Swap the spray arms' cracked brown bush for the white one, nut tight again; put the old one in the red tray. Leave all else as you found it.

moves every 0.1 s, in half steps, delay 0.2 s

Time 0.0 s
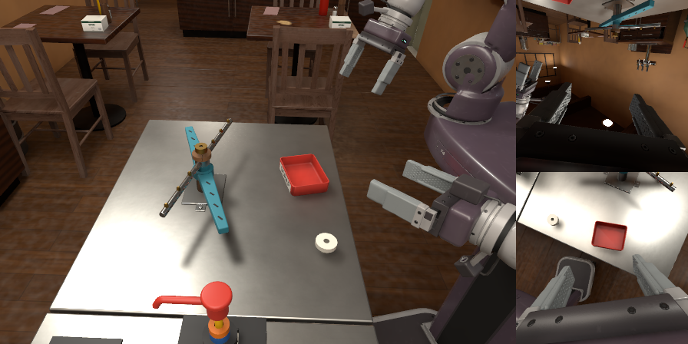C538 R558590442461590480448496585094e617490418 L549588354434508575425487435094e591515312

hold
R502494500 L500494500
R502484500e500484500 L500484500e500484500
R500468500e498466502 L502468500e498470500
R500454500e500456500 L502454500e500456500
R500444500e507456493 L502444500e508446503
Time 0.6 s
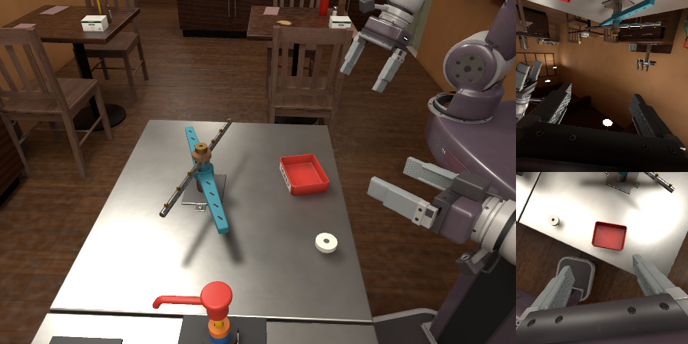C538 R558586442461590480448496585094e617487418 L549585354434508575425487435094e591512312

R502446500e507456493 L500446500e508448503
R502454500e500456498 L500452500e502454500
R500458500e498456502 L500458500e498460498
R500458500e500456502 L500458500e498460498
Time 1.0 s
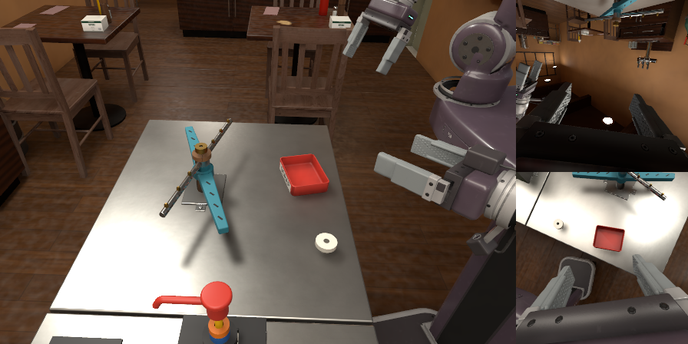C538 R558575442461590480448496585094e618478417 L549574354434508575425487435094e592501312

R500454500e500456500 L500456500e500456500
R500456500e500456500 L502456500e500456500
R500458500e500458502 L502458500e500458500
R502466500e495458505 L502464500e494466497
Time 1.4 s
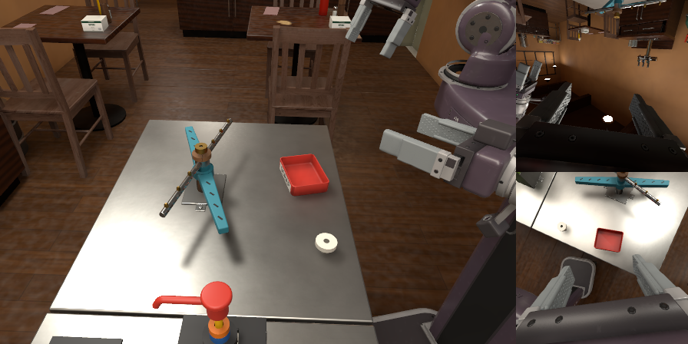C538 R558566442461590480448496585094e618469417 L549565354434508575425487435094e592492312

R502478500e492466509 L500478500e489480494
hold
hold
R500500498
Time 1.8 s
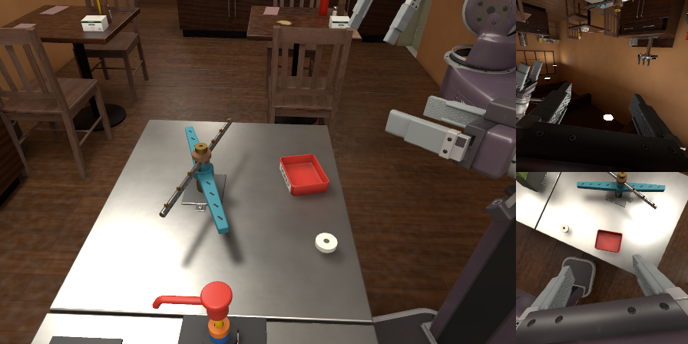C538 R558562442461590480448496585094e616462419 L549560354434508575425487435094e591487312

hold
hold
B504500495
B516500481
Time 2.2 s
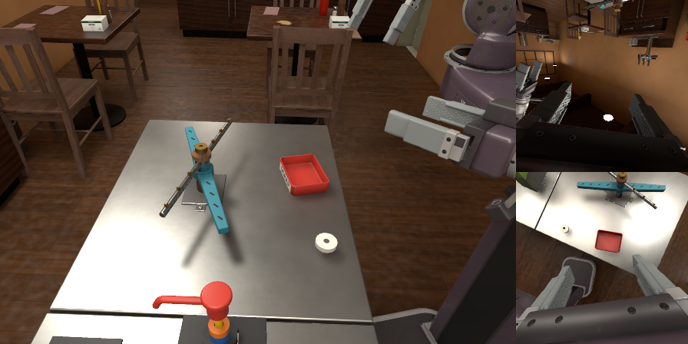C538 R558562442461590480448496585094e617462418 L549560354434508575425487435094e591487312

L498500500 B531500464
B541500454
B540500455
B529500468
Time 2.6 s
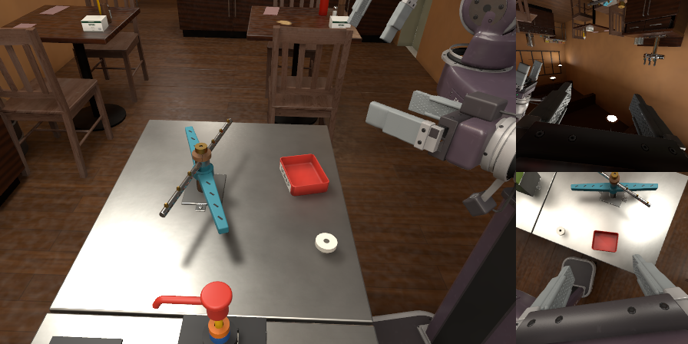C538 R555561447459590484455496589094e609462418 L538560360440508580420487442094e574487314

B512500486
hold
hold
hold
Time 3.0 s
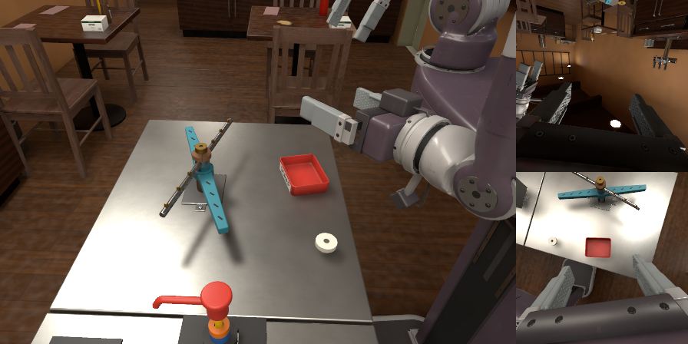C538 R549562449459590486460496592094e605463417 L527561364446508583416487447094e564487316

hold
hold
hold
hold
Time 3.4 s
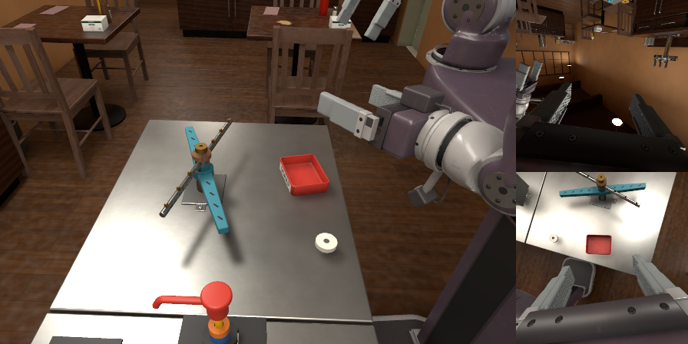C538 R550562449459590486460496592094e605462418 L529560364445508583417487446094e564487316

hold
hold
R493508505506484501460
R476520508510466500460
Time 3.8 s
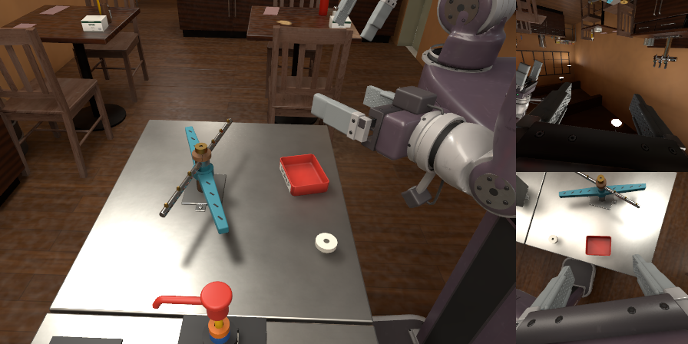C538 R550562449459590486460496592094e605462418 L529560364445508583417487446094e564487316

R462534512516444499461
R453542517522428500500
R442548517524416502500
R437552514526410504500
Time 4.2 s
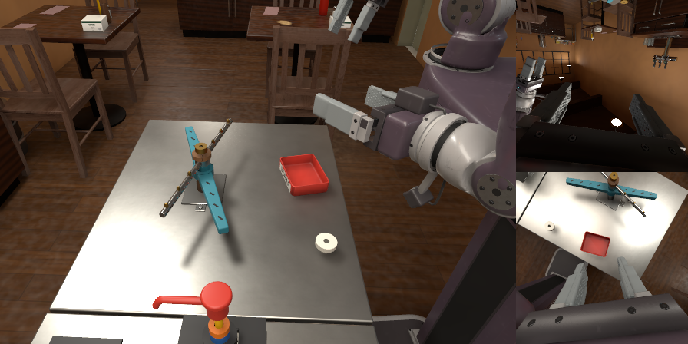C538 R543568452466592482430487570050e595463429 L529560364445508583417487446094e564487316

R432554509526408504500
R428552504523408506500
R423550499521406506500
R422550493521404506500
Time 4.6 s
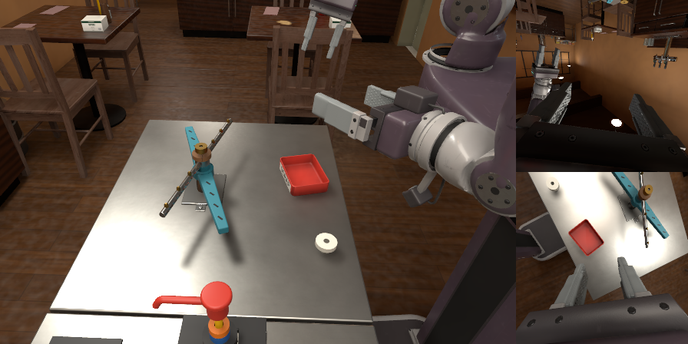C538 R529580454477595479403479510050e577469442 L529560364445508583417487446094e564487316

R421550489521406506500
R417550484519406507500
R414548478517406507500
R412550471517404507500
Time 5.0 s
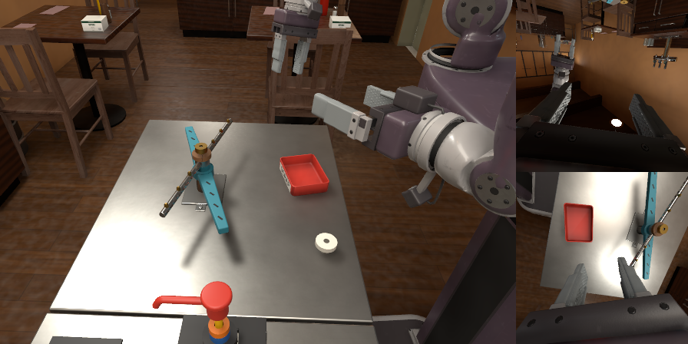C538 R512590451488597481420479444050e558480445 L529561364445508583417487446094e564487316

R411548463517404507500
R412546457517406507500
R411544451515406505500
R410544445513406504500
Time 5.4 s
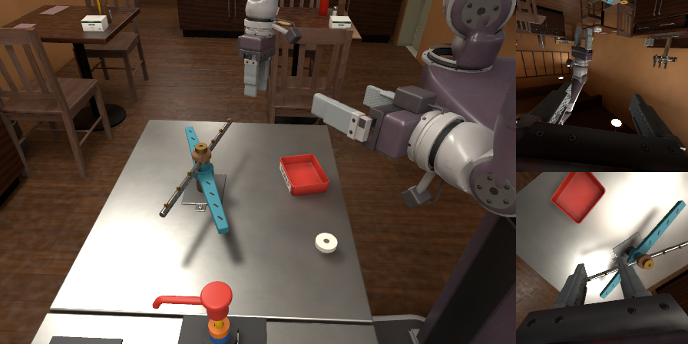C538 R494601444496599487475487404050e542493440 L529561364445508583417487446094e564487316

R416542442513412504500
R424538443512420504500
R437530449510434502500
R451522455508446501500
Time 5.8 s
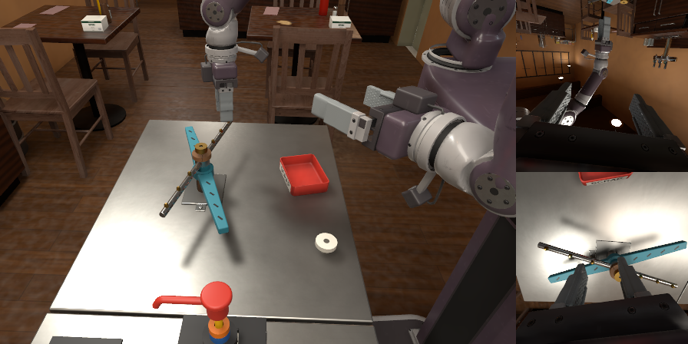C538 R476610432500600495537496407050e529508431 L529561364445508583417487446094e564487316

R465514466506460503500
R478508476504474503500
R488504488502486502500
hold
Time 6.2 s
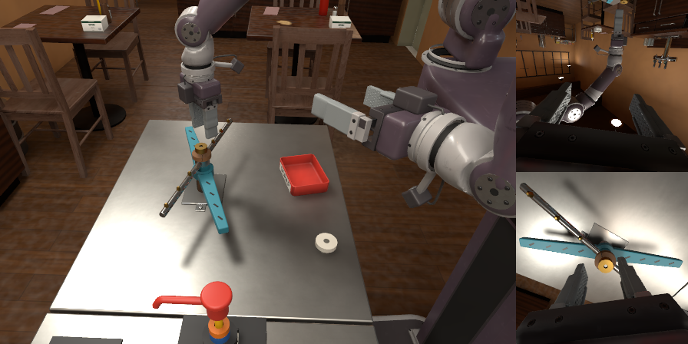C538 R468614424501600500563500423050e525517425 L529561364445508583417487446094e564487316

hold
hold
hold
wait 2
R504496501
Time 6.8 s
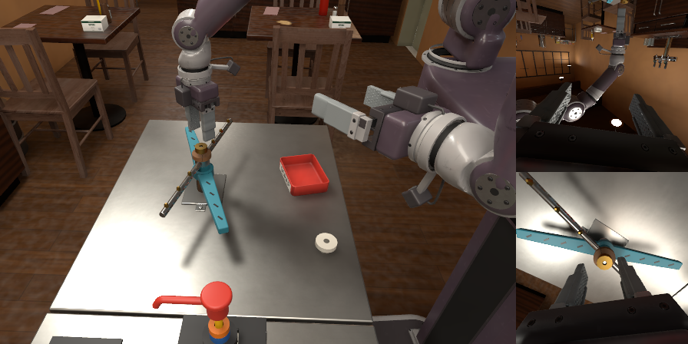C538 R467615423500600500565500424050e525518425 L529561364445508583417487446094e564487316

hold
hold
hold
R501508496500500500496
R497520491
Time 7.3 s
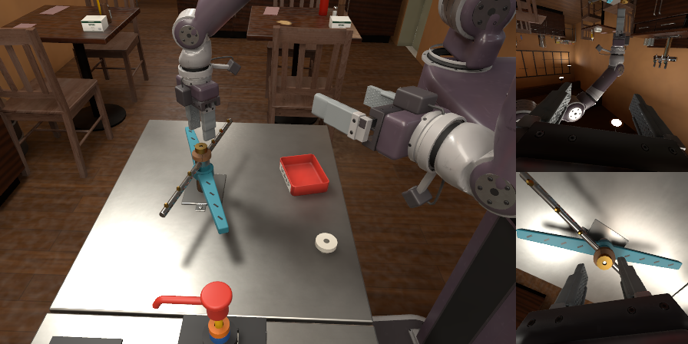C538 R468615423500600500565500424050e525517425 L529560364445508583417487446094e564487316

R497528491500498500500
R497532491
R499532496
R500528498
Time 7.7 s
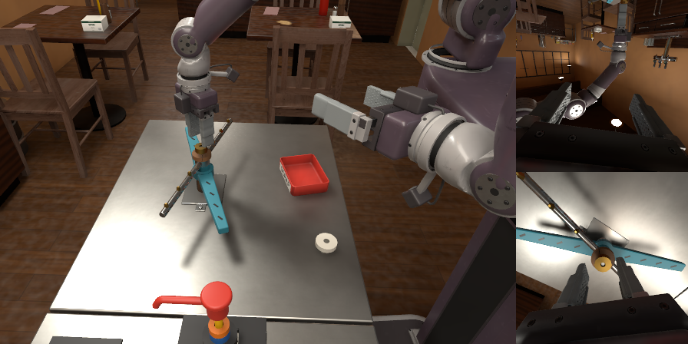C538 R467620422500600500566500425046e523522424 L529561364445508583417487446094e564487316

R502522500
R502514498500500500460
R504508499500500500460
R502502500500500502463
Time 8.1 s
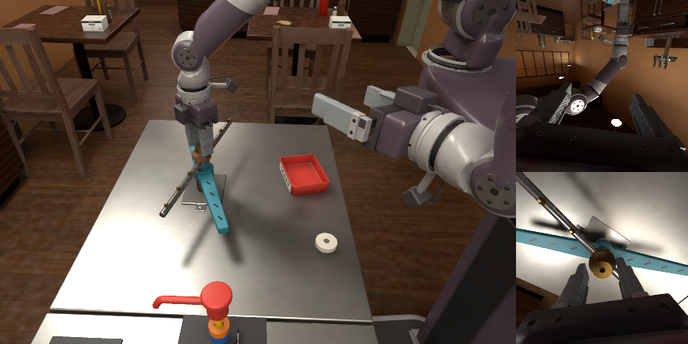C538 R467625421500600500566500425037e522527424 L529560364445508583417487446094e564487316

R502500500
R502500500500492500500
R502500500500452500500
R502500500498406500500
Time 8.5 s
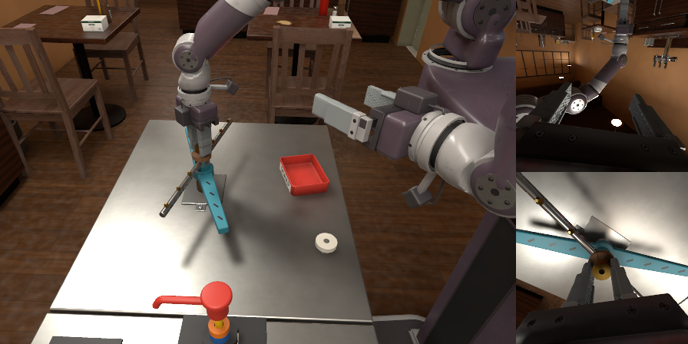C538 R467625421500600500567500426029e522527424 L529561364445508583417487446094e564487316

R502500500498382500500
R502500500498378498500
R502500502498378498500
R502500502498386498500
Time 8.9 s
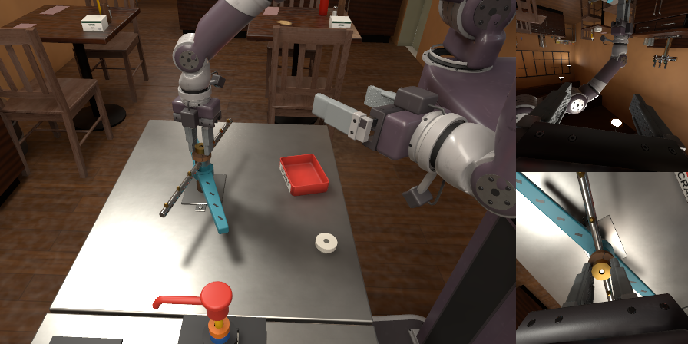C538 R467625421500600500600500490029e523526424 L529560364445508583417487446094e564487316

R500500502498426498500
hold
hold
R500500502500500500500
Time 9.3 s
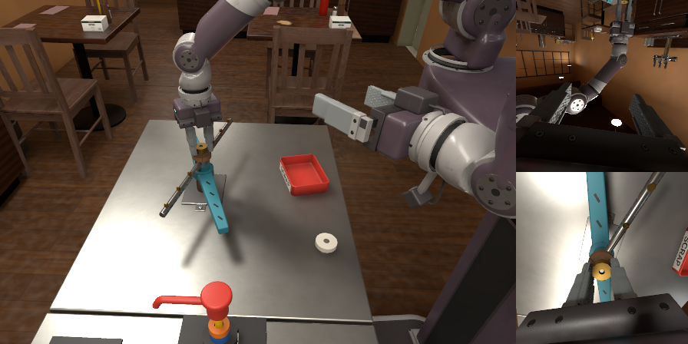C538 R467625421500600500590500543029e522527424 L529560363445508583417487446094e564487316

hold
hold
R502498500500500500500
hold
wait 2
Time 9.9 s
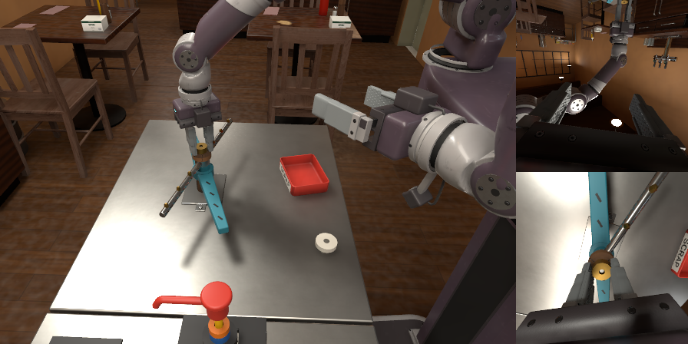C538 R467625421500600500590500544029e523526424 L529561364445508583417487446094e564487316

hold
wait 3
R502498500500500500513 L502500500500500500486
L498502500500498498500
R504498501 L494506499501498494500
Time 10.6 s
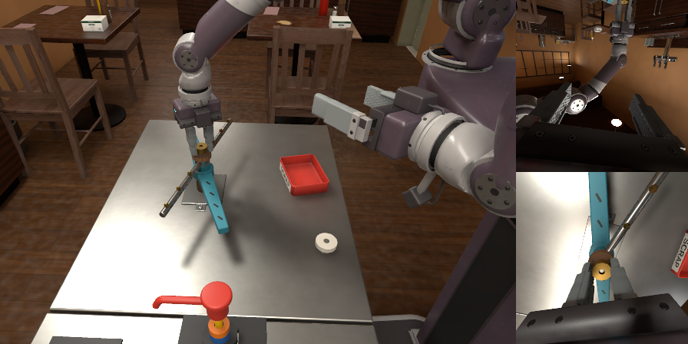C538 R467625421500600500590500544038e523526424 L529561364445508583417487446080e564487316

R510500504 L490508498503496492500
R515500505 L488510498504496490500
R519500495 L486514498504494488500
R519498481 L484516497504494488500
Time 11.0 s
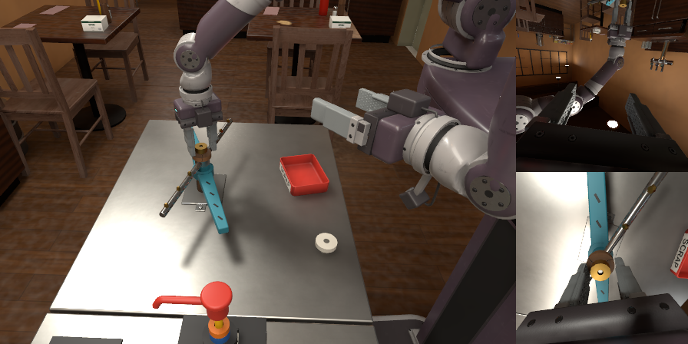C538 R468626422500600500590500544042e523525425 L526562363444509582417493444080e562488316

R524498476 L482516497506492487500
R530498481 L481518495507492485500
R536498494 L476520496507490483500
R537498506 L474522496509488481500
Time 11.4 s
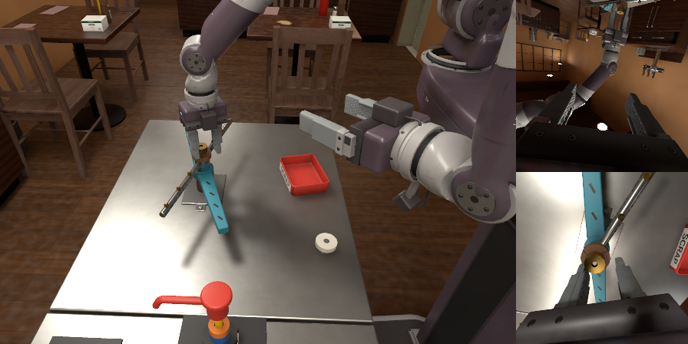C538 R471626418499600500590501544043e524522422 L522566363441512580420503440080e559491317

R533498520 L472522497511488480500
R522500526 L470524499511486480500
R509500530 L466524498511486480500
R496500534 L464524496514486478500
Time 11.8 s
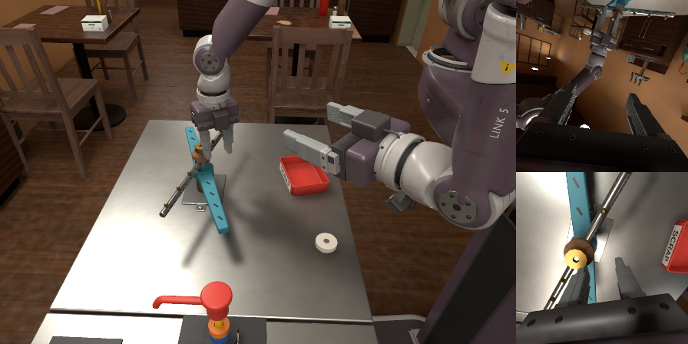C538 R478625420500600499590500544042e526518424 L516571362436514575427519434080e555494318

R486500536 L464524498516484478500
R480500535 L464526498516484478500
R477500531 L464524498518484479500
R477500527 L464522496518482479500
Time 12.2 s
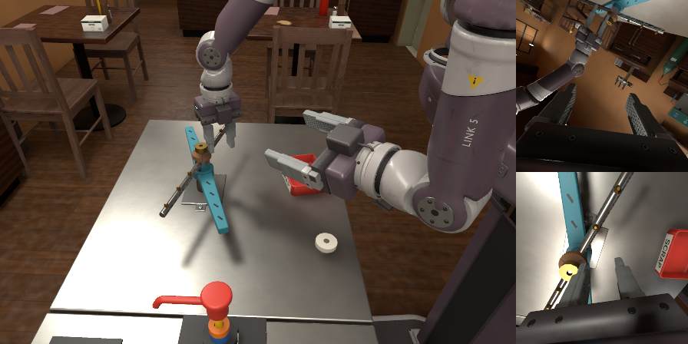C538 R477625427501600499590500544041e526519427 L508577361430517570439537430080e550498320

R473500516 L466522496520482479500
R464500506502502502500 L466522496522482479500
R463500492 L464522496522482479500
R467500478 L464520494521484481500
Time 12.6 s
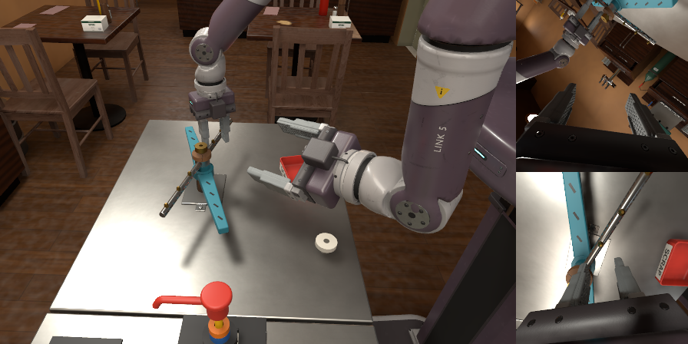C538 R472625432501600500590499544041e524523430 L501582361425518563455556430080e546502324

R483500471 L471518493523484482500
R496500465 L475516494525484484500
R510498463 L476514496525484484500
R518498464 L476514498525484484500
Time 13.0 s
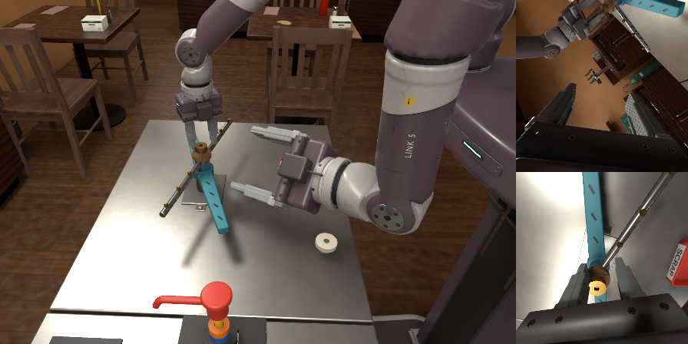C538 R466626427500600500590500543042e523526427 L493586360420519557472572437080e543506327

R519498469 L476514500525484484500
R519498471 L473514502525484486500
R524498476 L475514502525484486500
R532500481 L477514502527484486500
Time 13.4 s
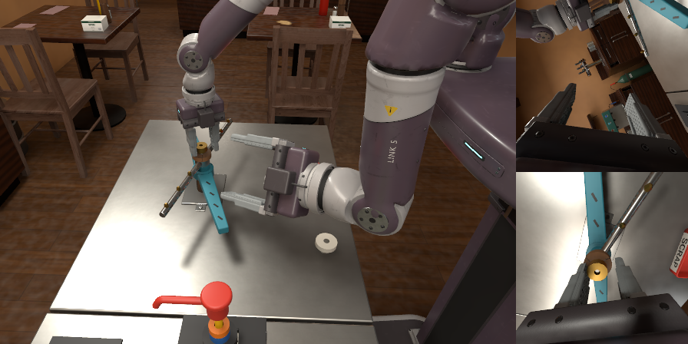C538 R469626420499600500590501543042e524523423 L487590360416518551487585449080e540510330

R536500492 L480514501527484486500
R540500505 L481512503527486486500
R533498520 L481512505526486488500
R524498526 L481512507526486488500
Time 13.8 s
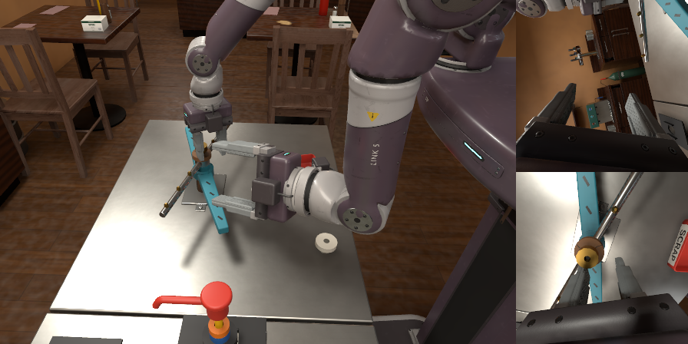C538 R475626418499600500590501544042e525519422 L482593360413517545501594466080e538514334

R507498530 L479512505526486488500
R496500534 L481514505528488488500
R486500534 L481514507528488488500
R481500531 L481514507528486488500
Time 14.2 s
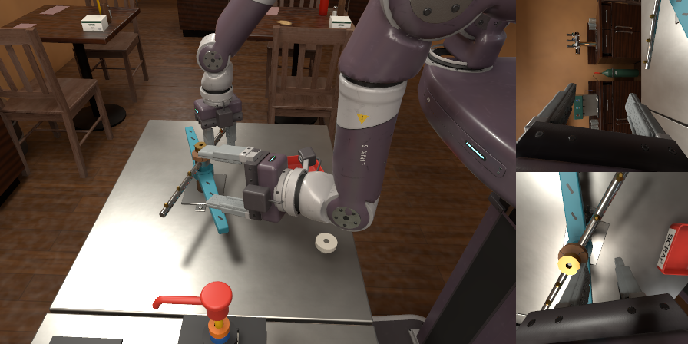C538 R478625424500600500590500544041e526518425 L477596362410516540512598486080e537517338

R477500529 L481512507528486488500
R477500527 L483512505528488490500
R471500515 L485512508528488490500
R467500505 L487514508530488491500
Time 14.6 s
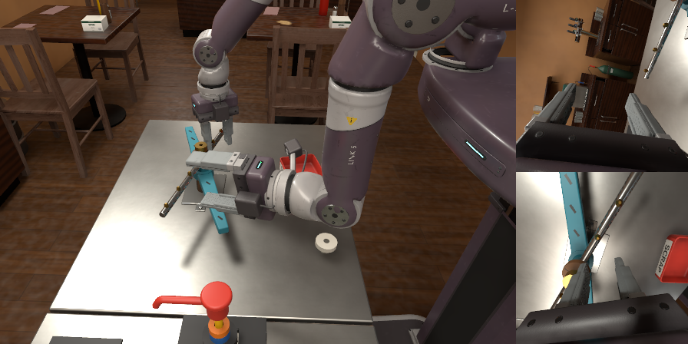C538 R475625430501600500590500544041e525520429 L473599363408516535520598509080e536521342

R463500492 L485514508530490491500
R469500479 L485514504530490491500
R483498469 L489512502530490491500
R496498465 L493510505530490491500
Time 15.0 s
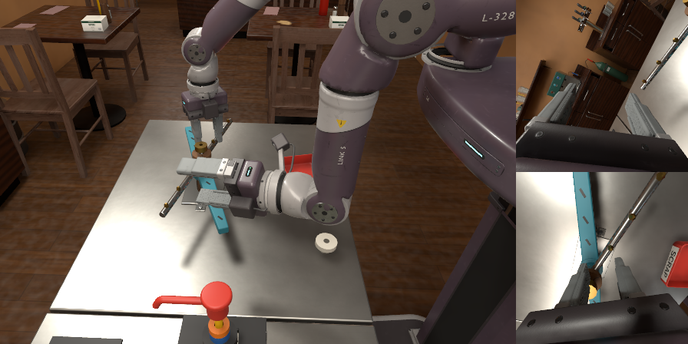C538 R468626430500600500590500543042e523525429 L469602366406515531525592531080e535525345

R510498463 L493510507530490493500
R518498466 L494512509530490493500
R519496469 L492512511530490493500
R519498471 L492512511530490491500
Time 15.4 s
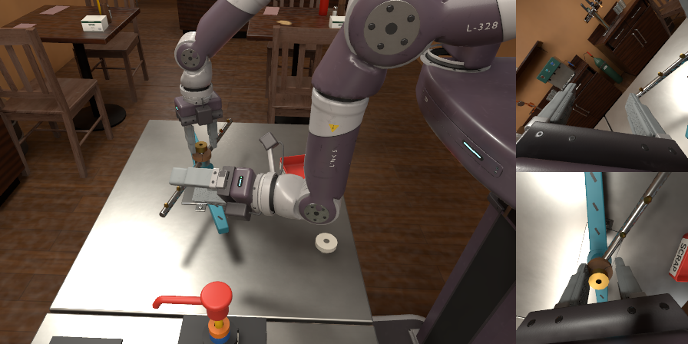C538 R468626423500600500590500543042e523525425 L467605367405515527527581552080e535528348

R525498474 L492512511530490491500
R532498481 L494512511528490492500
R536498492 L494510511528490492500
R540500505 L496510512525492494500
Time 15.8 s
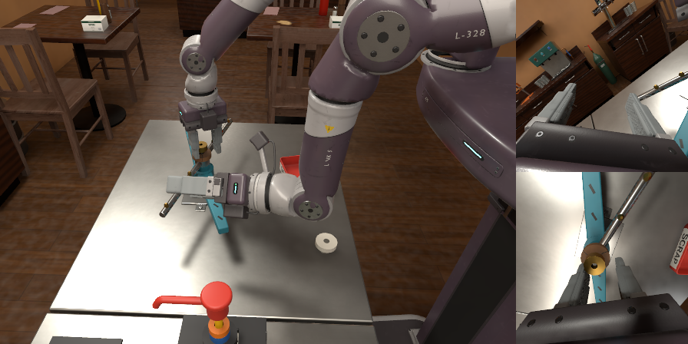C538 R471625418499600500590501544043e524521422 L465608370404515523528566570080e535531352

R534500518 L498510512525494494500
R522498526 L496510512523494494500
R507498530 L496510512521494493500
R496498534 L496510512519494495500
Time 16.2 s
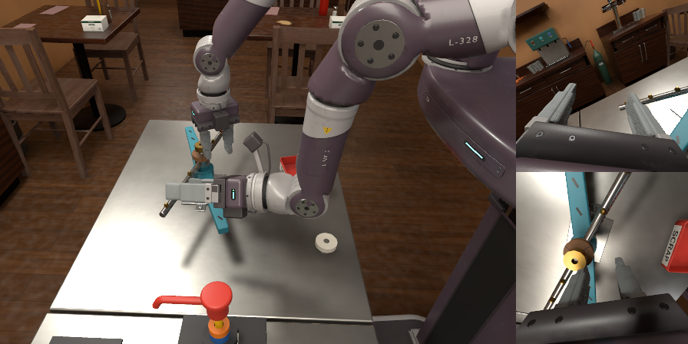C538 R478626420500600500590500544042e526518423 L464611372404516521526551582080e535534355

R486500534 L496510512519494495500
R480500533 L496510510517496497500
R479500529 L495508507515496496500
R478498525 L497506506515496496500
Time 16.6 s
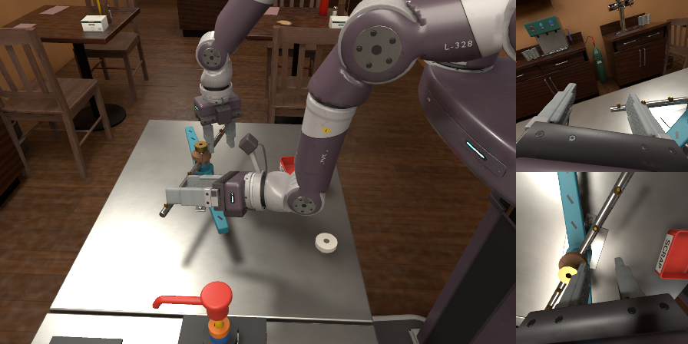C538 R477626427501600500590500544041e526519427 L463613374403516519524538589080e536536357

R473498514 L499506504513496496500
R467498505 L501504504511498498500
R467498491 L500502502509498497500
R473498479 L500502498508498499500
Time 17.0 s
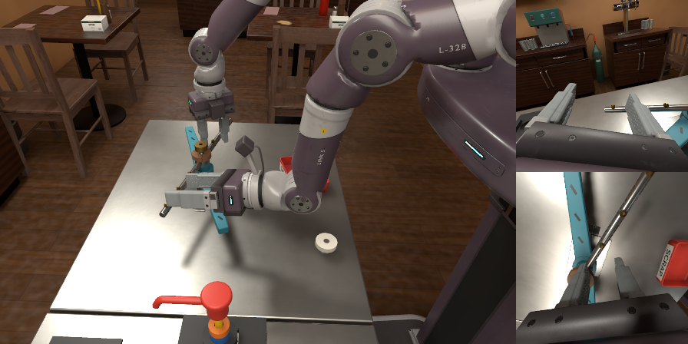C538 R471626431500600500590500543042e524523430 L462614376403517519523529593080e536538358

R485498471 L502500498506498499500
R497498467 L504500501506498499500
R510496465
R515496468
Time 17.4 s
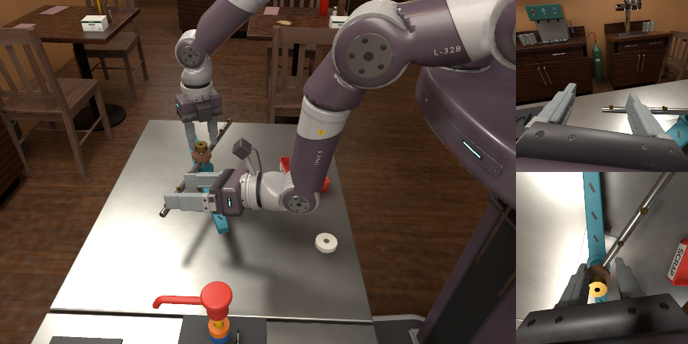C538 R467626426500600500590500543042e523526427 L461615376403517518522524595080e536538359

R506492479
R494490487
R491492492
hold
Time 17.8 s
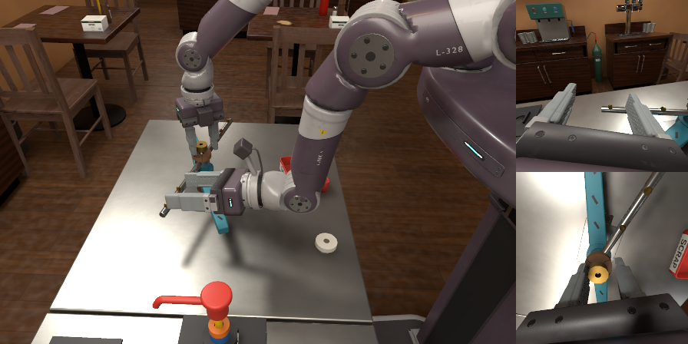C538 R467625422500600500590500543042e523525424 L462615376403517518521523595080e536538359

hold
hold
hold
hold
R502498498
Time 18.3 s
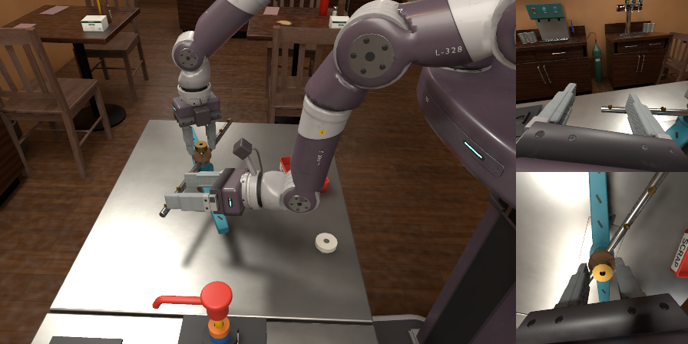C538 R467625422500600500590500544042e523526424 L462615376403517518522523595080e536538359

L505496497
hold
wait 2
R502496498500468500460
R502496498500438500460
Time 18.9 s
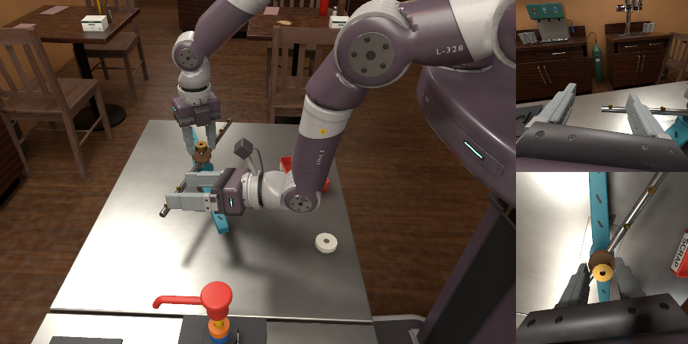C538 R467625422500600500590500544042e523526424 L462615376403517518522523595080e536538359

R503494496500422500472
R502494498500422500500
R502492498498422500500
R502492498498428500500
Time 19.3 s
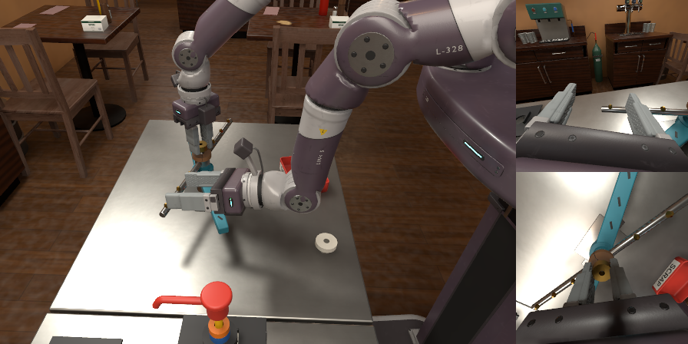C538 R467624421500600500558500581027e523525424 L462615376403517518522523595080e536538359

R502494498500452500500
hold
hold
R502498498500500500500
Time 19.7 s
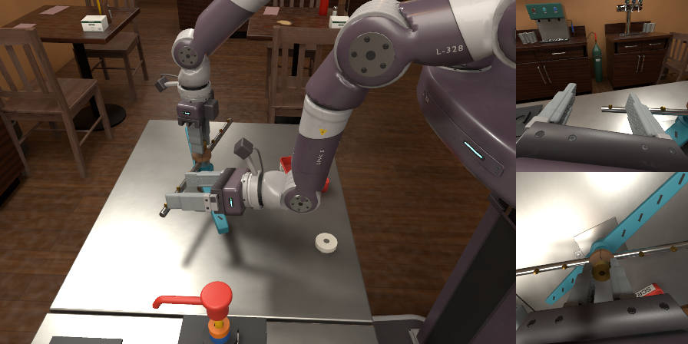C538 R467623421500600500527500596027e523525424 L462615376403517518521523595080e536538359

R502494498
R502478498500506502500
R505464497499514504500
R517462497499526506500
R529474495499538508500
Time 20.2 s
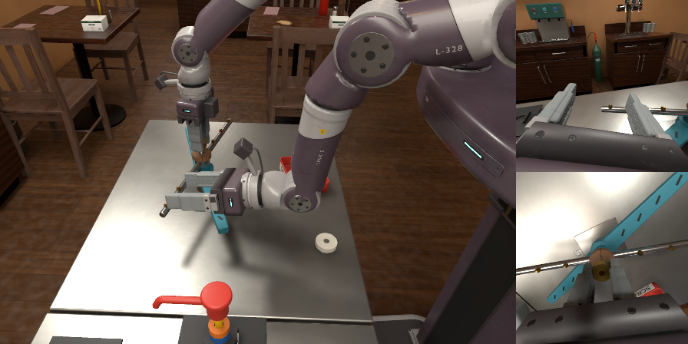C538 R467620421499600500531501595027e524521424 L462615376403517518522523595080e536538359

R546498491498552510500
R559524489496564510500
R565552488494578509500
R565570488493588507500
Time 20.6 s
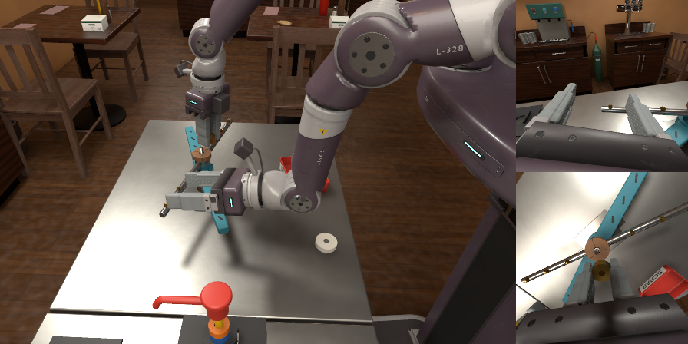C538 R475620420492600500562505578027e528512423 L462615376403517518521523595080e536538359

R560582490492592501500
R552586490493592495500
R542586493494588489500
R531578495496578487500
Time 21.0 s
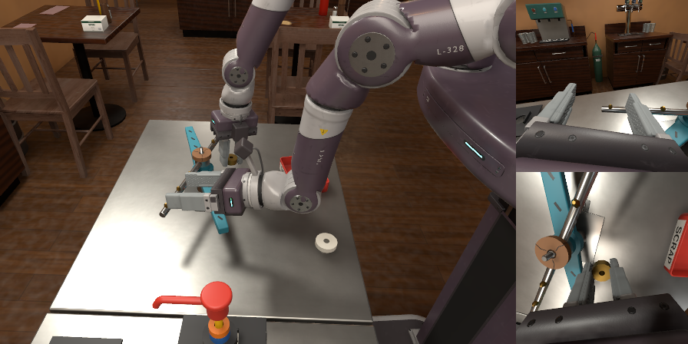C538 R487636419491600500597508524027e528519422 L462615376403517518522523595080e536538359

R520566499498564489500
R512554500501548492500
R506540499501526496500
R502528498
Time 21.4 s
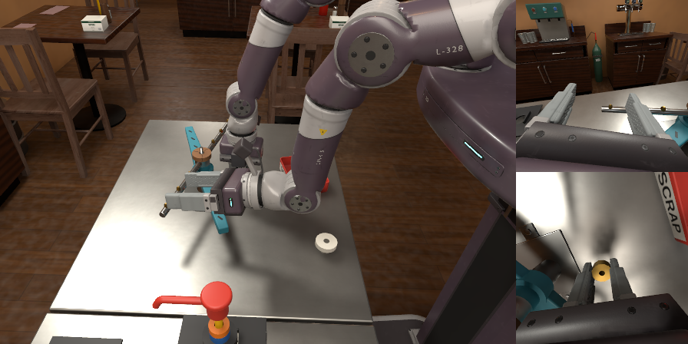C538 R491651419500600500597500477027e525532422 L462615376403517518522523595080e536538359

R502514498
hold
R502500498
hold
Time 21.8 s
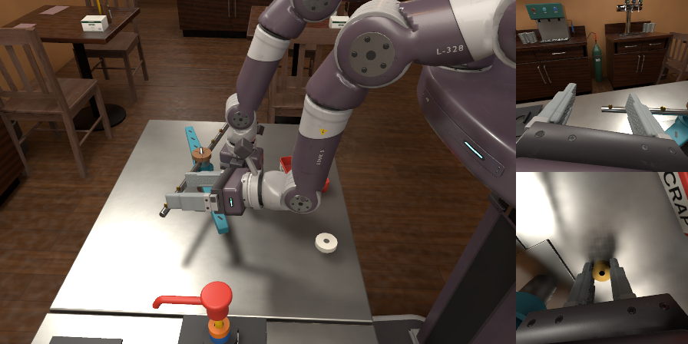C538 R492655418500600500596500473027e524536422 L462615376403517518521523595080e536538359

R502498498
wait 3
R502498500500500500523
hold
hold
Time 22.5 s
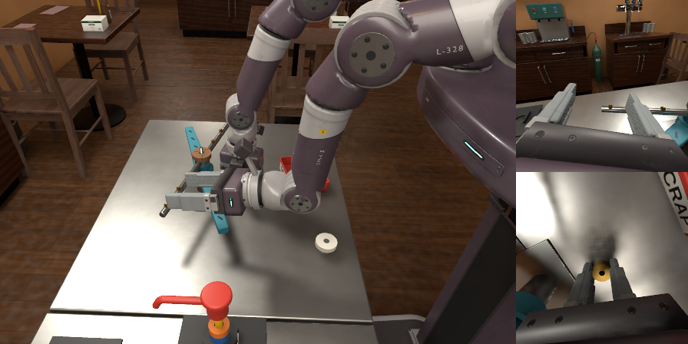C538 R492655418500600500596500473039e524536422 L462615376403517518521523595080e536538359

R500498498
R500496498
R502482498
R504462499500500500508
R502436498
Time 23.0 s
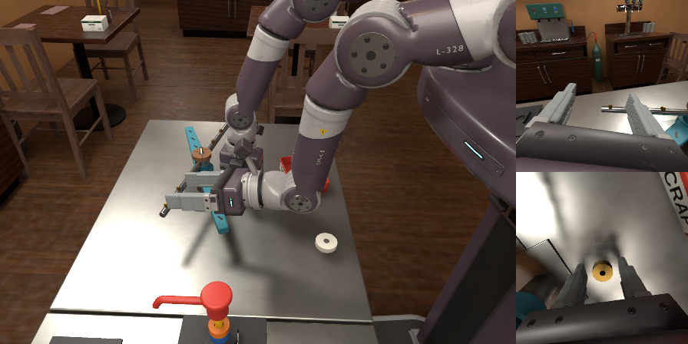C538 R491655418500600500596500473050e524535422 L462615376403517518522523595080e536538359

R500416500
R494398501
R488386502 L502498500
R477378502500502500500 L508500515502500500500
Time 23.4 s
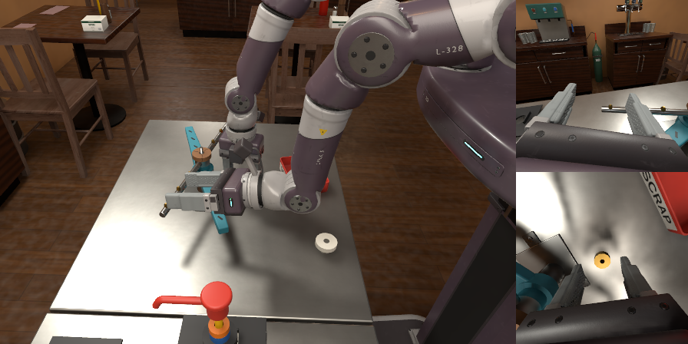C538 R491641418500600500596500473058e527521422 L462615376403517518521523595080e536538359

R467378503 L516504537504502501500
R454390507500502498500 L526508565506502501500
R440404510502504498500 L532512588510502500500
R431432511 L539514606514504498500
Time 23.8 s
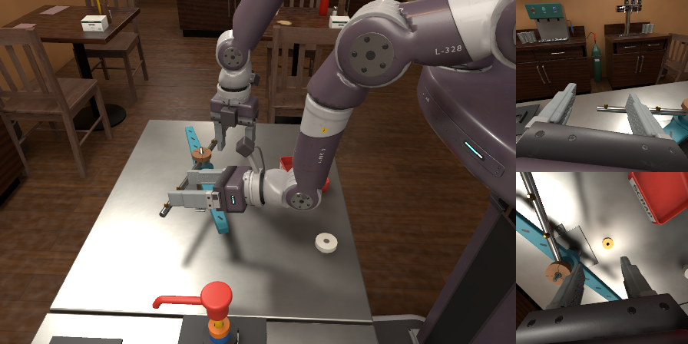C538 R485617419499600500596501473058e532506423 L464616381403516519522522595080e539540364

R432462509500502500500 L542514614517508497500
R442498507500502500500 L537514609519508495500
R459524505 L530516598519508493500
R477540502 L509516579515508494500
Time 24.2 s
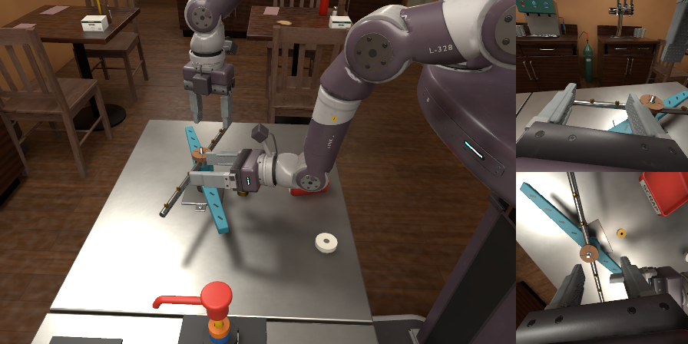C538 R471605421500600500596500471058e528510424 L471619404404516524526511596080e547545378

R492548499 L486516562511506496500
R501556496 L463518542507504497500
R503564496 L449520526
R502564498 L456520511
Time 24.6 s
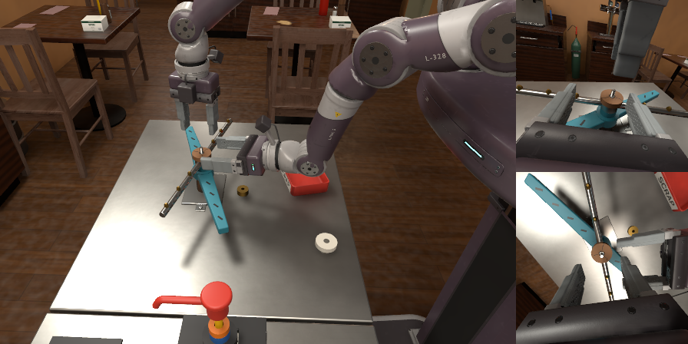C538 R467614421500600500595500470058e524519424 L471623420406516529529501596080e550553382

R502560498 L473522504
R502548498 L490518498
R504536499 L499514496500500500500
R502518498 L501512494
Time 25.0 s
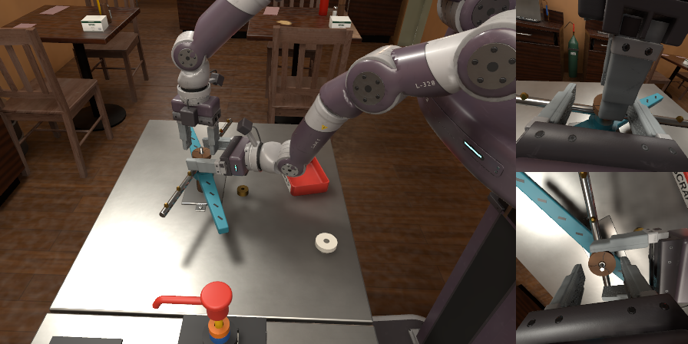C538 R467627421500600500595500470058e522529424 L463628423406517530530500595080e549561380

L501516494
hold
hold
hold
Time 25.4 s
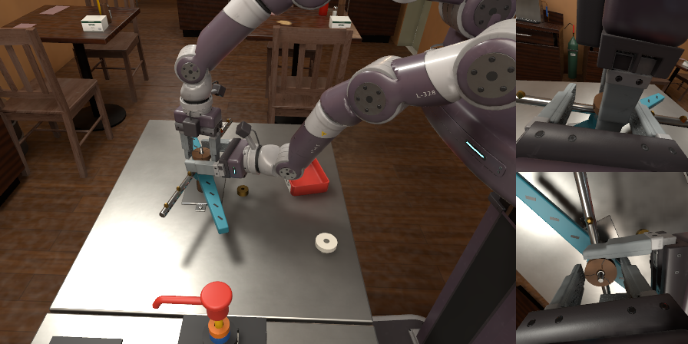C538 R467631421500600500595500470058e522532424 L463628423406515530530500595080e549564379

hold
hold
R498500500
hold
hold
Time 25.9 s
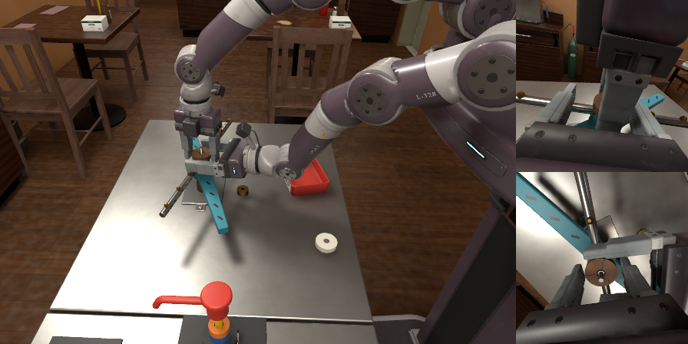C538 R467631421500600500595500470058e522532424 L463628423406515530530500595080e549564379

R500498500
hold
R500498500500500500460 L503520492
R500498500500500500460 L504524490
R500498500500500500460 L504528488
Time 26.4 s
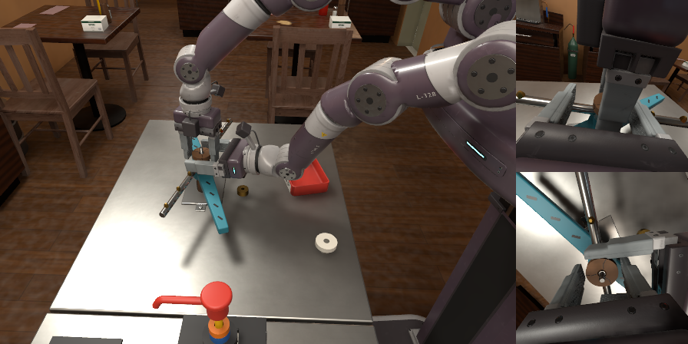C538 R467631421500600500595500470044e522532424 L463628423406514530530500595080e549564379

R500494500500500500490
R500488500500500500490 L504530488
R500480500500500500490
R500472500
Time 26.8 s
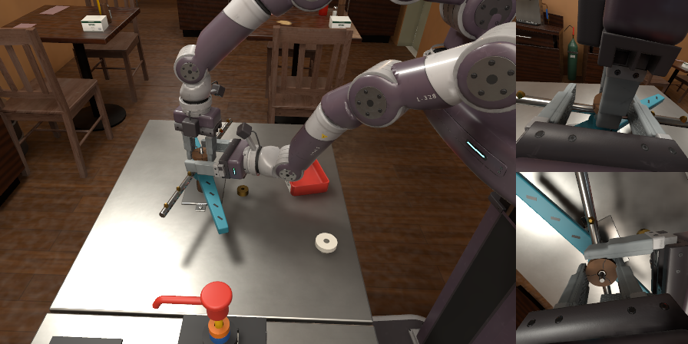C538 R467631421500600500595500470043e522532424 L463628423406513530530499595080e549564379

R500462500
R498456500500500500490
R498446500500500500490
R500444498500500500490 L506526489
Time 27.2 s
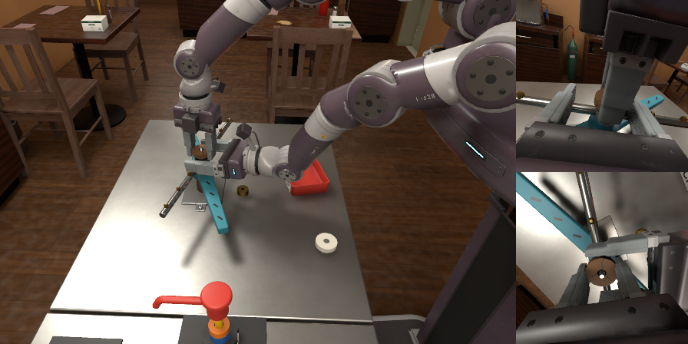C538 R467627422500600500595500470042e523528424 L463628423406513530530499595080e549564379

R500452498 L504520490
R500454498 L503510492
R502460498 L505496495
R502468498 L505486495
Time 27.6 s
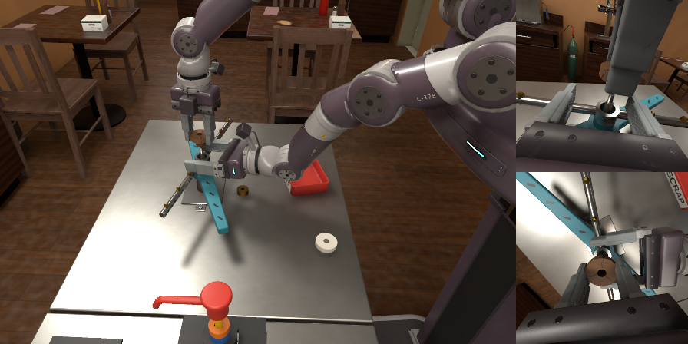C538 R466616422499600500595500470042e524520424 L463628423406515530530500595080e549564379

L503484496
hold
hold
R502498498
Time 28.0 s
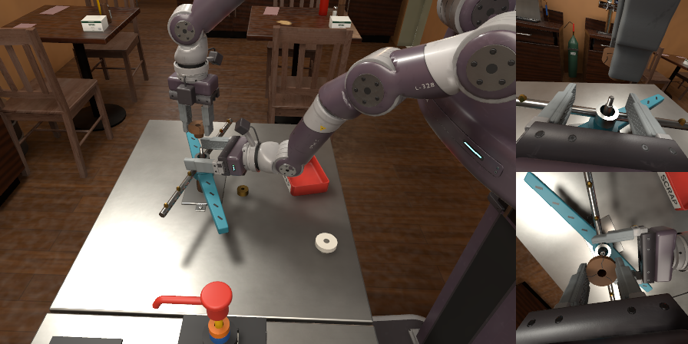C538 R466612421500600500595500470042e525517424 L463626423406517530530500595080e548560380

hold
hold
R505498497
hold
hold
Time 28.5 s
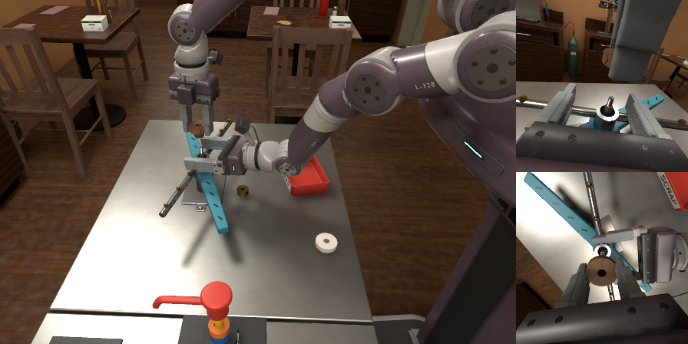C538 R466612422500600500595500470042e525517424 L463626423406517530530500595080e548559380

hold
R502492498 L522488491
R502486498 L539478482
R504482499 L546470469498498502500
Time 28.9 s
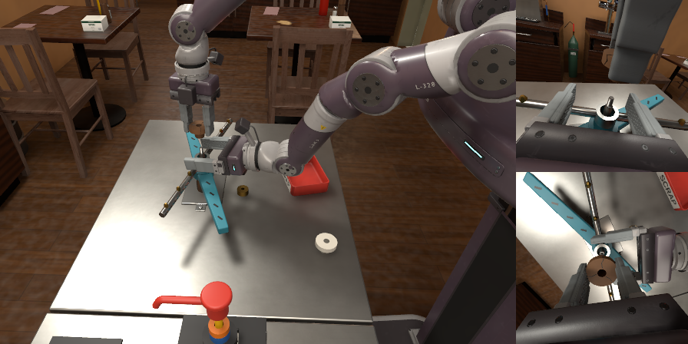C538 R466612421500600500595500470042e525516424 L464626422406517530530500595080e549558380

R507484497 L538470454495498503500
R511486498501504504500 L516474430491498505500
R516490501500508510500 L493480410489496504500
R532498503499512518500 L479482391485494504500
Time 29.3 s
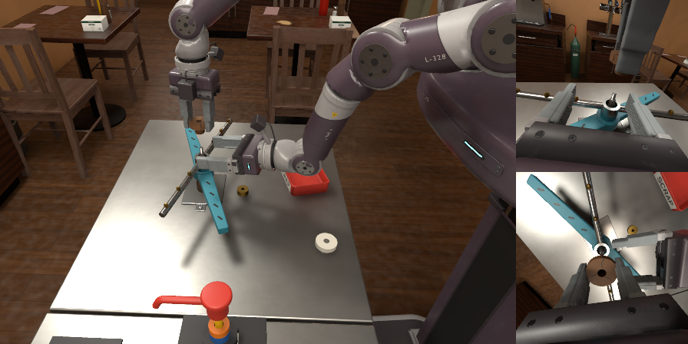C538 R467609421499600500595501469042e527513424 L471620413406517528529504596080e548547379

R550508506498518524500 L475478380481492503500
R571520510497526530500 L486474376480492501500
R589530513495532532500 L500470374479492494500
R601536515491536527500 L518468377478490484500
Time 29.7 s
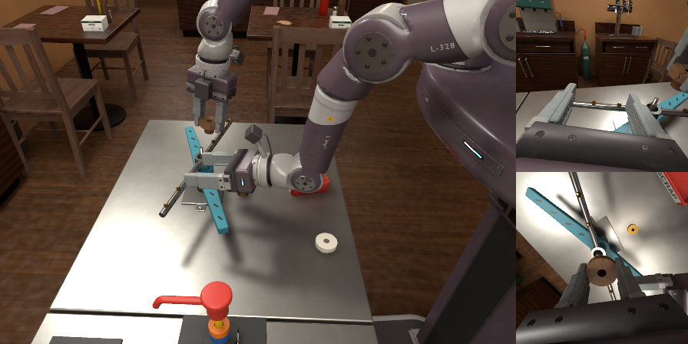C538 R476611423482598500589516457042e534503425 L467617390404519522525516595080e541539367

R605540515491540519500 L534464382480490476500
R605546515490540511500 L548462392480490472500
R607550516489540502500 L557462400483490469500
R609552518488540496500 L561462411485488467500
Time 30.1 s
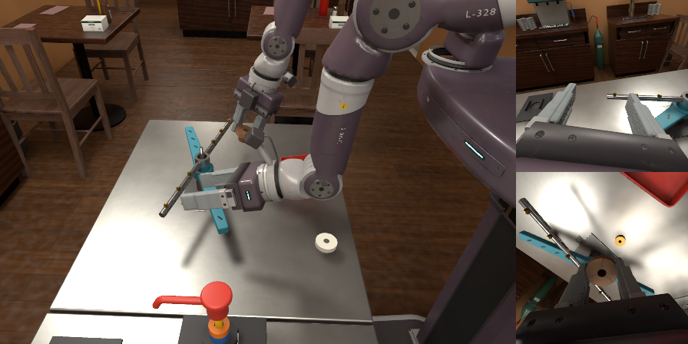C538 R497619427468595501570524433042e541500427 L473610366407535513523527594080e540521354

R607554518491542494500 L566462418487488465500
R599552514491540494500 L568462422487488465500
R589548513491538494500 L570464422490488464500
R573542510492532497500 L569464424492486464500
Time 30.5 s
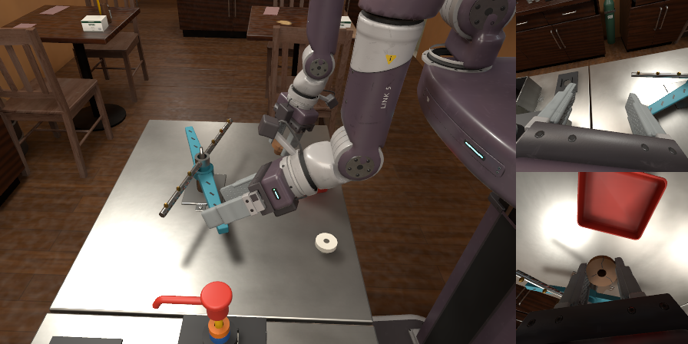C538 R519631432471596503548517414042e541506431 L486602349418557502523530593080e547500345

R560538508496526499500 L571462425494486464500
R537530506498518502500 L571462425496484465500
R522524504498512502500 L571462425498484465500
R510512502 L567464428500484465500
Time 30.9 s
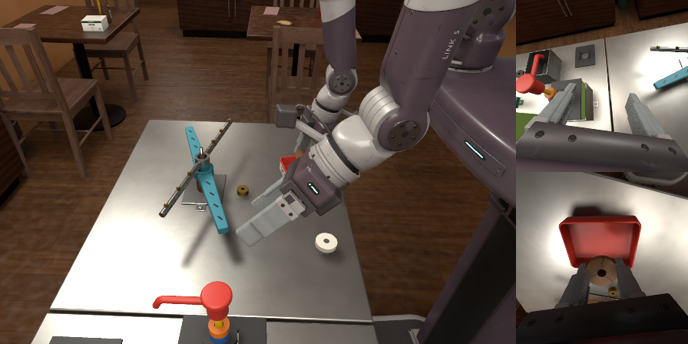C538 R531639434473596504531513406042e540514434 L500594333434575492522529593080e558484336

R506502499500502500500 L561468435499484467500
L554470446501484472500
L546476457502488478500
L534484467503490484500
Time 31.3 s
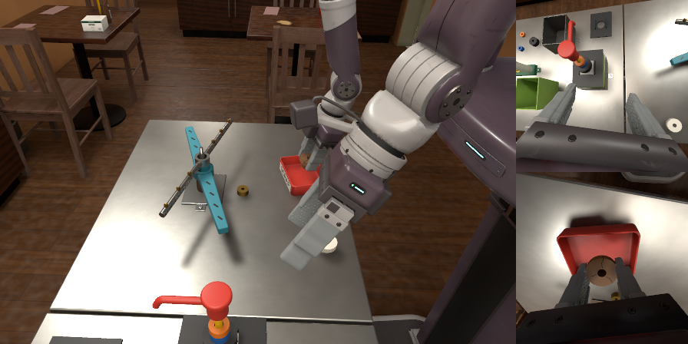C538 R533641434473596504528512405042e540516434 L513587320453587486517524595080e569473329

L524490478502492488500
L514494490
hold
hold
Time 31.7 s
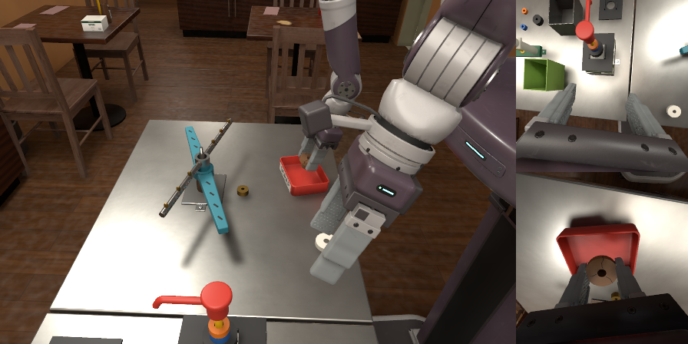C538 R532641434473596504528512405042e540516434 L517584315461591486515521597080e571469327

hold
hold
R500500500
R500500502
hold
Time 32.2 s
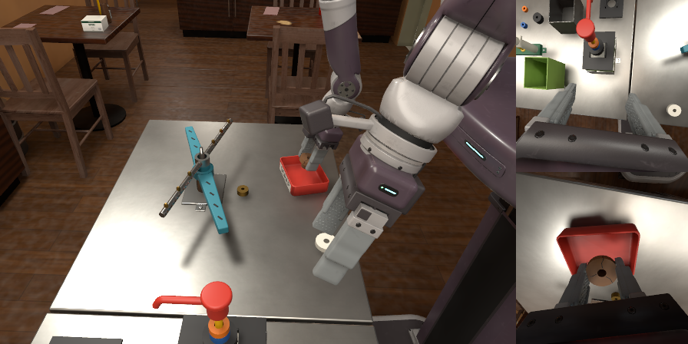C538 R532641434473596504528512405042e540516434 L517584315462591486514521597080e571469327

hold
hold
R502514498
R502530498
R502538500
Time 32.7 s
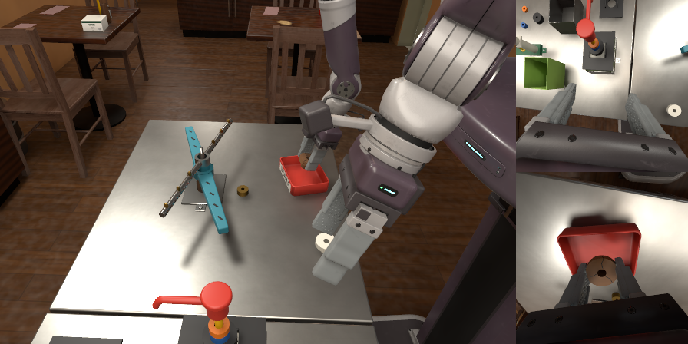C538 R532641434473596504528512405042e539518434 L517584315462591486514521597080e571469327

R502538500
R502532500
R502524500500500500515
R502512500
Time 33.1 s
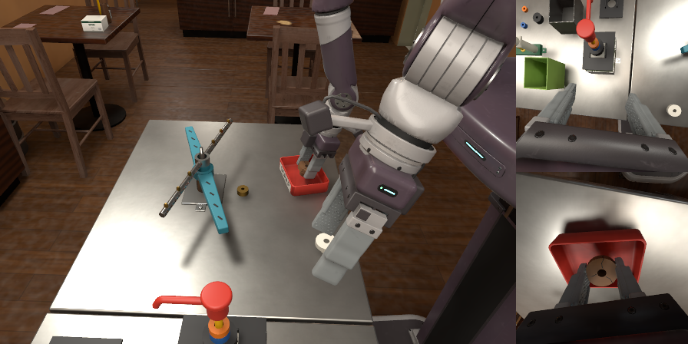C538 R532649434473596504528512405042e537526435 L517584315462591486514521597080e571469327

hold
hold
hold
hold
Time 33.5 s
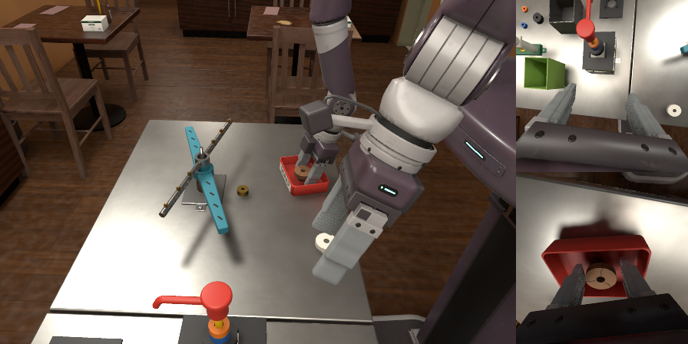C538 R532652434473596504528512405057e537528435 L517584315462591486514521597080e571469327

R502478500
R502460498
R503454496500498500500
R503460492500492500500
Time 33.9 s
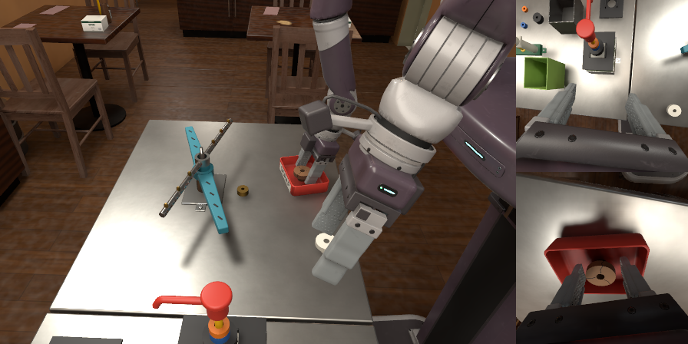C538 R532648434473596504528512405057e538524435 L517584315462591486514521597080e571469327

R502470474502476498500
R503480448505458497511
R503488421508438499500
R504492399510422500500
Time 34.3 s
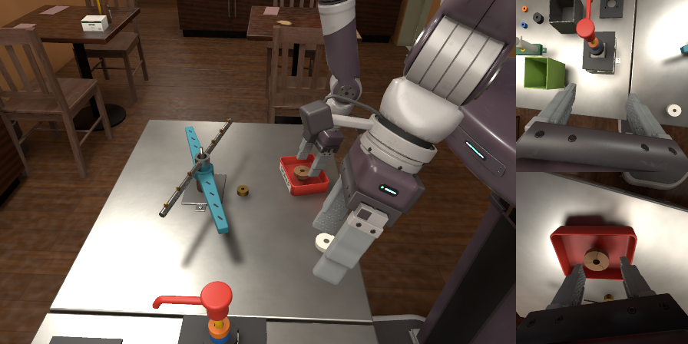C538 R532641429474596502543513411057e539517429 L517584315462591486514521597080e571469327

R505498385510412502500
R506502379510408502500
R508504380511408498500
R508504380512408490500
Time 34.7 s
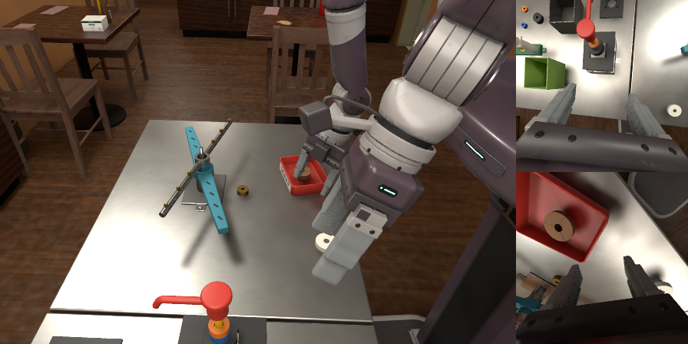C538 R533641406474597494585520452068e541516409 L517584315462591486514521597080e571469327

R508504390515416482500
R510504404515428480500
R508502426513444480500
R507500446511458484500
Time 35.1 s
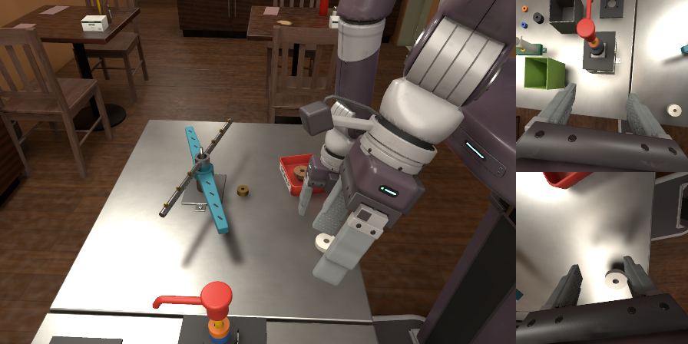C538 R535642383489599494599512510068e545516391 L517584315462591486514521597080e571469327

R504500464508472487500
R504500478508482491500
R506500491
hold
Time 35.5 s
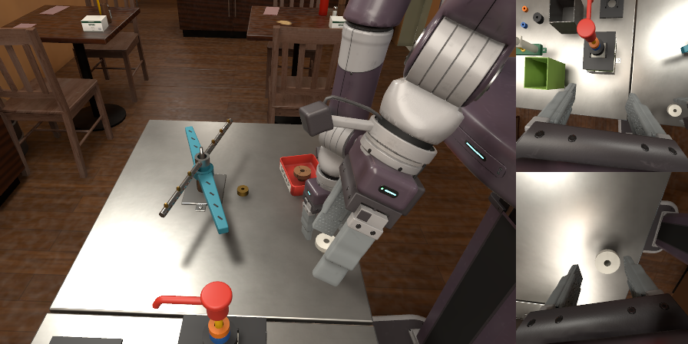C538 R536643374500600500594500533068e546517384 L517584315461591486514521597080e571469327

hold
hold
hold
hold
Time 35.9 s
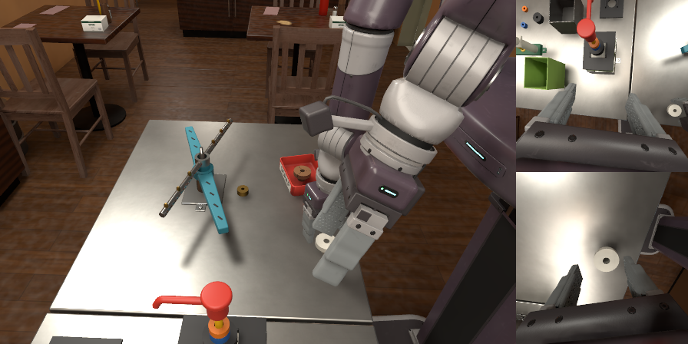C538 R537643374500600500594500534068e546517383 L517584315462591486514521597080e571469327

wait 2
R510510504500498500497
R516522503500496500500e506522499
R514534502e508536501
R506540501e506542503
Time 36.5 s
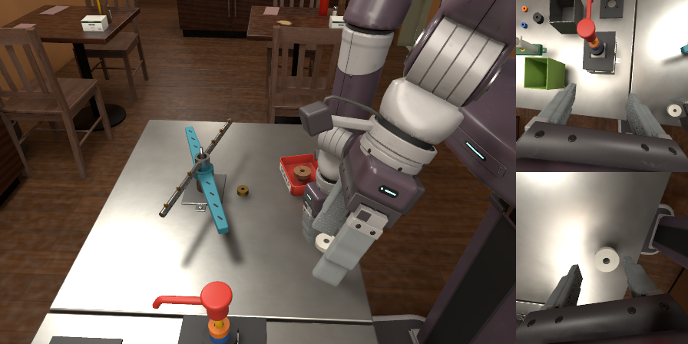C538 R537644374500600500594499534065e547519383 L517584315461591486514521597080e571469327

R502538502e502538502
R502528502e500530502
R502514502
hold
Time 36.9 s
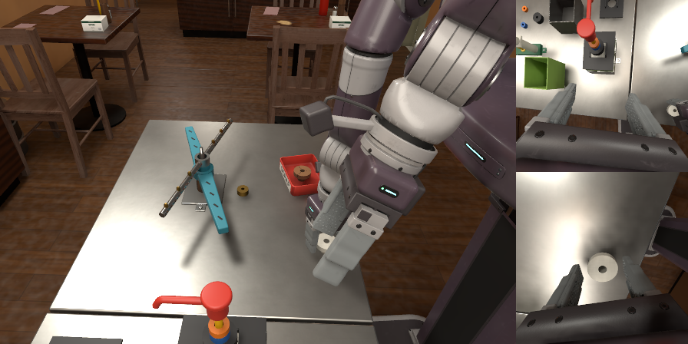C538 R538652374500600501594499535065e547527383 L517584315461591486514521597080e572469327

hold
R502498500500500500460
R502498500500500500460
R502498500500500502460
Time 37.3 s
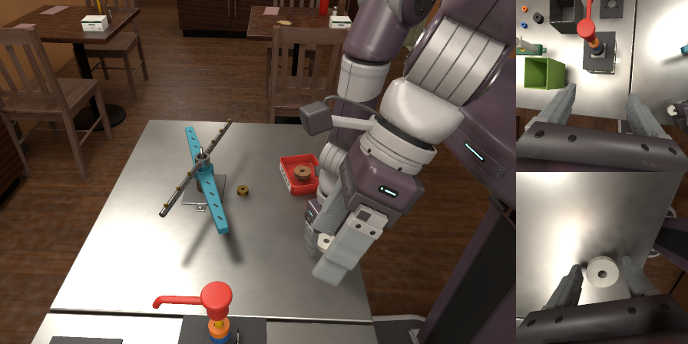C538 R538653374500600500594500535062e547527383 L517584315461591486514521597080e572469327

R502498502500500502490
R502498502498500500490
R502498502498500500490
R500498500500500500490
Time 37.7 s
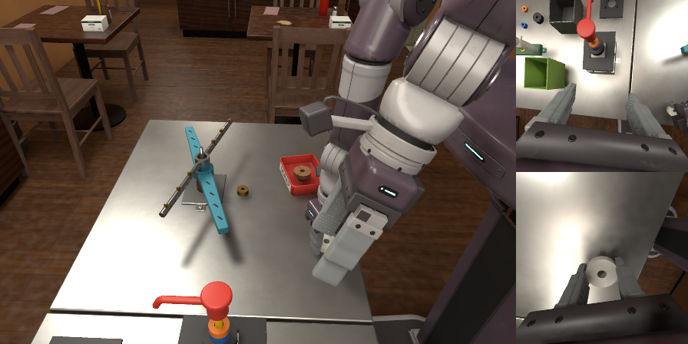C538 R539653374500600500594500535042e548527383 L517584315461591486514521597080e572469327

R502500500500500500490
hold
hold
R502498502
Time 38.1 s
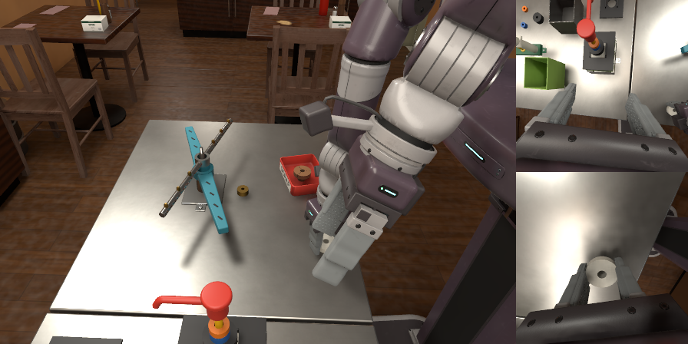C538 R538653374500600500594500535042e547527383 L517584315461591486514521597080e572469327

hold
hold
hold
R500486502500500502500
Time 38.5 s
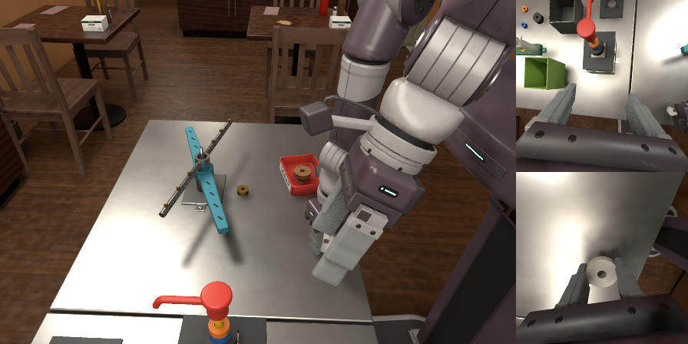C538 R538653374500600500594500535042e547527383 L517584315461591486514521597080e572469327

R497472504497502504500
R484462510494506509500e508466524
R471458515489510514500e508464538
R453450527484518522500e502458549
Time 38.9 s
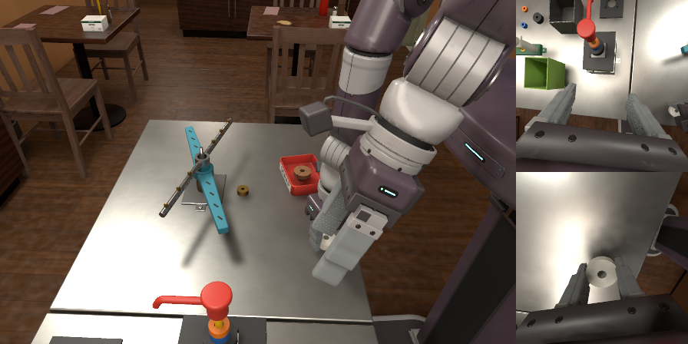C538 R537649375497600498594504533042e548523385 L517584315461591486514521597080e572469327

R435442538484524526500
R419436549486526526500
R412434556488528524500
R411436560493528517500
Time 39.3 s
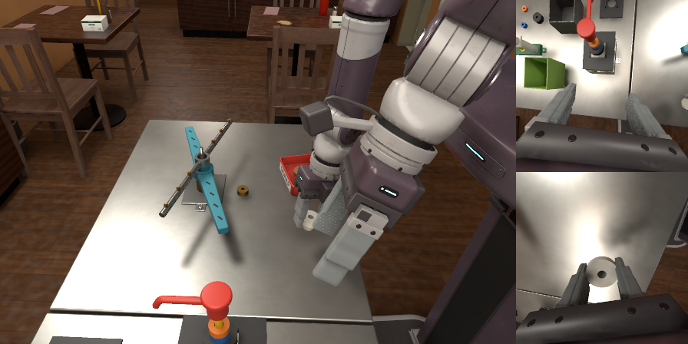C538 R524637382480597488596522517042e548513397 L517584315462591486514521597080e572469327

R410440564498528510500
R408442566501528504500
R408446564502526502500e477472543
R422456558502522500500e468478535
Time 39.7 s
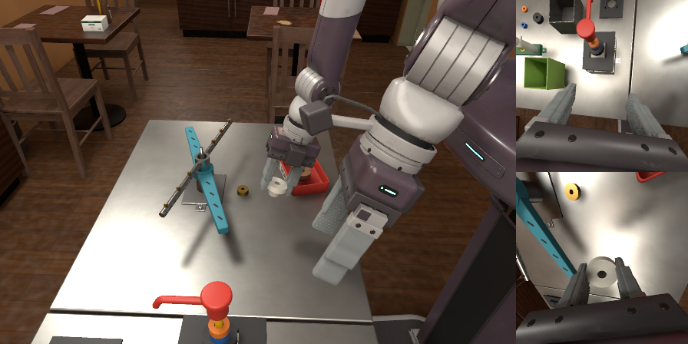C538 R505625394469595490595530497042e546505408 L517584315461591486514521597080e572469327

R435468552502516498500e457478527
R441474549503514496500e444478521 Le498498500
R436476554502516490500e443486527 Le500500500
R427476563503518482500
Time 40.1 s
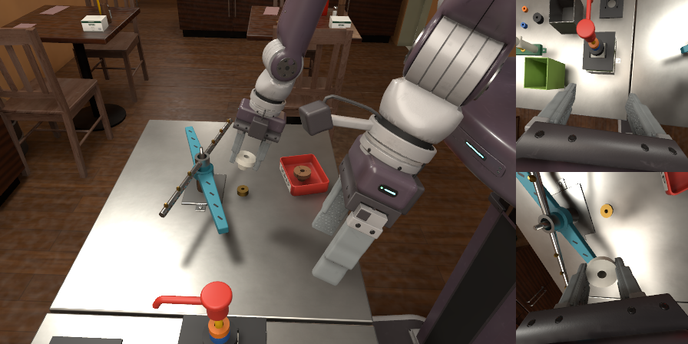C538 R490617404470595494595529485042e538500414 L517584315462591486514521597080e571469327

R423480562504516476500
R428488557504514474500
R444498547502512476500
R458506536502510478500
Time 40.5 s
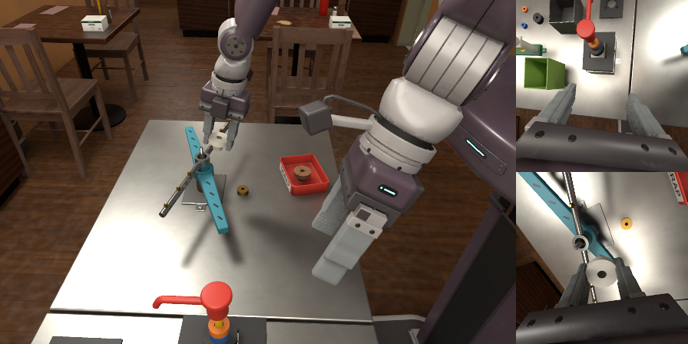C538 R475614416486599499596513475042e529505421 L517584315461591486514521597080e572469327

R471510526501506484500
R481510515502504488500
R490504509501502494500
hold
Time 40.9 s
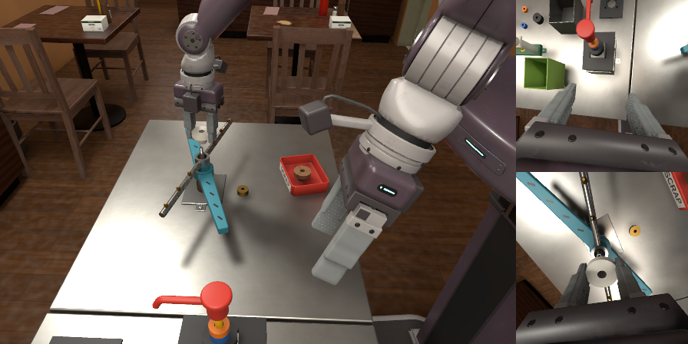C538 R467617421499600500596501470042e523517424 L517584315462591486514521597080e572469327

hold
hold
hold
L502500500
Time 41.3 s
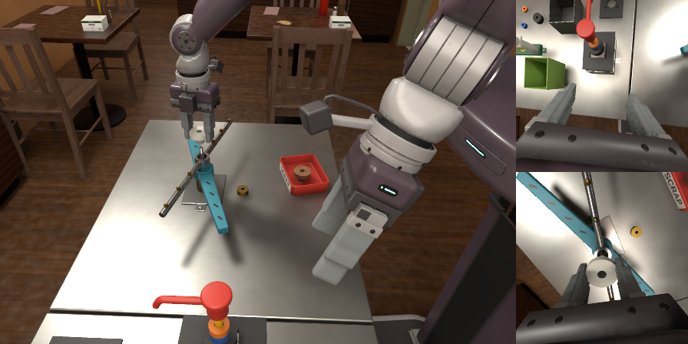C538 R467617422500600500595500470042e523518424 L517584315462591486514521597080e572469327

hold
R502498498
hold
R504498499
hold
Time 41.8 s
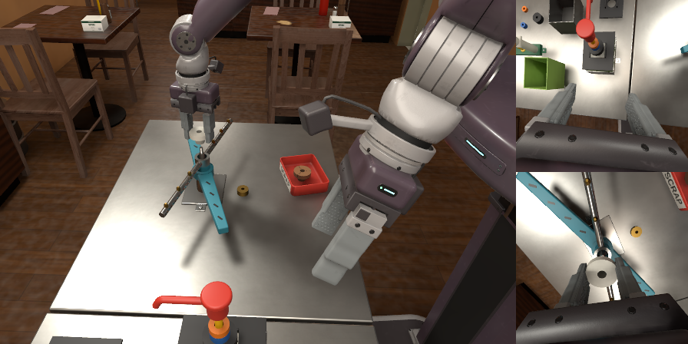C538 R466617421500600500595500470042e523519424 L517584315462591486514521597080e571469327

hold
R502506500
R502516500
R504524501
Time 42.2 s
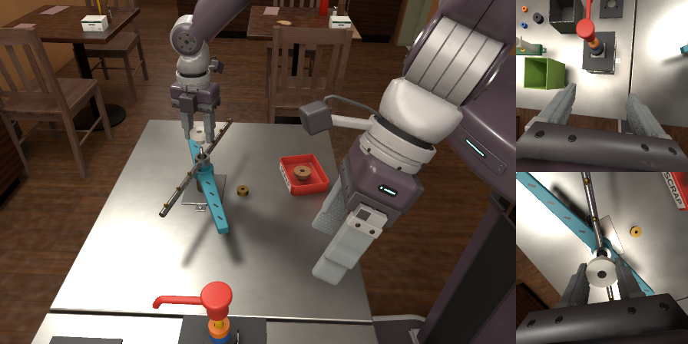C538 R467617421500600500595500470042e523519424 L517584315462591486514521597080e571469327

R502528500
R502530500
R502528500
R502522500
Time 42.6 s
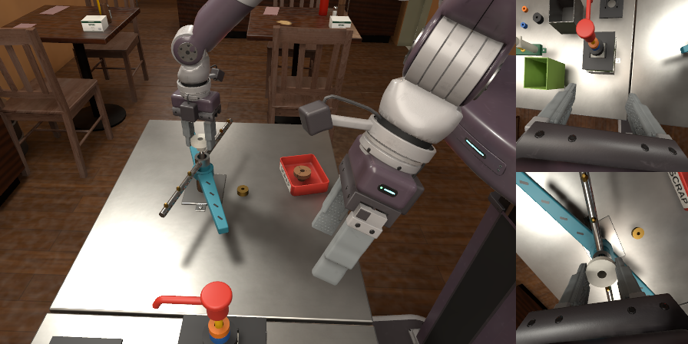C538 R467623422500600500595500470042e522523424 L517584315462591486514521597080e571469327

R502516502500504500500
R502512502500522500500
R502508500500532502500
R502506500502486500500
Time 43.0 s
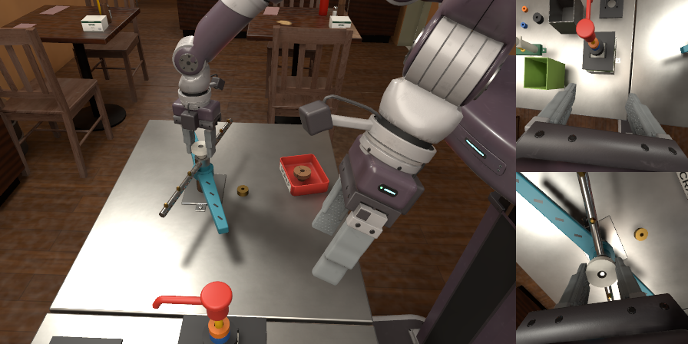C538 R467628422500600500593500464042e521527424 L517584315462591486514521597080e571469327

R504506503500440500500
R504508501500462500500
R502510500500512500500
R502510500500524498500
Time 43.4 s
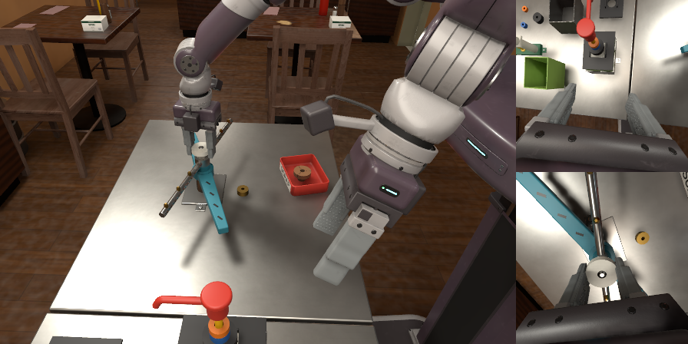C538 R467628422499600500598501481042e521527424 L518584315461591486514521597080e571469327

R504510503
R504510503
R504504503500502500500
hold
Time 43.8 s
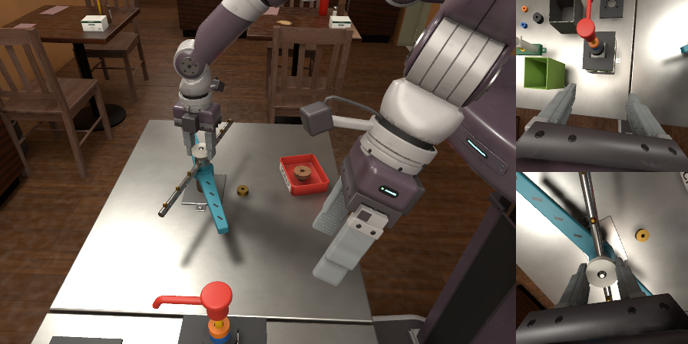C538 R467629422500600500596500471042e521528424 L517584315462591486514521597080e571469327

hold
R502502500
R502500500500500500512
hold
hold
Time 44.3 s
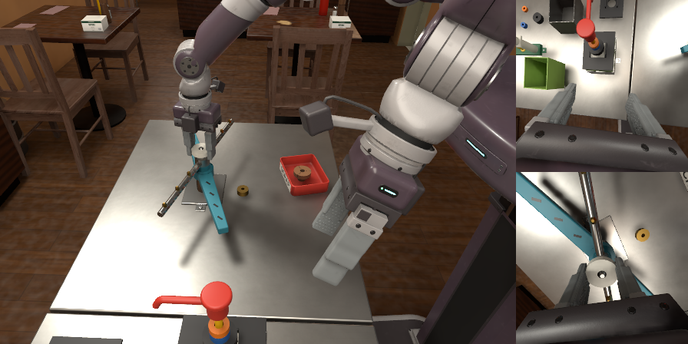C538 R467629422500600500595500470053e521528424 L517584315462591486514521597080e571469327

hold
R502492498
R502476498
R502460498
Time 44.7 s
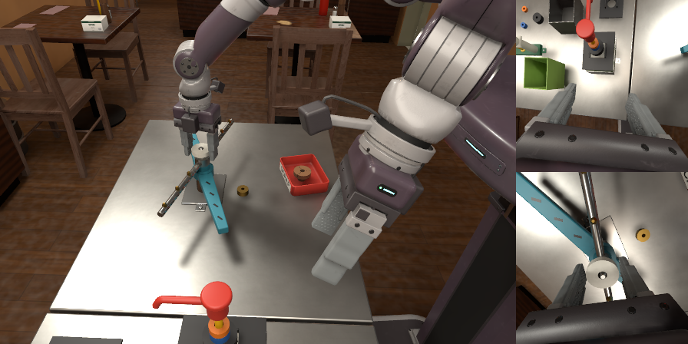C538 R467629422500600500595500470054e521528424 L517584315462591486514521597080e571469327

R504464501
R504478501
hold
hold
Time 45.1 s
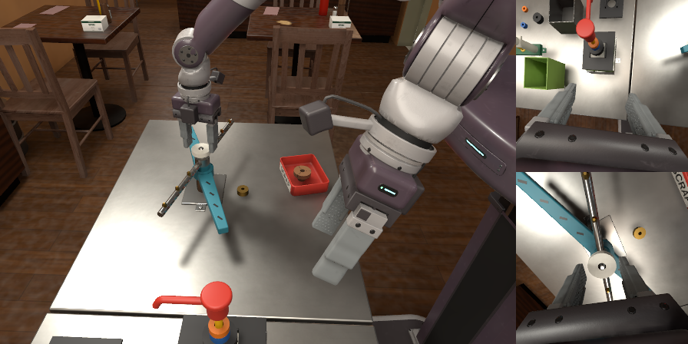C538 R467622422500600500595500470054e522522424 L517584315462591486514521597080e571469327

hold
R502498500500500500468
hold
hold
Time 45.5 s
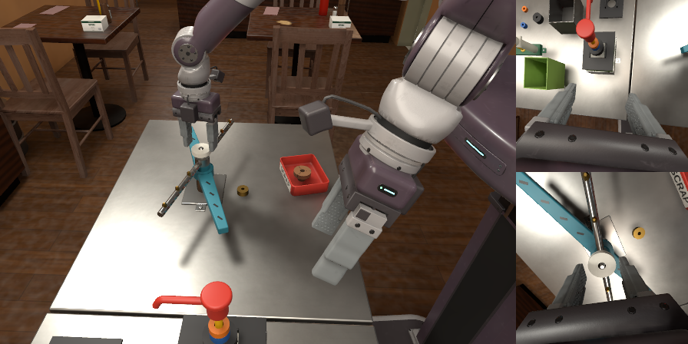C538 R467622422500600500595500470033e522522424 L517584315462591486514521597080e571469327

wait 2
R502508500
R502518500
R502526500
R502530498
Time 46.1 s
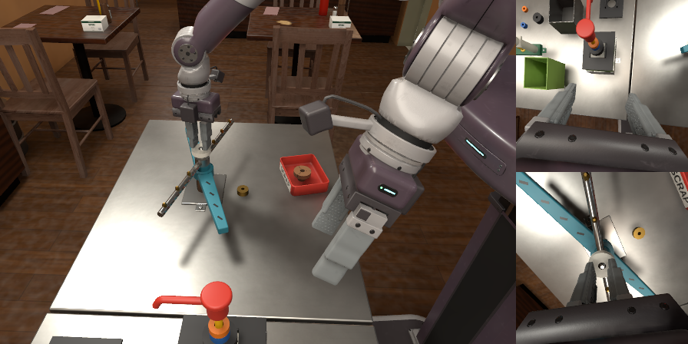C538 R467624422500600500595500470022e522524424 L517584315462591486514521597080e571469327

R504536501
R504538501
R504536501
R504534501
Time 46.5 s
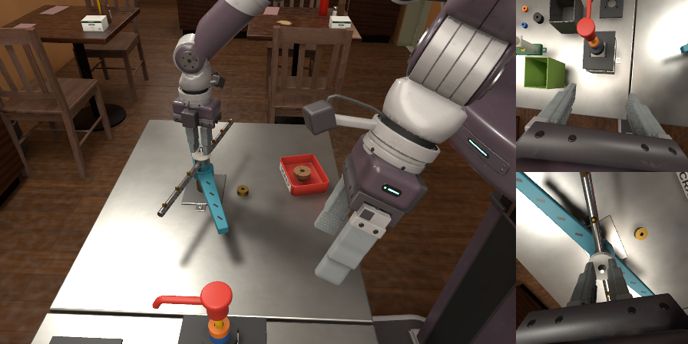C538 R467627421499600500595501470022e521527424 L518584315461591486514521597080e571469327

hold
hold
L494500501500500498500
hold
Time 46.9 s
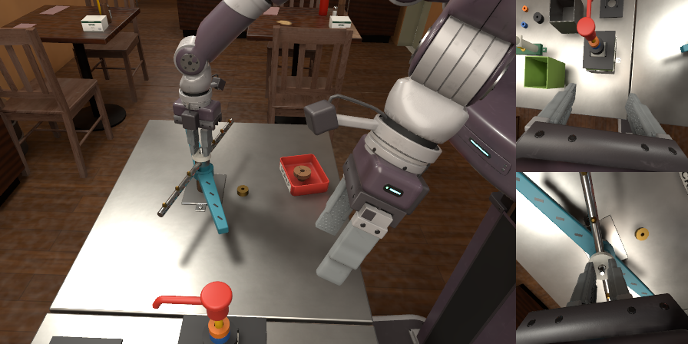C538 R467627421499600500595501470022e521528424 L518584315461591486514521597080e571469327

hold
R504526501
R504518501
R502510500
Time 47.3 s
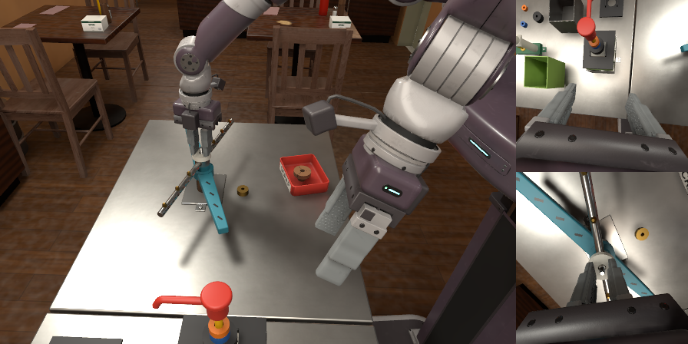C538 R467627421499600500595501470022e521528424 L518584315462591486515521597080e571469327

R502500500 L498500502
R502480500
R504460499
R514448498500498502500
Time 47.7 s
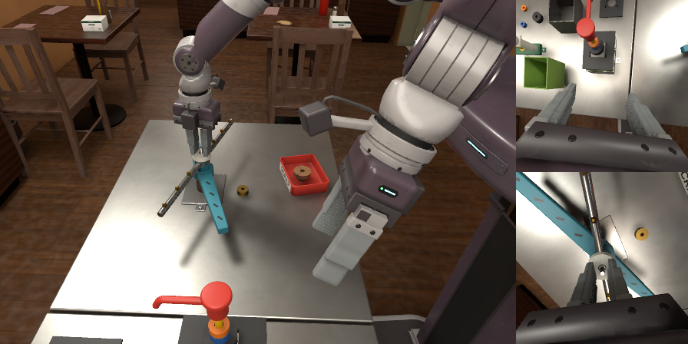C538 R467627422500600500595500470022e522526424 L517585315462591486515521597080e571469327

R529450497499498506530
R548468494501498508500
R565492488501498508500
R573528488499498508500
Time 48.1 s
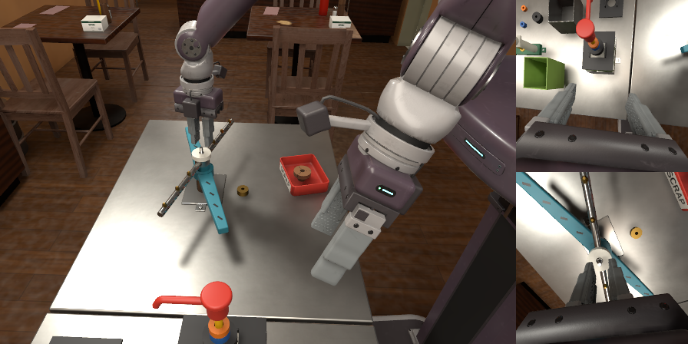C538 R470617421497600500596503471050e525513424 L517584315462591486515521597080e571469327

R571560489499498506500
R562584492500498498500
R548590494499498494500
R535586496499498492500
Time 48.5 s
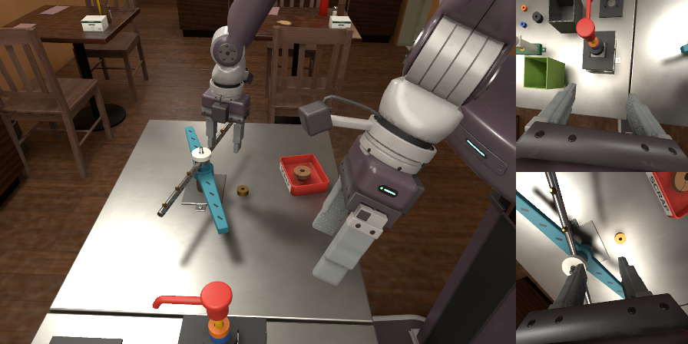C538 R484625419492600500596508472052e527511422 L517584315462591486515521597080e571469327

R525570496499498492500
R517550497501498492500
R512534500501500494500
R506518501
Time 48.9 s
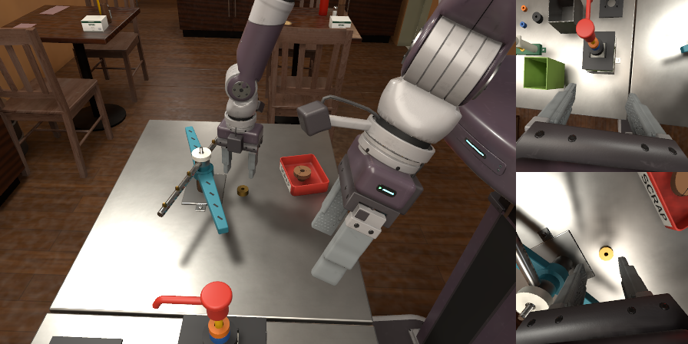C538 R491642418498600500596502473052e524523422 L517584315462591486515521597080e571469327

hold
hold
hold
R502512498500500500496
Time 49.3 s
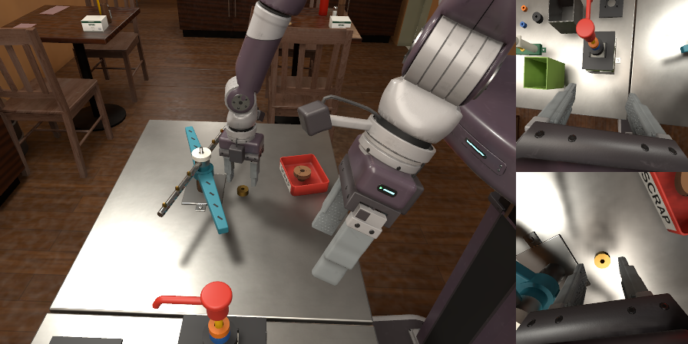C538 R491645419500600500596500473052e523526422 L517584315462591486515521597080e571469327

R502526498
R502536498
R500536500
R502530500
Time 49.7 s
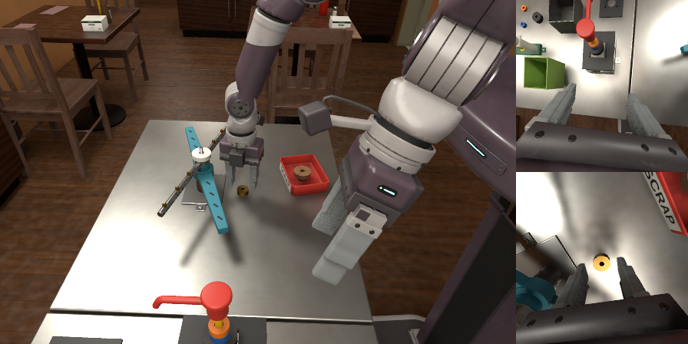C538 R491650418500600500596500473048e523530421 L517584315462591486515521597080e571469327

R502522500
hold
hold
hold
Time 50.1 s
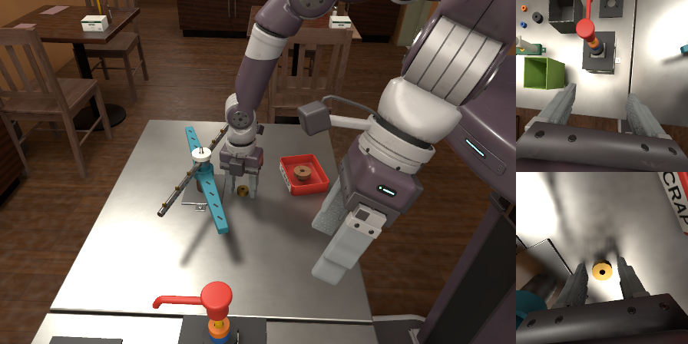C538 R491655418500600500596500473048e522535421 L517584315462591486515521597080e571469327

R502498500500500500460
R502498500500500500460
R502500500500500500460
R502498500500500500490
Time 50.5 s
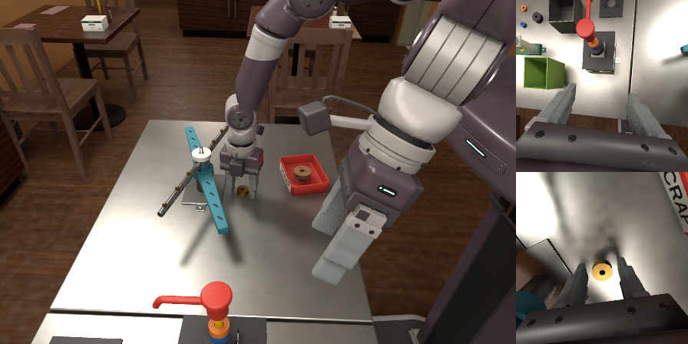C538 R491655418500600500596500473027e522535421 L517584315462591486515521597080e571469327

R502498500500500500490
R502498500500500500490
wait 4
R500476500499492504500
R496448499499484506500
R484416501500472512500
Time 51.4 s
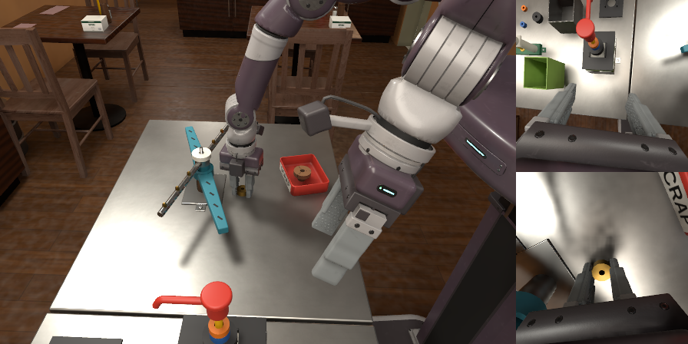C538 R491654418499600500597501475027e522534421 L517584315462591486515521597080e571469327

R469398505502460514500
R454386507504450511500
R446388509505448505500
R441398511505450497500
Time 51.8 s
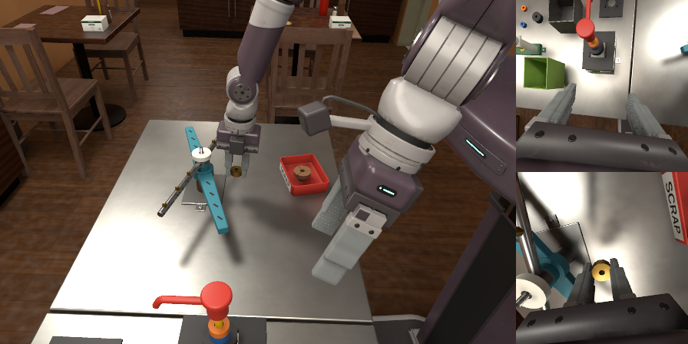C538 R485634419490600500600510501027e526517422 L517584315462591486515521597080e571469327

R440418510504458490500
R441450511502466488500
R450478510502474490500
R464504506501480492500
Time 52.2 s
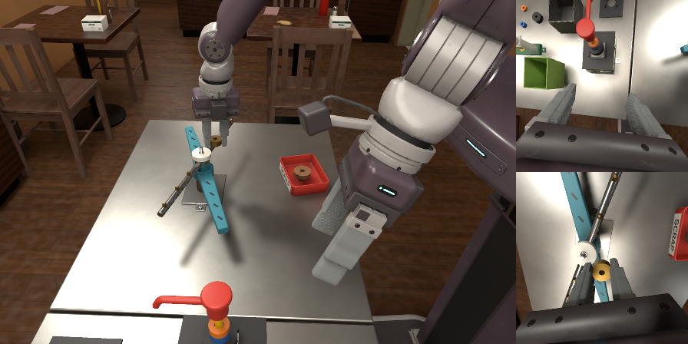C538 R472617421495600500594504533027e526512424 L517584315462591486515521597080e571469327

R479516505501484494500
R491514503
hold
hold
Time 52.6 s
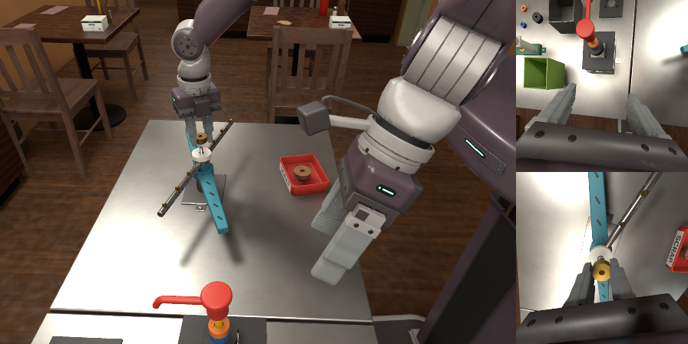C538 R467620422500600500590500544027e523521424 L517584315462591486515521597080e571469327

hold
R504502499
R505508497
R504512499
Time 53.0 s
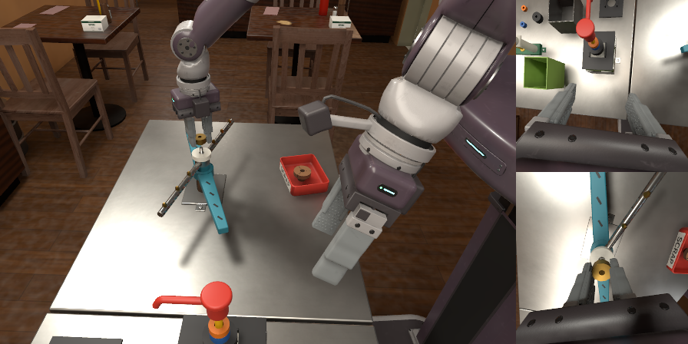C538 R467620421500600500590500543027e523521424 L517584315462591486515521597080e571469327

R502512500
R502514500
R504514499
R504512499
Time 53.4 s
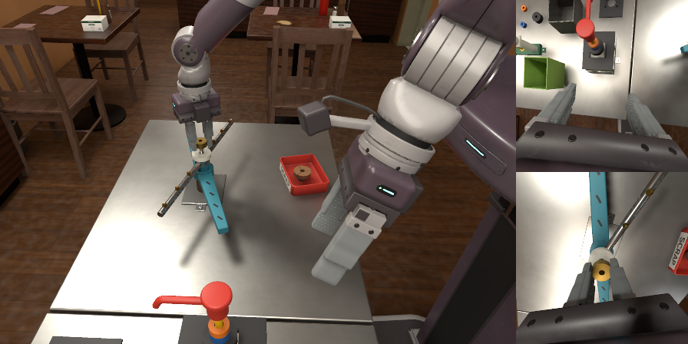C538 R467623421500600500590500543027e522523424 L517584315462591486515521597080e571469327

R502508500
hold
hold
hold
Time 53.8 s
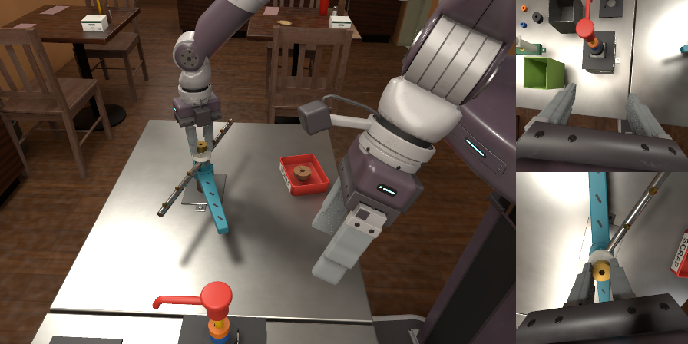C538 R467625421500600500590500543027e522524424 L517584315462591486515521597080e571469327

R502502498500548500500
R502502498500596500500
R502502498500618500500
R502502498502612500515
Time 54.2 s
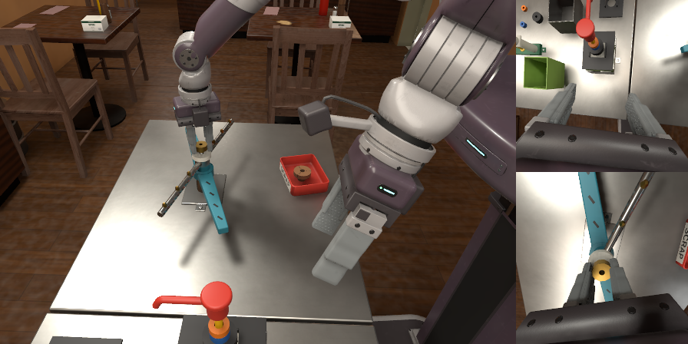C538 R467625421500600500599500512027e522525424 L517584315462591486515521597080e571469327

R502502498502572500500
R502502498500530502500
hold
R502498498500500500500
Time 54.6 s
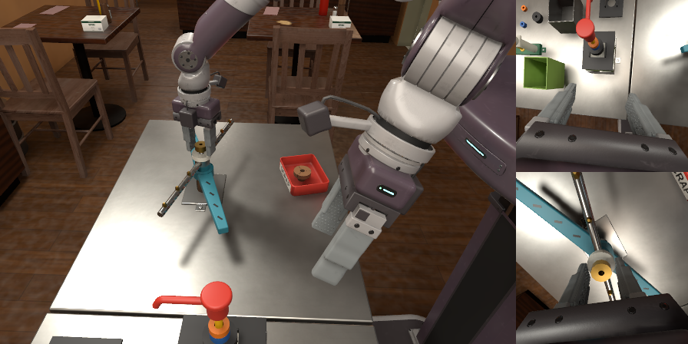C538 R467625421500600500592500460042e522525424 L517584315462591486515521597080e571469327

R503498480
R506500466
R509502483
R511500510
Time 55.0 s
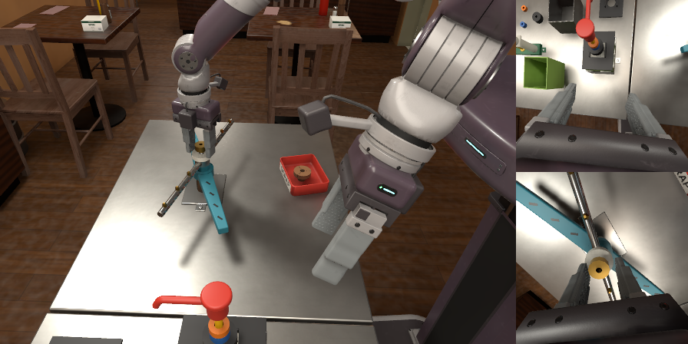C538 R467626418500600500592500460042e522525422 L517584315462591486515521597080e571469327

R518500527
R521500532
R523498532
R526498527
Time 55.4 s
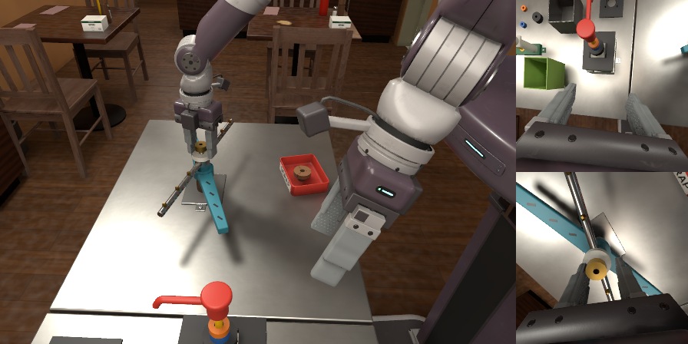C538 R468626421499600500592501460043e522523424 L517584315462591486515521597080e571469327

R532498515
R538500504
R542500491
R540500478
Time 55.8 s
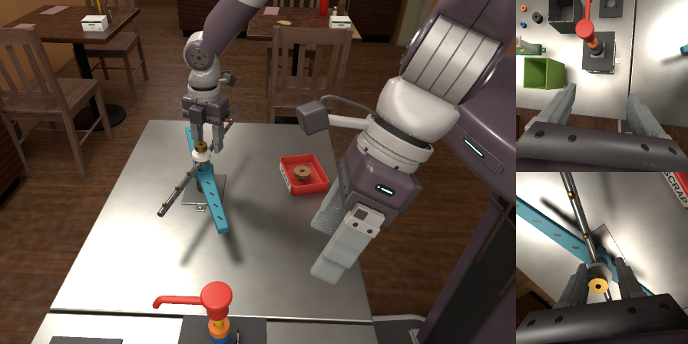C538 R472626426499600500591501460043e524519426 L517584316462591486515521597080e571469327

R524498467
R508498463
R492498462
R483498467
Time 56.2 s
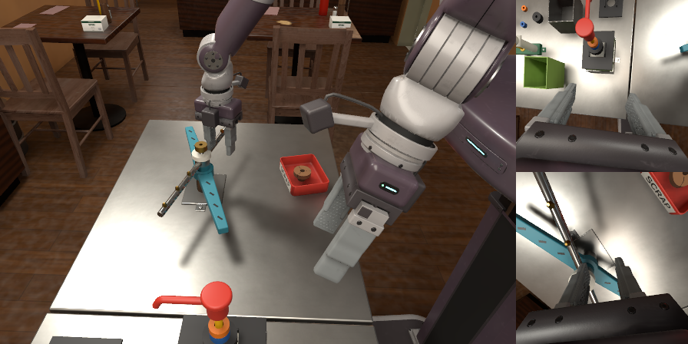C538 R479626421500600501591500459042e525517424 L518584315462591486515521597080e571469327

R483496471
R480496472
R478496476
R470496483
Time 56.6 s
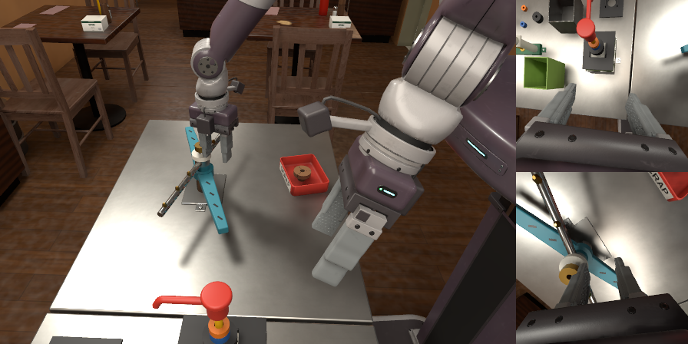C538 R476626415501600500591499460041e524519420 L517584315462591486515521597080e571469327

R466496494
R466496509
R473496518
R484498526
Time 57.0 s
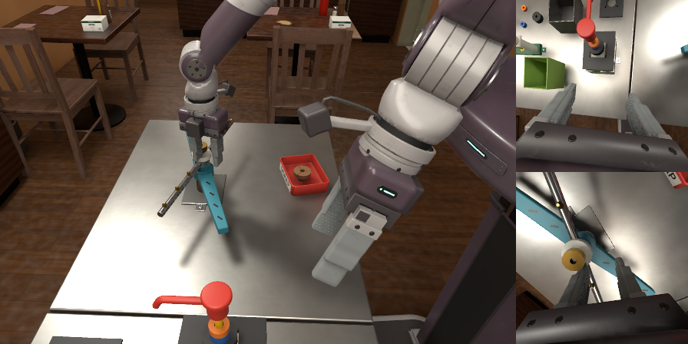C538 R470626413501600500592499460042e523523419 L517585315462591486515521597080e571469327

R495498532
R509498534
R517498533
R519498532
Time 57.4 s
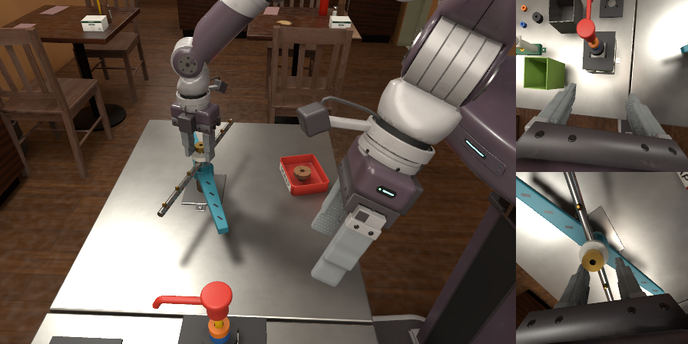C538 R467626418500600500592500461042e522525422 L517584315462591486515521597080e571469327

R521498530
R524500526
R532500515
R537500506
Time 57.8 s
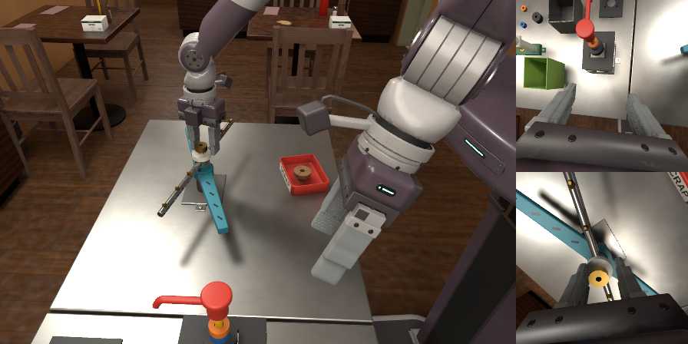C538 R470626424499600500592501460043e523522426 L517584315462591486515521597080e571469327

R542500493
R542498479
R526498468
R510498463
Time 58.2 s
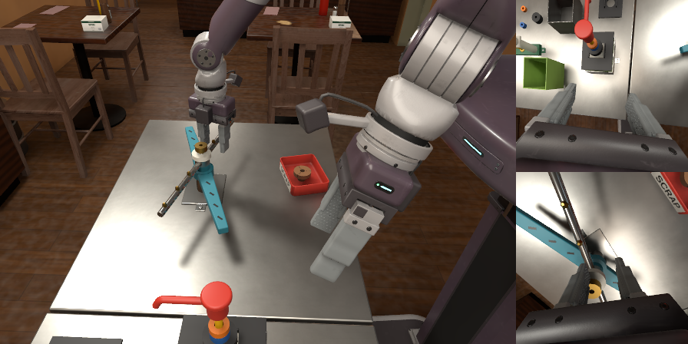C538 R477626425500600500591500459042e525517426 L517584316462591486515521597080e571469327

R494498463
R484498465
R483498469
R481498470
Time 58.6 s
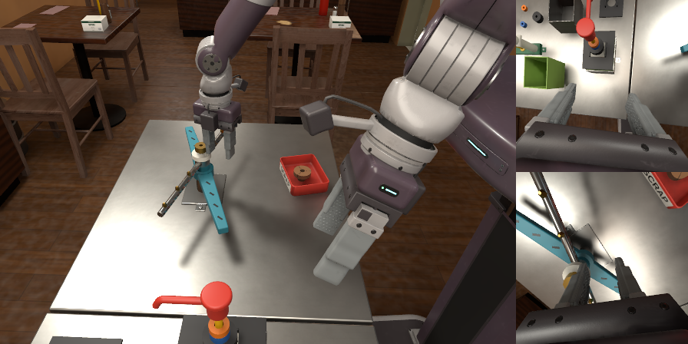C538 R478626418501600501592499460041e525518422 L517584315462591486515521597080e571469327

R480496476
R471496481
R467496492
R466496507
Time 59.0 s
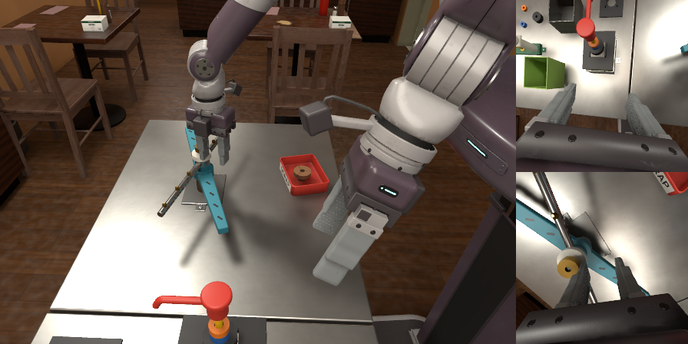C538 R474626413501600500592499460041e524521419 L518584315462591486515521597080e571469327

R475496518
R482498523
R495498530
R507498534
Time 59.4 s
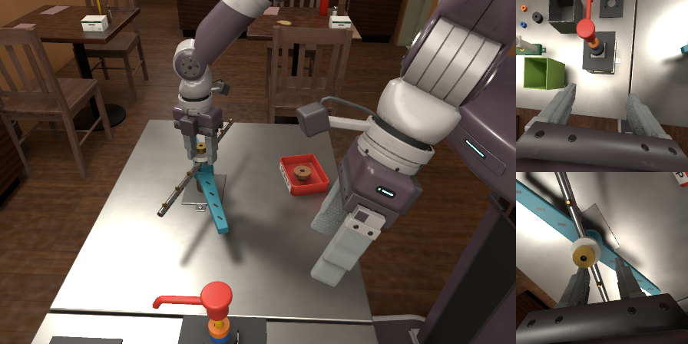C538 R467626414500600500592500460042e522525420 L517584315462591486515521597080e571469327

R516498535
R519498532
R520498528
R518498523500492498500
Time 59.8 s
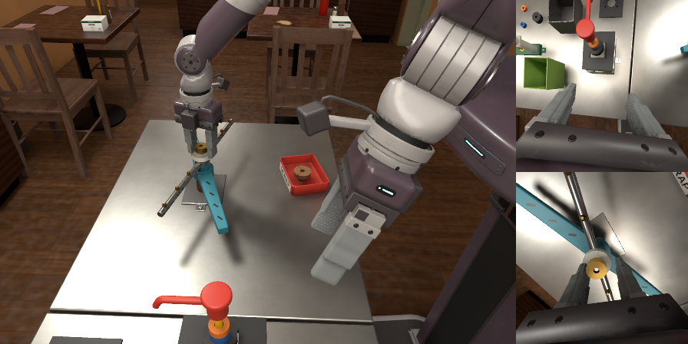C538 R468626421500600500592500460042e523524424 L517584315462591486515521597080e571469327

R501498504500452498500
R482498485500410498500
R481498481500386500500
R491498490498382500500
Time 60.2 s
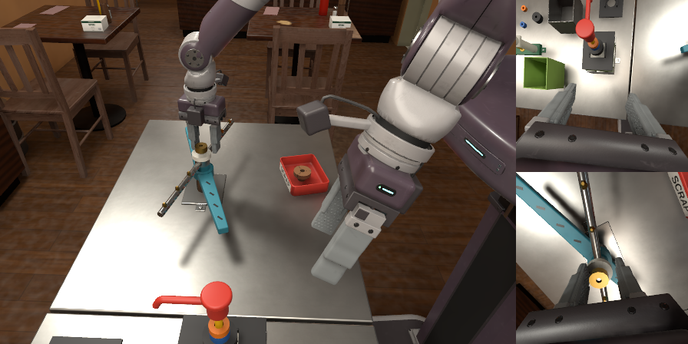C538 R468625423500600500600500491042e522524425 L517584315462591486515521597080e571469327

R500498498498382500500
R502498500498380500500
R502498500500380500500
R502498500500390500500
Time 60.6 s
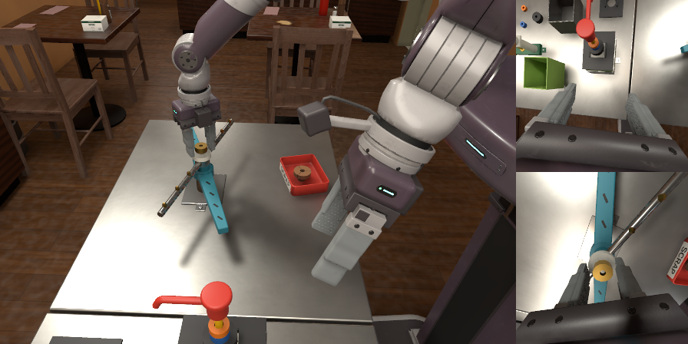C538 R467626421500600500572500569042e522526424 L517584315462591486515521597080e571469327

R502498500500430500500
R502498500500472500500
hold
hold
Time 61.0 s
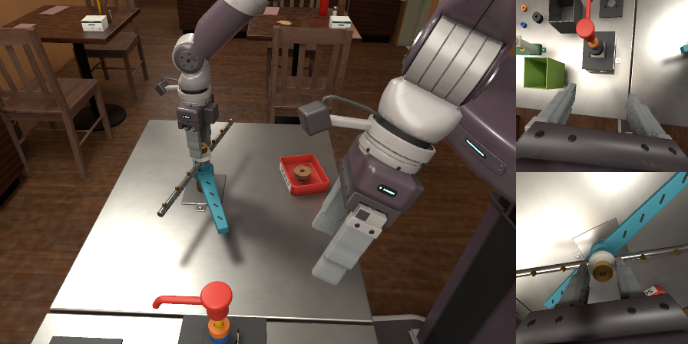C538 R466626421500600500526500596042e522526424 L517584315462591486515521597080e571469327

R504496501500544500460
R504496499500586500460
R504498499500606500463
R502498498502606502500
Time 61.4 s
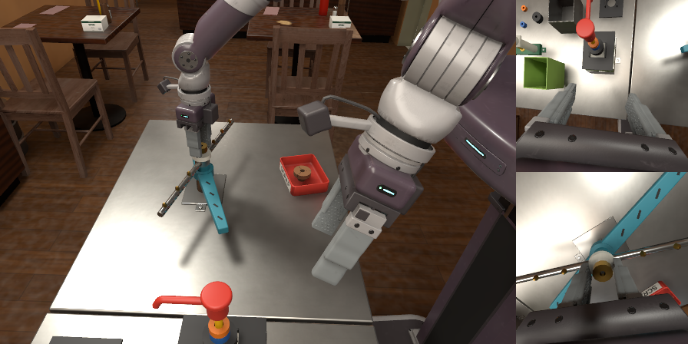C538 R467625422500600500553500585028e522526424 L517584315462591486515521597080e571469327

R502498498502606502500
R502498498502604500500
R502498498500606500500
R502498500500606500500
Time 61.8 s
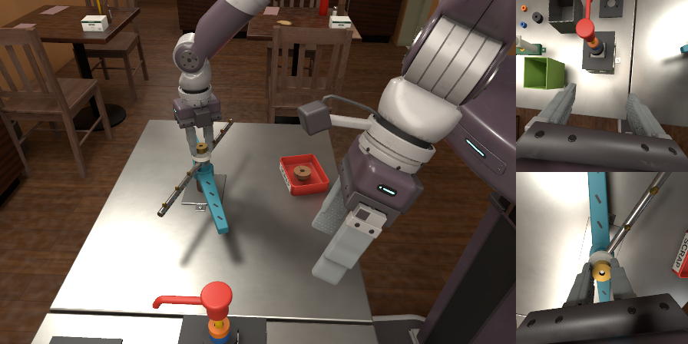C538 R467625422500600500597500525027e522526424 L517584315462591486515521597080e571469327

R502498500502606500500
R502498498502606500500e496500499
R500498498502606500500
R500498498502608500500
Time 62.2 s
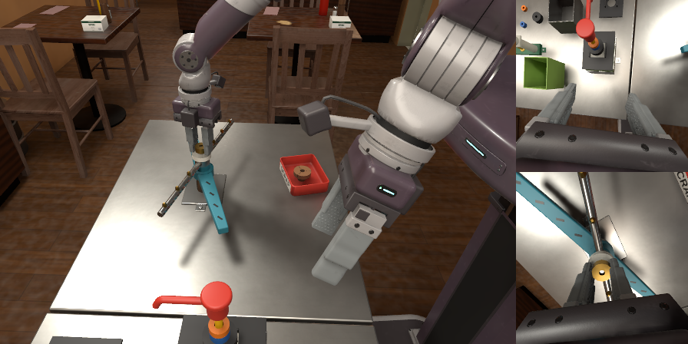C538 R467626422500600500587500451027e522526424 L517584315462591486515521597080e571469327

R502498498502606502500
R502498498502606502500
R502498500502606502500
R502498500502606502500
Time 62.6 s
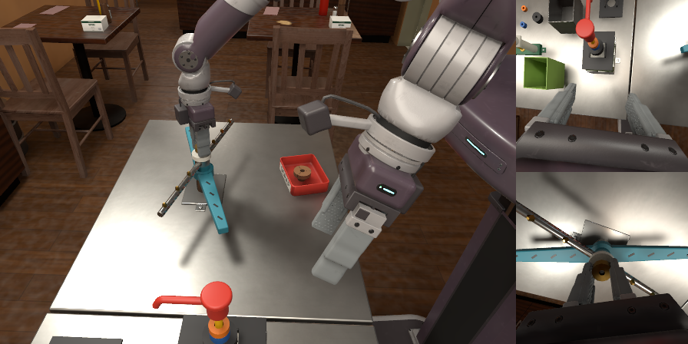C538 R467626422500600500528499404027e522525424 L517584315462591486515521597080e571469327

R502498498504606503500
R502498498504606501500
R502498498502606500500
R502498498502606500500
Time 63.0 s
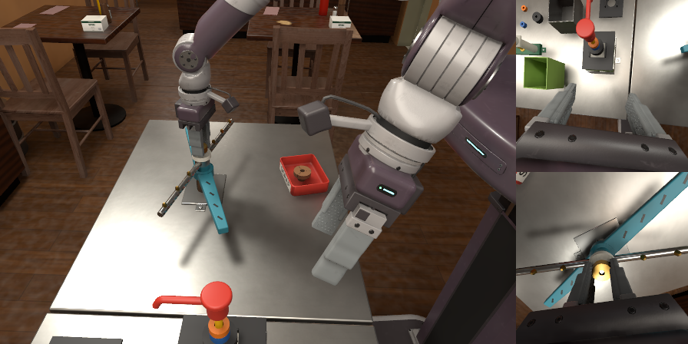C538 R467626422500600499454499411027e522525424 L517584315462591486515521597080e571469327

R502498498502606500500
R502498498504606501500
R502498498504606501500
R502498498502606500500
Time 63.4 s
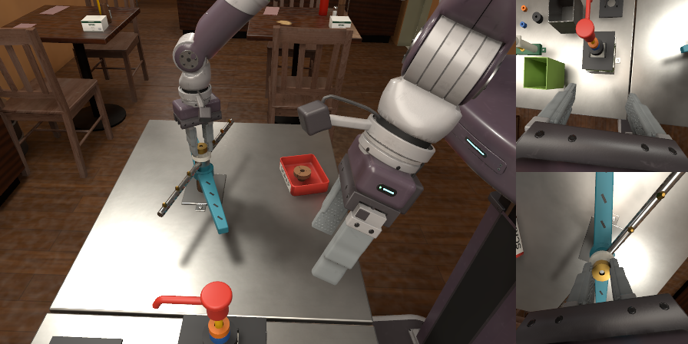C538 R467626422500600499406500467027e522525424 L517584315462591486515521597080e571469327

R502498498502606500500
R502498498502608500500
R502498498500500500500
hold
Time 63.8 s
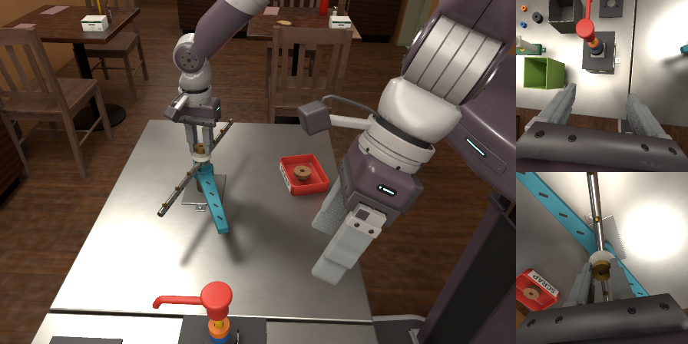C538 R467626422500600500409500541028e522526424 L517584315462591486515521597080e571469327

hold
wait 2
R502498500500500500500
R502498500500514500500
R502498500500528500500
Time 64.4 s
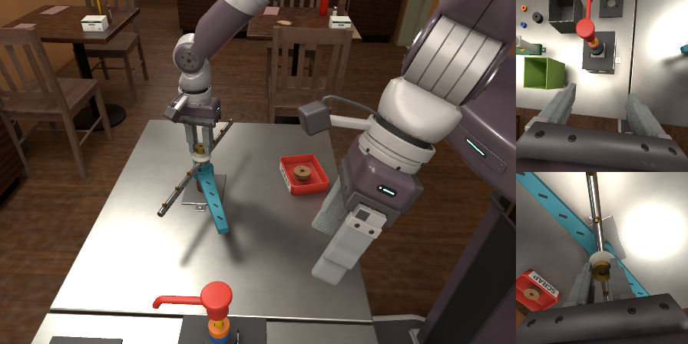C538 R467626421500600500403500524027e522526424 L517584315462591486515521597080e571469327

R502498500500536500500
R504498501500536500500
R504498501500530500500
R502498500500494500500
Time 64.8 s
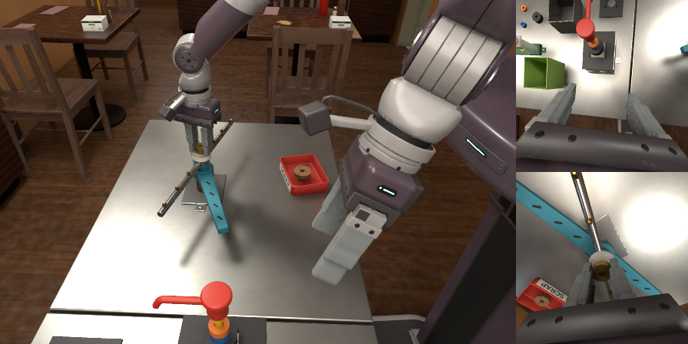C538 R467626421500600500409500542028e522526424 L517584315462591486515521597080e571469327

hold
hold
hold
hold
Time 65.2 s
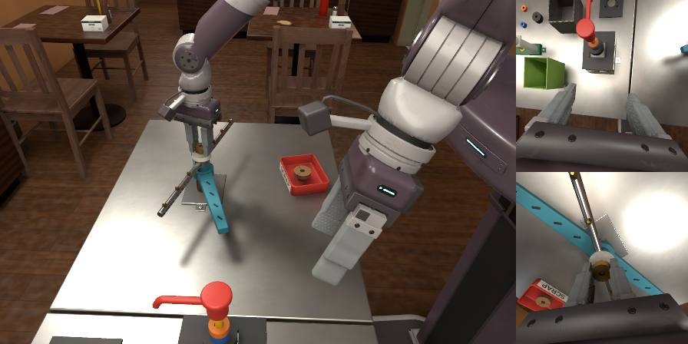C538 R467626421500600500408500540027e522526424 L517584315462591486515521597080e571469327

R502498500500500500529
hold
hold
hold
R502492500
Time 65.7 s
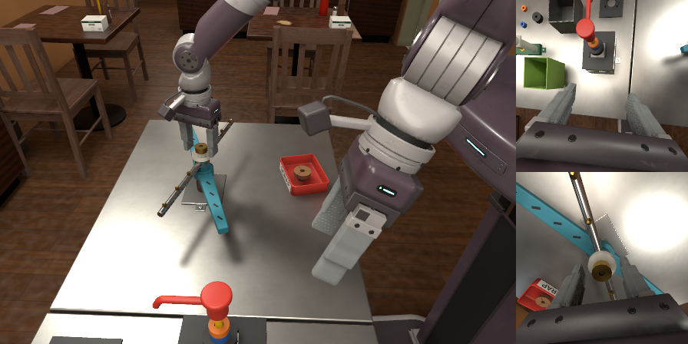C538 R467626421500600500408500540056e522526424 L517584315462591486515521597080e571469327

R504472501
R506454499499500504500
R518444499500500512500
R537436498501500518500
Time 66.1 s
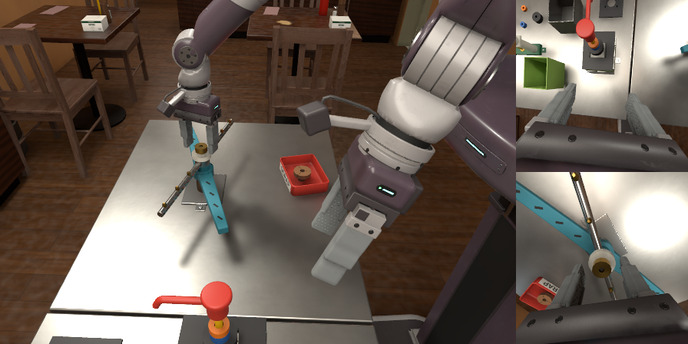C538 R467621422499600500408499540056e523521424 L517584315462591486515521597080e571469327

R561426498500500524500
R581420499499500528500
R591422501500500526500
R587428500499498520500
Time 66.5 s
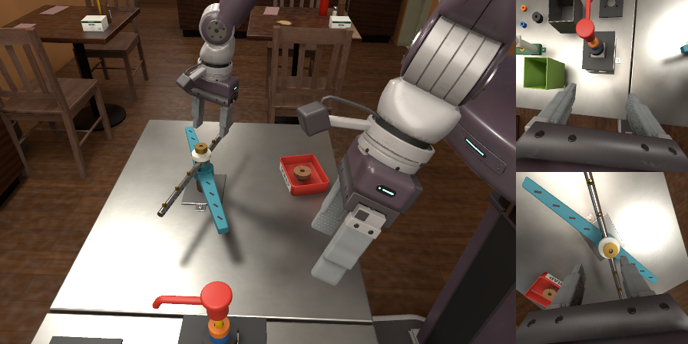C538 R478607422481598500410483540056e535498424 L517584315462591486515521597080e571469327

R573442500500500514500
R559454500500500512500
R543466499499500508500
R526476500499500506500
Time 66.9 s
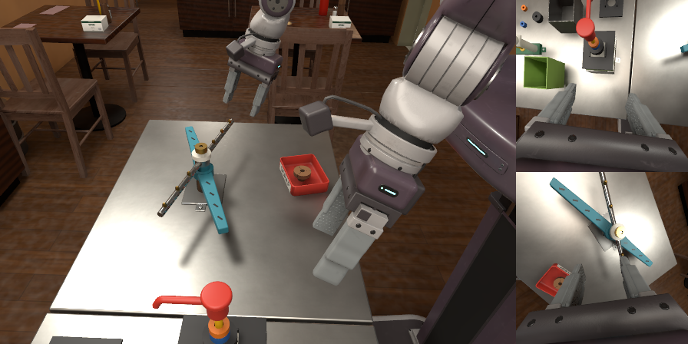C538 R493594422468595500413471540056e550482424 L517584315462591486515521597080e571469327

R514488500
hold
hold
hold
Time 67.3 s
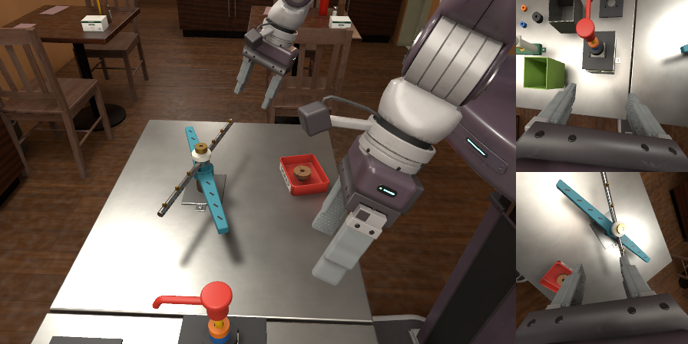C538 R497591422466594499414469540056e555478424 L517584315462591486515521597080e571469327

R502498500
hold
hold
hold
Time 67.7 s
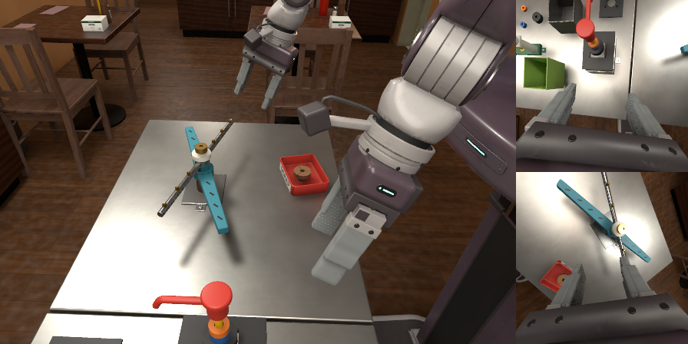C538 R496591422466594499414469540056e555479424 L517584315462591486515521597080e571469327

hold
hold
hold
hold
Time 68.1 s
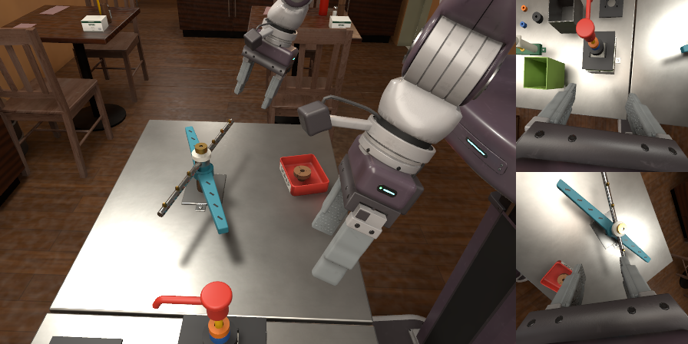C538 R496591422466594499414469540056e555479424 L517584315462591486515521597080e571469327

hold
hold
hold
hold
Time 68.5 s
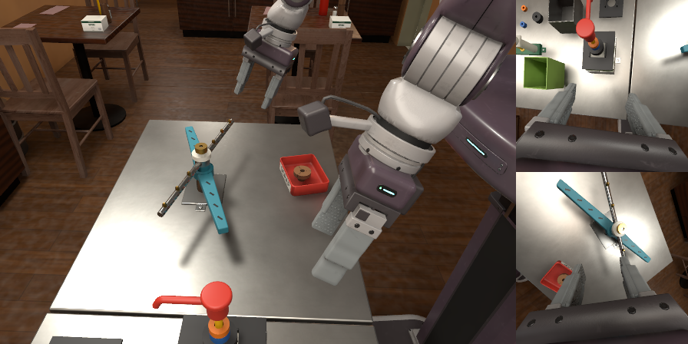C538 R496591422466594499414469540056e555479424 L517584315462591486515521597080e571469327

done
